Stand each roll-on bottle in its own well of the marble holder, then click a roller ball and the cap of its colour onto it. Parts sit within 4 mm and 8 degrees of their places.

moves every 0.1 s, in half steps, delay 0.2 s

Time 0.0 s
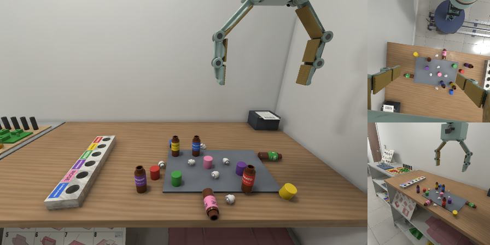C522 R542514349500600500400500499176e508362258

hold
B500503500
B500513500
B500525500
B500537500
B500547500
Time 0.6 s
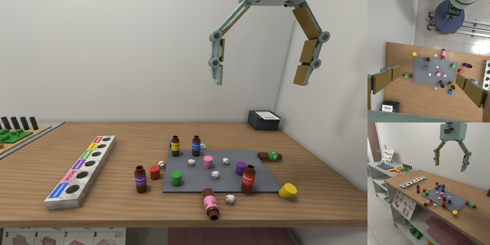C522 R536514349499600500400499499176e503362258

B500554500
B500558500
B500559500
B500558500
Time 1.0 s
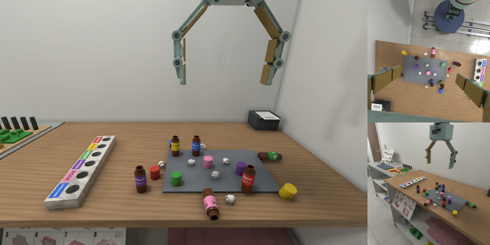C522 R514514349500600500400500499176e481362258

B500555500
B500548500
B500539500
B500528500
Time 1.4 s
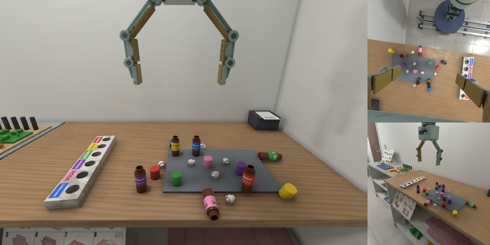C522 R490514349500600500400500499176e457362257

B500516500
hold
hold
hold
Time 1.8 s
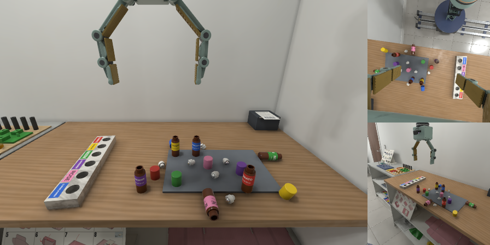C522 R481514349501600500400501499176e448362257

hold
hold
R500502508500500500460
R502502516500500500460
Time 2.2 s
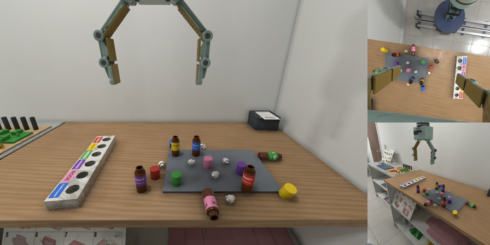C522 R482514349500600500400500499176e449362257

R502504531500500500460
R503504541500500500460
R505508555500500500460
R505510561500500500460
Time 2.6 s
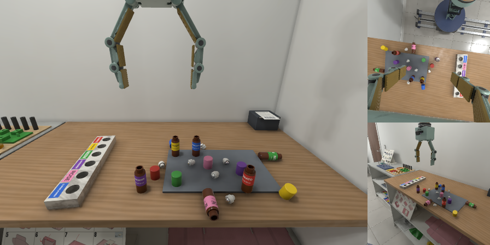C522 R482515355500600500400500499136e450365262

R503510563502500499460
R503510563502500499460
R503508562502500499460
R503510562504500499468
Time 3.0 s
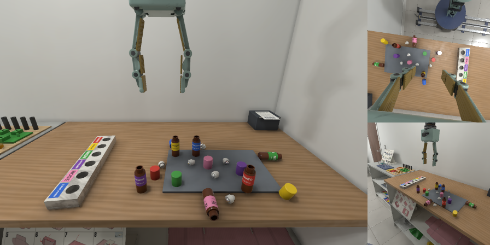C522 R483517368500600499400500499078e452372273

R500508552
R500506544
R500506531
R501502518
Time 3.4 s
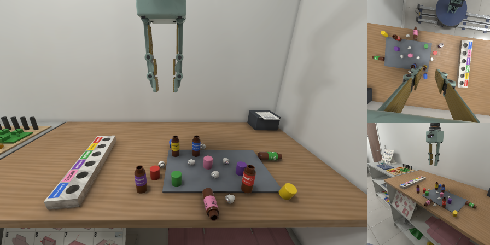C522 R483519380500600499400500499047e452378281

R500500508
hold
hold
hold
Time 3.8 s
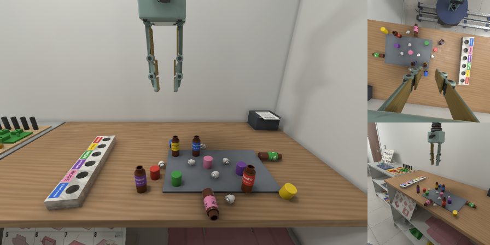C522 R484519383500600500400500499047e453379283

hold
hold
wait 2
R502504499
R502514499e502516501
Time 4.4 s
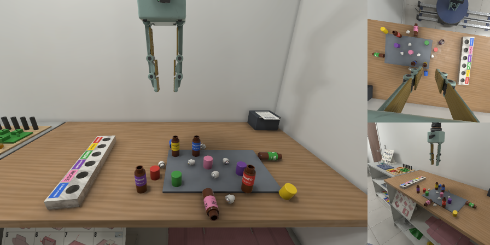C522 R484519382500600500400500499047e453379282

R500528500e501532502
R498542501e501544502
R500550500e501546504
R500552500e502546506
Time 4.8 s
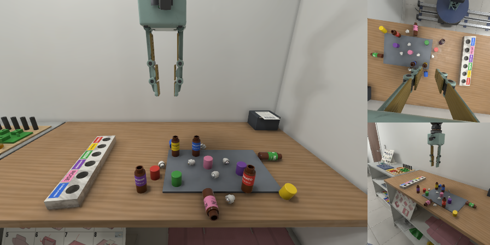C522 R484525382500600500400500499047e453385283

R500546500e501542504
R500540500e501540502
R500538500e500540500
R500540500e500542500
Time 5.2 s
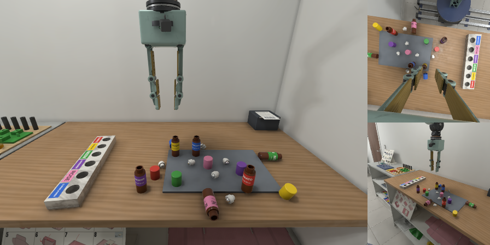C522 R484535382500600500400500499047e453394283

R500542500e500544500
R500542500e500544500
R500542500e501544502
R500538500e500542500
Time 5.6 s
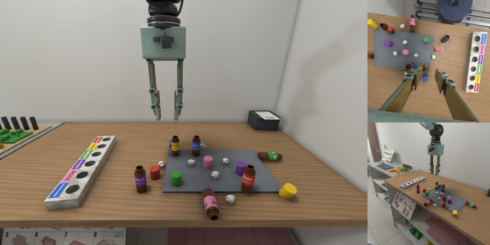C522 R484544383500600500400500499047e453403283

R500528500e499536496
hold
hold
hold
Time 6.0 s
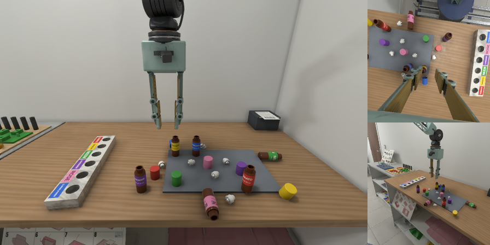C522 R484550382500600500400500499047e453410282

hold
hold
R510498483501498504500
R522496461505496509500
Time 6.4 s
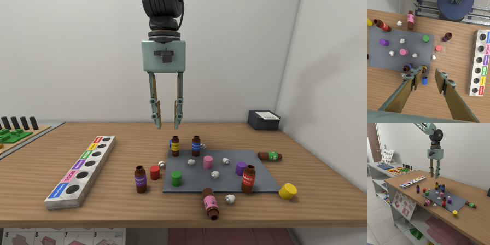C522 R484550382500600500400500499047e453410283

R540496428515492515500
R552498404522488521500
R561502391528490519500
R560508396529492515500
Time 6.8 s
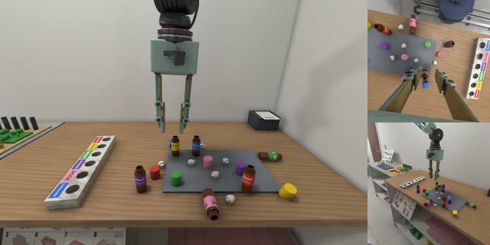C522 R491550369491599509401491493047e459403269

R555516395527496507500
R559524392524502497500
R555536393520506490500
R552548398514506484500
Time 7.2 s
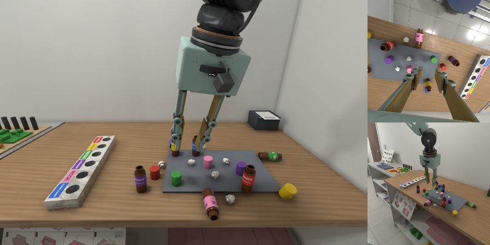C522 R504553345484594531402488487047e467394248

R544562415506506484500
R530568437499506488500
R519564464495504491500
R506542486
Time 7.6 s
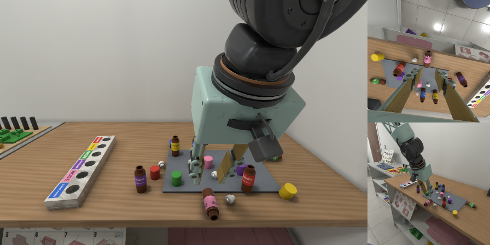C522 R514565327495591540400498492047e473392241

R499520496
hold
R498502501
hold
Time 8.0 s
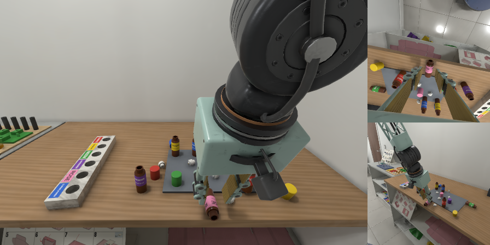C522 R515571325497592539400500492047e475394243

hold
hold
R499510502
R499520502500502500500
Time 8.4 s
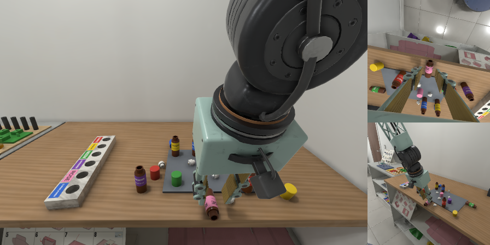C522 R515571325497592539400500492047e475394244

R501536502
R500542500
R500538500
R498522499
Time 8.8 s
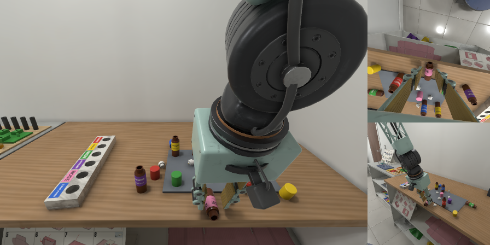C522 R515578325497592538400500493047e478398248

hold
hold
hold
R501500502500500500460
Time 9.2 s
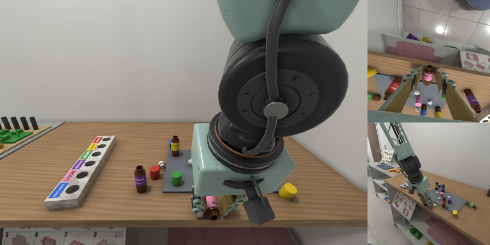C522 R515581325497592539400500493047e480399250

R501502502500500500460
R500500500500500500460
hold
R500500500500500500462
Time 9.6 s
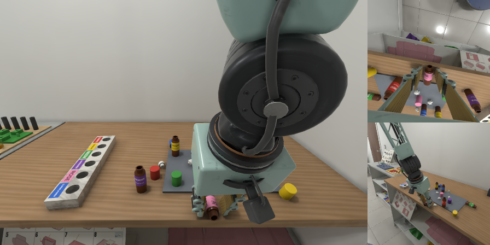C522 R515581325497592539400500493038e480399250

hold
hold
R500500500
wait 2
R500490500
R498476501501502502500
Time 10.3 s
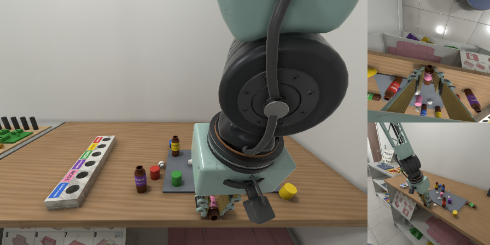C522 R515581325497592539400500493029e480399250

R490450503500508508500
R483432505500514516500
R471426506499524527500
R462434511498532536500
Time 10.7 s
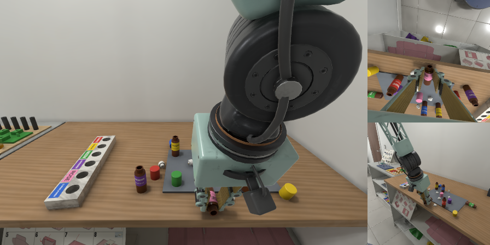C522 R513573326495592539400496498029e475395244

R448442515497540547500
R436448518494548554500
R425456521493552558500
R419464523490552561500
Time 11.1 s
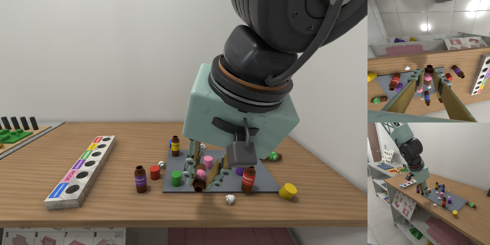C522 R504559328481590540408470525029e470391239

R417472523489552563500
R416478526487550564500
R414484526484550563500
R411488525483548563500
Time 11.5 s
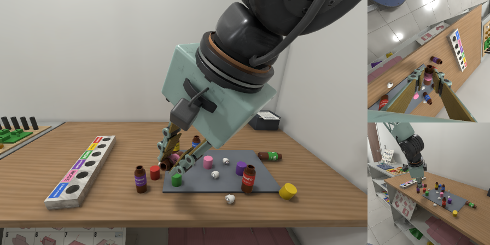C522 R486552332461581543446442561029e470392240

R411492523480548562500
R411494525478548562500
R410498526476546563500
R410504526477544565500
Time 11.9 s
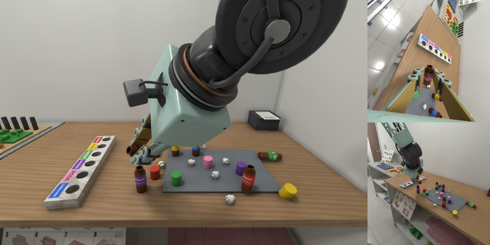C522 R467549338446568549500441581029e472394246

R407508524475542565500
R403516525474540563500
R401528526476534557500
R402544528480528547500
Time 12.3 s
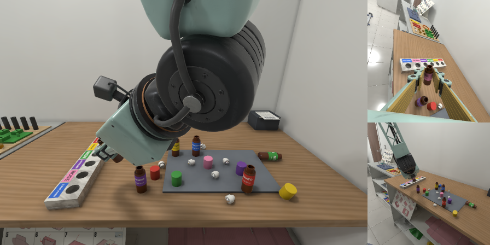C522 R447551343436551557549470582029e473400258

R421552522486518533500
R447552513493508519500
R474540505
R490526503499502502500
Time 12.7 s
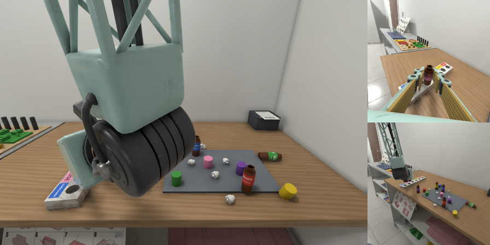C522 R428560348433540563568498573029e473412276

R500510500
R500504500
hold
hold
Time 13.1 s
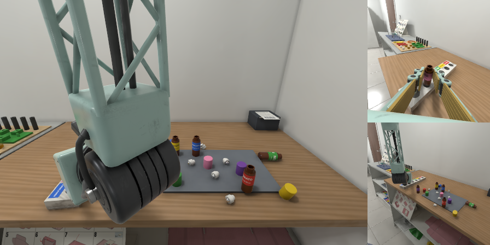C522 R426564348433539564569500572029e474415280

hold
R500502500
R500508500
R501514502
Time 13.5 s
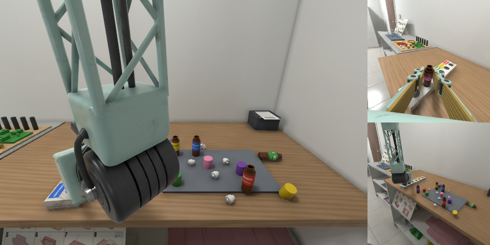C522 R426565348433539564569500572029e474415280

R499520502
R498526501
R500528500
R502522499
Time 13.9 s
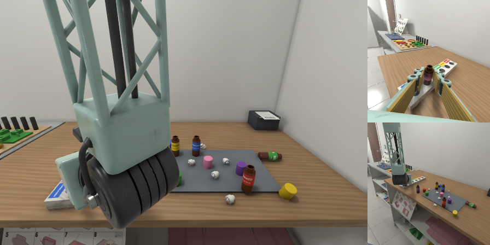C522 R425569349433539564569500572029e475419283

R499514498
hold
R500502500
hold
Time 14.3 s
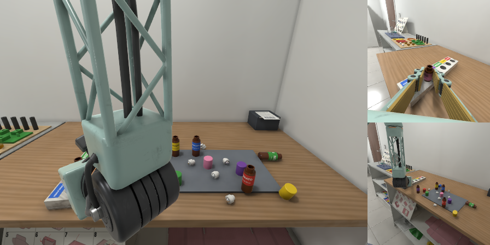C522 R425572349433538564569500572029e477422286

hold
R500502500500500500510
hold
R500500500499500498500
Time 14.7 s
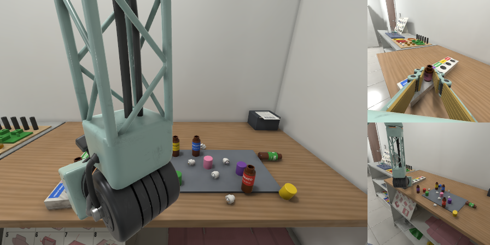C522 R425572349433538564569500573029e477422286

R500500500
hold
hold
hold
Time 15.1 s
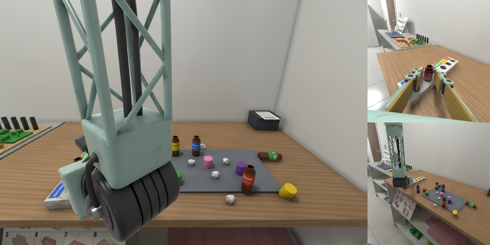C522 R425572349433539563569500573039e477422286

hold
R503494497
R512484492
R530464487504498499500
R548448486509494495507
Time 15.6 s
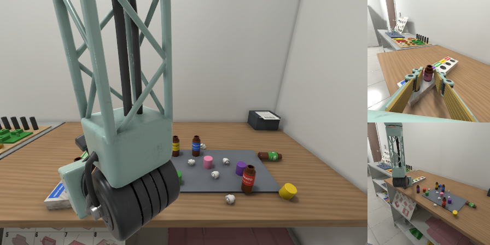C522 R427571348433539563569500572039e477420284

R566442492517484487500
R579446501529474479500
R588458510540466472500
R590470516547460468500
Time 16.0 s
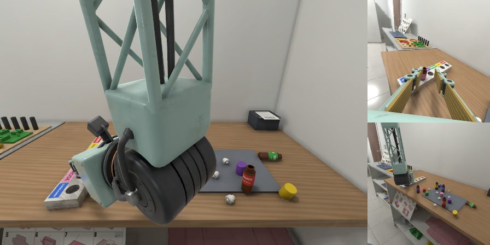C522 R440559346430537561560483579046e483413271

R589478521552456464500
R589484521554458464500
R589486521552458464500
R588488523552458464500
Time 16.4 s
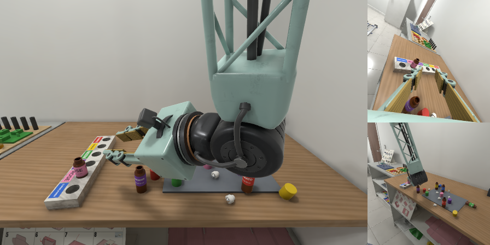C522 R460553350422536551524442578046e493416268

R586492524552458464500
R586492524552458464500
R588494523550458465500
R588496525550458463500
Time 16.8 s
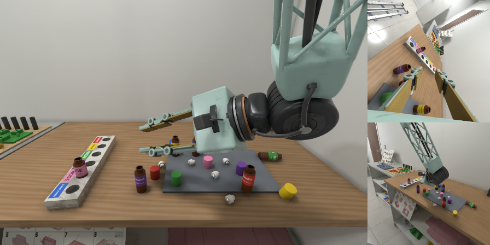C522 R479551354417541538481416551046e500422270

R587496527550456463500
R586496526548454464500
R589500527546454464500
R587500527545452462500
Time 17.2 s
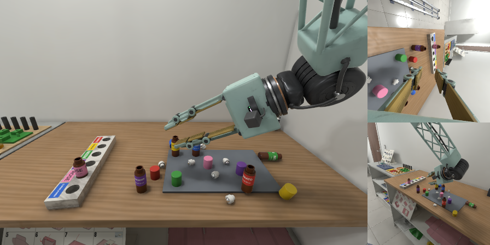C522 R499550359419552526447415506046e506428273

R589502529543450461500
R589502527541450461500
R591506528541448461500
R591506528537446461500
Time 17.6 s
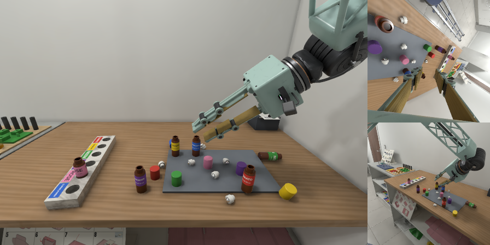C522 R519549365428567515433438458046e509434277

R592510530532444460500
R592512532532444458500
R596514531527442457500
R600516530523442456500
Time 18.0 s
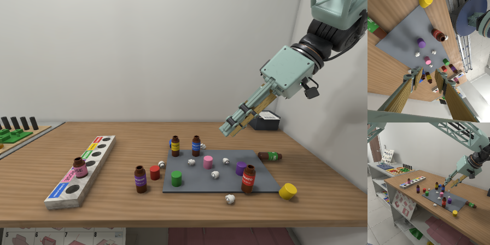C522 R539551371445583507447472420046e511441282

R605524535519444457500
R608532536515448458500
R608546536511458466500
R600560532507468473500
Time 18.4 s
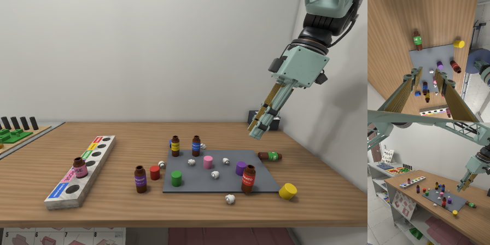C522 R562555377469595501481495402046e513450289

R578568526505482482500
R551564519503492489500
R526546511
R508530508
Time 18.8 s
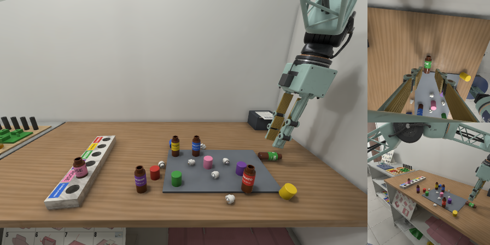C522 R580567382480598500497499400046e519466295

hold
hold
R500500500
hold
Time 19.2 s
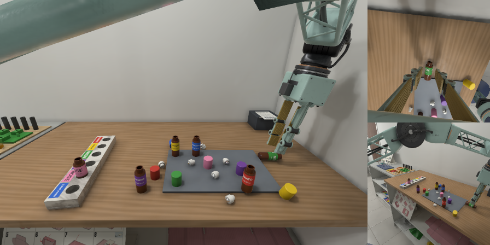C522 R581571383482598500497500400046e520468295

hold
hold
R498510501499500498500
R498520501
R501536502
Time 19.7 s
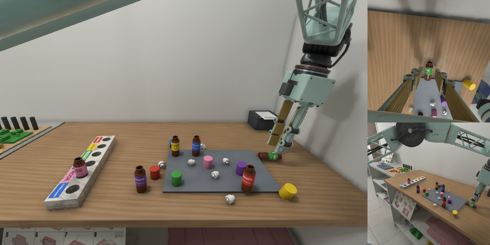C522 R581571383482598501497500400046e519467295

R502544501
R500538500
R498520501
R500508500
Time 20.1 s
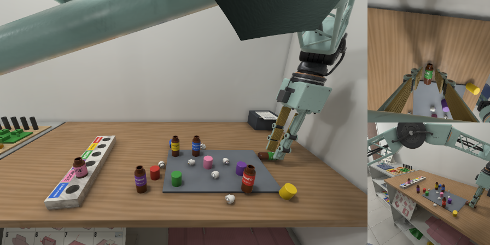C522 R581579383483598500497499400046e520470297

hold
hold
R500500500500498500460
R500500500500498500460
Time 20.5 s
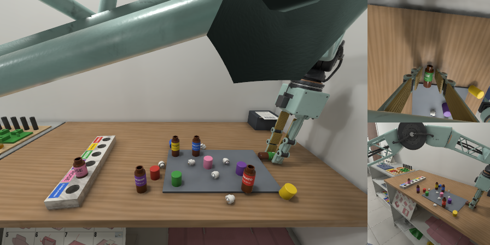C522 R581581383483599500497500400046e520470296

R500500500500500500460
R500500500500502500460
R500500500500500500471
hold
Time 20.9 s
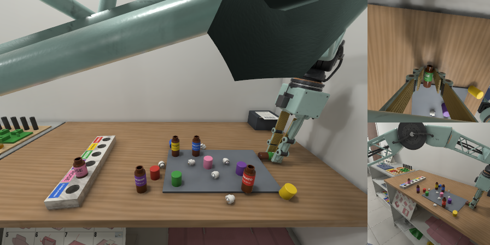C522 R581581383483599500498500400029e520470297

hold
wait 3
R498492501
R496478501
R484452500495502497500
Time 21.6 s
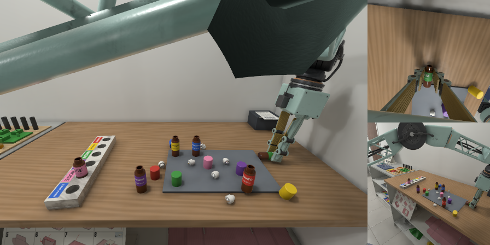C522 R581581383483599500498500400028e520470296

R467432501490502494500
R440420500476502490500
R418424498464502483500
R396436500453502474500
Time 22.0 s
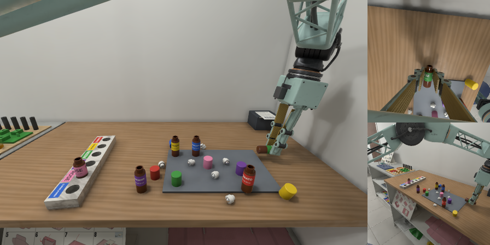C522 R576570383486599496497496400028e513462298

R384448502448502465500
R380462501449500458500
R380470501456496454500
R379476499464490452500
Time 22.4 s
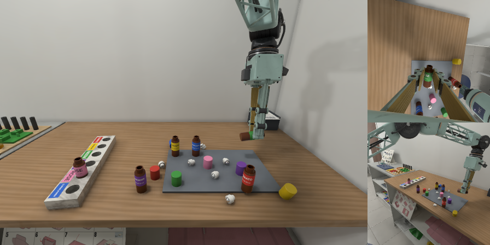C522 R554557383505594467490468406028e489458311

R377480499471486448500
R379484499478482446500
R377486497485478446500
R376490495494474448500
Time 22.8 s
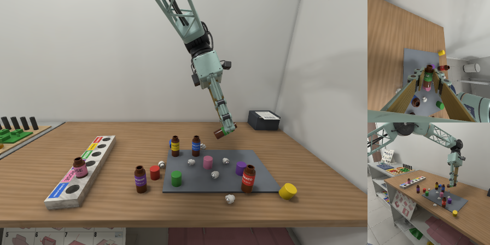C522 R528552383541576449481452414028e458451318

R378492495500468450500
R378494495506464455500
R377496493511460459500
R379496491517456464500
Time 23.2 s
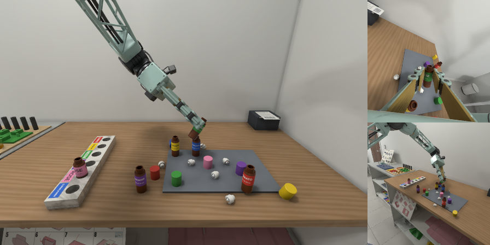C522 R502550382577550461483458411028e427441316

R377500491520452469500
R375502492523448477500
R375504492525444485500
R376506489525442493500
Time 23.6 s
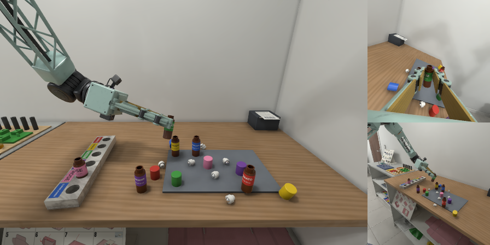C522 R475550380596528500508473404028e402432307

R374510490525440499500
R375516492520444505500
R376520494514450506500
R384528495510462507500
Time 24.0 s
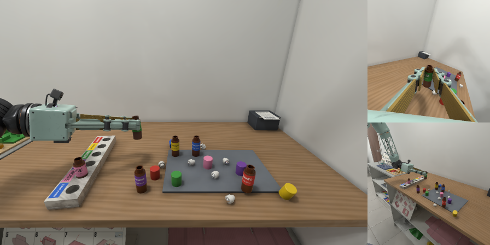C522 R447552378586517549550490414028e385426298

R393540497507474509500
R417546501504484505500
R446544501
R474532503
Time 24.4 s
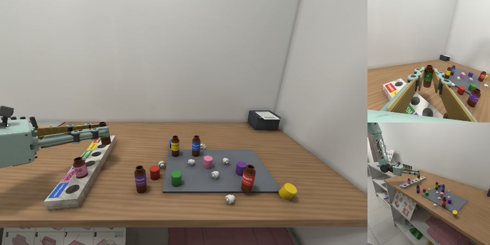C522 R422559376569517570572499430028e371430297

R492518502
R501508502
hold
hold
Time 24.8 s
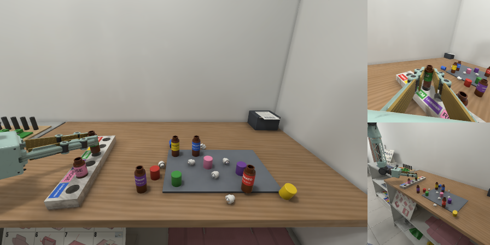C522 R417565376568517572573500431028e367435299

hold
R500502500
R501506502
R499514502
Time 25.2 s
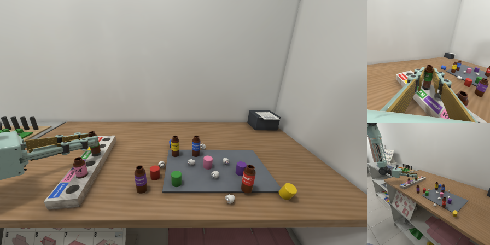C522 R417565376568517572573500431028e368434299

R500520500
R500526500
R500528500
R498522501
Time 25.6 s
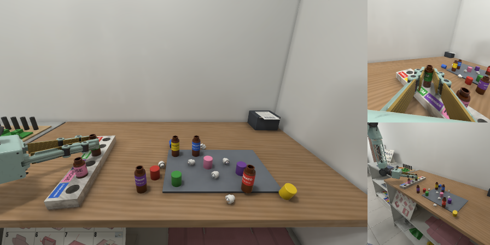C522 R417570377568517572573500431028e366438302

R500514500
R500506500499498502500
hold
hold
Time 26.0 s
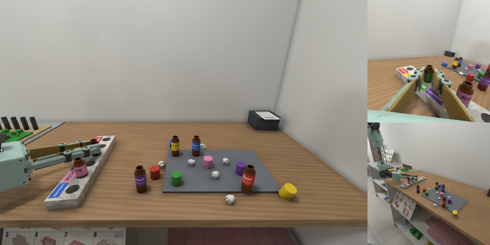C522 R417573377568517572573500431028e366441304

R500502500
R500502500500502500510
hold
hold
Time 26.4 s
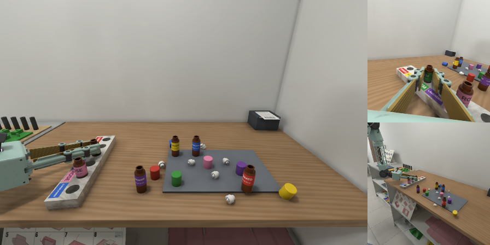C522 R417573377568517572573500431028e366441303

hold
hold
hold
R496494495
R491482490
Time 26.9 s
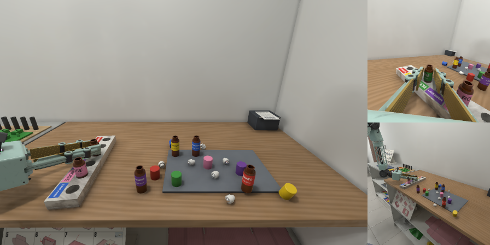C522 R417573377568518571573500431038e366441303

R485460483
R486440481500502500508
R499422482502514506500
R515422485503528512500
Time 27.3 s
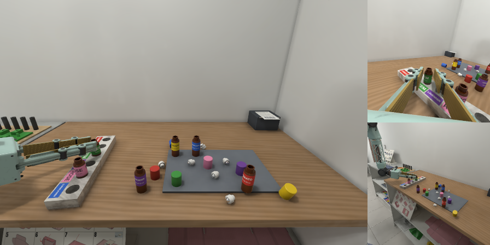C522 R414565373568518571573500431038e365433297

R529440484504544520500
R538462481505558526500
R542476480508566529500
R543486482511570532500
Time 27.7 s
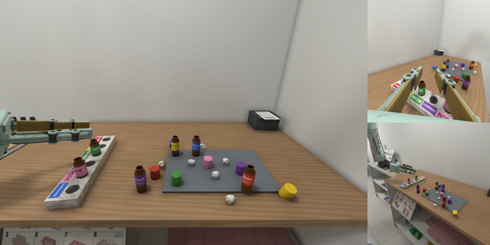C522 R420552370583527549548511413046e371421287

R545490481514570534500
R548494480516570535500
R550494478520568536500
R550496478522566535500
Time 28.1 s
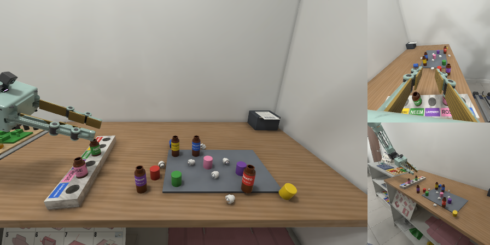C522 R429549365588547507494526404046e382419289

R549496476524564535500
R550500478527564536500
R551500475529564536500
R552500477531564535500
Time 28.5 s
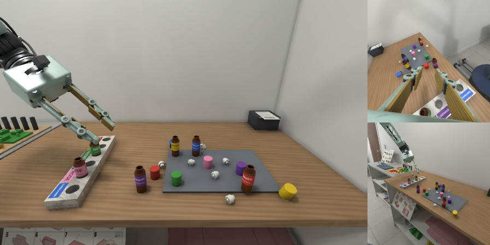C522 R439548360568570478442533426046e400414290

R551502475533562534500
R549504474534562532500
R548506472538562531500
R550508471540560530500
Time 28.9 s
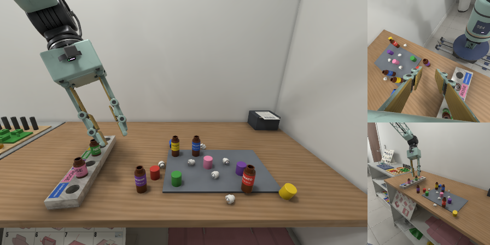C522 R450549355536589472409527470046e421406281

R555512468539558528500
R557524467537556527500
R551534469531544520500
R542538473522530512500
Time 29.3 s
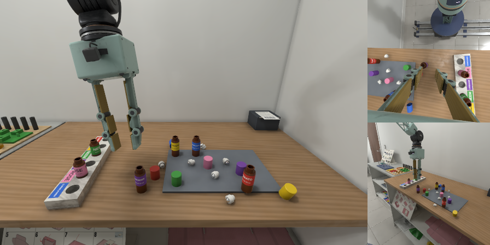C522 R461553349507599490402509519046e438396265

R525534485510514506500
R510524493502504501500
hold
R500504500
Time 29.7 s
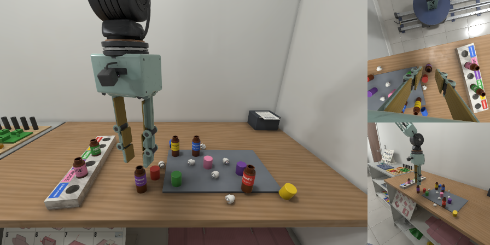C522 R468560345499600500406499534046e444395261

hold
hold
R498510501
R498522501
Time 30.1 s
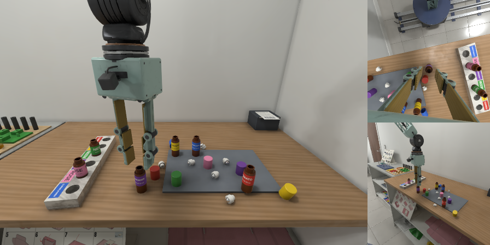C522 R468560345500600500406500534046e444395262

R498542499
R499552498
R500544500
R500526500
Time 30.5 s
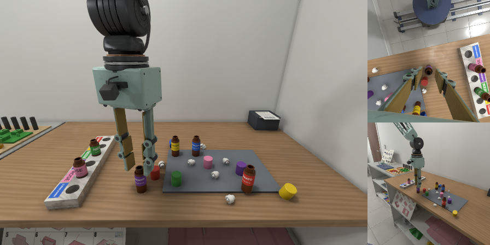C522 R467568345500600499406500534046e446398267

R499510498501498498500
R500504500
hold
R500500500500500500460
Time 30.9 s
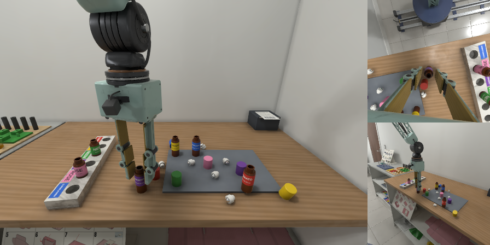C522 R467572345501600500406501533046e446399269

R500500500500500500460
R500500500500500500460
hold
R500500500500500500465
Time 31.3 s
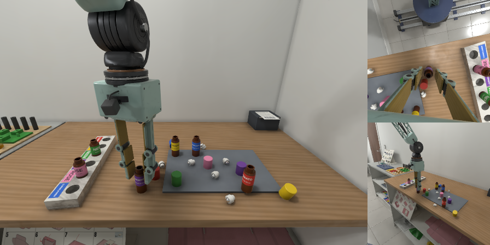C522 R467572345501600500406501533035e446399269

hold
hold
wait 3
R500490500
R496478501
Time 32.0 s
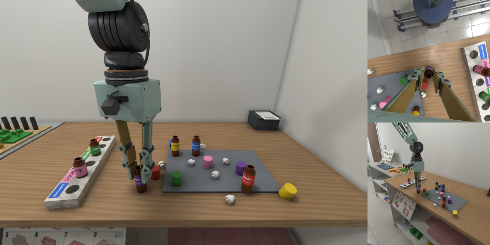C522 R467572345501600500406501533028e446399269

R478460510500496500500
R456448521501492502500
R426448533499486502500
R400458543499480502500
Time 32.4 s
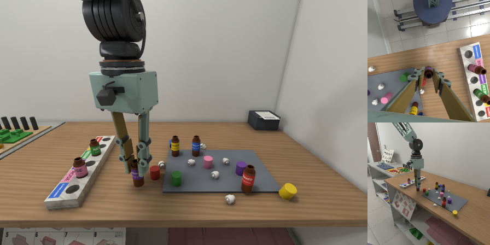C522 R463564347501600500405500530028e442396265

R386476551501478502500
R381488550501478504500
R384500552502480506500
R395508548502482506500
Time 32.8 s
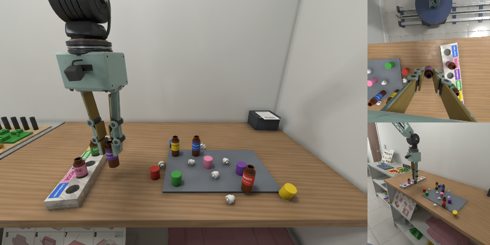C522 R439557357501600500401501515028e430397267

R420516535502488506500
R448522523
R478520510
R495512504
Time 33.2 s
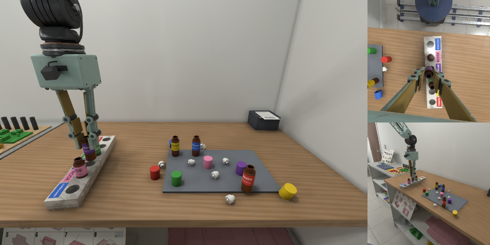C522 R422560365500600499400500506028e422401274

R500506500
hold
hold
hold
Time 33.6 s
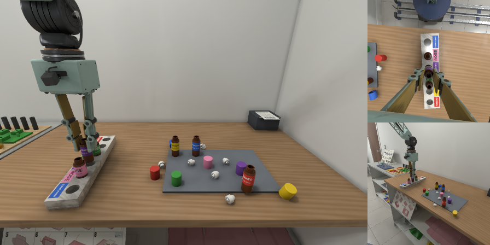C522 R421562365498600500400498506028e422401275

R500504500500498500500
R502508499
R502516499
R502520499
R500526500
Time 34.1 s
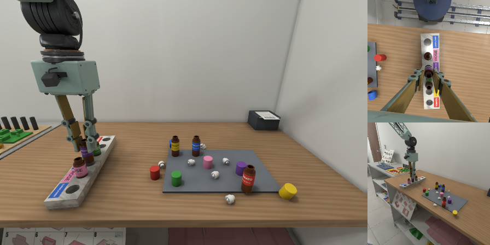C522 R421563365498600500400498505028e422402276

R499528498
R500524500
R500514500
hold
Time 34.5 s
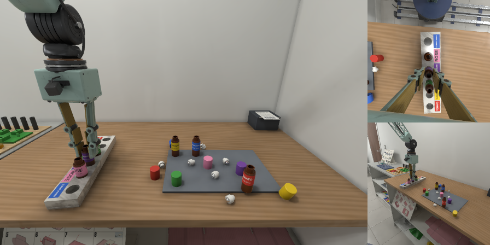C522 R421569365498600500400498505028e422404279

hold
R500502500500500500510
hold
hold
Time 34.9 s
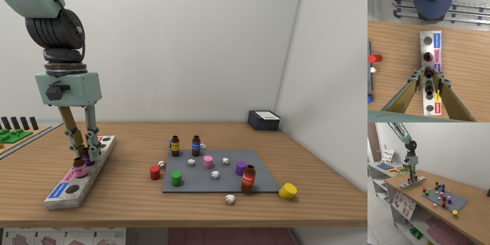C522 R421570365499600500400499505028e422404279

hold
hold
hold
R500490500
R500478500
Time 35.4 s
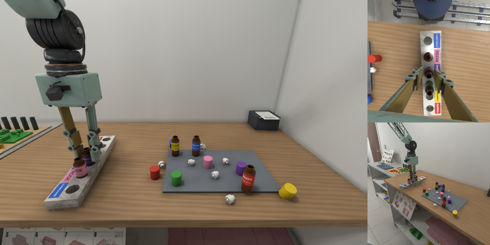C522 R421570365499600500400499505039e422404279

R504456501
R514438506500502500508
R539428512500506500500
R566436521498508499500
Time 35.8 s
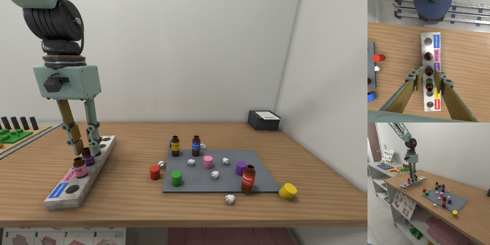C522 R422561366499600501400499506040e423401274

R596452531498512499500
R612470537500514500500
R623486538500516500500
R625494539499516498500
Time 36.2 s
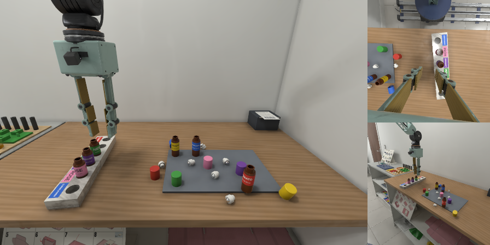C522 R441550371498600500401498514047e432400273

R625502539499518496500
R625506539501518496500
R623514538501516496500
R616524536501512496500
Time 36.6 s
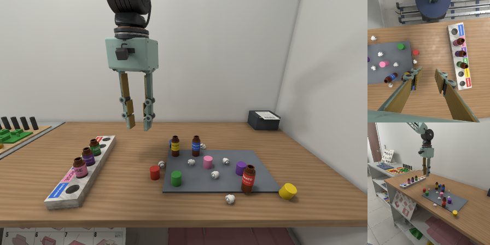C522 R467549380498600499404498526047e445407280

R594534530503508495500
R568538520503506495500
R539532512
R516522506
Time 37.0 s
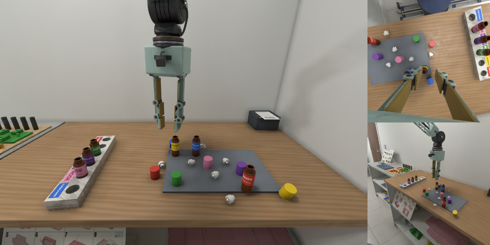C522 R488555386498600499406499533047e456415288

R504510499
hold
hold
hold
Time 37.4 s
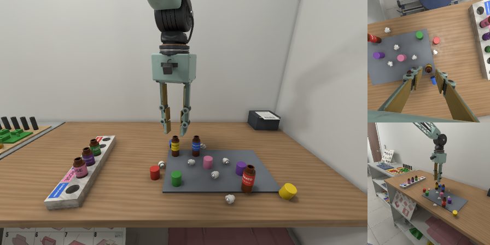C522 R490558387500600500406500533047e457416289

R500510500
R500524500
R500544500
R500554500
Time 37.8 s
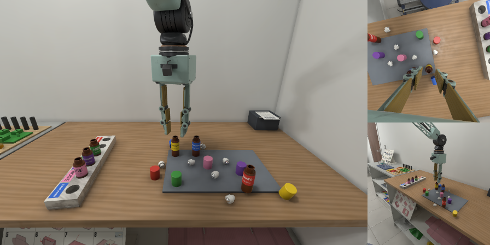C522 R490560387500600500406500533047e457417289

R500544500
R500524500
R499510498
hold
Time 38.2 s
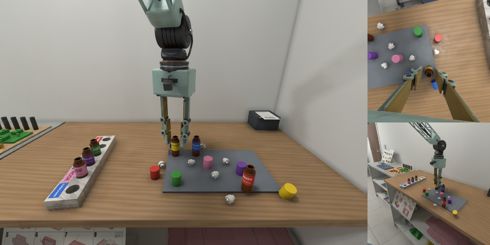C522 R490569387500600500406500533047e458420293

hold
R500498500500500500460
R500500500500500500460
R500500500500500500460
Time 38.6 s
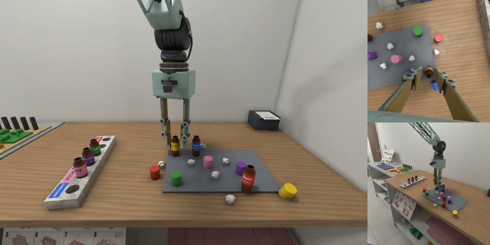C522 R490570386500600500406500533047e458420293

R500500500500500500460
hold
hold
hold
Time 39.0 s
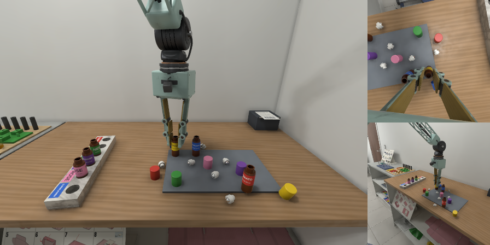C522 R490570386500600500406500533029e458420293

hold
R500492500
R496482501
R480464502500498500500
R457450504500496500500
R427448506499492498500
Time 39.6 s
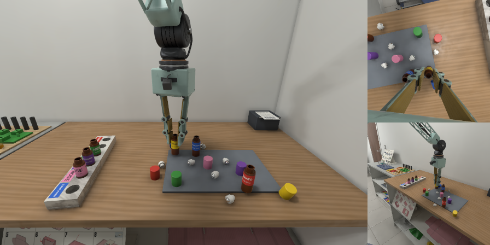C522 R488566387500600500406500533029e457419291

R401458509498488499500
R385472512498486501500
R380482511499484502500
R379492511499484504500
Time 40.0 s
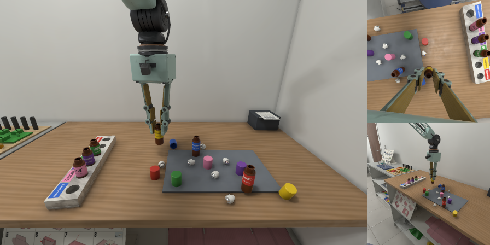C522 R468556388502600500403502525029e445413288

R377496512499484504500
R377500512501484504500
R379504511501484504500
R386512509501488502500
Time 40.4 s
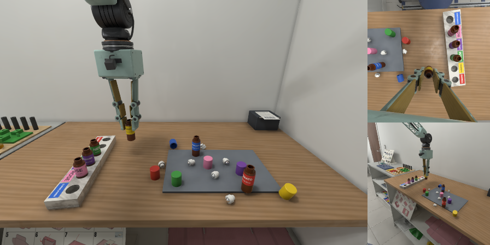C522 R441555391501600500401501513029e431412289

R399518510499492502500
R427524508499494504500
R457524504
R482520501
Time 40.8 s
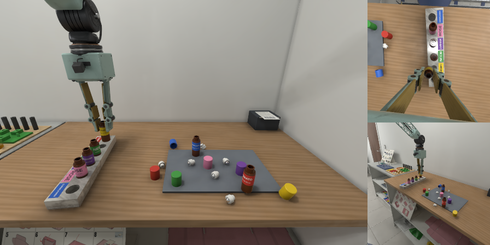C522 R420559393502600499400502506029e420414292

R496512501
hold
hold
hold
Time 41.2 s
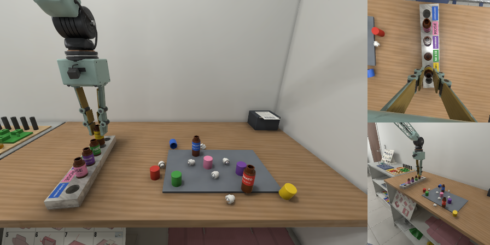C522 R417562393500600500400500506029e420415293

R502504501502500499500
R502508501
R502514499
R499520498
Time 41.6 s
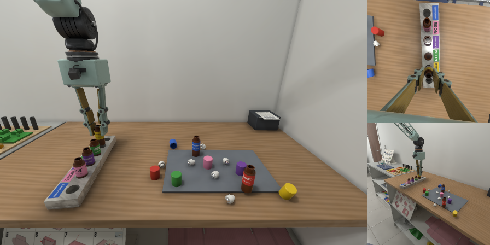C522 R418563393500600500400500506029e420415293

R500526500
R500528500501500498500
R500522500
R500514500
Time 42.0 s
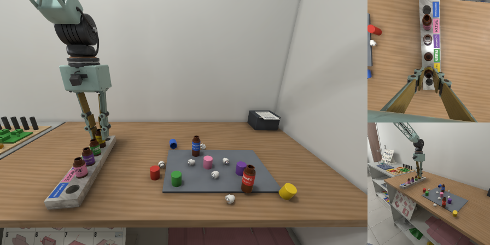C522 R418568393500600500400500506029e420417295

hold
hold
hold
R500500500500500500510
hold
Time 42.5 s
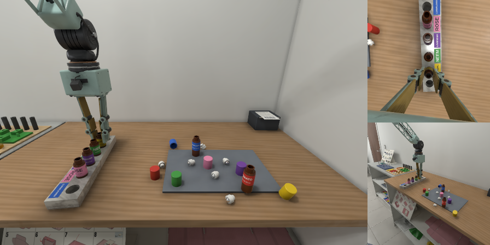C522 R418570393501600501400501506029e420417296

hold
hold
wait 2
R500490500
R500478500
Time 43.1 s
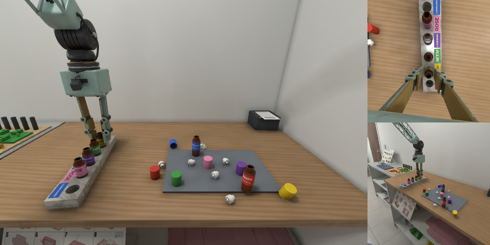C522 R418570393501600501400501506039e420418296

R506452498
R518432499500502500507
R549424497498506501500
R579432494498510501500
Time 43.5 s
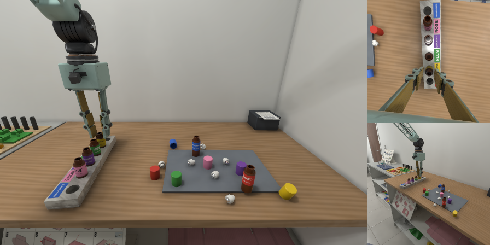C522 R419560393501600501400501506039e421414291

R606452493499516502500
R624466492498520501500
R633486494498522501500
R633492492499522498500
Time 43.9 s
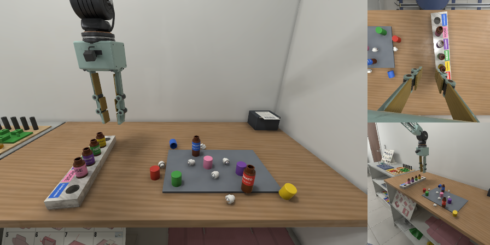C522 R441548392500600501401500517046e432410286

R634496489499522498500
R635500491499522498500
R637506492499522496500
R633510492499522496500
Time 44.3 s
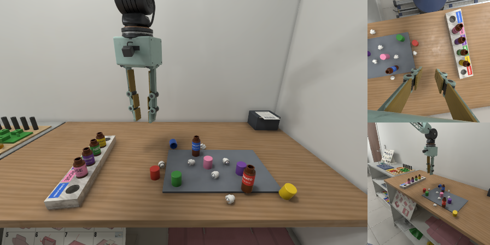C522 R470547390499600500406499533046e447411286

R630518490499520496500
R626526491501516496500
R602538494501510496500
R576542495501506496500
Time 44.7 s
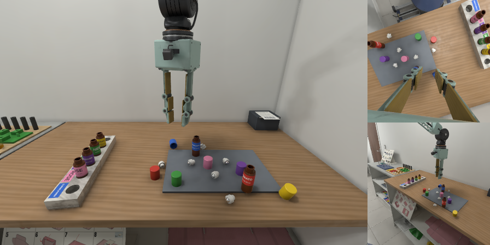C522 R498550388499600500412499547046e461417287

R539536499
R515522500
R500510500
hold
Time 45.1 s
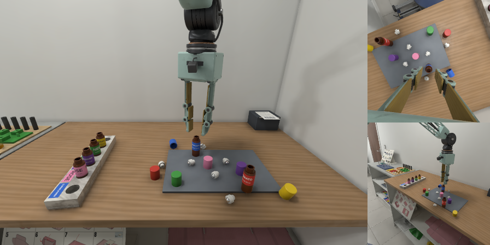C522 R509557387499600500413499549046e468421290

hold
R498500501500500500500
hold
R500502500
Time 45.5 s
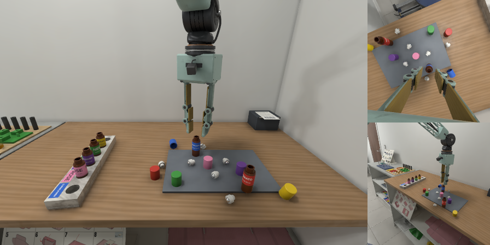C522 R509558387500600500413500549046e467421290

R500512500
R498524501
R498542501
R498552501
R500544500
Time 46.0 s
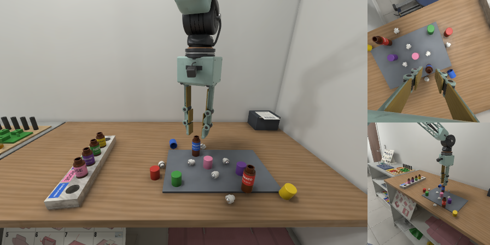C522 R509562387500600500413500549046e468423291

R499526498
R500510500500500500500
R500504500
hold
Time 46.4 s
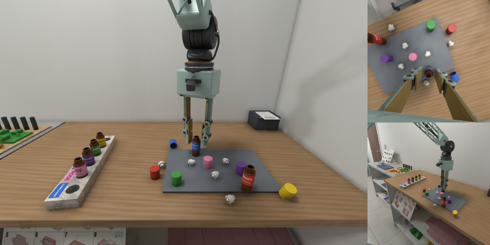C522 R509570387500600500413500549046e469425294

R500500500500500500460
R500500500500500500460
R500500500500500500460
hold
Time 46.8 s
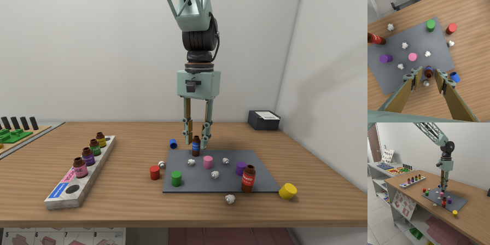C522 R509570387500600500413500549046e469425294

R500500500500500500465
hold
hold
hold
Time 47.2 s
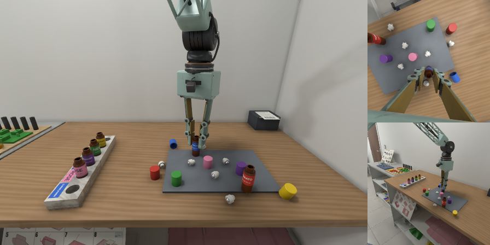C522 R509570387500600500413500549028e469425294

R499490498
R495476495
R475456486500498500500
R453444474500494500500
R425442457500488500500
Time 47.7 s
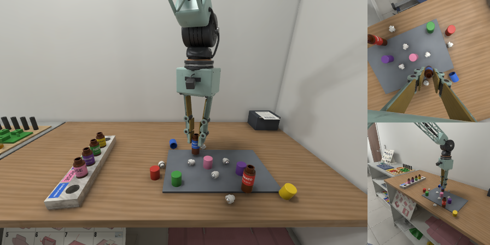C522 R507565386500600500413500549030e467422291

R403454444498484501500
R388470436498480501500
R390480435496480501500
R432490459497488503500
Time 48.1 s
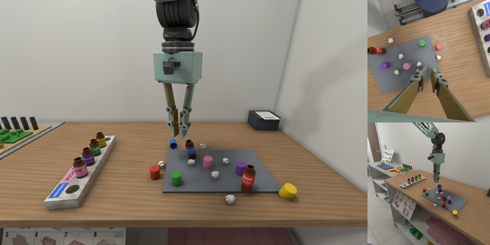C522 R487555374501600501408500538003e454408279

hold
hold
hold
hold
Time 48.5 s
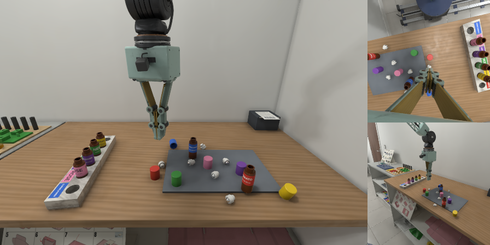C522 R479554369501600501406500533000e450404275

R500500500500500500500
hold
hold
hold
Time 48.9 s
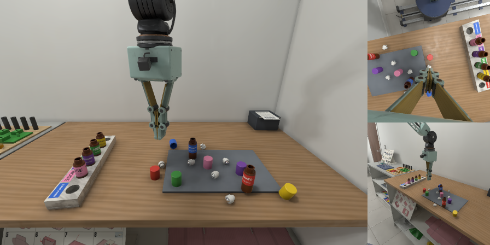C522 R478554369500600500406500533000e450404275

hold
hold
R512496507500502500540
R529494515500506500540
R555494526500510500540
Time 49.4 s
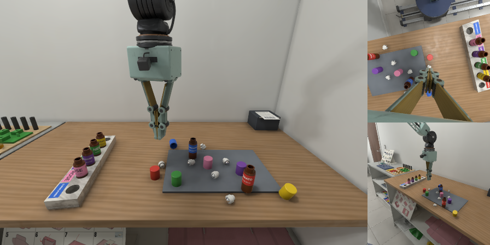C522 R479553370500600500406500534000e450404275

R575494537500514500540
R587502544500518500537
R587512542500516500500
R570522534499512498500
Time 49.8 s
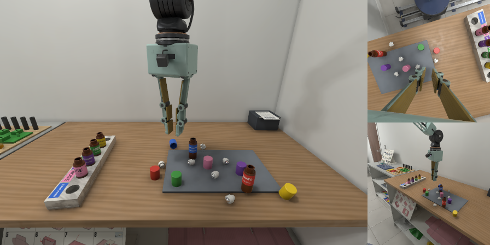C522 R494552377499600500410500543038e459410281

R548526524501508498500
R525524514
R509516504
hold
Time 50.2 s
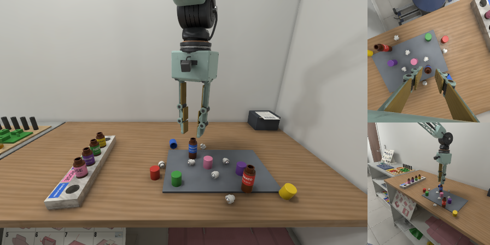C522 R506557382499600499413500549046e466418287

R498500501
hold
hold
R500512500
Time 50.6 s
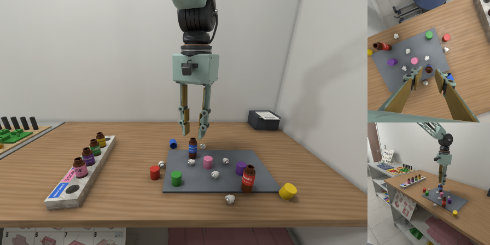C522 R506558383500600500413500549046e465418287

R500524500500502500500
R500544500
R499552498
R500544500502500499500
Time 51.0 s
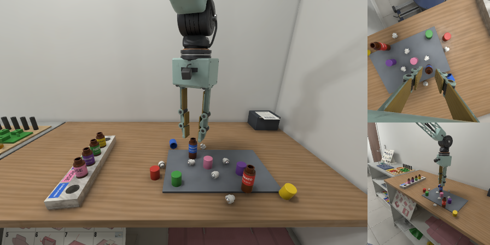C522 R506563383500600499413500550046e466420289

R500526500
R500510500
hold
hold
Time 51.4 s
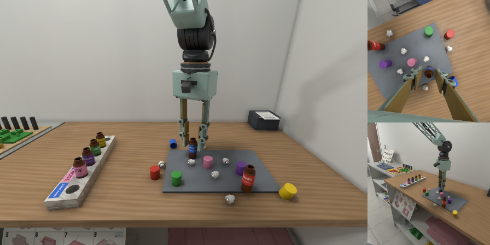C522 R506570383500600500413500550046e467422291

R500498500500500500460
R500500500500500500460
R500500500500500500460
R500500500500500500460
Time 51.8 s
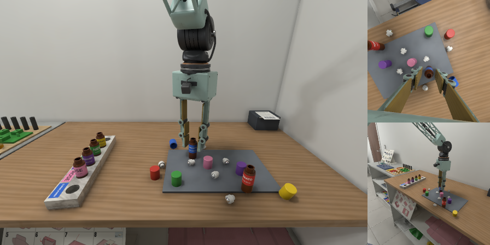C522 R506570383500600500413500550045e467422291

R500500500500500500467
hold
hold
hold
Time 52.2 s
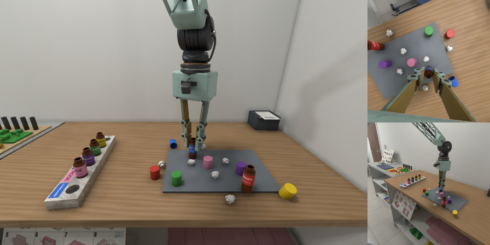C522 R506570383500600500413500550029e467422291

R498490501
R495478497
R478458488500498500500
R457446475500494500500
R428444460500488500500
R406454448498484501500
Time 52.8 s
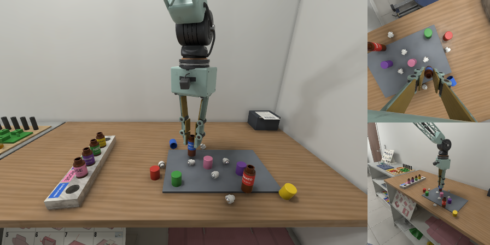C522 R502564381500600501413500549029e463416286

R392470441496480501500
R387480438496478501500
R385488437495478504500
R384490435495478504500
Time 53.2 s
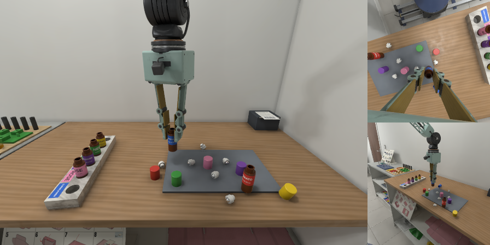C522 R482555370502600502407501537029e449403273

R386498436497478503500
R384500435497478505500
R384504435497480505500
R386508436495482504500
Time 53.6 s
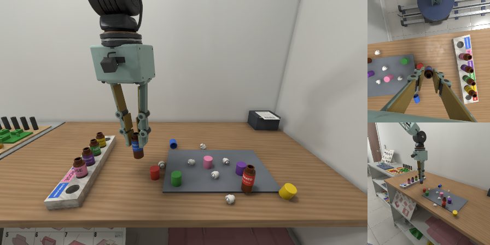C522 R457554356502600502402502521029e436394262

R389516440495484504500
R400524447497488505500
R428530460497492505500
R455530473
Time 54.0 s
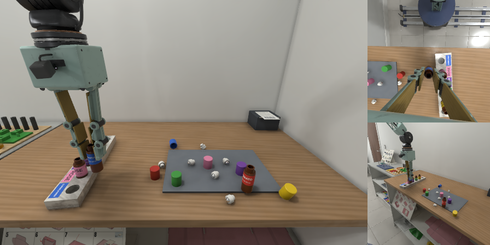C522 R433556342503600501400503508029e425390255

R478524488
R493514498
hold
hold
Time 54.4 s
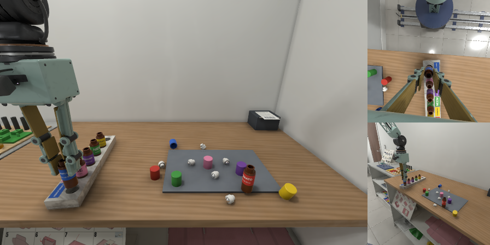C522 R424562337501600500400501506029e423391257

hold
R501504502
R502508501
R502516499
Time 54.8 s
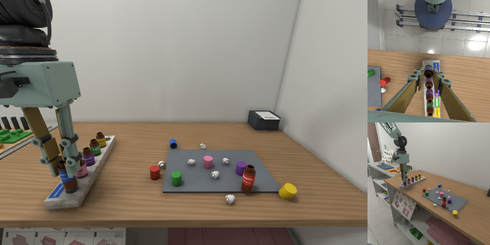C522 R424562337500600500400500506029e423391257

R500520500
R500526500
R500528500
R500522500502500499500
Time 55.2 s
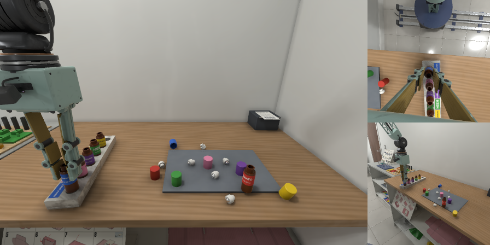C522 R424566338500600500400500506029e423393260

R500514500
hold
hold
R500502500500500500510
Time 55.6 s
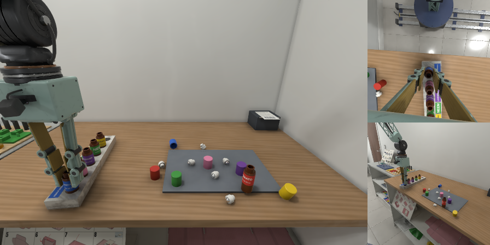C522 R424570337501600501400501506029e423394262

hold
hold
hold
hold
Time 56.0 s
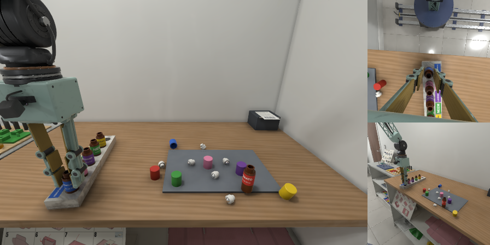C522 R424570337501600501400501506039e423394263

hold
R500490500
R501476502
R506452500
R516434500500502500507
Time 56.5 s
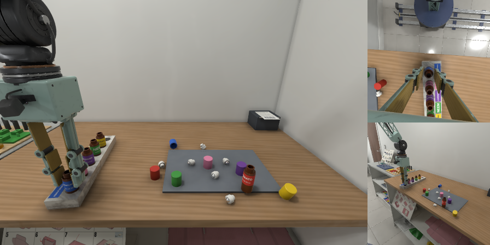C522 R424568337501600501400501506039e423393261

R544424500500506500500
R574430504498510501500
R602444507498516501500
R621462508498520501500
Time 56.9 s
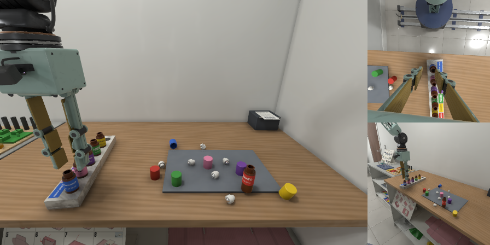C522 R433553338500600501401500510046e427388250

R631476507498522499500
R633486508499524496500
R635490506499524496500
R635494506499524496500
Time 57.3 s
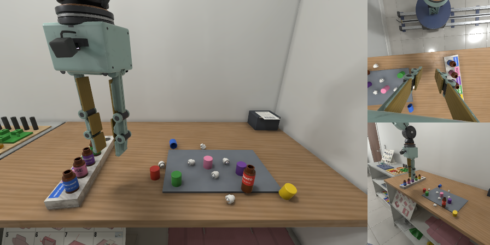C522 R460546339499600500403499526046e439388249

R635498508499524496500
R635502508498524494500
R637506507500524494500
R633508506501524496500
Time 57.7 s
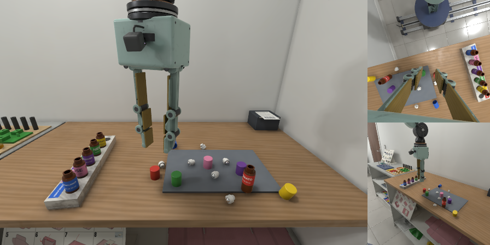C522 R489545341498600500410498543046e452392253

R634510504501524496500
R635518508498522494500
R631526507498518494500
R623536507501514496500
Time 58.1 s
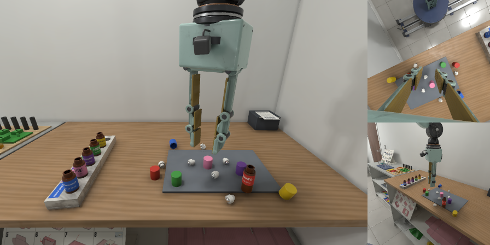C522 R518546342498600500418498557046e468398258

R601544503501510496500
R574548504
R540540503502502493500
R516524500
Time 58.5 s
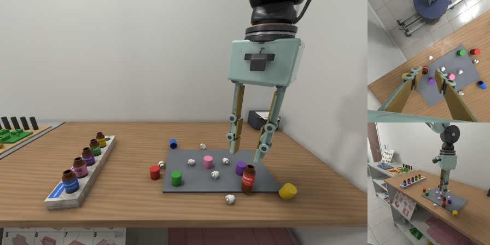C522 R540555343497600499423498563046e482408264

R502510499
hold
R500500500499500498500
hold
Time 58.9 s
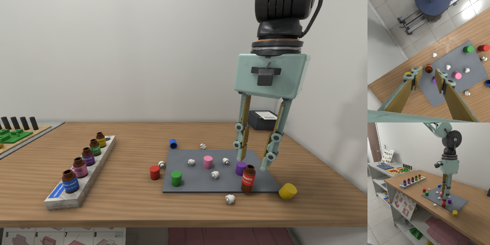C522 R542558343500600500423500564046e483408265

hold
R498512501
R499526502
R501544502
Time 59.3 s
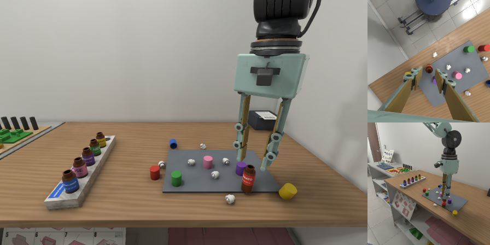C522 R542559343500600500423500564046e483409265

R500552500
R500544500
R499526498
R499508498
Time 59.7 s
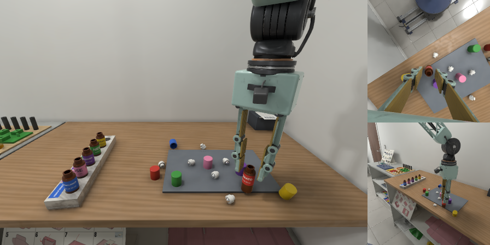C522 R542569344500600500423500564046e486413269

R500504500
hold
R500500500500500500460
R500500500500500500460
R500500500500500500460
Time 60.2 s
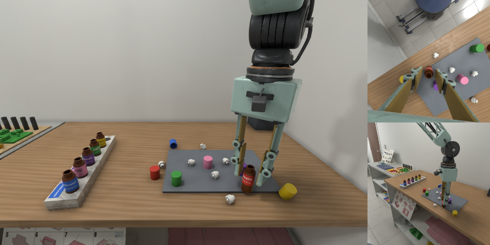C522 R542570343500600500423500564046e486413269

R500500500500500500460
R500500500500500500469
hold
hold
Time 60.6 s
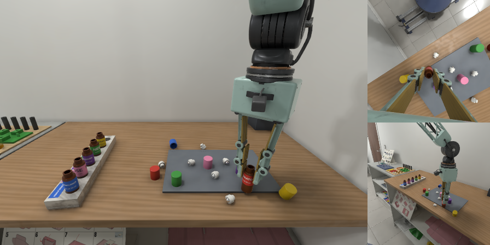C522 R542570344500600500423500564029e486413269

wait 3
R498490501
R494480502
R482460509500498500500
R464444520500496500500
R436438533500492500500
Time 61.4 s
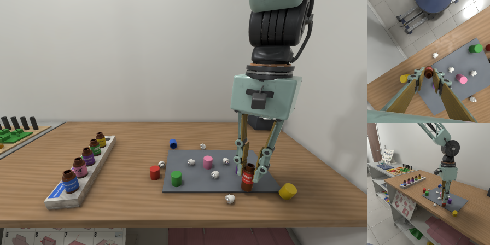C522 R541567344500600500423500564028e484411268

R413448543498488501500
R398460552498486501500
R393472555501482502500
R391480556501482504500
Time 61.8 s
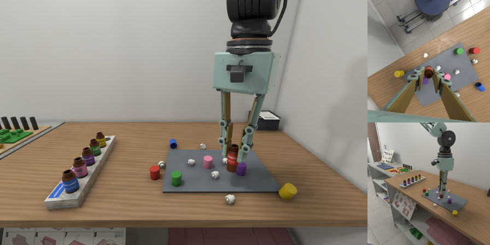C522 R526555352501600500419501558028e471406268

R389486556501482504500
R387490557501480504500
R387492557501480504500
R389494556501482504500
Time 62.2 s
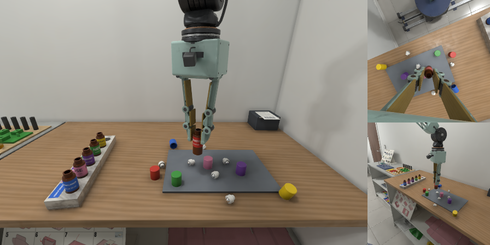C522 R502551364501600500411501546028e459404272

R388498559501482504500
R387500557501480504500
R389502556501480504500
R389502556503482503500
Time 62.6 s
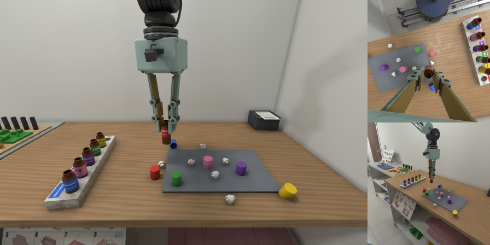C522 R477549376501600499406501533028e447406279

R388506559503482503500
R388508559501482504500
R390510558501482504500
R389516556503484503500
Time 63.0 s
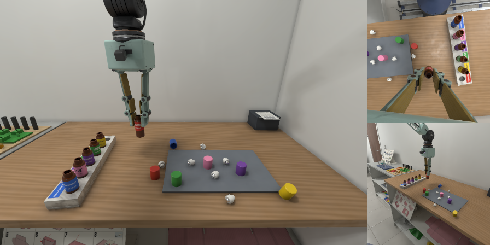C522 R452550389501600499402501520028e435411287

R391520556502486501500
R401530553502490501500
R412538548503494503500
R437540534503496503500
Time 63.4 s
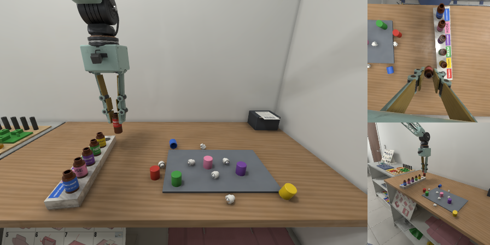C522 R428553401501600499400501508028e424419297

R462536519
R486524508
R499512502
R502504499
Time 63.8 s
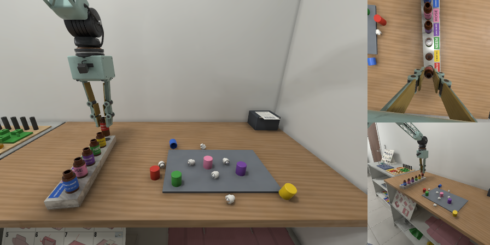C522 R416561407501600499400501506028e419424302

hold
R500500500
hold
hold
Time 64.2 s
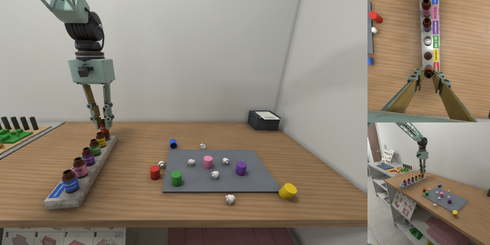C522 R416562407500600500400500506028e419424302

R500504500
R502508499
R502514499
R500520500
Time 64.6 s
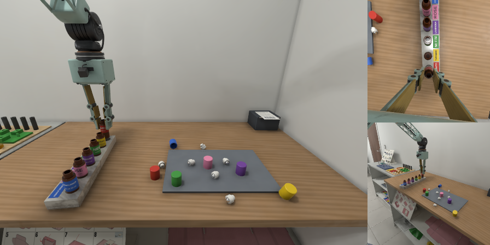C522 R416563407500600500400500506028e419424302

R500528500
R500530500
R500522500
R500512500
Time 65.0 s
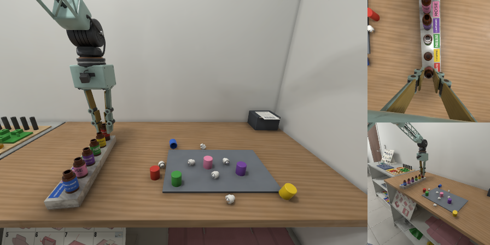C522 R416569407500600500400500506028e419426304

R500504500
hold
hold
R500502500500500500510
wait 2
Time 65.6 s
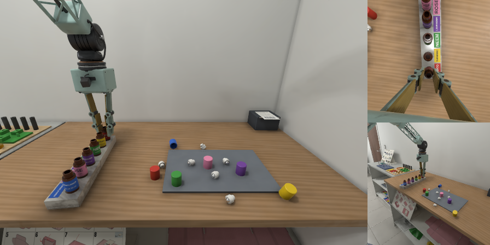C522 R416570407500600500400500506028e419427305

hold
hold
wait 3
R500492500
R500478500
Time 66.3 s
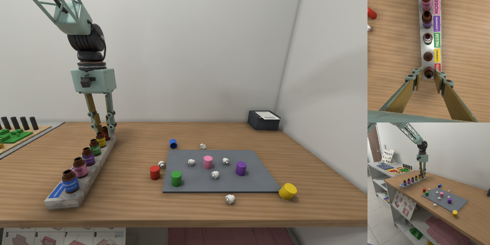C522 R416570407500600500400500506039e419427305

R501456498
R507438496500502500496
R528430488501508498500
R554438477502516493500
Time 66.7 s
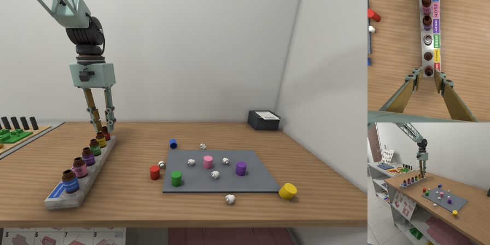C522 R417561407500600500400500506039e419423301

R583454464505528488500
R604474456508540483500
R614490449511548480500
R618496448513550480500
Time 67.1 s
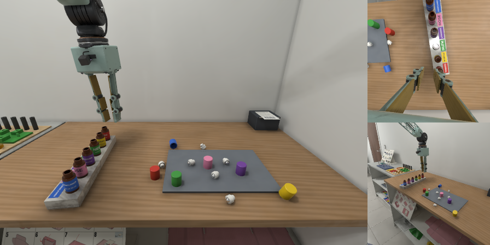C522 R433551400508600504404507527035e425413291

R618500448514550482500
R618506448515548481500
R619510450516546483500
R617514450517544487500
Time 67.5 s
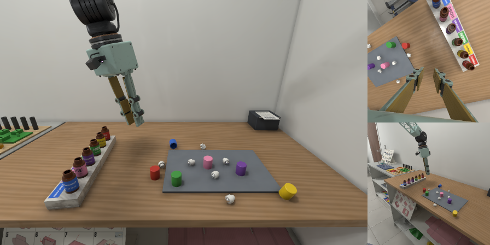C522 R459551388522597510422512561035e431406281

R617520450518542491500
R613528450518538491500
R605544454515530494500
R594556459512524497500
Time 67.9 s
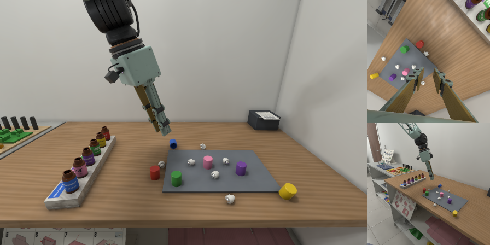C522 R484556378531594515445505583035e440402275

R572562469508516498500
R545560481503508497500
R522546490501504496500
R508528498
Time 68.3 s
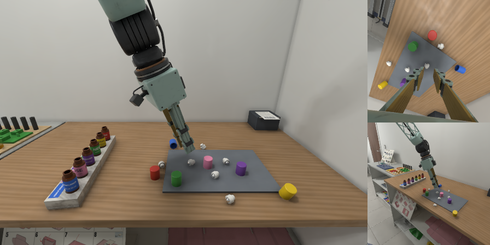C522 R500568371533593517456499590035e449405277

R500508500
hold
hold
hold
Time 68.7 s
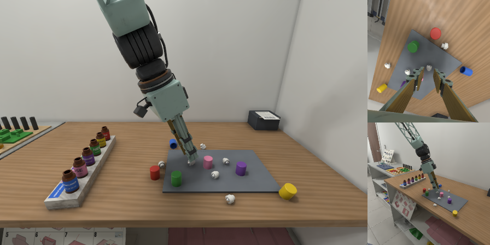C522 R501571370535592517457500590035e450407279

R500508500
R500518500
R498530501
R498534501
R500526500
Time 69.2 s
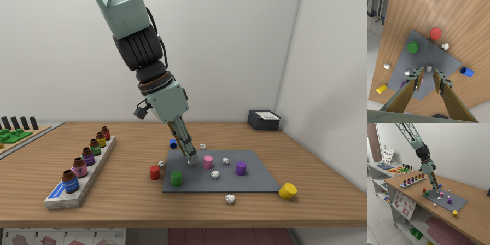C522 R501574370535592517457500590035e450409281

R500516500
hold
hold
R499500498
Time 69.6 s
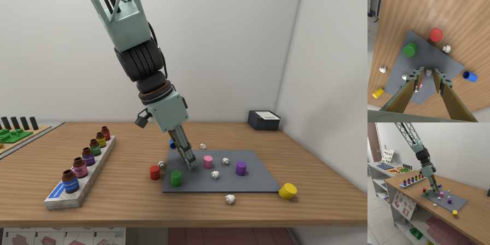C522 R501579370535592517457500590035e451410283

R500502500500500500465
hold
hold
hold
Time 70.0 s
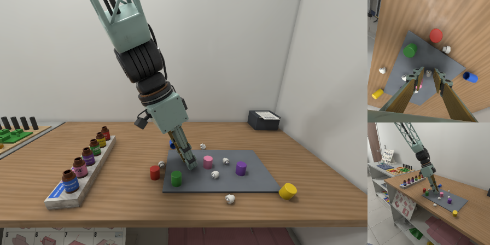C522 R501579370535592517457500590035e451411284

hold
hold
hold
hold
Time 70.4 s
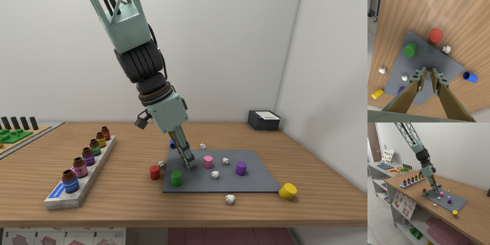C522 R501579370535592517457500590019e451411284

R499488498
R496474499
R484452496493506504500
R469438494484512509500
R449436489471518516500
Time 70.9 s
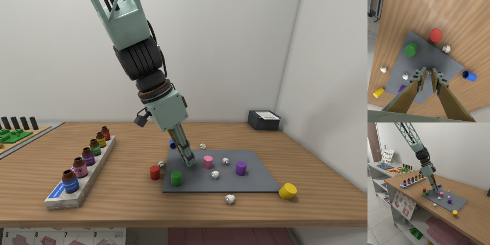C522 R500575370535592516457500590019e449408281

R432446488463522523500
R417458486457524533500
R407466480457524545500
R403474480458522558500
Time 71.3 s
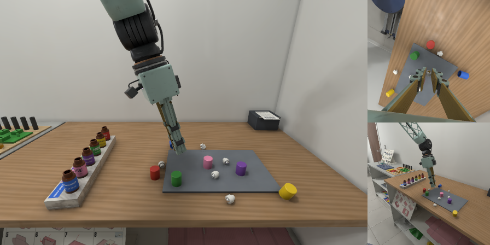C522 R488562368524597493469514594019e446410284

R398478477461520569500
R398484477468518580500
R402488476478518585500
R404492475488516589500
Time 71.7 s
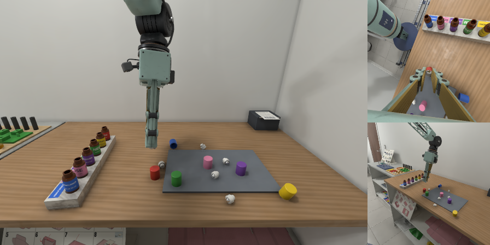C522 R467556363483592466473529592019e455421294

R404494475498516588500
R402498478504516582500
R399504474510516572500
R409510478509512554500
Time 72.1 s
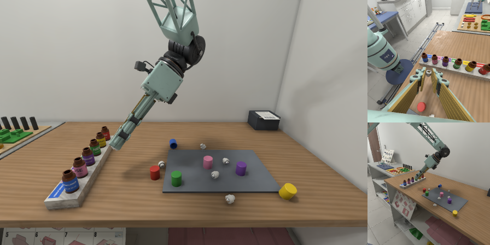C522 R446555357432564465468516593019e469431300

R432518482507508531500
R458520491504502513500
R482514495501500504500
R496510499
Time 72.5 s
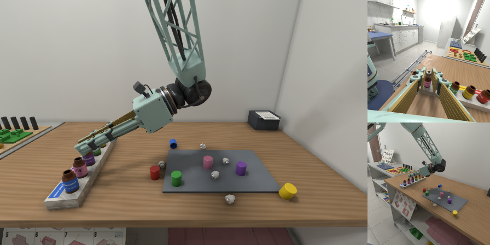C522 R428558353412540474471500596019e472436303

R502504499
hold
hold
hold
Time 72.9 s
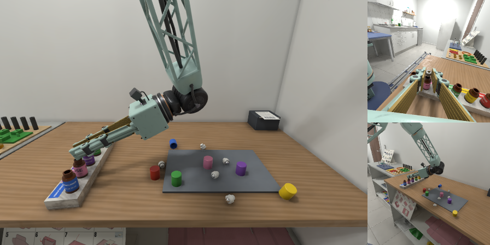C522 R427559353412539474471500596019e472437304

R500502500
R500506500
R502514499
R502520499
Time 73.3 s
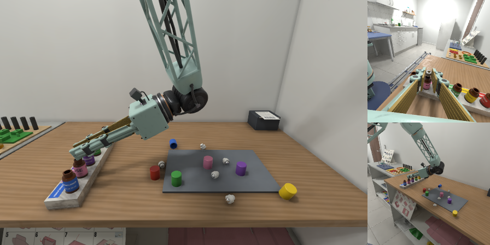C522 R427560353412539474471500596019e472437304

R500522500
R500522500
R500520500
R498522501
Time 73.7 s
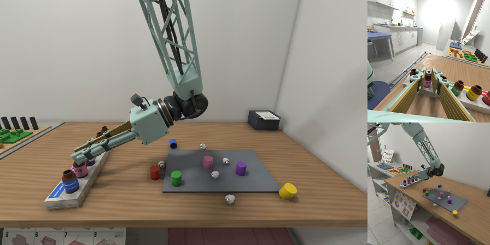C522 R427563353411538473471500596019e473440306

R498520501
hold
hold
R498506499
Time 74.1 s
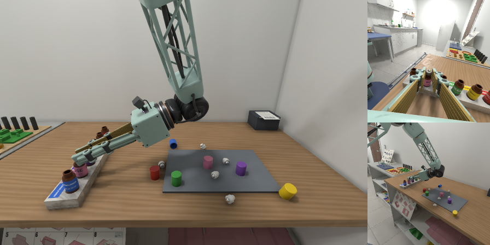C522 R427564353411537474471500596020e474441306

R498500501501500496510
R498498501
hold
R499500498499500498500
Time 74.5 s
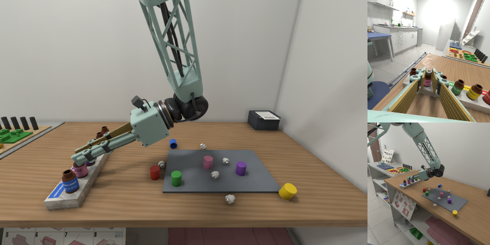C522 R427564353411538474471500596024e473440306

hold
hold
hold
R507492502
R514486504
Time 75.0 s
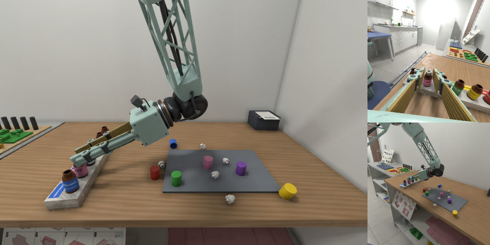C522 R427564353412539474471500596030e473440306

R530478510503492497500
R544474517507482494506
R556478522512466490500
R559486525517452485500
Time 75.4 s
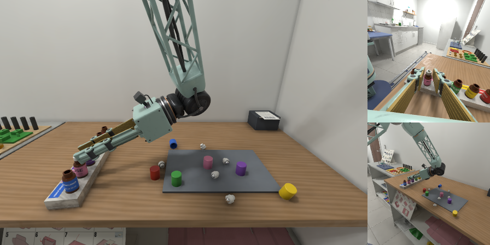C522 R432560354414541471468499595030e473439305

R558496527520440482500
R557500524520432482500
R555506524518428482500
R555508524517428481500
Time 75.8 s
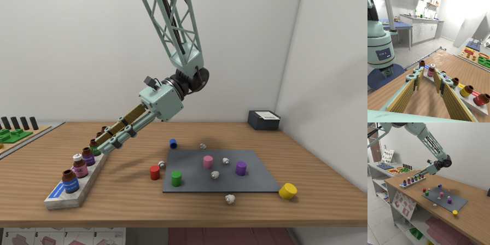C522 R445557360434555449435493576036e466445312

R555508524515426481500
R556510522511426480500
R554514522509426479500
R556516522506424477500
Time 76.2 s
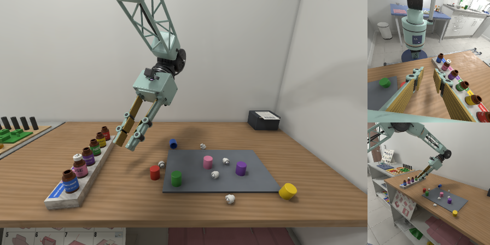C522 R457559365474569432405496532036e453450319

R559524525504426478500
R559534525502432479500
R549544519501448481500
R535546515500464485500
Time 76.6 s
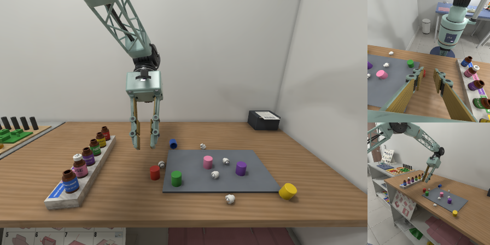C522 R470563370518572433402508482036e439450322

R521536509502480491500
R509522502
hold
R501504502502498499500
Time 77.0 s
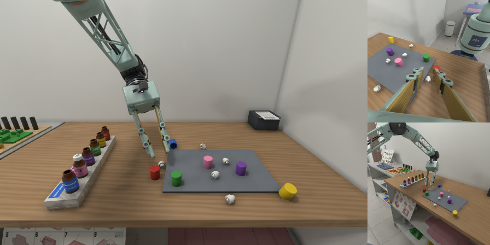C522 R477572372537569438409515461036e436452323

R498500501
hold
hold
hold
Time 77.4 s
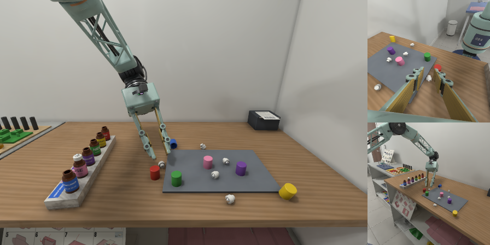C522 R477573372538570439409516461036e435452323

R502506499
R502516499500498500500
R502526499
R500532500
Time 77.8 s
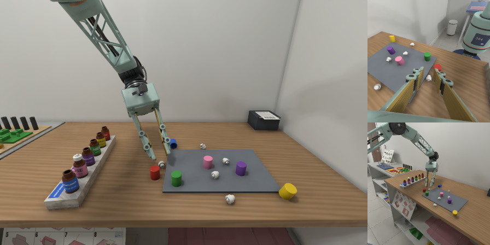C522 R477574372539570440410516460036e435452323

R501526502
R501516502
R500506500
hold
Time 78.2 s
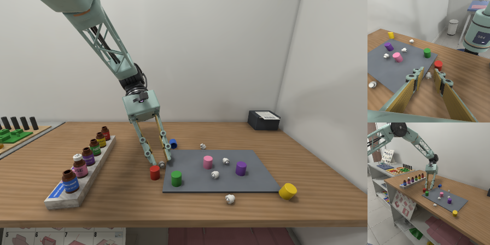C522 R477579372539569440410516460036e435456325

hold
R500498500500500500464
hold
hold
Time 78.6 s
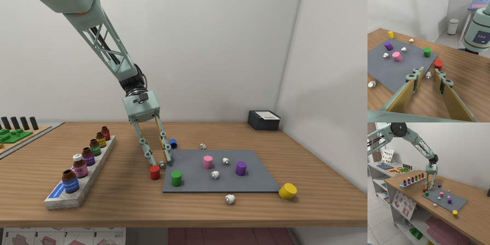C522 R477580372539570440410516460036e435455325

hold
hold
hold
hold
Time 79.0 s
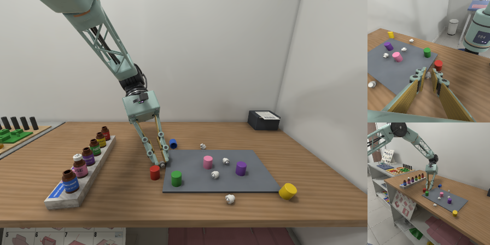C522 R477580372539570440410516460020e435455325

hold
R499492502
R497480503501500502500
R491462507499496511500
R484446511496492522500
R470442519494488539500
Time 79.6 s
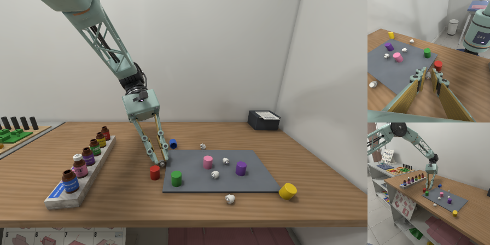C522 R477577373538570440410514459019e435453324

R460448528494484554500
R455458531495480564500
R452470534499476569500
R448478536504474572500
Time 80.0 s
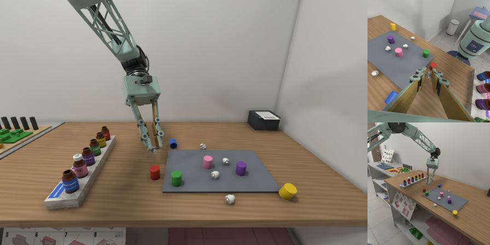C522 R469565378522578441416485448019e439449321

R446482536507474571500
R446484536515474568500
R444486537519474567500
R446488536525472566500
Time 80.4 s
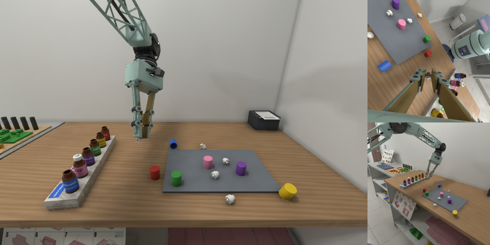C522 R458559385493584446446451432019e446451321

R446492538531472564500
R444492537536474562500
R444496539540474559500
R442496539545474556500
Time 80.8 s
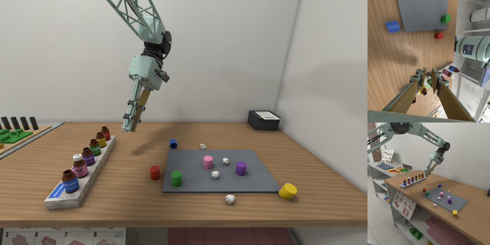C522 R446557393466583456488450414019e452451320

R439498540546476552500
R435502543544482544500
R434512546537486535500
R446516536525492524500
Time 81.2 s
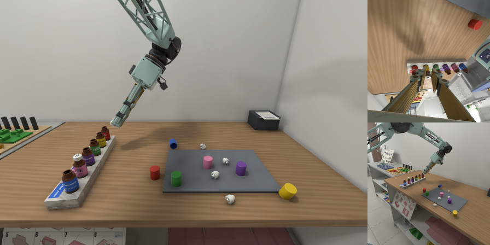C522 R433556402442577472522481404019e455450319

R463520525514498513500
R482518511
R495514504
R502506499501500502500
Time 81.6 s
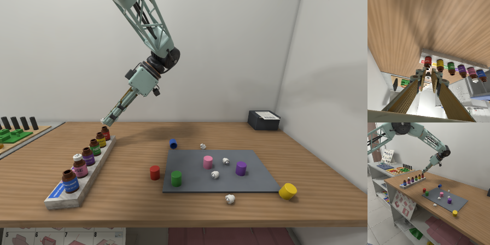C522 R422559409433571479529499404019e454453321

hold
R500500500500500500500
hold
hold
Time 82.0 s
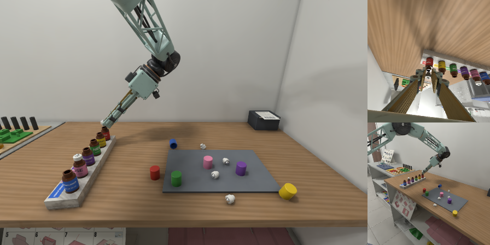C522 R422560409432571480529500404019e455453321

R500504500
R500508500
R501514502
R501520502
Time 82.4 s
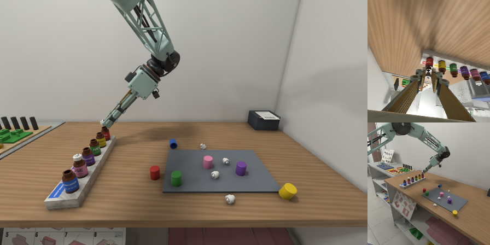C522 R422561409432571480529500404019e455453321

R500524500
R500524500
R500522500
R500526500
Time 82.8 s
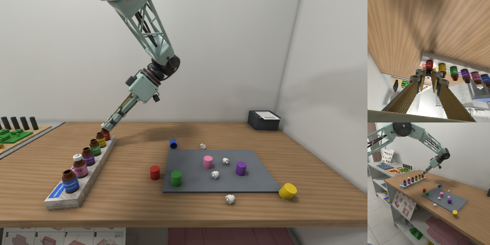C522 R422564409432570480529500404019e455456322

hold
hold
R498512501
R498502501500500494510
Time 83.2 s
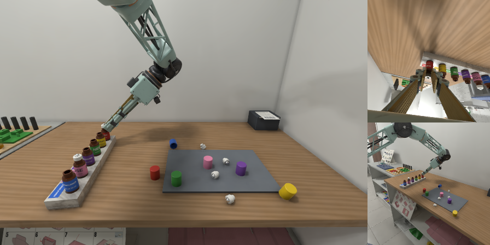C522 R422565409430569479529500404019e456457323

R500500500
R500500500
hold
hold
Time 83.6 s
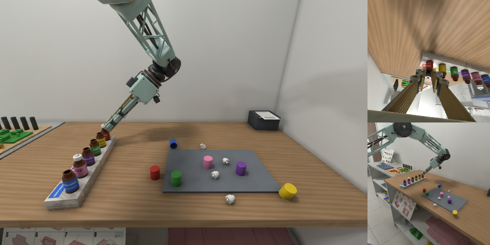C522 R422565409432570479529500404025e455456322

hold
hold
R504492501
R513482501
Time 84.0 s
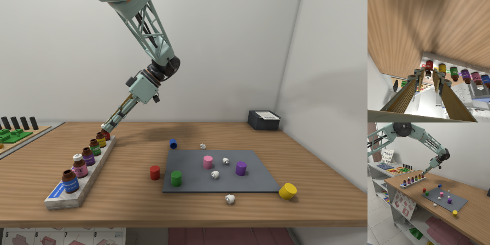C522 R422565409432571479529500404030e455455322

R531466493501502496500
R553458481504502491507
R578458461507502481500
R598470449510502470500
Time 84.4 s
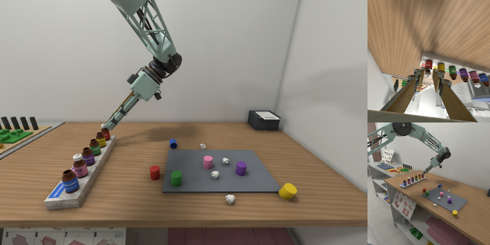C522 R427560408434572481528500404030e457450318

R609480436512498461500
R612488433514496454500
R613494431516492452500
R613496429517488450500
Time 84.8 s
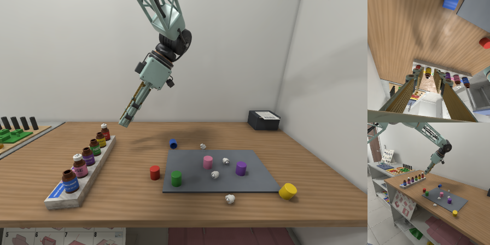C522 R448554396450586488527503404037e459429301

R613502431515484450500
R613502431515482450500
R613508431516478452500
R611510429515474456500
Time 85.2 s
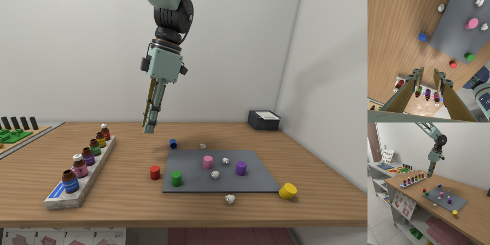C522 R473554381480598498536506407037e456411283

R611516431513472459500
R611524431512474463500
R604534433510476468500
R597546439507480475500
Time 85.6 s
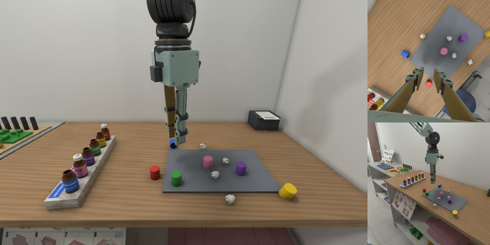C522 R498557366507599510554504416037e457401268

R574554454504486484500
R551554467501492489500
R527544484
R510526493
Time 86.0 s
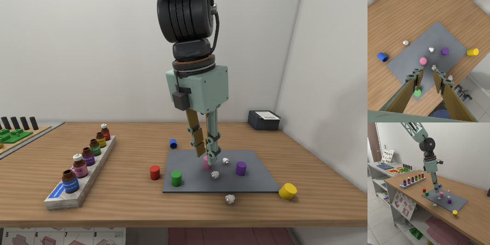C522 R516567354518597518565502424037e464401265

R501512498
R500504500
hold
hold
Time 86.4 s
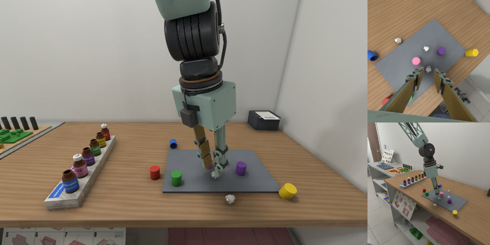C522 R519572353520596518566500425037e465403267

R500506500
R500516500
R499528502
R499532502
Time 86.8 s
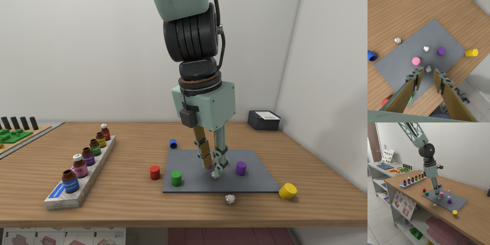C522 R519572353521596518566500425037e465404268

R500528500
R500516500
R500506500
hold
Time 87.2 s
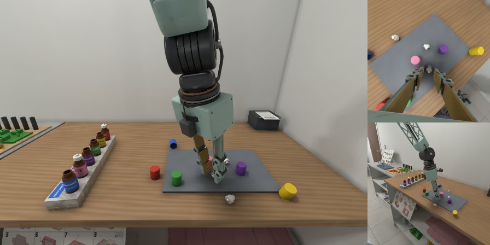C522 R519579353521596517566500425037e467406271

hold
R500500500500500500464
hold
hold
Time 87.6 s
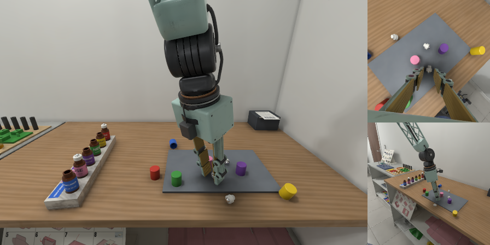C522 R519579353521596518566500425036e467406272

hold
hold
hold
hold
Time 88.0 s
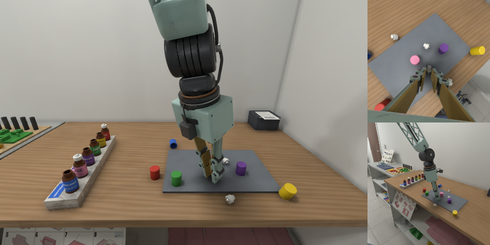C522 R519579353521596518566500425019e467406272

hold
R498492501
R496480501501502502500
R486458502497506505500
R472440504492508508500
R448432508483516519500
R427436512475526530500
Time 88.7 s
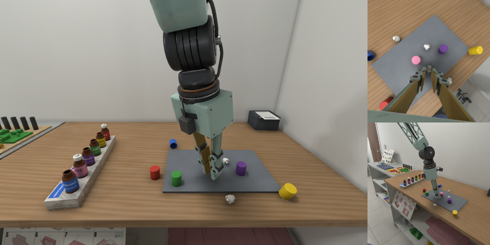C522 R517573354519597516563500423019e464403268

R409448515470530542500
R397458517468530549500
R391470518468530557500
R383476519470530564500
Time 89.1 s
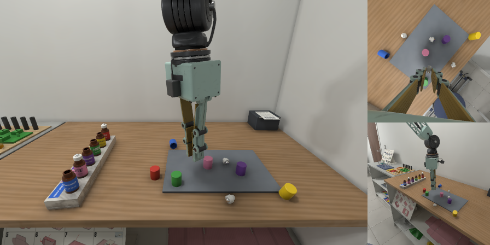C522 R500559356499600497548498412019e462406273

R380480517473528572500
R378484516476526575500
R380490515481524578500
R378494516485524579500
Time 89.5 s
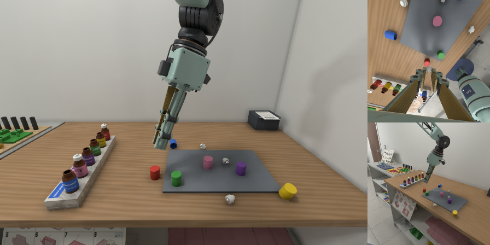C522 R474554360457588482530495405019e470419286

R380496517488522576500
R380500515493518573500
R385508514496514559500
R394514513498512544500
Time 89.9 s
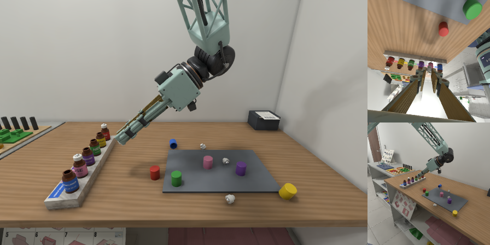C522 R448552363417553483518497402019e478434298

R418518511499508525500
R448522506501504512500
R476520503
R492514500
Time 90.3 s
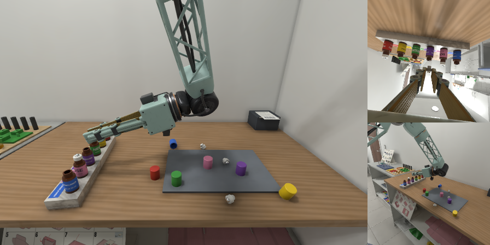C522 R428555366405528488512500401019e476442306

R500506500
hold
hold
hold
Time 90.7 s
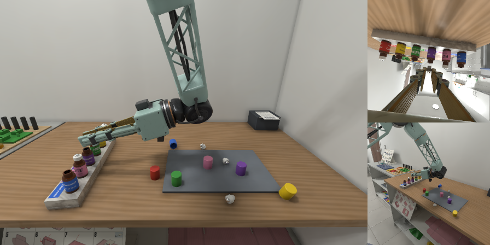C522 R426558366404527489511500401019e476443307

R500504500
R501508498
R501514498498500501500
R500520500
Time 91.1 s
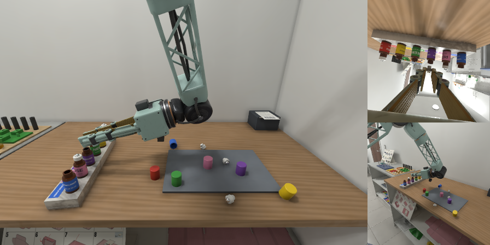C522 R426559366405528489512500401019e476443307

R500524500
R500524500
R500520500
R500524500
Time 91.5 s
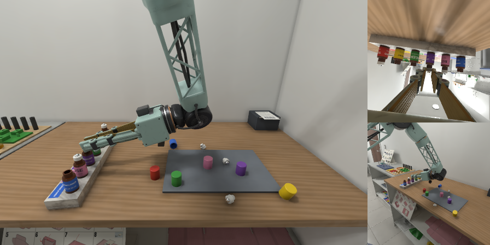C522 R426562366404526489512500401019e477447309

hold
hold
hold
R498508501
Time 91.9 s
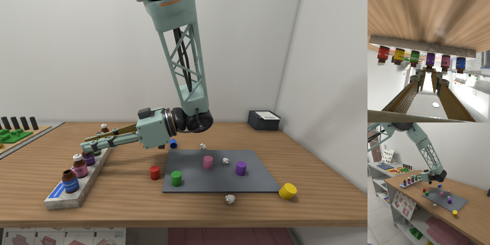C522 R426563366404525489511500401019e478448310

R498502501500500494510
R498500499
hold
R500500500
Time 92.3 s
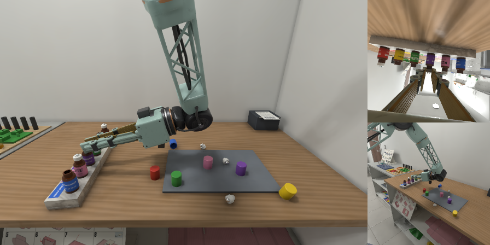C522 R426563366404527489511500401020e477447309

hold
hold
hold
R506492500
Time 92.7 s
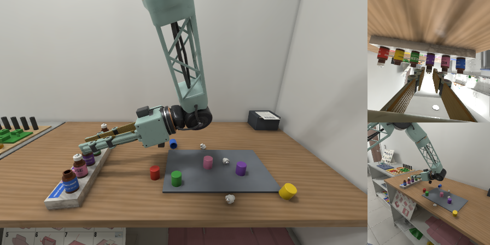C522 R426563366405528489511500401030e477446309

R519484501
R546474495498498492500
R571468488497496482507
R597470475496494464500
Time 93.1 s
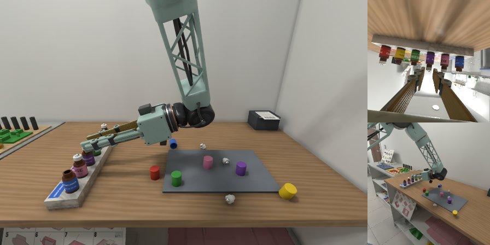C522 R431560366405530488512499401030e479444306

R615480465493490446500
R625486456495486431500
R627496456501484421500
R628498453506480417500
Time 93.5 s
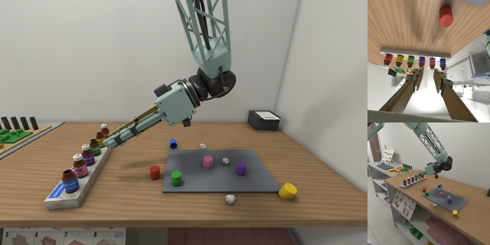C522 R454555358422560482515491402037e479429293

R629502455512478418500
R631508455518474418500
R630510453524472423500
R624514454528472430500
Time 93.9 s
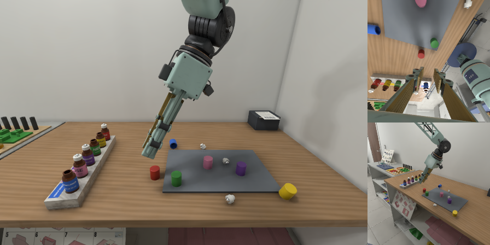C522 R482556348468593482523489403037e467410277

R618518454530470437500
R615528457528470446500
R613540458527474457500
R590554466518480470500
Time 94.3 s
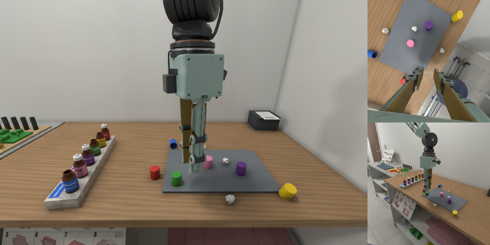C522 R509561338510599501539497408037e461397260

R563558474511488480500
R534550488505494488500
R514530492
R501514498
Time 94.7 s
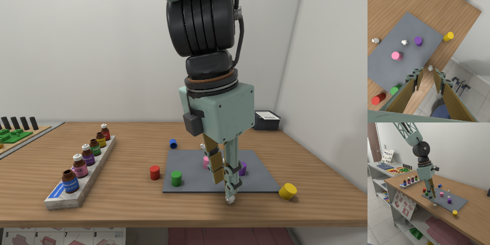C522 R524572333523596514548501412037e466398258

hold
hold
R500508500
R500516500
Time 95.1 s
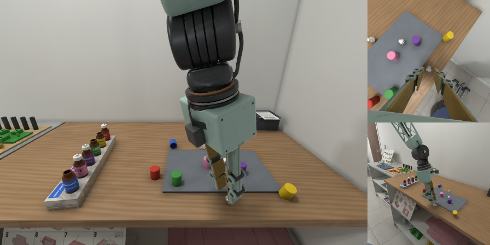C522 R524574333524596513548500412037e467399259

R500526500
R498530501
R498528501
R500518500
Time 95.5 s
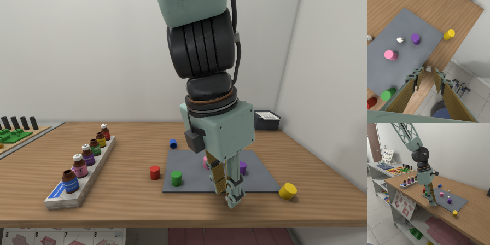C522 R524579333524596513548500412037e469401262

hold
hold
R500500500500500500464
hold
hold
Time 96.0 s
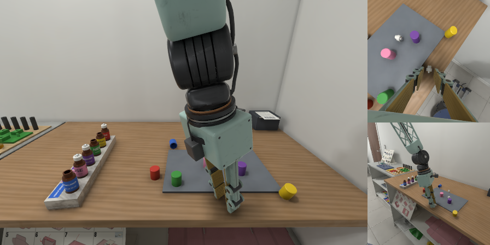C522 R524581333524596513548500412037e469403264

hold
hold
hold
hold
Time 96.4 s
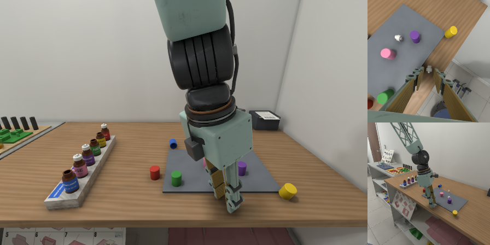C522 R524581333524596513548500412028e469403264

hold
hold
hold
R498490501
R496478499498500501500
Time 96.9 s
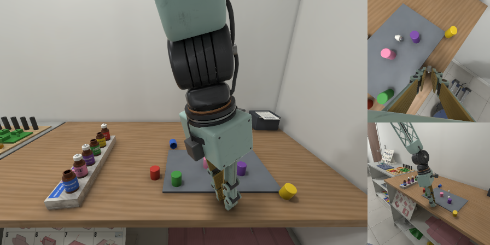C522 R524581333524596513548500412019e469403264

R485456500495504504500
R474440503490506507500
R450430506480512516500
R427434508472516525500
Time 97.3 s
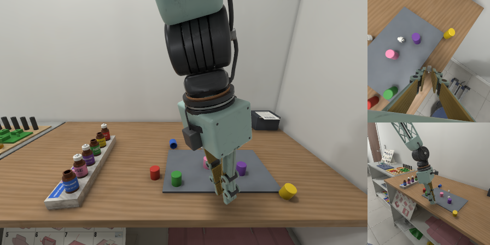C522 R521572333523597509546498411019e465399260

R409448509466518535500
R401458509464518541500
R391468510465518552500
R380472509465518560500
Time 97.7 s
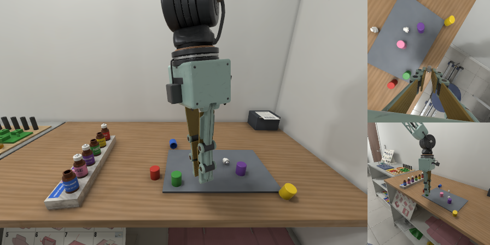C522 R503560334502599486536486408019e461400265

R374478509468518569500
R372484509472518577500
R376488508479516581500
R377490508486516583500
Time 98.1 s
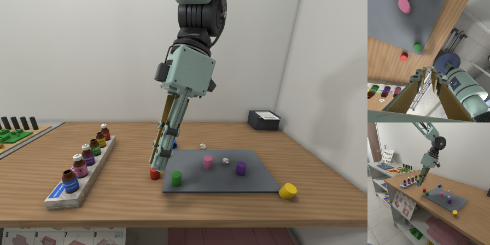C522 R476554336459585467532480408019e469412279

R377494508492516581500
R376498508496514576500
R381506507499512563500
R390512506501512548500
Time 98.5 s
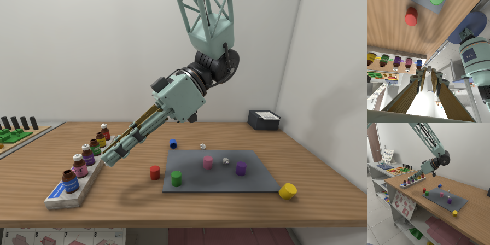C522 R449552338419549467533492406019e479428292

R414518504502508529500
R442522502500504515500
R471520500
R490516501
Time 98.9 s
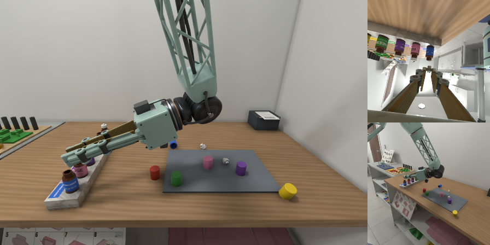C522 R430556339408528471530499404019e478436300

R500508500502502499500
hold
hold
hold
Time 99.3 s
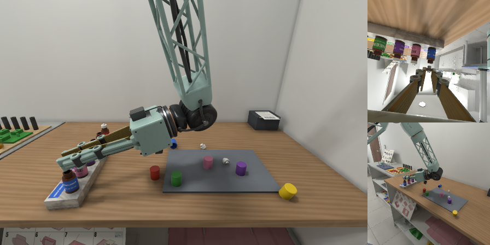C522 R429558339408527473528500404019e478438301

R500504500
R500508500
R500514500
R499518498
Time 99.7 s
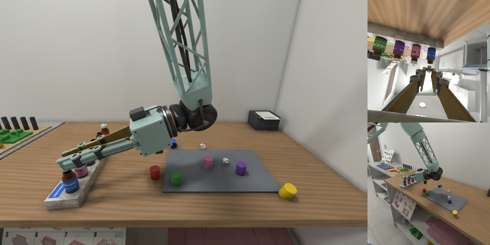C522 R429559339408528473529500404019e478438302

R499524498
R500526500
R500520500
R500522500
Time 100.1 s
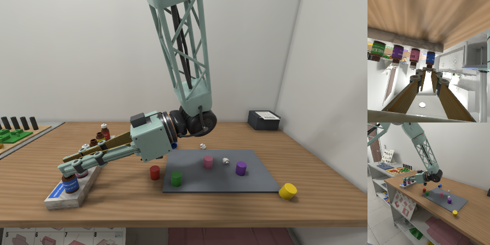C522 R429562339408526472529500404019e479441304

R498522501
hold
R498516501
R500514500500500494500
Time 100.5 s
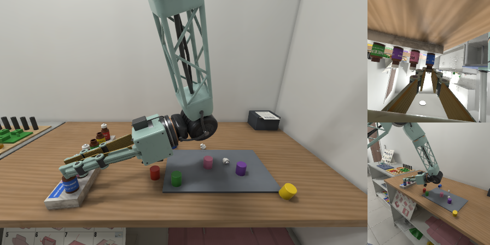C522 R429563339407525472529500404020e480443305

hold
hold
R498506501
R498500501501500496510
R500500500501500496506
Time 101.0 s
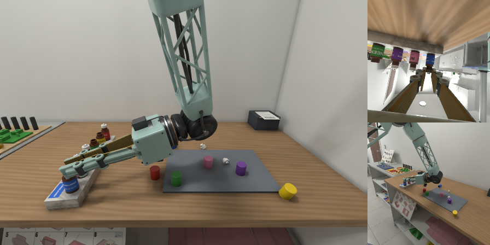C522 R429563339407526472528500404019e480442304

R500500500
hold
hold
hold
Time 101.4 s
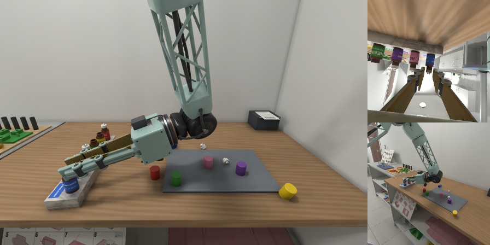C522 R429563339408527473528499404026e479441304

hold
hold
R507494502
R516486504
R538474510499502496500
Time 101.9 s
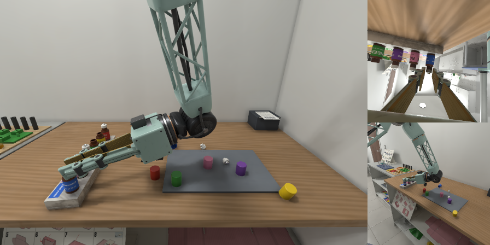C522 R429563339408528473528499404026e479441303

R562466520495506491511
R589468527490514478500
R607476532484524465500
R619480533479534456500
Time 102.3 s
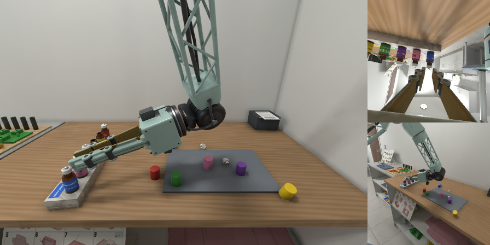C522 R439557342409532475525495403026e483436297

R622490536478544450500
R623496538477550448500
R623498538479554448500
R625502537483558449500
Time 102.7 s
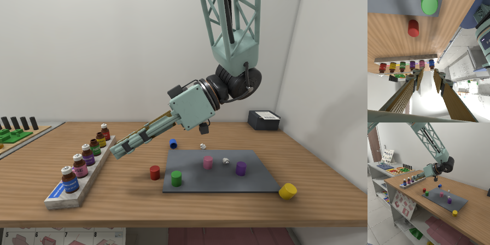C522 R465554350419557491494476403037e487424283

R622502536486562452500
R623508538491566455500
R623512538496568457500
R622516536499568461500
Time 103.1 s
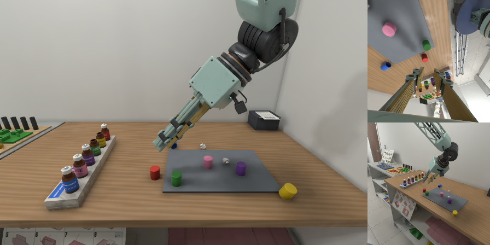C522 R492554358442581512446473421037e485413270

R620522537502566464500
R614536534506558469500
R607546532507546473500
R586554526505532482500
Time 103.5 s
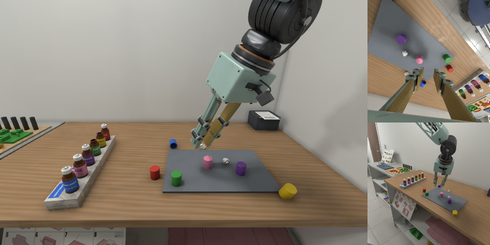C522 R518558366473591531411489456037e484410265

R555556518503518489500
R530544510
R511524503502504493500
R502510499
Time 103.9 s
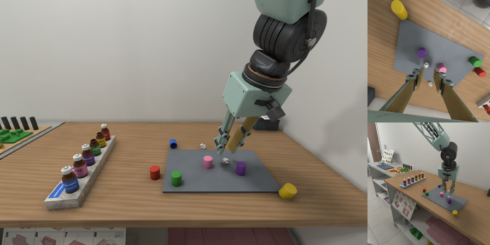C522 R534569370488592537403497474037e489415269

hold
hold
hold
R500508500
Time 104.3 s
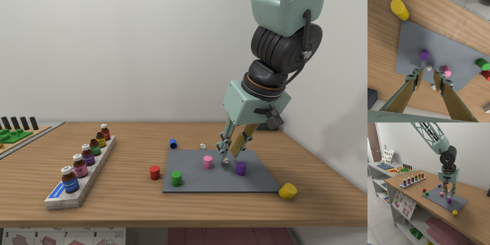C522 R535572371490592538403500475037e489415270

R499516498500498500500
R499526498
R499532498
R500528500
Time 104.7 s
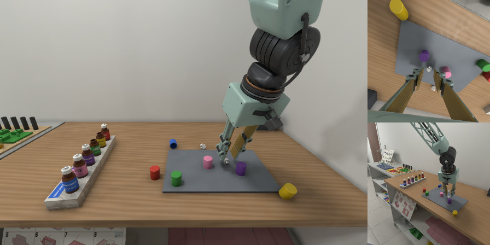C522 R535574370490592538403500474037e490416271

R500518500
hold
hold
hold
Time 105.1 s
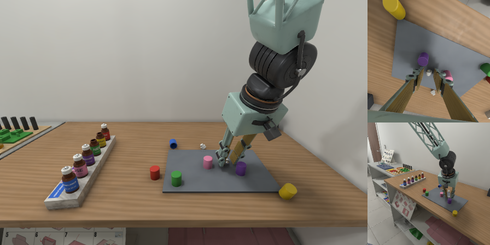C522 R535579370490592538403500474037e491418272

R500500500500500500463
hold
hold
hold
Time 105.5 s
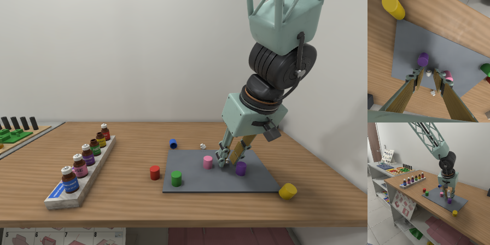C522 R535579370490592538403500474027e491418272

hold
hold
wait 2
R500492500
R496480499
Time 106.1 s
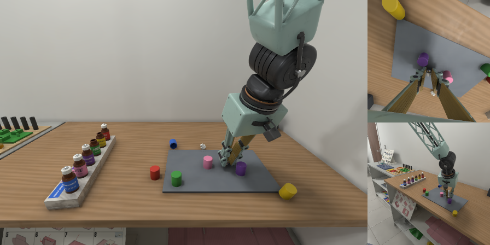C522 R535579370490592538403500474019e491418272

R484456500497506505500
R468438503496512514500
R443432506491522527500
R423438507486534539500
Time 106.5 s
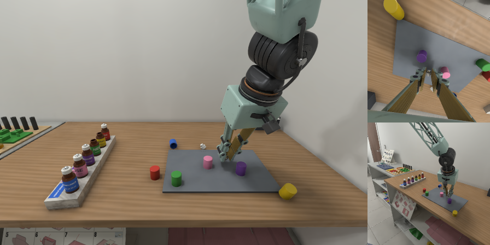C522 R531570370488592537402496479019e488414269

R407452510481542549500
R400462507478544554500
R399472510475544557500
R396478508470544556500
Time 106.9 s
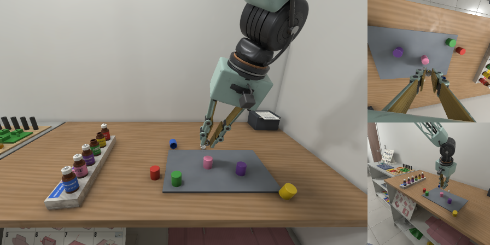C522 R513559372470590532407465512020e483411269

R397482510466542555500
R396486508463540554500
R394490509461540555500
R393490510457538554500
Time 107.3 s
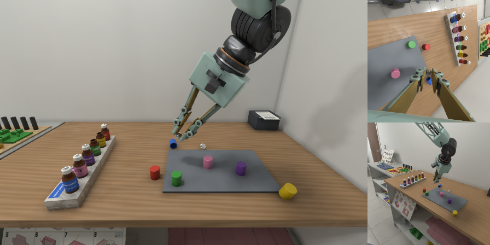C522 R490555374447582524436443551020e482415275

R393492510454534550500
R393496510450532550500
R391498510447530548500
R391500510447528546500
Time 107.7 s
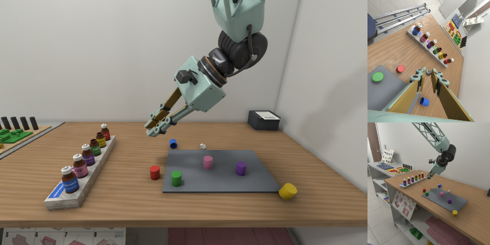C522 R467553376427567516474452583019e482422284

R384504510445524542500
R382506508449520539500
R384512510459514532500
R394518509471508523500
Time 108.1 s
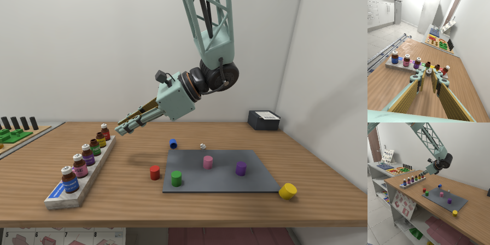C522 R443553378413548508501485599019e478431295

R423524505485504513500
R451524503493504506500
R477518500
R492514500
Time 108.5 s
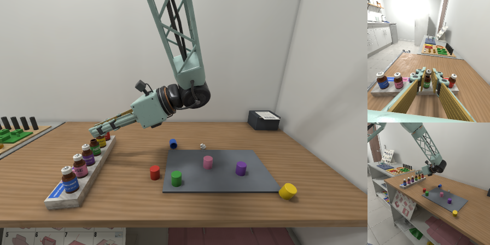C522 R425557379408540505506500600019e472436302

hold
hold
R500502500
hold
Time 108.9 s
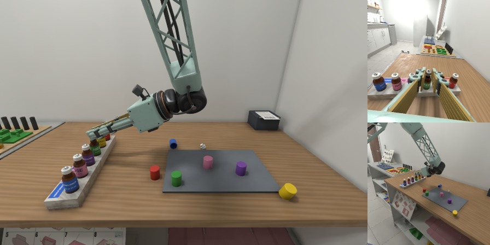C522 R424559379408539506506500600019e472437303

hold
hold
R500502500
R500506500
R500512500
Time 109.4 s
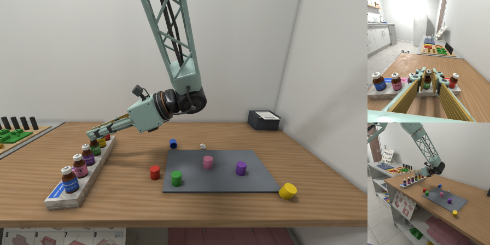C522 R424559379408539506506500600019e472437303

R502518499
R502522499
R500522500
R500520500500500500500
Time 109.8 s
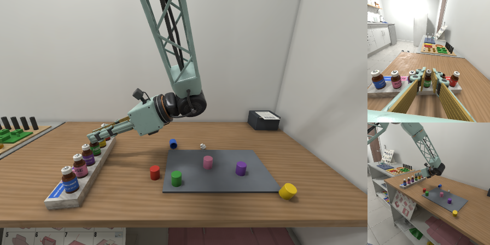C522 R425563379408539506506500600019e473439305

R498522501
R498520501
hold
hold
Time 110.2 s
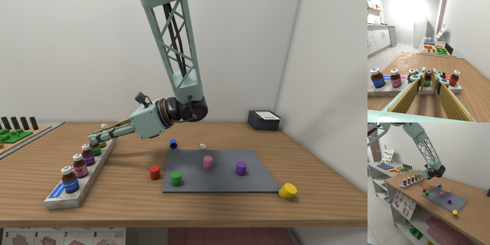C522 R425563379407536506506500600019e474441306

R498510501
R498500501500500494510
R498498501
hold
hold
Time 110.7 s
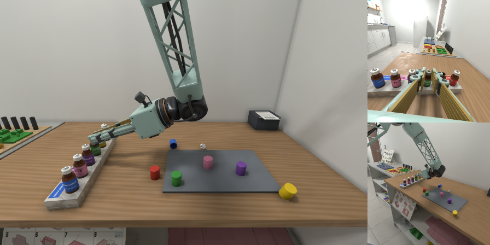C522 R425563379408538506506500600022e473440305

hold
hold
R506494498
R515486500498500499500
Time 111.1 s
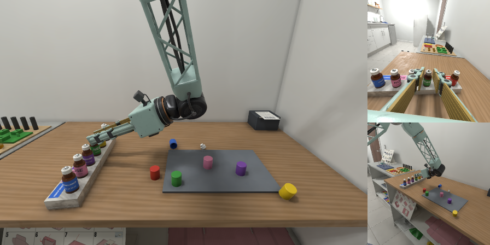C522 R425563379408539506506500600030e473439305

R537474504495498495500
R562468512491496490507
R588472519479496479500
R606480528470496467500
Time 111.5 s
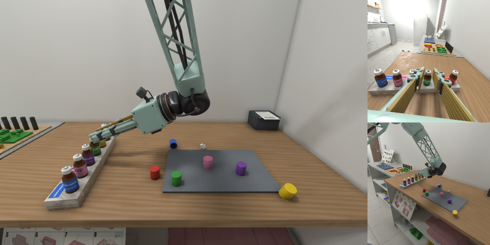C522 R430559380409541504505502600030e475438303

R616490536462500453500
R619498539461504442500
R617502538466508437500
R619506537470514432500
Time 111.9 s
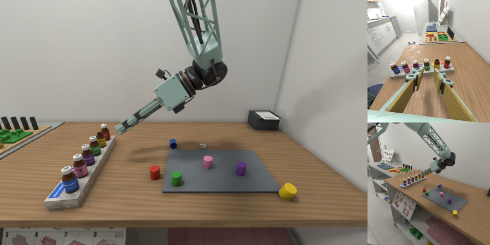C522 R454555386424564490508525597037e476440304

R618510535477522427500
R614512536486526427500
R614516536494528427500
R616524536501528429500
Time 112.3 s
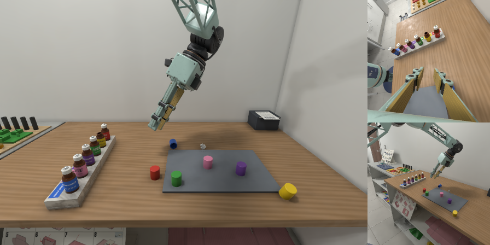C522 R480556394459589481535535587037e471441307

R609536534507526436500
R602548531510522445500
R577556524510514462500
R552554516507506475500
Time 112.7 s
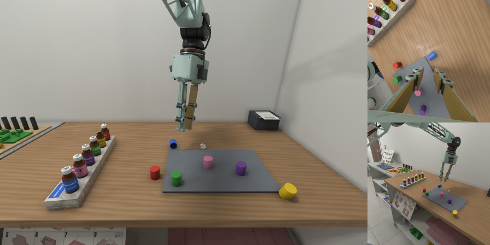C522 R504562401499599484564513576037e467442309

R527540509504502486500
R509526504
R500512500
hold
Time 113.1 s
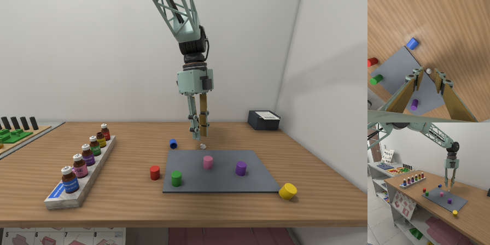C522 R514572404511599487569502573037e468445312

hold
hold
R501508498
R501516498500496500500
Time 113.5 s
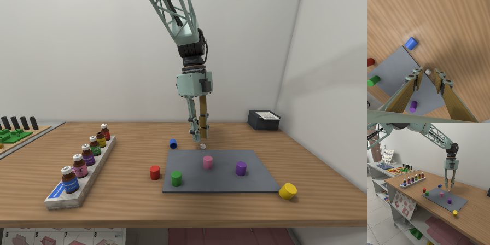C522 R514573404512598488568500573037e467445311

R501528498
R501532496501496498500
R501528498
R500514500500498500500
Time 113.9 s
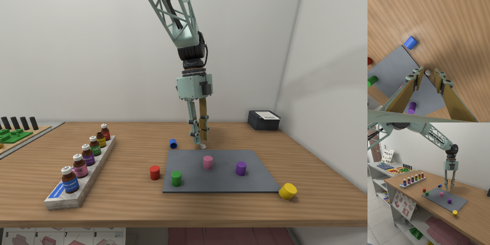C522 R514577404513598488567500574037e467446312

R500508500
hold
hold
R500500500500500500464
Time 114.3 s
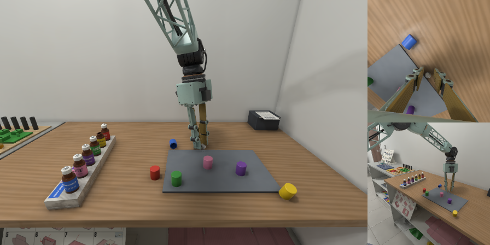C522 R515581403513598488566500575037e468447313

R500500500
hold
hold
hold
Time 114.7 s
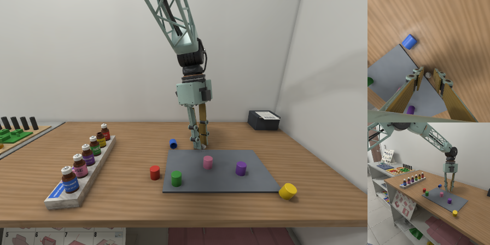C522 R515581403513598488566500575024e468447313

hold
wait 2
R498490501
R496478501501500502500
R483454499498498507500
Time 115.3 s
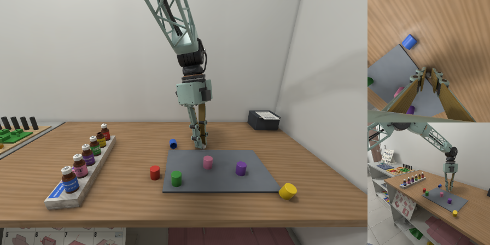C522 R515580403513598488566500575020e468446312

R468438497494494516500
R440428494489486534500
R417434492484480552500
R400448491483476565500
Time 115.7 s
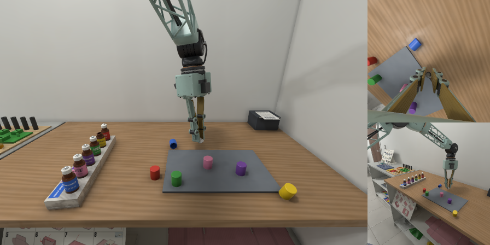C522 R509569403506599487563506578020e467443310

R391462489488474574500
R389472488495474578500
R389478488502476580500
R389484488510480580500
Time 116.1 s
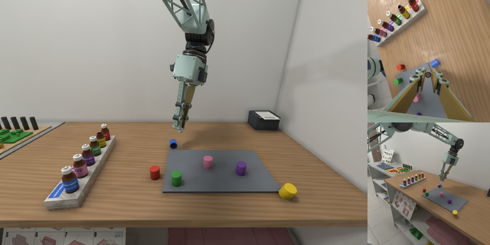C522 R487558401468592476537535586020e474453315

R390488487517484581500
R390492487522488579500
R390494487528492575500
R388496486532498570500
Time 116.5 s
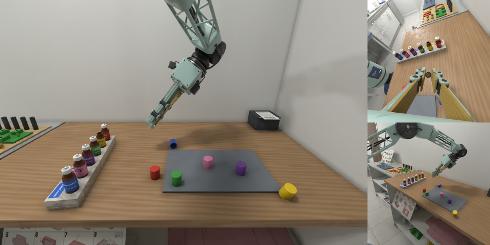C522 R463555398428565476502537593020e480461317

R386500486534502563500
R388508488529504550500
R397514490522502535500
R423518491514500519500
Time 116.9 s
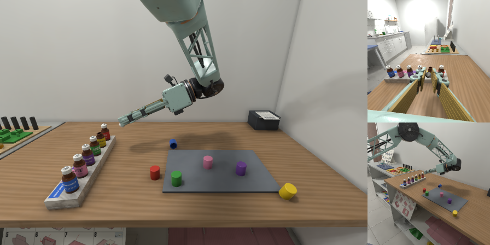C522 R438554395406530486488510599020e479463318

R451522495505500509500
R479518498
R494514500500500500500
hold
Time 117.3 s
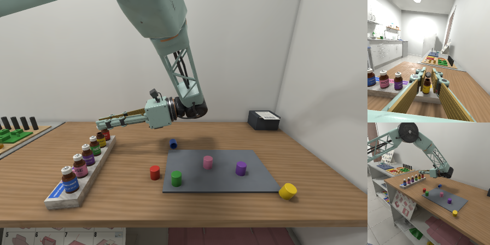C522 R423558394402518488488500599020e474465321

hold
hold
R500492500
R503482503501500496500
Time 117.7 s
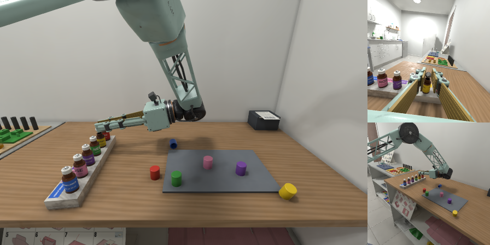C522 R423559394402518488488500599020e474465322

R508470512501502481500
R512462521498502465500
R515468531499502444500
R520480540499504430500
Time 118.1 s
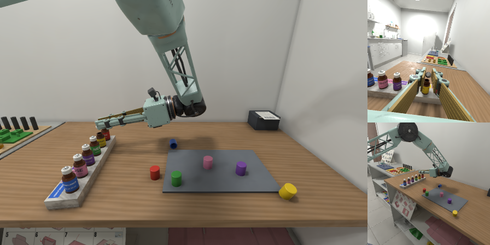C522 R424555396404525489489502599020e472457318

R521490544501504423500
R521498546500506419500
R519504546500506419500
R519506545502504418500
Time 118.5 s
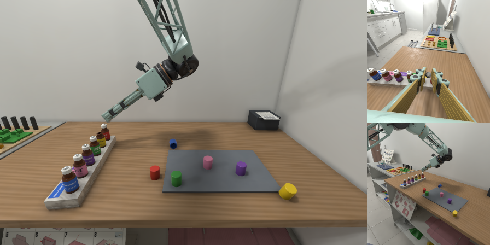C522 R429551404427567489493508599020e458440311

R519512545502504418500
R516516543502504418500
R516524541501504421500
R513528540501502421500
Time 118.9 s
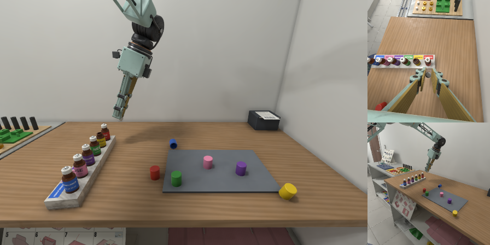C522 R433553414474596490502511599020e437435311

R512532536500502419500
R511534532500502419500
R509540531499502421500
R508548527500502425500
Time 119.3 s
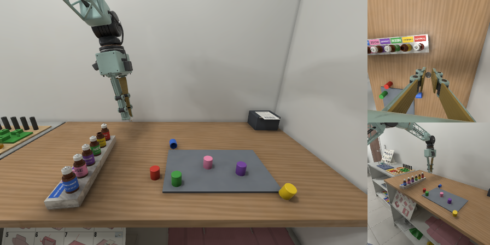C522 R437558422527596489510508599020e415445319

R507556523499502430500
R505562519499502436500
R504568513498500449500
R502560508499498467500
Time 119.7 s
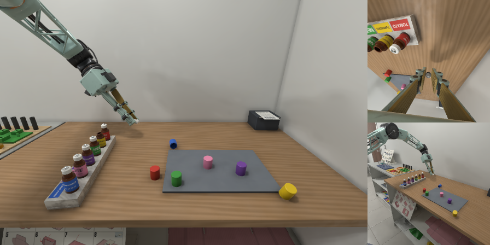C522 R439568427568572487516503599020e397470331

R501544502500498484500
R500526500
R500514500500500500500
hold
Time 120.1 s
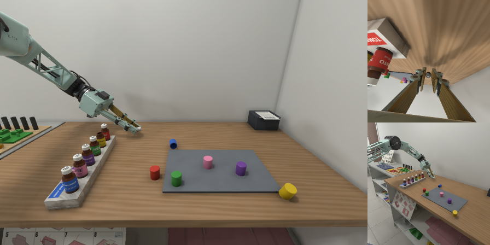C522 R439579429582556486517500599020e391483335

hold
hold
R499502498
R499506498
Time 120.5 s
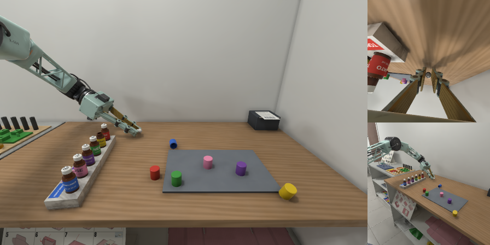C522 R439580429582556486517500599020e392483336

R498508501
R498508501
R500508500
R500504500
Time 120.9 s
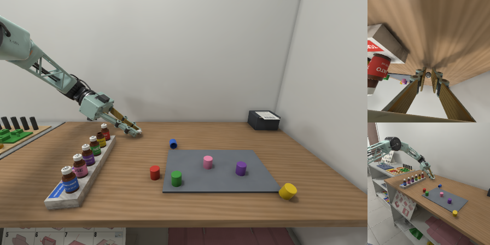C522 R439581429582556486517500599020e391484336

hold
hold
hold
R500500500502500499510
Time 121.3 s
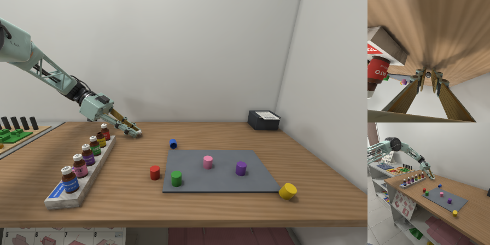C522 R439582429582556486517500599020e391484336

hold
R499500498500500500500
hold
hold
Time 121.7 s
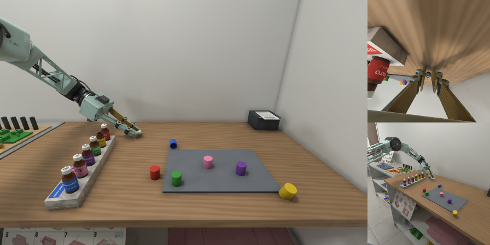C522 R439582429582556487517499599029e391484336

hold
hold
hold
hold
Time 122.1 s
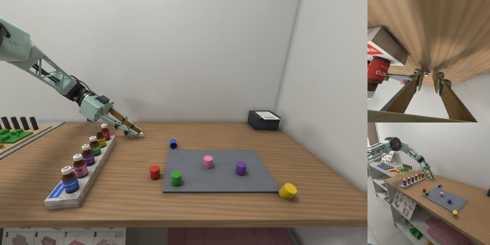C522 R439582429582556486517500599030e391484336

hold
hold
hold
hold
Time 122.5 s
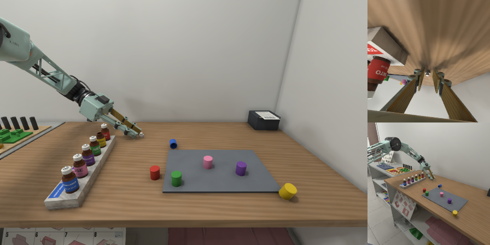C522 R439582429582556486517500599030e391484336

R502496499501500504506
R504492499501500510500
R508488498504500520500
R510488497506500527500
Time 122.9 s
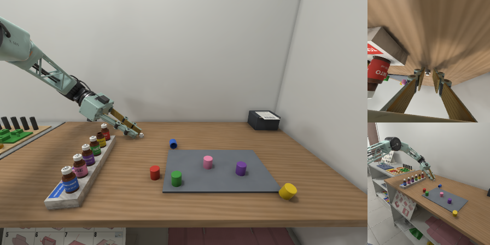C522 R439581429581557487517500599030e393482335

R512488497505500534500
R512492497504500536500
R513494496505500538500
R512496497506500538500
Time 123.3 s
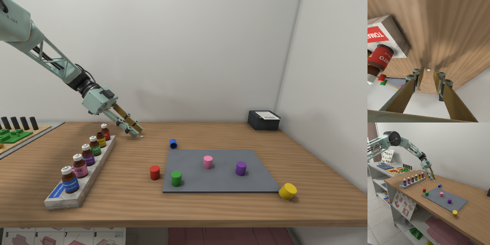C522 R441579428568572489516500599036e401468331

R512500497506500536500
R510500497505500534500
R508500498505502526500
R506500498503502518500
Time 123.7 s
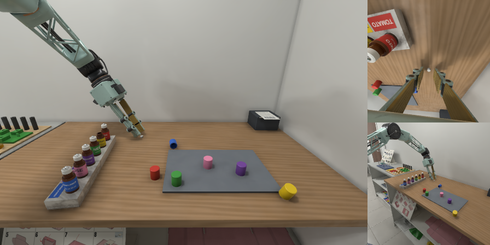C522 R444579427549587492516500599036e412456326

R501502502501500510500
hold
hold
hold
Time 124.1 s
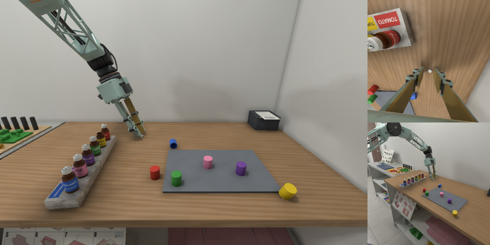C522 R445579427539592493517500599036e416454325

hold
hold
hold
hold
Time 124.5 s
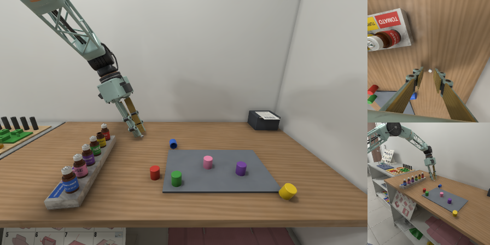C522 R445579427539592493517500599036e416454325

hold
hold
hold
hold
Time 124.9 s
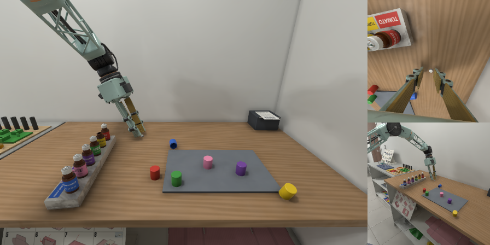C522 R445579427539592493517500599036e416454325

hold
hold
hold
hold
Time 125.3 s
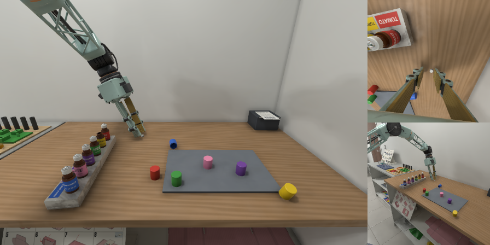C522 R445579427539592493517500599036e416454325

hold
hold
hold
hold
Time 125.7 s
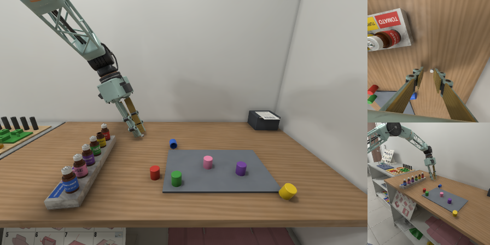C522 R445579427539592493517500599036e416454325

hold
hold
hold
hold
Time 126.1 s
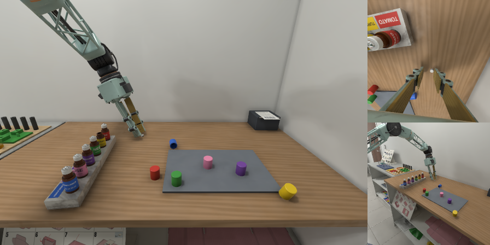C522 R445579427539592493517500599036e416454325

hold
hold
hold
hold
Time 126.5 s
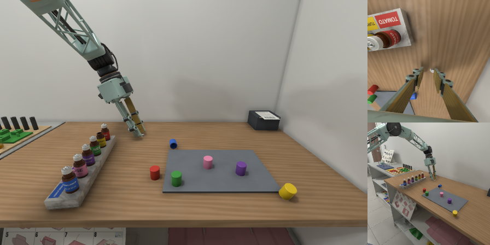C522 R445579427539592493517500599036e416454325

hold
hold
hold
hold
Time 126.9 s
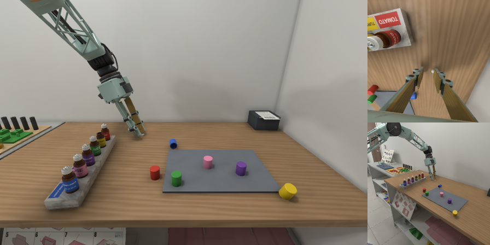C522 R445579427539592493517500599036e416454325

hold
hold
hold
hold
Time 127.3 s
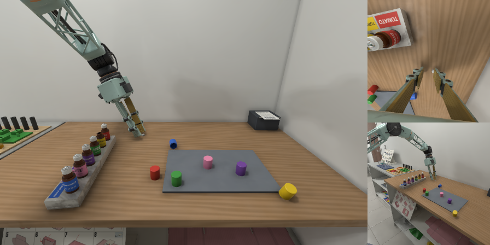C522 R445579427539592493517500599036e416454325

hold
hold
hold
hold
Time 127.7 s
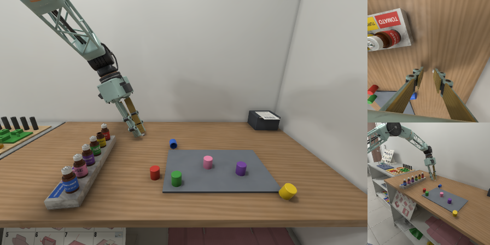C522 R445579427539592493517500599036e416454325

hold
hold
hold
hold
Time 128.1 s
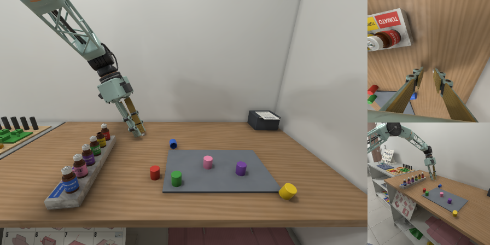C522 R445579427539592493517500599036e416454325

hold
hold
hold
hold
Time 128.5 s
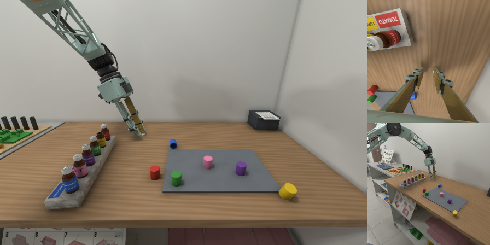C522 R445579427539592493517500599036e416454325

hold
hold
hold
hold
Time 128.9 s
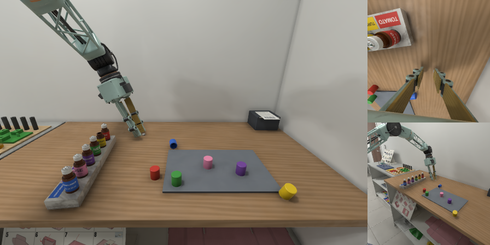C522 R445579427539592493517500599036e416454325

R502502501502500506504
R504502505502500514500
R509502510505500526500
R509504516506500536500
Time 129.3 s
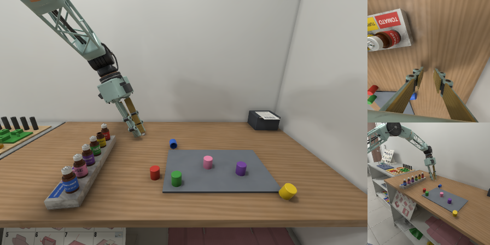C522 R445579427536593494517500599038e419453324

R513502517507500540500
R511504518507500540500
R508502512507500531500
R505502511504500522500
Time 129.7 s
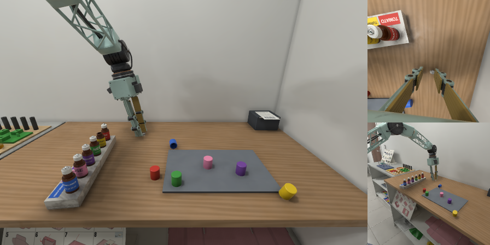C522 R447580431514599497517500599040e431452323

R502500506503500512500
R501500502502500506500
hold
hold
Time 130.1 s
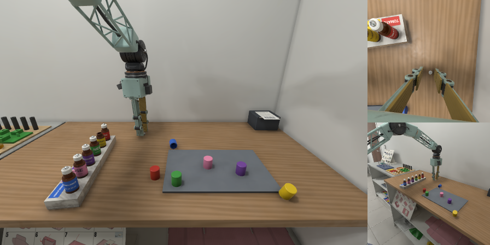C522 R448580432501600500517500599040e436452323

hold
hold
hold
hold
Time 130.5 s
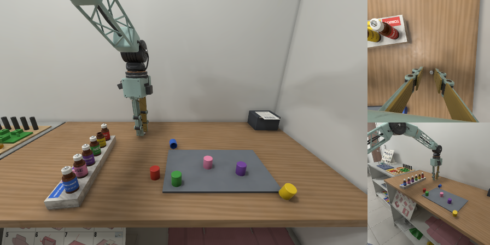C522 R448580432500600500517500599040e437452323

hold
hold
hold
hold
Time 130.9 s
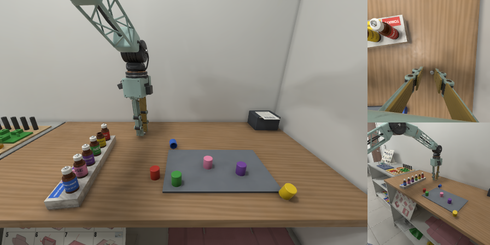C522 R448580432500600500517500599040e437452323

hold
hold
hold
hold
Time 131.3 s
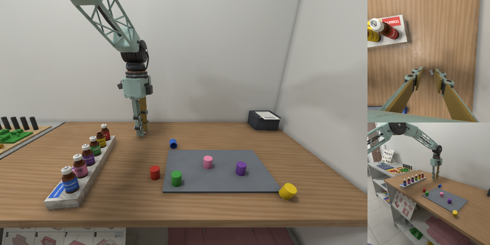C522 R448580432500600500517500599040e437452323

hold
hold
hold
R500500500500500500500
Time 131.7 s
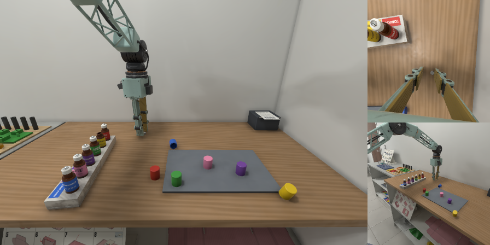C522 R448580432500600500517500599040e437451323

R503494524508500498508
hold
R499488504
hold
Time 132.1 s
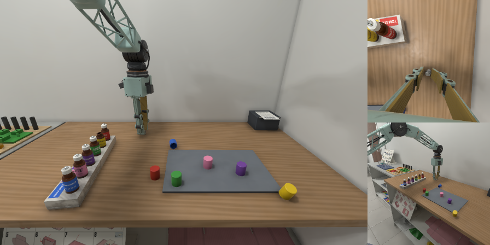C522 R448573435500600501517499599047e436451323

hold
hold
hold
hold
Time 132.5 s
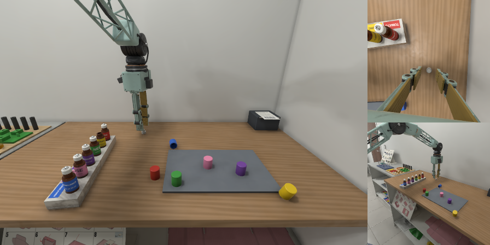C522 R448574435500600502517498599051e436451323

R503502510
R505502519
R508504523
R508504521
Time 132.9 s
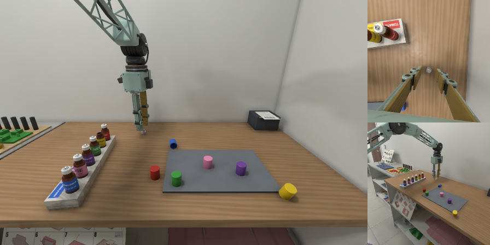C522 R448574436500600502517498599051e437453324

hold
R501502504
hold
hold
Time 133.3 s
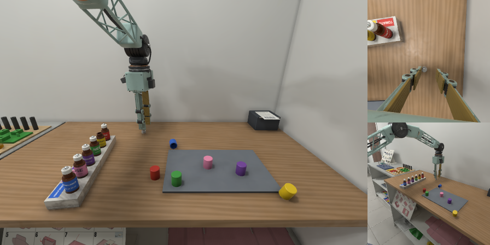C522 R449575440500600501516499599051e437457326

R498500499501500496491
R495498497499500490500
R490500494496500480500
R487502491494500471500
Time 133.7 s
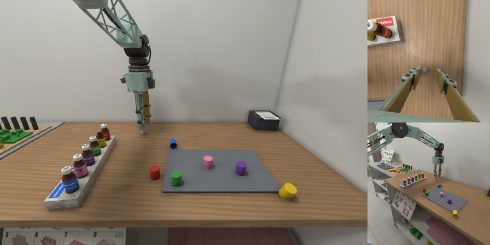C522 R449575440502600502517498599051e436456326

R482502488492500465500
R484500488492502463500
R487504491493502467500
R490506494494500473500
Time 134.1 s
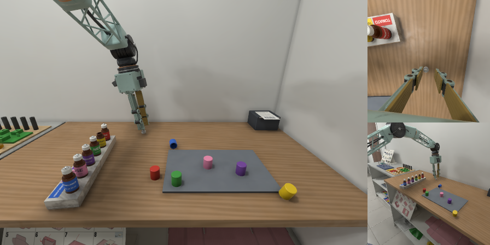C522 R447575438522597497516499599042e424458327

R493506498497500482500
R497504497
R499504498499500496500
hold
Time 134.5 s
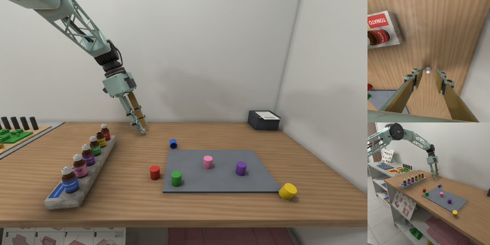C522 R445576437537593495517499599042e417461329

R498502501
hold
R500502500
R500506500
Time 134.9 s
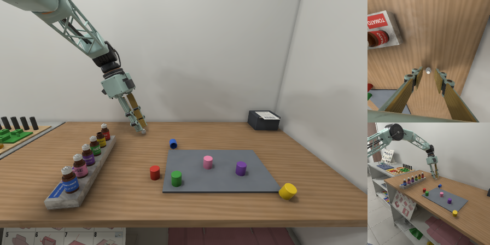C522 R445576436538592494517499599042e417462329

R500512500
R500520500498500501500
R500522500
R500518500
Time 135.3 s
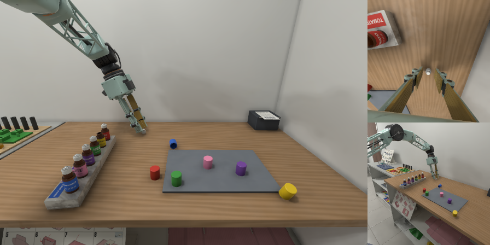C522 R445579436538592494517500599042e417463330

R499508498
hold
R500500500
hold
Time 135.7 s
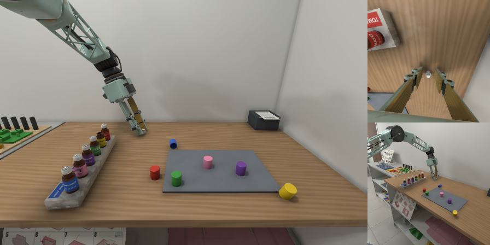C522 R445581436538592493517500599042e417464330

R500500500500498500460
R500500500500498500460
R500500500500500500460
hold
R500500500500500500468
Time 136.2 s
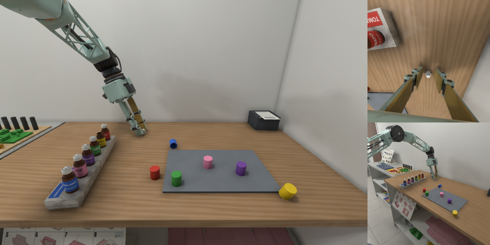C522 R445581436538592494516500599032e417464330

hold
hold
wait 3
R500494500
R501486498501500504500
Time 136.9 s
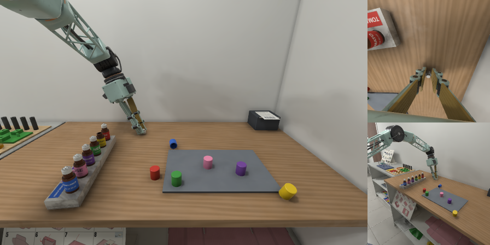C522 R445581436538592494516500599019e417464330

R504476491502502516500
R508470483506502529500
R513474473509502547500
R515482467512502563500
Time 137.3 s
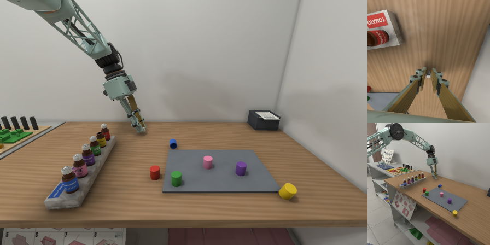C522 R445577434530595495517499599019e421457327

R517490466513504569500
R518492468513504569500
R516496468513502567500
R518498468512502565500
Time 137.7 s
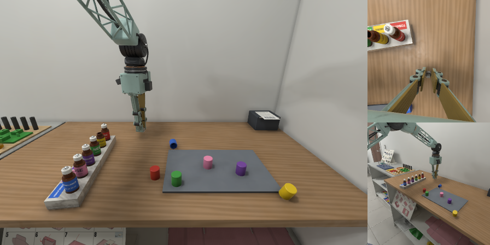C522 R448574427487599505519498598019e443443316

R517500466513504567500
R517502466514504571500
R517506464514502573500
R518512462515502575500
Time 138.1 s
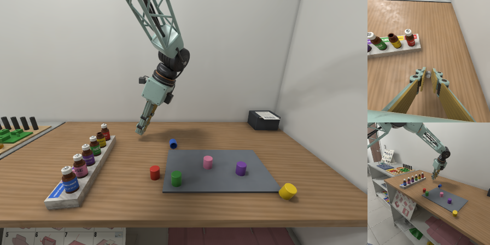C522 R451574420445582515522498597019e465444312

R519516457514502573500
R519520464512502557500
R513524473508502537500
R506520484504500520500
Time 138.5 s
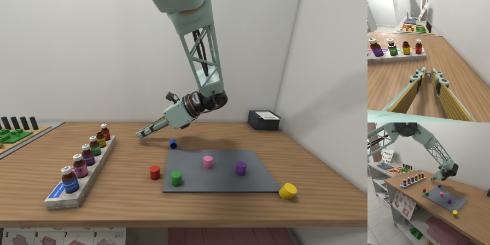C522 R455577411414546523525499597019e487460313

R502514493
R501506498
hold
hold
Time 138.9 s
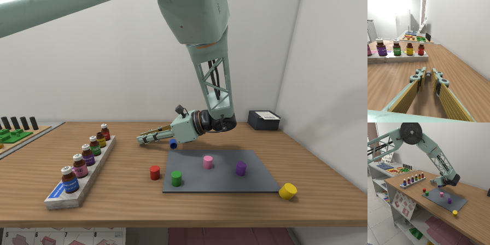C522 R456580409411538524525499597019e491466314

hold
R500502500
R500504500
R500508500
R500508500
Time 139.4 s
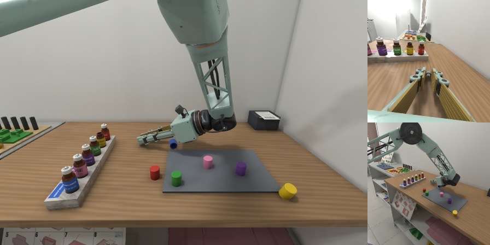C522 R456581409411539524525499597019e491466314

R500506500
hold
hold
R500500500
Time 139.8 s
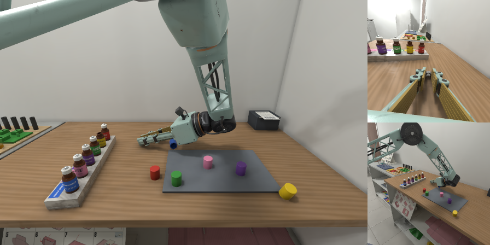C522 R456582409411538524525499597019e491467315

hold
R500500500500500500510
hold
hold
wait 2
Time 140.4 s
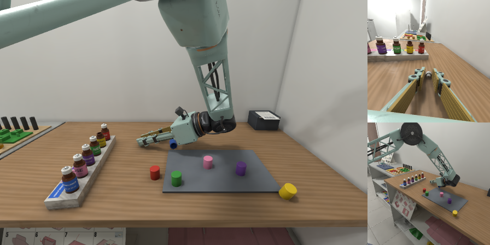C522 R456582409411539524525499597030e491467315

hold
hold
hold
R506494498
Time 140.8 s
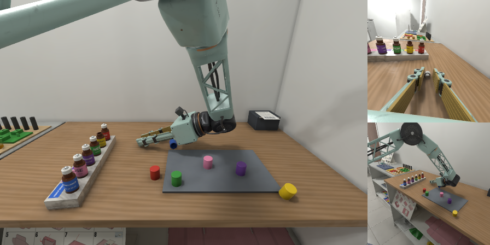C522 R456582409411539524525499597030e491467315

R512486497499496498500
R519474495504488493500
R520468496511476487500
R514472498518460476500
R505482503523444471500
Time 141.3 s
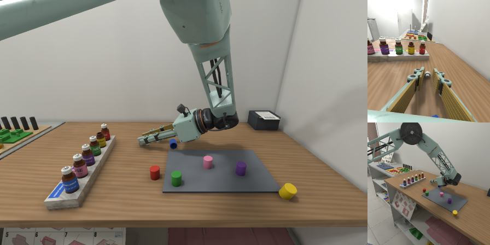C522 R459578408411541519519496598030e492466314

R497488505526436468500
R493494506527432470500
R490490503525430472500
R491494505526428474500
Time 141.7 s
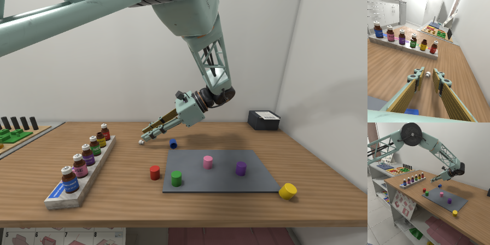C522 R460574409420559493476479595030e483471321

R488494503525428476500
R488494503521426478500
R488496501519424478500
R486496502517424481500
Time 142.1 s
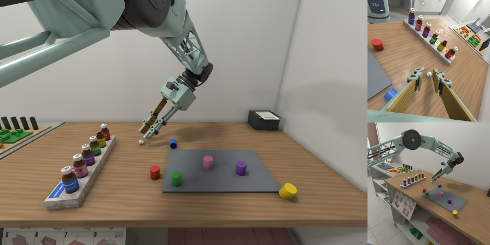C522 R459572410443576469428472563030e468477329

R486494502514422482500
R488496503511422480500
R486498502509420481500
R485494500507420481500
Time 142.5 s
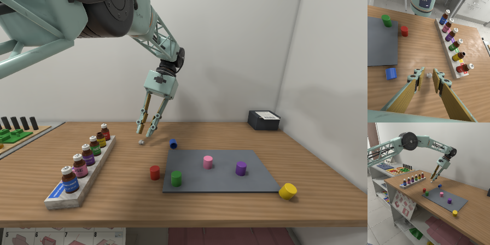C522 R457571410476587456403478511030e451476333

R486498502505420480500
R488496501504420478500
R485498500502420477500
R485496500498420478500
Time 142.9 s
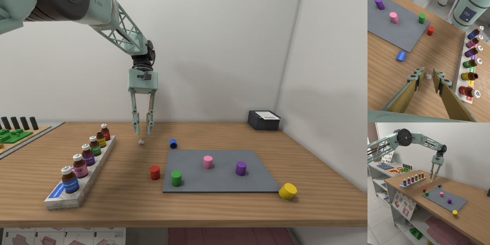C522 R454571410512590457412490454030e432466331

R484498500495422476500
R484500500495426476500
R484506500496438478500
R485512500496454485507
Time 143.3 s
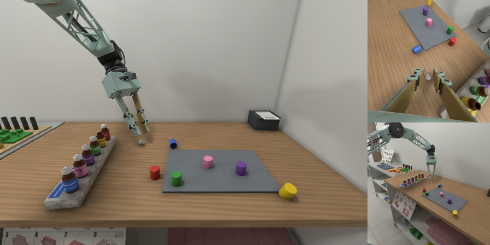C522 R451570410547584472450499413030e415452324

R490516501497472490500
R494512500
R496508501500498500500
hold
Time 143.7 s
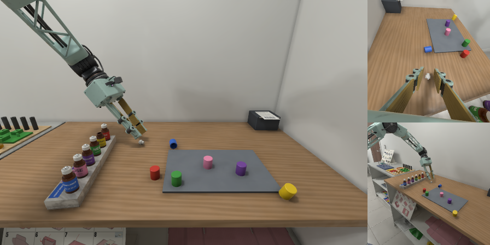C522 R449573410561578486478500403037e408448320

hold
hold
hold
R499508498
R499516498500502500500
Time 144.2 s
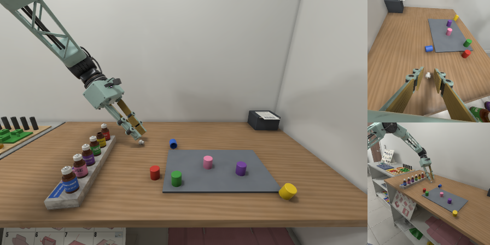C522 R449573410561578486478500403037e408448321

R500528500500504500500
R501534502
R500528500
R499516498500500500500
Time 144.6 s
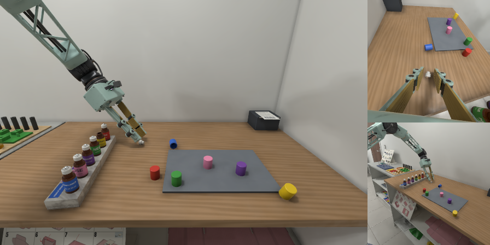C522 R449578410561578485476500403037e408452323

hold
hold
R500500500
R501500502500500500464
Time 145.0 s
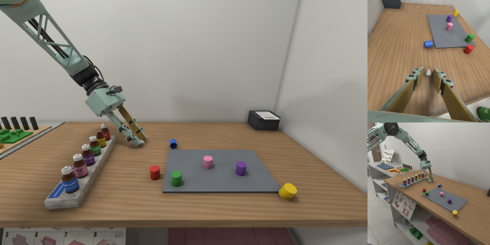C522 R449581410561578485476500403037e408453323

hold
R500500500
hold
hold
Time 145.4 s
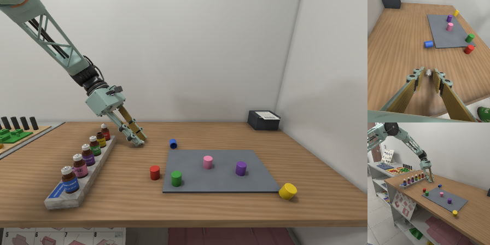C522 R449581410561578485476500403021e408453323

hold
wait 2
R500492500
R498480501497500503500
R495462497491502513500
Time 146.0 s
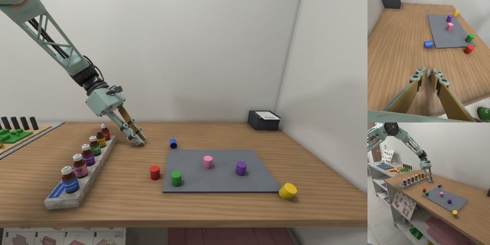C522 R449581410561578485476500403019e408453323

R493450496482502524500
R488444493474502541500
R483450490468502555500
R477458486467500566500
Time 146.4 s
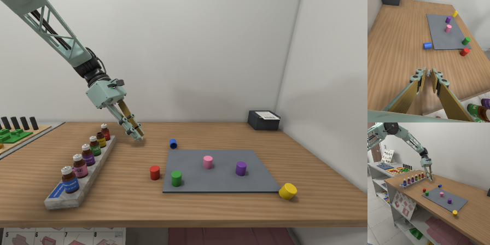C522 R447572410551583478477488403019e413451323

R472466483471498573500
R470472482480498576500
R467474480489496578500
R467478478499496579500
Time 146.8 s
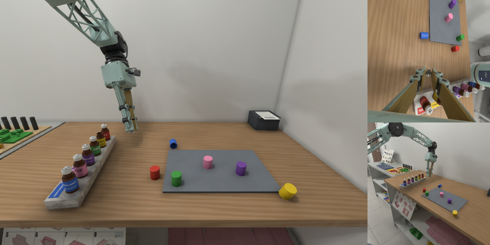C522 R442563406511591460492461408019e430457326

R466482476506496579500
R466484476516498579500
R464486477524498576500
R462486475529500567500
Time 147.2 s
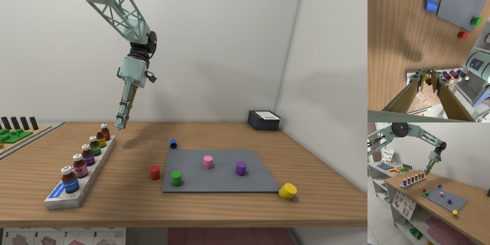C522 R434559402464584460518464408019e448454323

R457494475528502556500
R462500477521502538500
R475508484512502521500
R487510491505500509500
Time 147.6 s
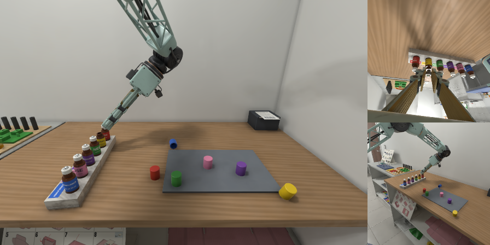C522 R425557396430567475529495404019e458446316

R497508497
hold
R500502500
hold
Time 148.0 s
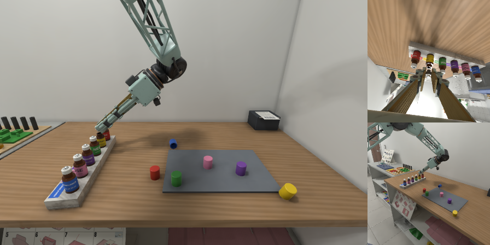C522 R423559395425563477529500404019e459446315

hold
R500502500
R500506500
R500512500
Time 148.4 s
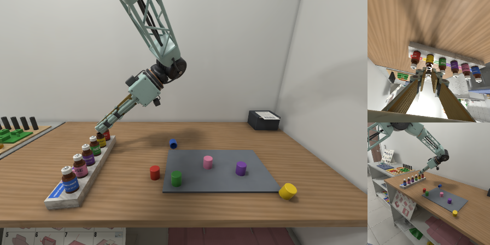C522 R423559395426563477529500404019e459447315

R501518502502500499500
R501524502
R500524500
R500520500
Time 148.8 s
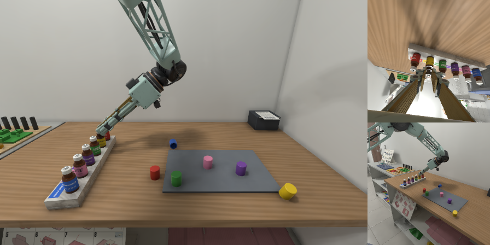C522 R423563395426563478529501404019e459448316

R500522500
hold
hold
R500510500
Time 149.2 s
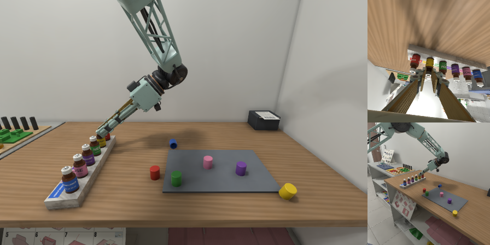C522 R423564395424561478529501404019e460450317

R500500500500500494510
hold
hold
R500498500
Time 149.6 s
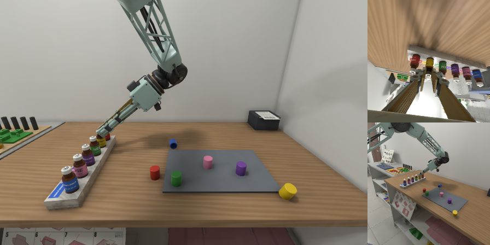C522 R423564395425563478529500404020e459449317

R500498500
hold
hold
hold
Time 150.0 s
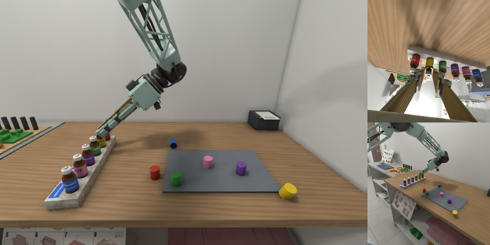C522 R423563395426563478529500404030e459448316

R504492501
R511484503
R531472508495504495500
R549468513484506488516
R565472515470512475500
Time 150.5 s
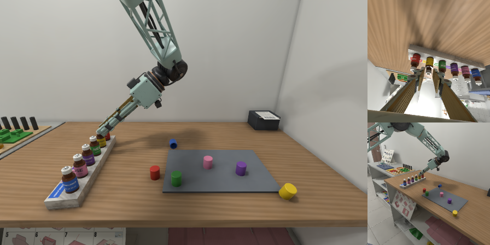C522 R426560396427564478528498404030e460448316

R571486515459520464500
R573494515454526455500
R570500513454530448500
R566504514456532446500
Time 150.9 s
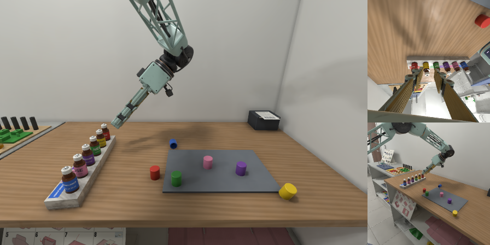C522 R441556399440573469509467406046e461453319

R564504513461534442500
R562508514465538441500
R562506512469540440500
R562510514474542439500
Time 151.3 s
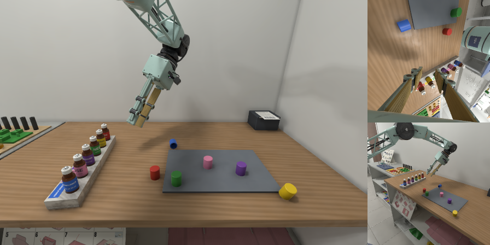C522 R456556402462583459467446423046e459462325

R560510512478542438500
R559512510482542436500
R560520512486544437500
R562524512491544438500
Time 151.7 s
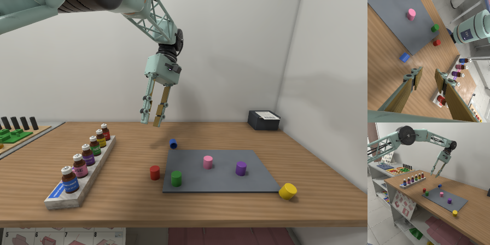C522 R469558404485587453423460450046e456470330

R564534513494540443500
R555544511496530455500
R544548508498520469500
R524540506500508484500
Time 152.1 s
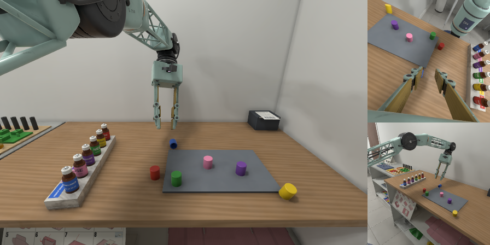C522 R482564407504587450402492479046e454480334

R511524501
R502510499
R501504502501500498500
hold
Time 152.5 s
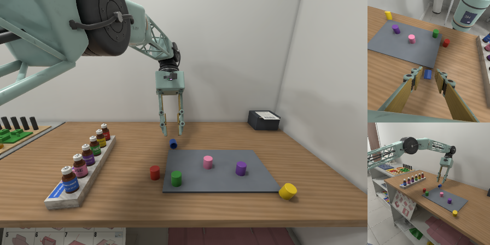C522 R486570407508586449401499483046e455484336

hold
R500510500500498500500
R500522500
R500536500
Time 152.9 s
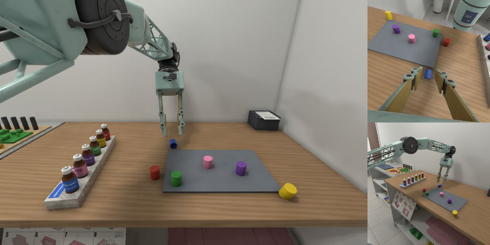C522 R486571408509586450401500483046e454484336

R500544500
R500538500
R500524500
hold
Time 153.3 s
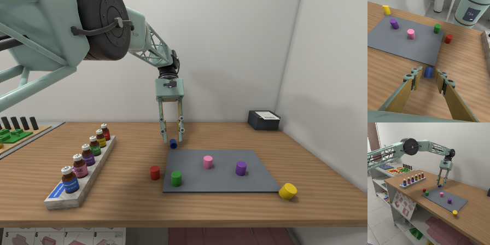C522 R486580408509586449402500483046e454487337

hold
R500498500500500500500
R500500500500500500460
R500502500500500500460
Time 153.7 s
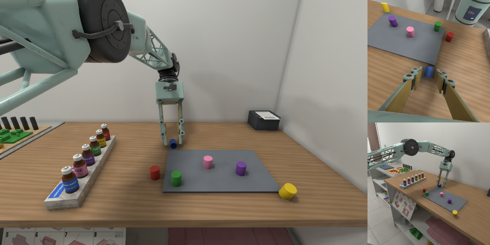C522 R486580408509586449402500483046e454488337

R500500500500500500460
R500500500500500500465
hold
hold
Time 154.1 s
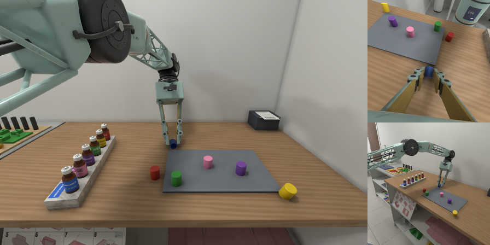C522 R486581408509586449402500483029e454488337

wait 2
R500490500
R499476498501498502500
R493454491501494510500
R484436482499488519500
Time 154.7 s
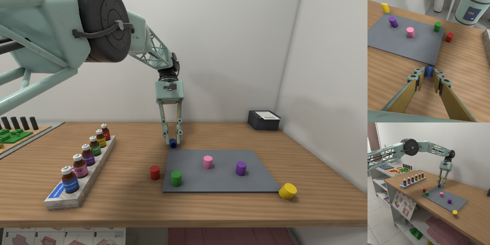C522 R486578407509586449402499482029e454486336

R472430468498476536500
R462434455498466552500
R458446445501464562500
R452456441504464567500
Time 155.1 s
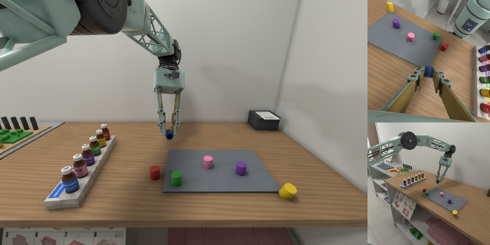C522 R480564401497586450410476464029e456472330

R449466437509464570500
R446470434514466571500
R445474430521468569500
R443476429528470569500
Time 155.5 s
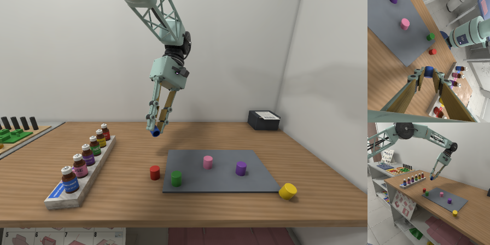C522 R469557387470582451444443439029e462455320

R441478425534474567500
R439482424539478564500
R438484420544482558500
R438486420548486553500
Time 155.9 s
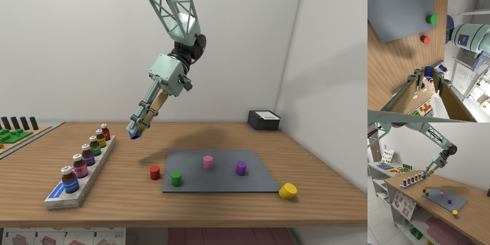C522 R456552371442571461488445417029e468438306

R435490417551490548500
R432494415551492540500
R430498414544496531500
R430506414535498521500
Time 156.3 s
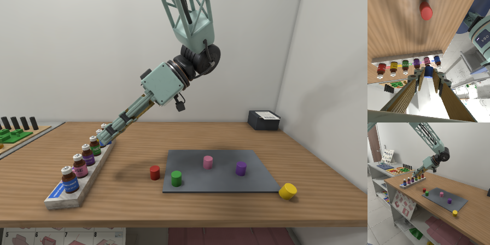C522 R441550353421558481509480402029e471422290

R443514431522498512500
R462520453
R481520476500494500500
R494514493500496500500
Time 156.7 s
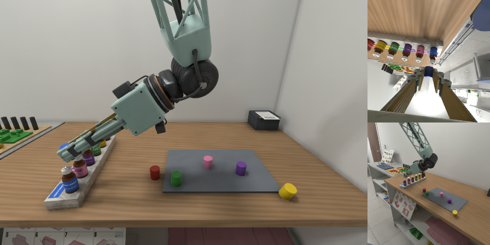C522 R429553339415552492510500400029e470415282

hold
R500502500
hold
hold
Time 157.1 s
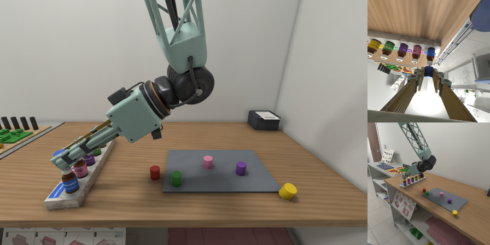C522 R428555338415552490512500401029e470416283

R502504499
R502508501
R501514502
R500518500
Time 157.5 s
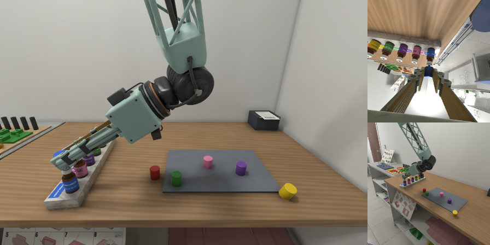C522 R428555338415552490511500401029e470416283

R500526500
R500530500
R500532500
R500528500
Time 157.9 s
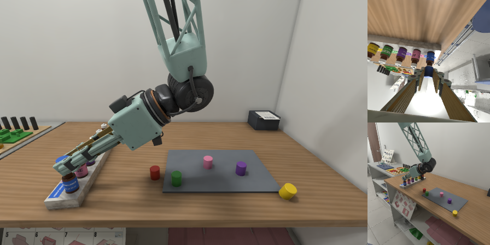C522 R428561338415551490512500401029e472420287

R500522500499500498500
R500520500
R498520501
hold
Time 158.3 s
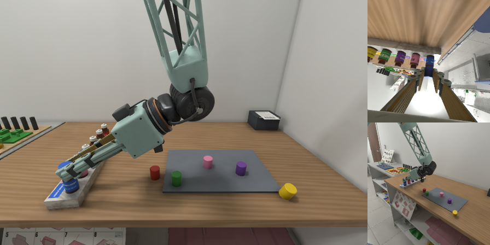C522 R429563338414550490512500401029e473422289

R498520501
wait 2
R498510501
R498502501498500494510
R498502499501500496509
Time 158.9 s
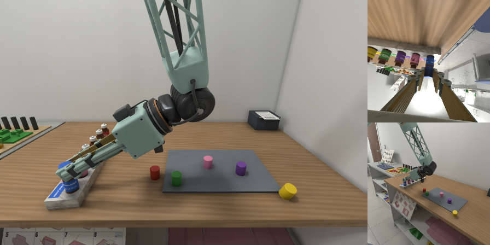C522 R429563338414550490512500401029e473422289

R499502498501500496500
R500500500
hold
hold
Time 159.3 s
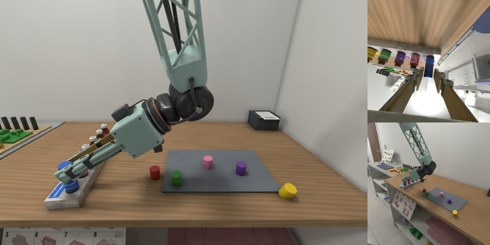C522 R429564338415551490512500401038e472421288

hold
hold
hold
R504492501
R513484503
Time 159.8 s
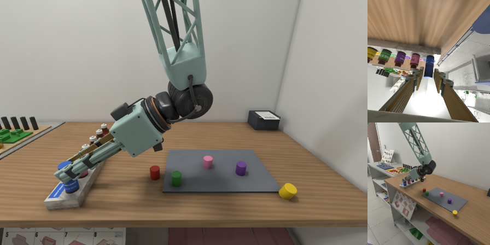C522 R429563338415552490512500401038e472421288

R532476510502494493500
R551472519504488484500
R566476527510478468500
R578488532516468454508
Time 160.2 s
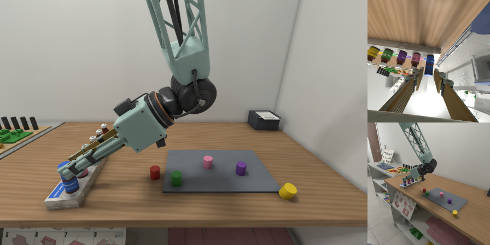C522 R434560339417555488514500401038e472418285

R579498536522462446500
R578504540525458443500
R578510540529456440500
R577516538533456441500
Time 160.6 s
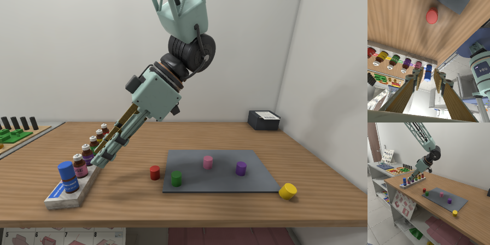C522 R450557346443580480538505408046e462411281

R576524535536456444500
R574532535533458449500
R561542531526468461500
R544546523520478474500
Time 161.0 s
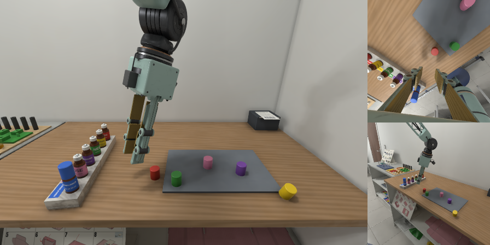C522 R467562354483598489567504426046e452405276

R524536512512488484500
R507522504
R502508499503500495500
R500504500
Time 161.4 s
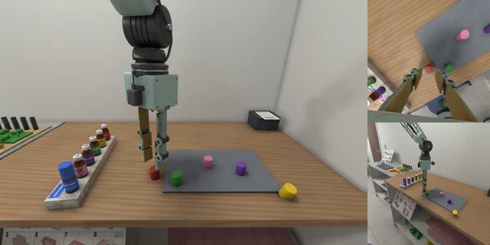C522 R475570358498600499577501437046e451405277

hold
hold
R500510500
R500520500
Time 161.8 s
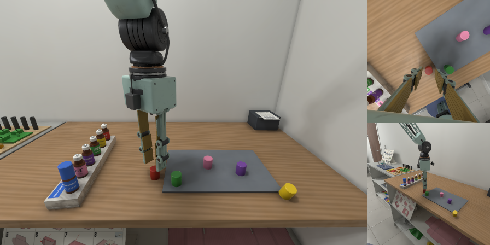C522 R475571358500600500577500436046e450405276

R500534500
R500538500
R500534500
R500522500
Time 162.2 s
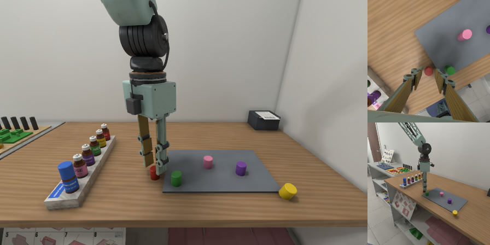C522 R475576358500600500577500436046e451408280

R500508500
hold
hold
R500500500500500500460
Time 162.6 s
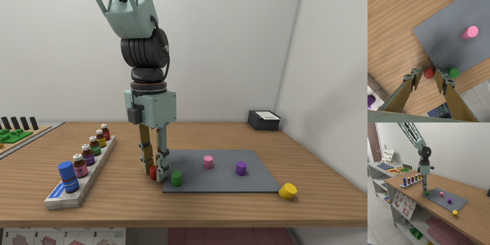C522 R475580358500600500577500436046e452409282

R500500500500500500460
R500500500500500500460
R500500500500500500467
hold
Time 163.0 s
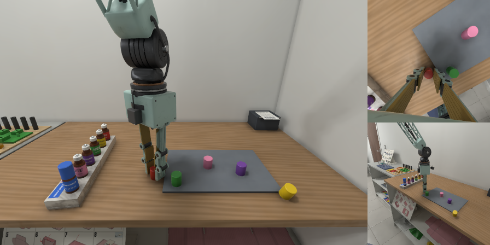C522 R475580358500600500577500436029e452409281

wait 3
R498490501
R496474501
R488448510500498500500
R475426522500496500500
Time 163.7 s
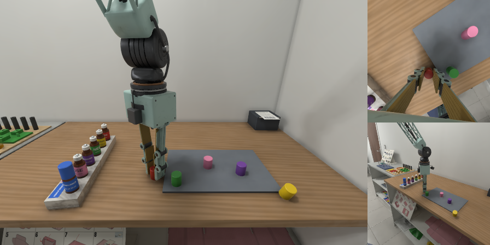C522 R475579358500600500577500436029e451408280

R451418541498492501500
R429422559498488501500
R414438572498486501500
R404450579500484500500
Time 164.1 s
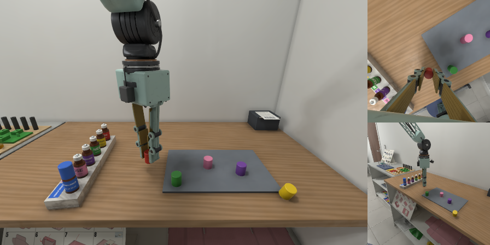C522 R467563365500600500580500440029e444404276

R399464585501484502500
R398472587501484502500
R398480587503484503500
R398486587503484503500
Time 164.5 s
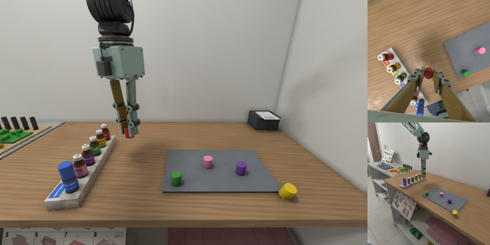C522 R447552382501600499586498449029e432408284

R401496584503488503500
R406506579503490503500
R428516560
R453522540
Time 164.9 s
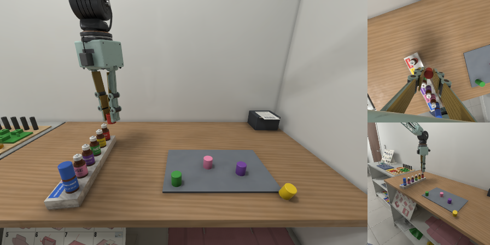C522 R425549400501600498591498458029e422417295

R477520521505498503500
R493514506
hold
hold
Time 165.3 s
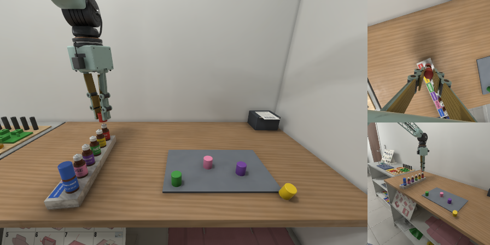C522 R416553407501600499592499461029e419421299

R500502500
hold
hold
hold
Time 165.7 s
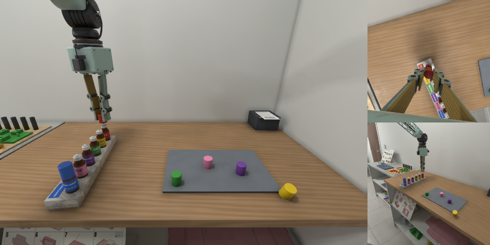C522 R416553407500600500592500461029e419421299

R500502500
R498506501
R498512501
R500520500
R500526500
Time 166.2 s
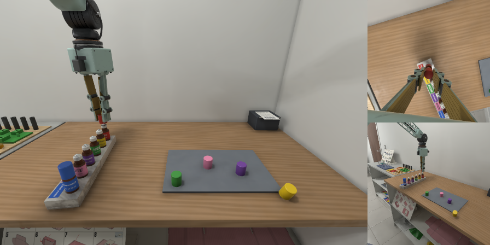C522 R416554407500600500592500461029e419422300

R500530500
R500530500
R500528500
R500520500
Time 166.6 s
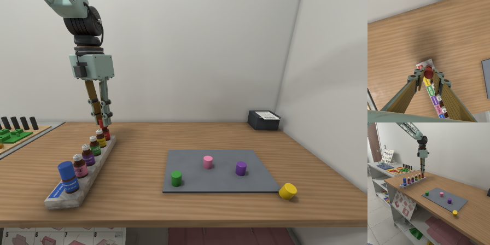C522 R416560407500600500592500461029e419424302

R500518500
R500520500
hold
hold
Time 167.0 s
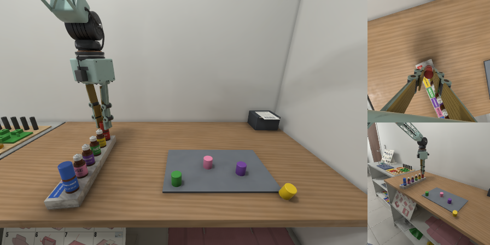C522 R416562407500600500592500461029e419424302

R500510500
R500502500500500500510
R500500500
hold
hold
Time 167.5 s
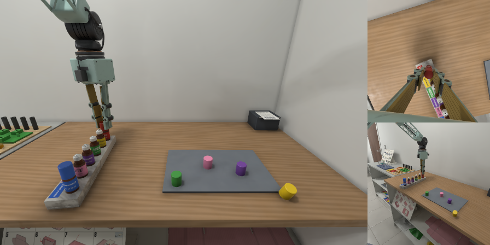C522 R416562407500600500592500461039e419424302

hold
hold
R500490500
R500478500
R505458496
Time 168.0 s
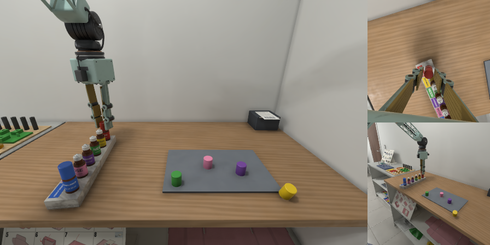C522 R416561407500600500592500461039e419424302

R514446490500502500500
R537444471498506501500
R562454453498508501507
R585470439500512500500
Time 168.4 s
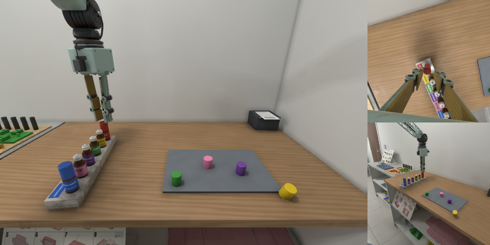C522 R420551404500600500591500459039e421418296

R594484428500516500500
R599498424498518501500
R602502421496520499500
R602504421498520499500
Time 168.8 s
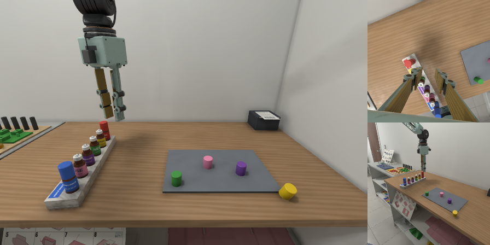C522 R440547390499600501586501449046e431408284

R601508424498520499500
R603512423497520497500
R602518426495520497500
R599524424495518497500
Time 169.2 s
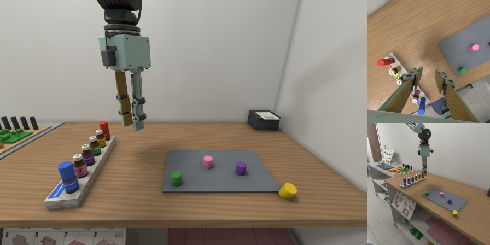C522 R462549373499600502577502436046e442401273

R598534427497518497500
R589544431497516497500
R581556440497512497500
R560564456497508497500
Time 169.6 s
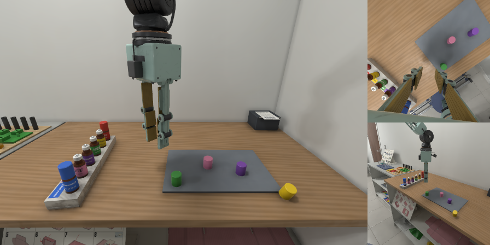C522 R483555356498600501568502427046e452400267

R538560473
R517544487
R507528496
hold
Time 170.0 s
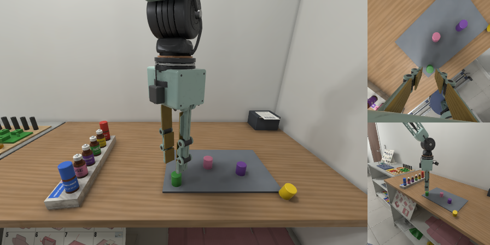C522 R492568349498600500565501424046e459403270

hold
R498500501
hold
hold
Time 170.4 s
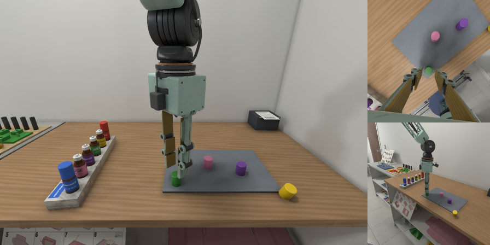C522 R492569349500600500565500424046e459403270

hold
R500508500500502500500
R500520500
R500534500
R500542500
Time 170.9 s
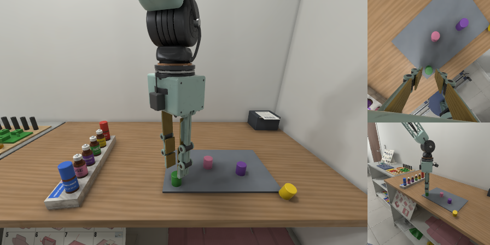C522 R492570349500600500565500424046e459404272

R500534500
R500520500
hold
R500504500
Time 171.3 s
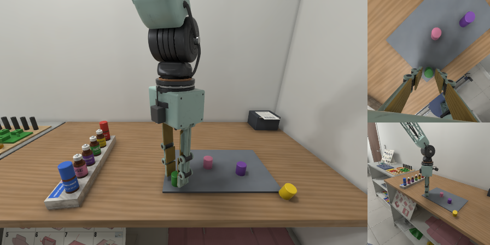C522 R492578349500600499565500424046e461407275

hold
R500500500502500499460
R500498500502500499460
R500498500500500500460
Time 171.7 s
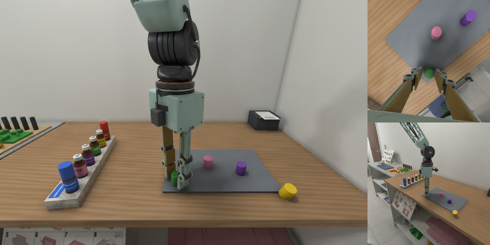C522 R492578349500600500565500424046e461407275

R500502500500500500465
R500502500
hold
hold
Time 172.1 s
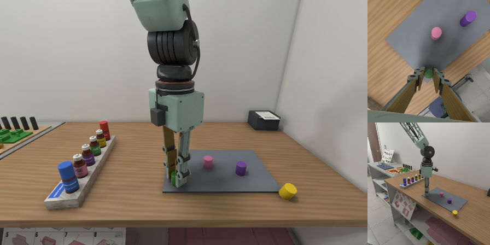C522 R492578349500600501565500424029e461407275

hold
R500490500
R497476503
R483448507500496500500
R465426514498492501500
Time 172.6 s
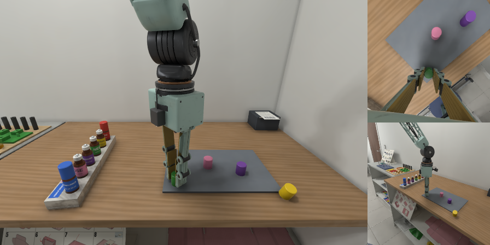C522 R492577349500600501565500424029e460406274

R437416526498486499500
R413426537498480501500
R392440545498478501500
R384454547499476502500
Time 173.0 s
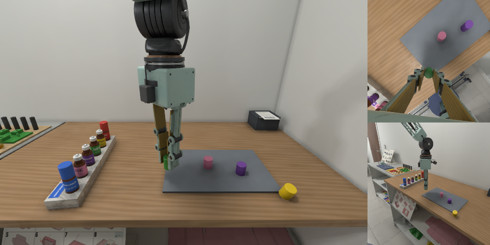C522 R482561354501600500571500429029e450400268

R377466551501474504500
R375474552501474504500
R373482552501476504500
R373490552501476504500
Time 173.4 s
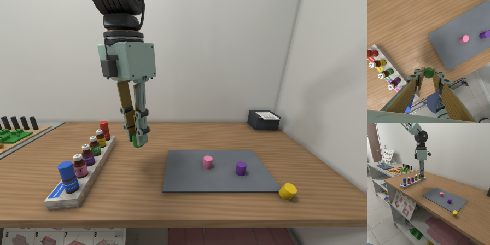C522 R457551364502600500582498443029e436399270

R377496551501480504500
R385504549501484504500
R411516538502490506500
R440522523
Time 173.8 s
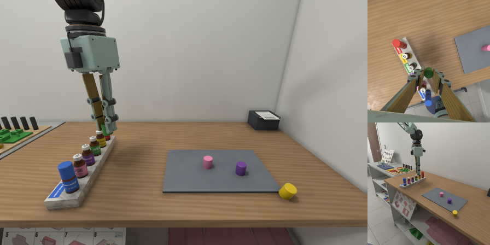C522 R430548375502600500590498457029e424402276

R472518512
R493514504
R502510499501500502500
hold
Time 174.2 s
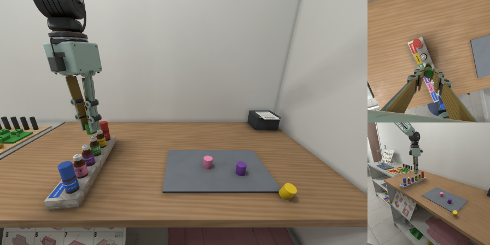C522 R419552380501600500592499460029e421405280

hold
hold
R500502500
R500506500
R498512501
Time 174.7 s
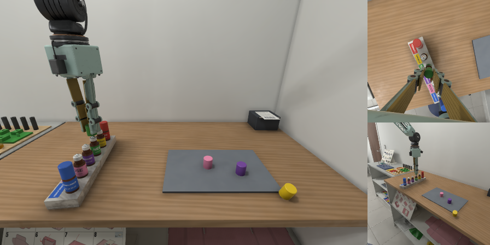C522 R419553380500600500592500460029e421405280

R498518499
R500526500
R500530500
R500532500
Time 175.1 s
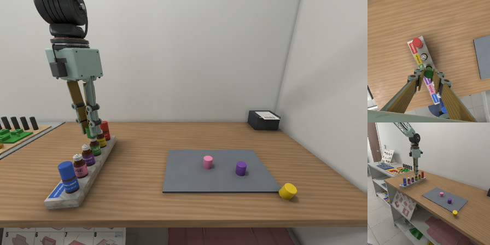C522 R419556379500600500592500460029e421406282

R499528498
R500522500
R500518500
R500518500
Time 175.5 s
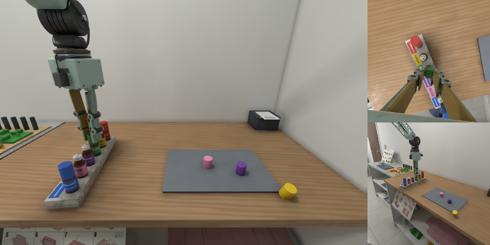C522 R419561379500600500592500460029e421408284

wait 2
R502508499
R502500499500500500510
R500500500500500500509
R500500500
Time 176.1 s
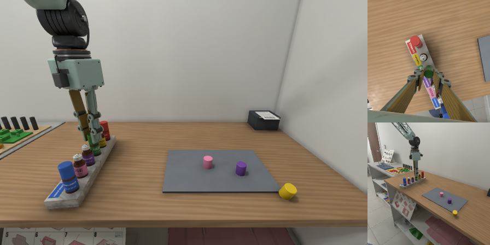C522 R419561379500600501592500460029e421407283

hold
hold
hold
hold
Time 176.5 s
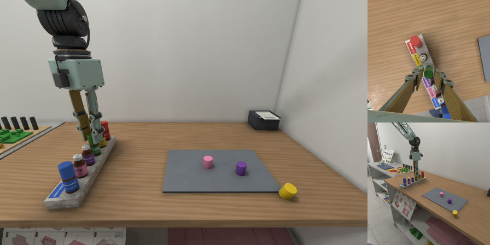C522 R419561379500600501592500460038e421407284

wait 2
R500490500
R502478499
R508458498
R520444498
R550442494500504500500
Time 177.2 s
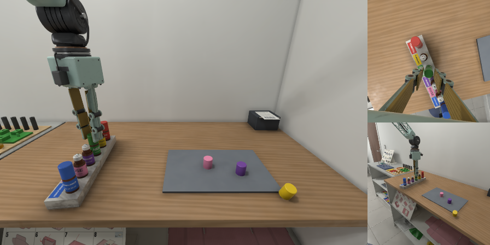C522 R419558379500600501592500460038e421406281

R581454492500508500508
R607474490498514501500
R623488488498516501500
R630498488498518499500
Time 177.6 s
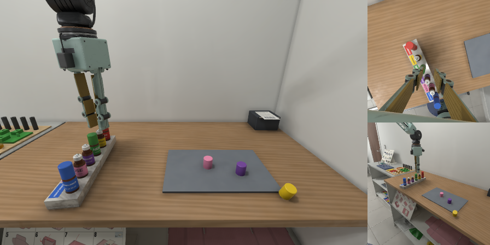C522 R432547378500600501590500456045e429402276

R629502486499520498500
R631506486499520496500
R631510486499520496500
R630514488499520496500
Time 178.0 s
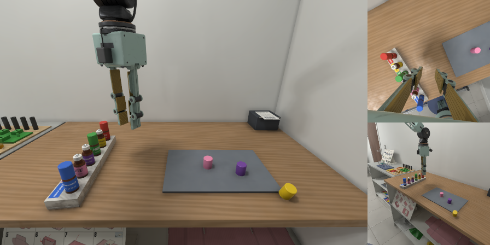C522 R460546375499600501583501444046e443403275

R630518488499518496500
R627526487499518496500
R625532487501518496500
R617546488501516496500
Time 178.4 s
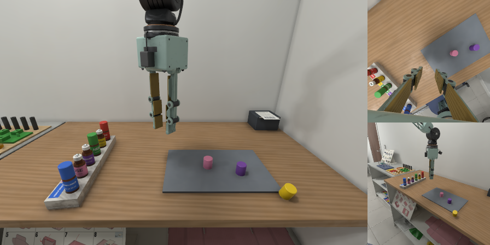C522 R489549372498600500574501432046e457407277

R605560489501512496500
R577566495501508496500
R551562496
R524548497
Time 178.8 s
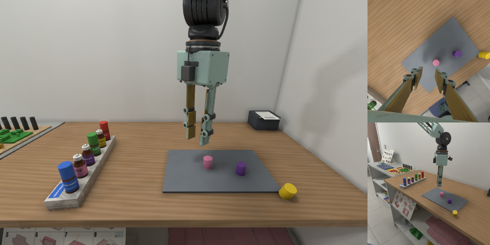C522 R513560370498600500566501425046e471414280

R508528498
R500510500
hold
R498500501499502498500
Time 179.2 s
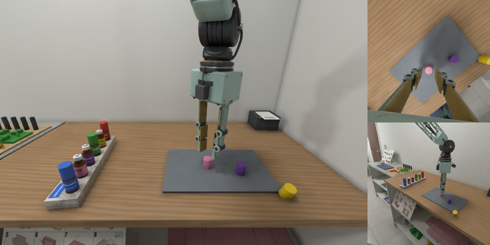C522 R518568369499600500565501424046e474417283

hold
hold
hold
hold
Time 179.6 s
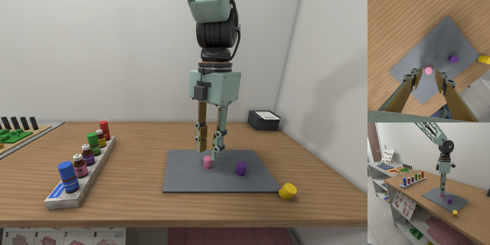C522 R518569369500600500564500424046e473417283

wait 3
R500510500
R500520500500498500500
R500534500
R500542500
R500536500
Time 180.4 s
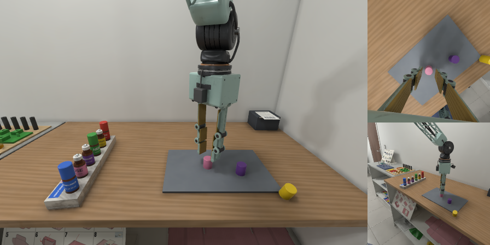C522 R518572369500600500565500424046e474419285

R500520500
R500506500
hold
hold
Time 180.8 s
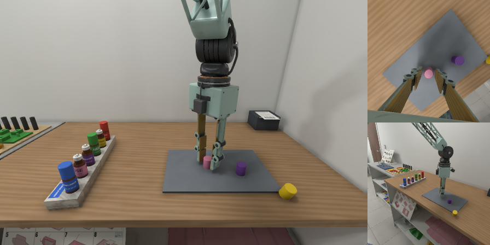C522 R518578369500600500565500424046e475421287

R500500500500500500460
R500502500500500500460
R500500500500500500460
R500500500500500500460
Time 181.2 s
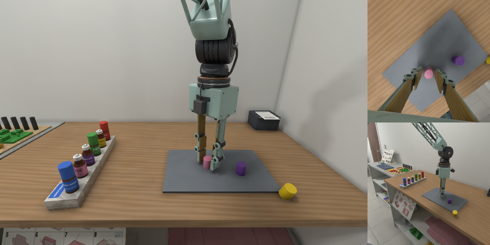C522 R518578369500600500565500424041e475421287

hold
hold
hold
hold
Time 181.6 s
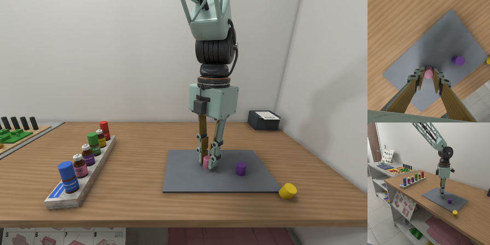C522 R518578369500600500565500424029e475421287

R498490501
R496478499
R486454496500498500500
R472436496500496500500
R443422491500490500500
R419426485498486501500
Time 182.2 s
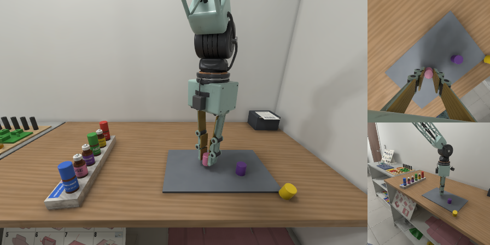C522 R516571369500600500566500425029e471416282

R399438481496484501500
R388450480497482503500
R381464477497482503500
R379470476499482502500
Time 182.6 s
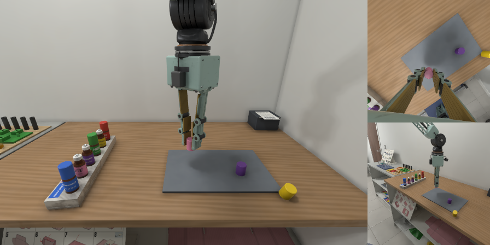C522 R497556366501600501574500432029e457405273

R378478478499480502500
R377482477497480505500
R377486477497482505500
R377488477497482505500
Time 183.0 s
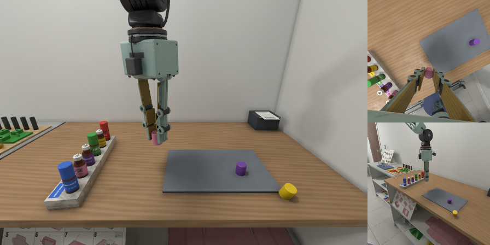C522 R471550361502600501583499444029e442397266

R373494476497482505500
R375498477497484505500
R384506479497488505500
R395514480497492505500
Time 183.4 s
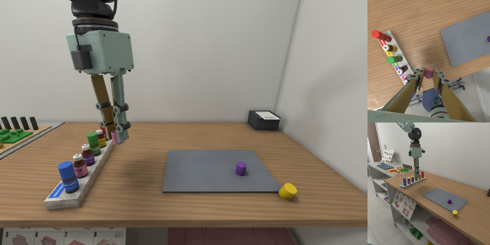C522 R444548355502600501589498455029e430393260

R421520487499494504500
R452522491
R480520495
R494514500
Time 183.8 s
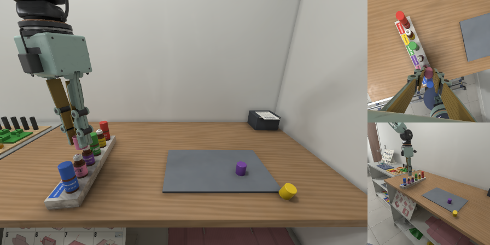C522 R424551352502600500592498461029e422392260

hold
hold
hold
R500504500
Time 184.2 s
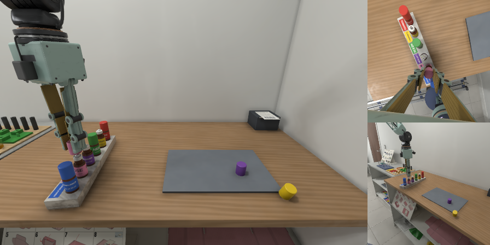C522 R423553351500600500592500460029e422393261

R500508500
R500514500
R499518498
R500526500
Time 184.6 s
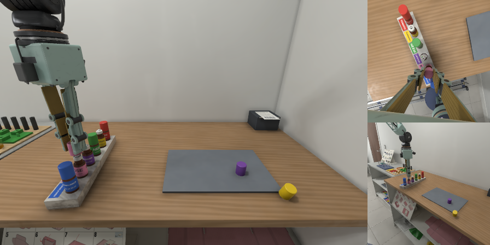C522 R423555351500600500592500460029e422393262

R500530500
R500532500
R500526500
R500520500
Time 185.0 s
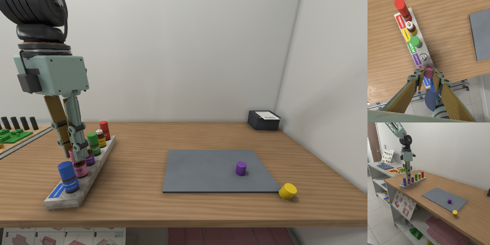C522 R423561351500600500592500460029e422396266

R500518500
R500520500
hold
hold
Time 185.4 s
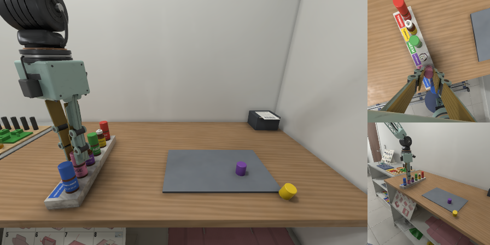C522 R423562351500600500592500461029e422396266

R500510500
R500502500501500502510
R500500500
hold
hold
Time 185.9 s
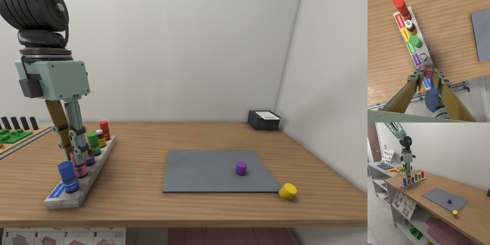C522 R423562351500600501592501461032e423396266

hold
hold
R500490500
R500478500
R504456499
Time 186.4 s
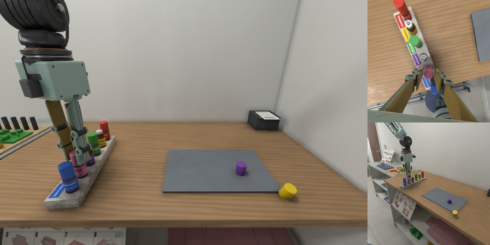C522 R423561351500600501592501461039e423395265

R510438499498500499507
R532428503498504501500
R560438506500506500500
R594456509500510500500
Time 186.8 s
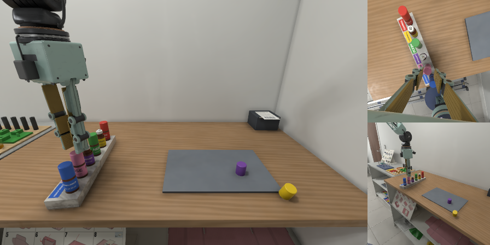C522 R425549352500600500591500460046e424392258

R615476509498516501500
R630490511498520499500
R632496511499522498500
R630500511499522496500
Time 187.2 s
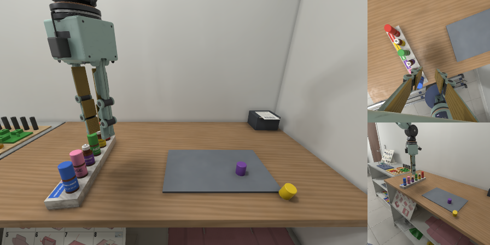C522 R449542353498600500587501450046e434391257

R632504511499522496500
R632506511501522496500
R634510512501522496500
R632514511501522496500
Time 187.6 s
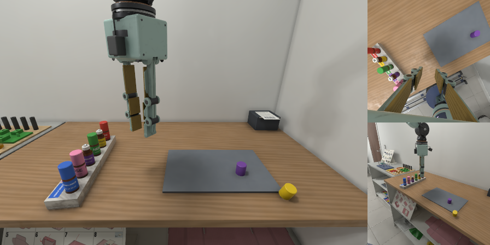C522 R477542356498600500577502436046e447395261

R629516509500522494500
R630520511500522494500
R628526512501522496500
R629534509501522496500
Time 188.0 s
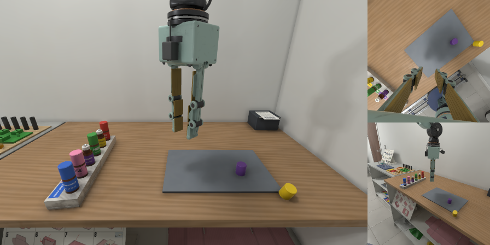C522 R505545358498600500566501425046e462401266

R626542510501520496500
R613558510501516496500
R600570509501512496500
R574574506500508494500
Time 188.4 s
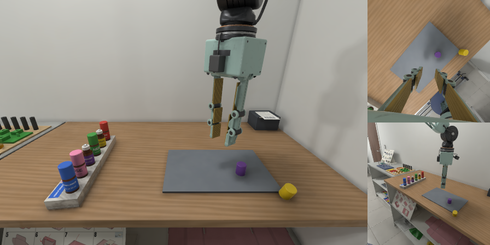C522 R531554360497600499554501416046e478412273

R549570505
R523550502503502495500
R510528499
R501510498
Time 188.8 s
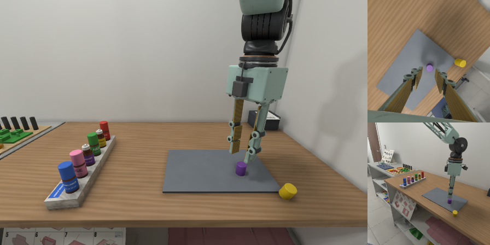C522 R543567362498600499551500414046e487421279

R500506500
hold
hold
R500508500
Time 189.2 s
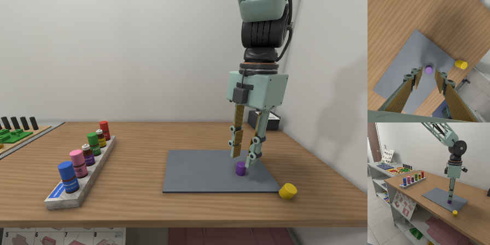C522 R543569361500600500550500414046e487421279

R500518500
R501534502499500498500
R501542502
R500534500
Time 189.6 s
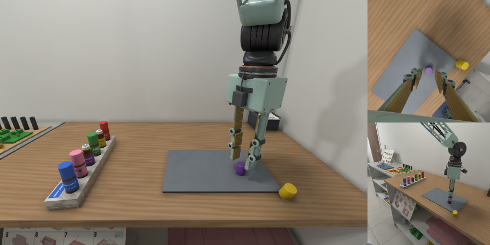C522 R543573361500600500550500414046e488422280

R501520498
R500508500
hold
hold
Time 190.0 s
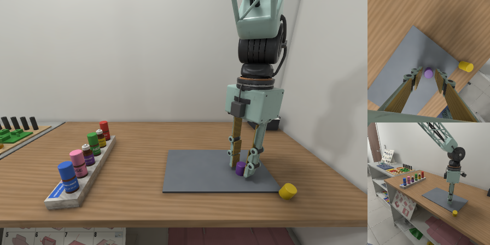C522 R543578361501600500550500414046e489424282

R500500500500498500460
R500500500500498500460
R500500500500500500460
R500500500500502500460
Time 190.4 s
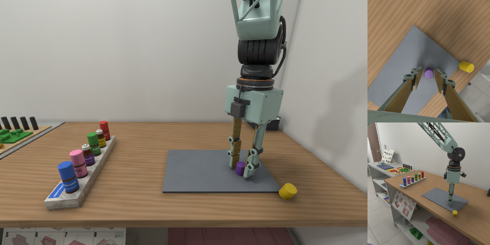C522 R543578361501600500551500414044e489424282

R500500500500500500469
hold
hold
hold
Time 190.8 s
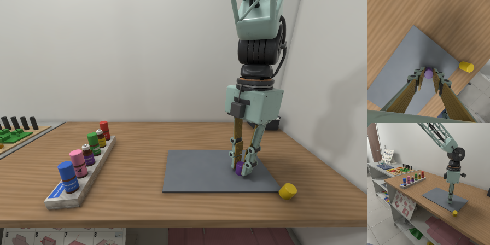C522 R543578361501600500551500414029e489424282

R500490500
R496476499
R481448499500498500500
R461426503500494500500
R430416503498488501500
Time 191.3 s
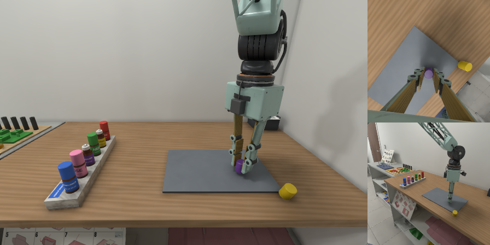C522 R541573361501600500552500414030e486421280

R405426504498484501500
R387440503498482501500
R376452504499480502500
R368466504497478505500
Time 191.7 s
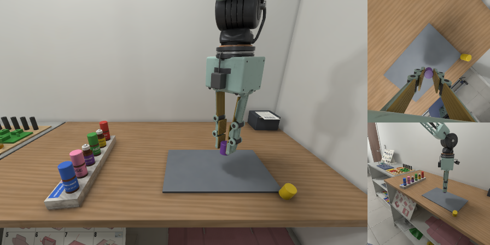C522 R522556362502600501561499421029e472409273

R366472505497476505500
R366478505497476505500
R366482503499478504500
R364486505499478504500
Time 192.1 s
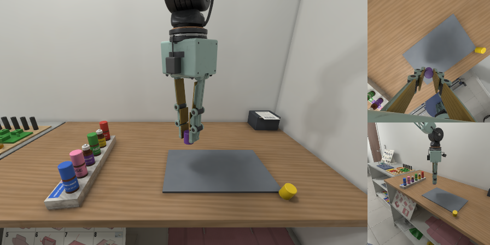C522 R494549363502600501573499432029e456402270

R364488505499476504500
R362492506499476504500
R364496503499478504500
R362500506499480504500
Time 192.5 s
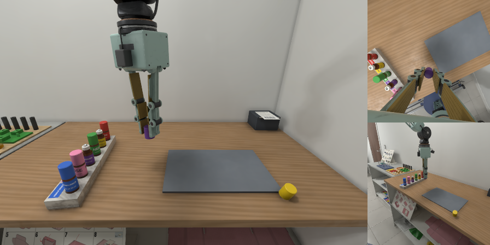C522 R464547364503600501584498446029e441397267

R362502506497482505500
R368512504497486505500
R380520503500490506500
R409526503502494506500
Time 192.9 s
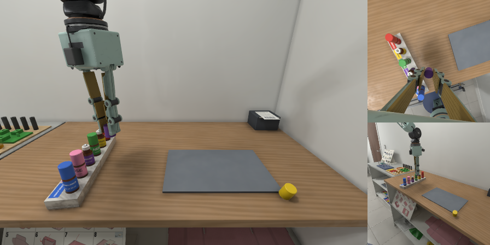C522 R435547365503600500591497458029e427396267

R440526502
R471522502
R492514500499500504500
R500506500
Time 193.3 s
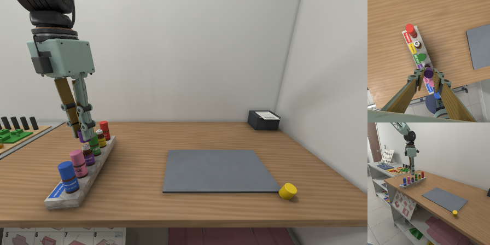C522 R421552365502600501592499460029e421398269

R501504502
hold
hold
R499502498
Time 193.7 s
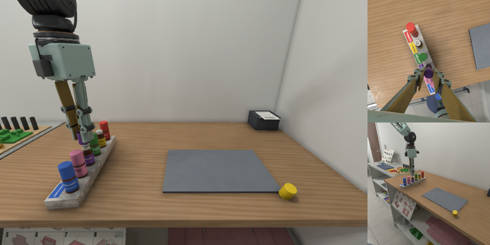C522 R421553365500600500592500460029e422398270

R499506498
R500514500
R500520500
R500526500
R499528498
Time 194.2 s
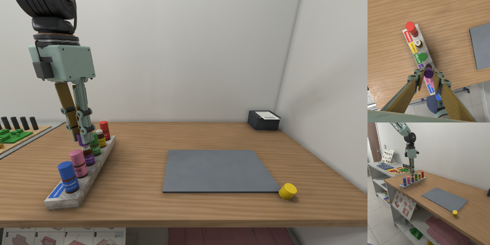C522 R421555365500600500592500460029e422399271

R500530500
R500528500
R500522500
R499520498
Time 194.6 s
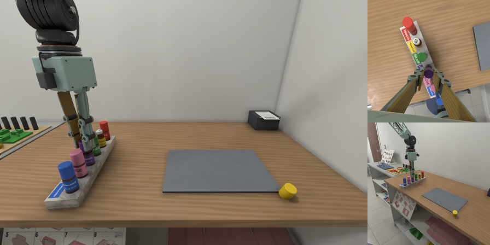C522 R421561365500600500592500460029e422401274

hold
hold
R500510500
R500502500500500500510
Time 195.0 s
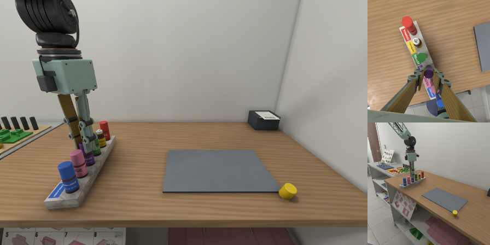C522 R421561365500600501592500460029e421401274

R500500500
hold
hold
hold
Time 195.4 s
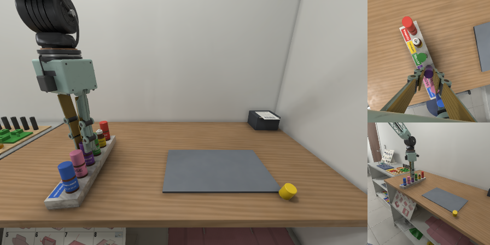C522 R421562365501600501592500460038e421401274

hold
R500490500
R500478500
R502454499
R510436497500500500507
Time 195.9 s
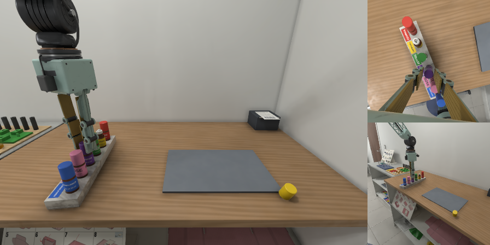C522 R421560365500600501592500460039e421400273

R533428493500506500500
R559436489499516502500
R591452485500532506500
R615470480500548506500
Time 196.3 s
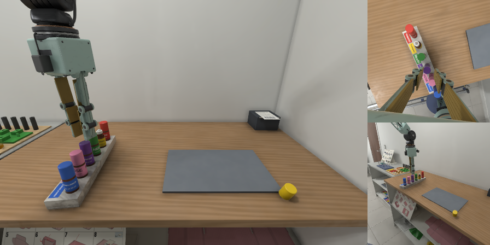C522 R425547364500600501590500457045e425395264

R626484477500560508500
R626492477500566508500
R628494476500570508500
R628498476500570506500
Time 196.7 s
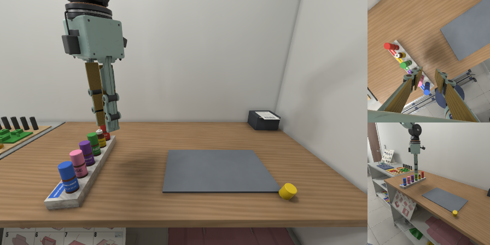C522 R450540360494600503567506426046e438393259

R628500476500570506500
R628502476500572506500
R628504476500572506500
R628506476500572506500
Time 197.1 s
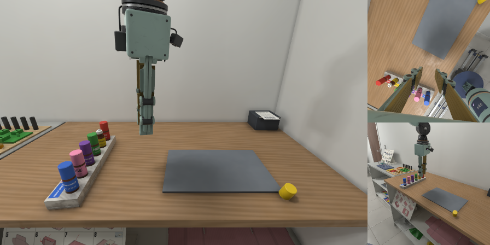C522 R478540355489599508520510402046e452393255

R626510477500572508500
R626512477500572508500
R628516476500572508500
R628518476500572508500
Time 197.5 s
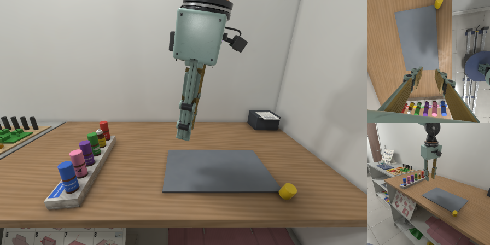C522 R506541349486598515465509407046e467395252

R628524476500572508500
R625528477500570508500
R623536478502564508500
R619544479502558506500
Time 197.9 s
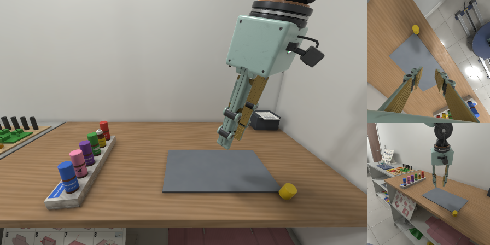C522 R534545344487597522421503439046e482400250

R611558479501548504500
R598570485502534501500
R571576488502520499500
R544570494501510498500
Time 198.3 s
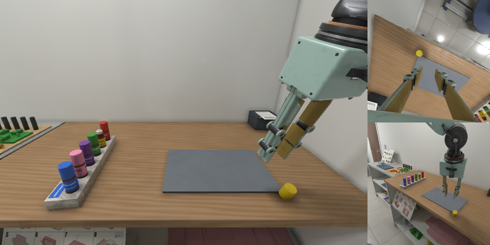C522 R559556339489595528403497474046e498409251

R520548496
R506526500
R499510502
R499506502
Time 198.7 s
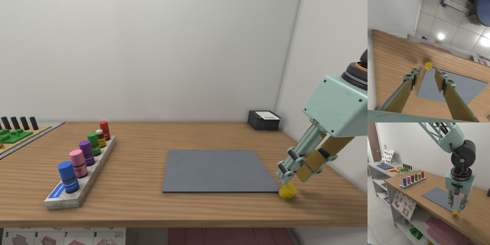C522 R568568337490595529402496481046e505414254

hold
hold
R499508498
R499520498498502501500
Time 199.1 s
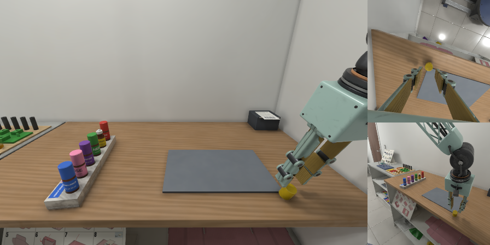C522 R568569338492595529402497481046e504414254

R499538498
R500546500
R499538498499500498500
R499524498
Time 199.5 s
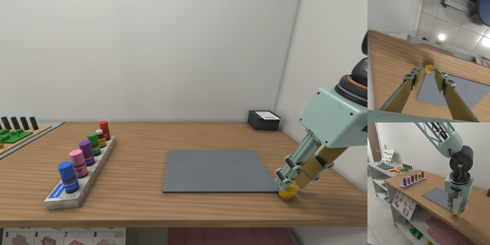C522 R568575338492596528402497482046e507417256

R500508500
hold
hold
R502500499500500500460
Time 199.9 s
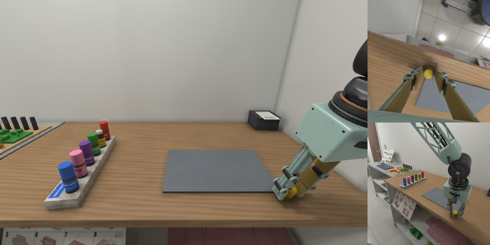C522 R568579337492596528402497482046e508419257

R500500500500500500460
R500500500500500500460
R500500500500500500460
R500500500500500500470
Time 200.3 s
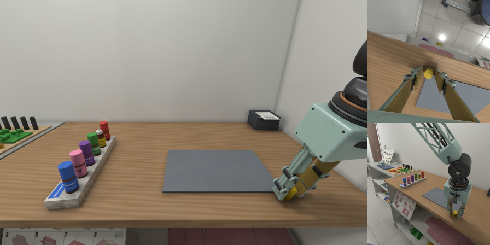C522 R568579337492596528402498482037e508419257

R500500500
hold
hold
R500490500
R496476501
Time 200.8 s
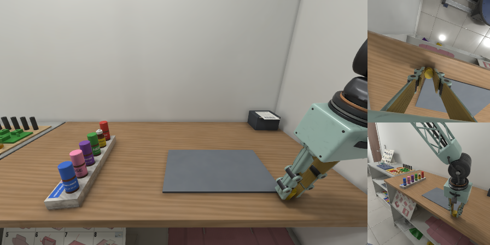C522 R568579337492596528402498482029e508419257

R483450507500498500500
R466430514498496501500
R441420521496492501500
R419424531494488502500
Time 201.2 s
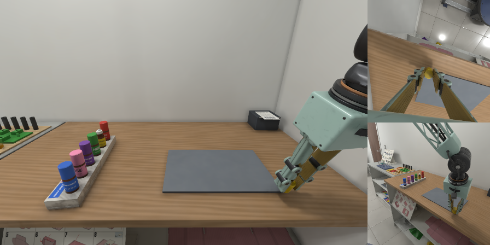C522 R564569339492596528402498481029e502413255

R399436539492484502500
R388448544492480502500
R382462546492480502500
R380470546493480504500
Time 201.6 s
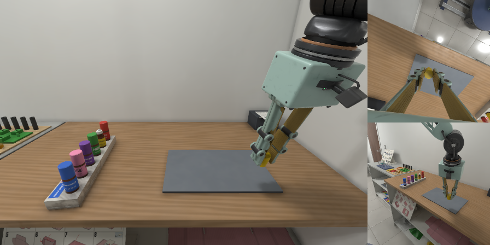C522 R543555347491597523405498470029e487405256

R378476547492480502500
R376478545492480502500
R376482546492482500500
R376486547492482500500
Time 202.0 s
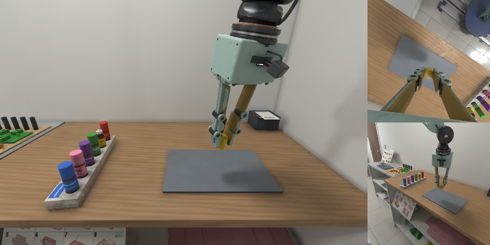C522 R517549356489598515410496457029e472402261

R376490547494482500500
R376490546494482500500
R376492546495482497500
R376496547495484497500
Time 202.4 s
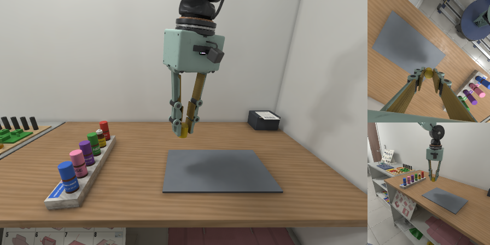C522 R490546366490599508416496446029e458401267

R376498547495484495500
R376498545495484495500
R376500546496484495500
R378502545499486496500
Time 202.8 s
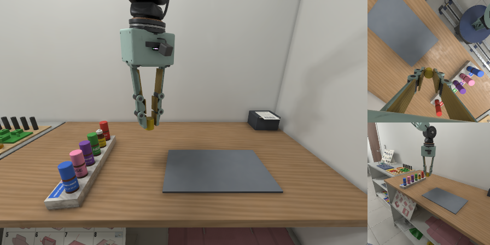C522 R463545376495600502423497436029e444403275

R378508545499488496500
R378510547499490496500
R384518545499492498500
R394524538500494500500
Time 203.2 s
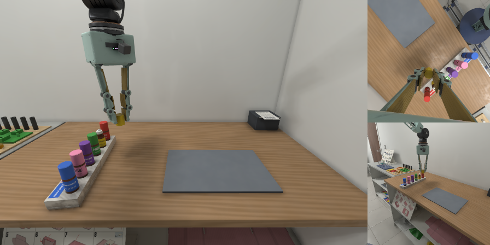C522 R436546387500600499430500429029e429407283

R423530528
R453528517
R479522508
R495512504
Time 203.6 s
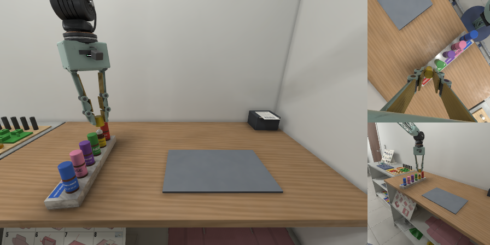C522 R418552393502600498432500427029e420412290

R502504499
R502502499
hold
hold
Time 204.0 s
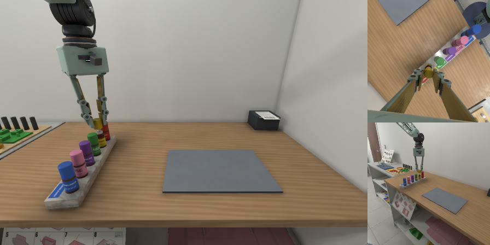C522 R418553393500600499431500427029e420413290

R502502499502500501500
R502504499505500505500
R502508499508500508500
R502514499508500508500
R502522499
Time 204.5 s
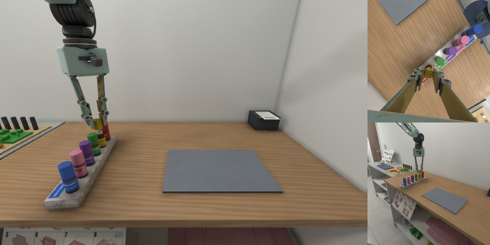C522 R418554393498600501431500427029e421411289

R501528498
R500534500
R500532500
R498524501
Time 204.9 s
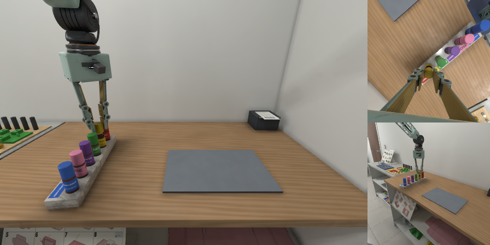C522 R418559393496600504431500427029e422412290

R500520500
hold
hold
R500510500
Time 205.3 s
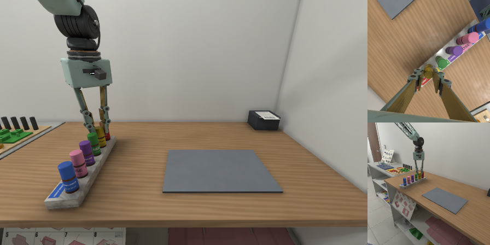C522 R418562393496600505432500427029e422413291

R500502500500500500510
R499500498500500500509
hold
R500500500
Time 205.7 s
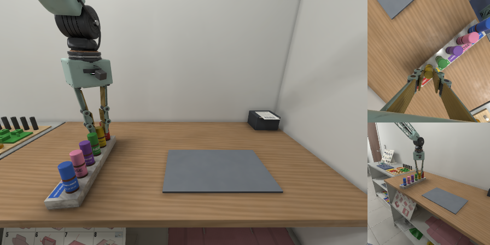C522 R418562393495600505432500427029e422413290

hold
hold
hold
hold
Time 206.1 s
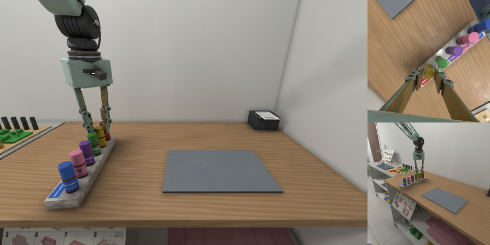C522 R418562393495600505432500427038e422413290

hold
R500490500
R500478500
R500456500
R500438500500500500522
R500422500
R500420500
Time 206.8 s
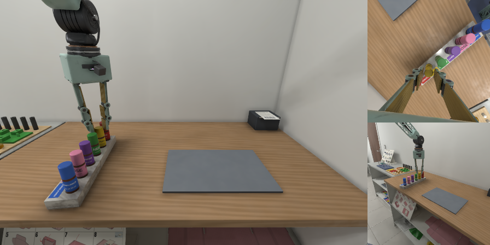C522 R418555393495600505432500427038e422410286

R500436500
R500458500
R499484502
hold
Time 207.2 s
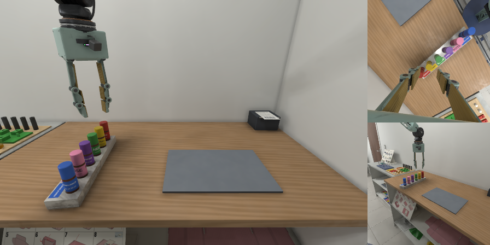C522 R418539393495600505432501427060e422406281

hold
hold
hold
hold
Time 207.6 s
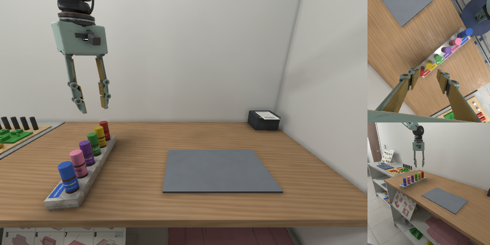C522 R418538393495600505432500427060e422406281

hold
hold
hold
hold
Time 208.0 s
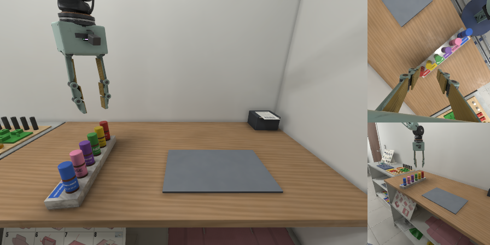C522 R418538393495600505432500427060e422406281

hold
hold
hold
hold
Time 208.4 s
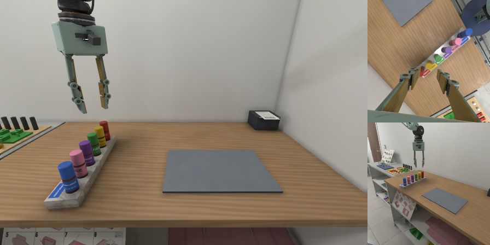C522 R418538393495600505432500427060e422406281

done
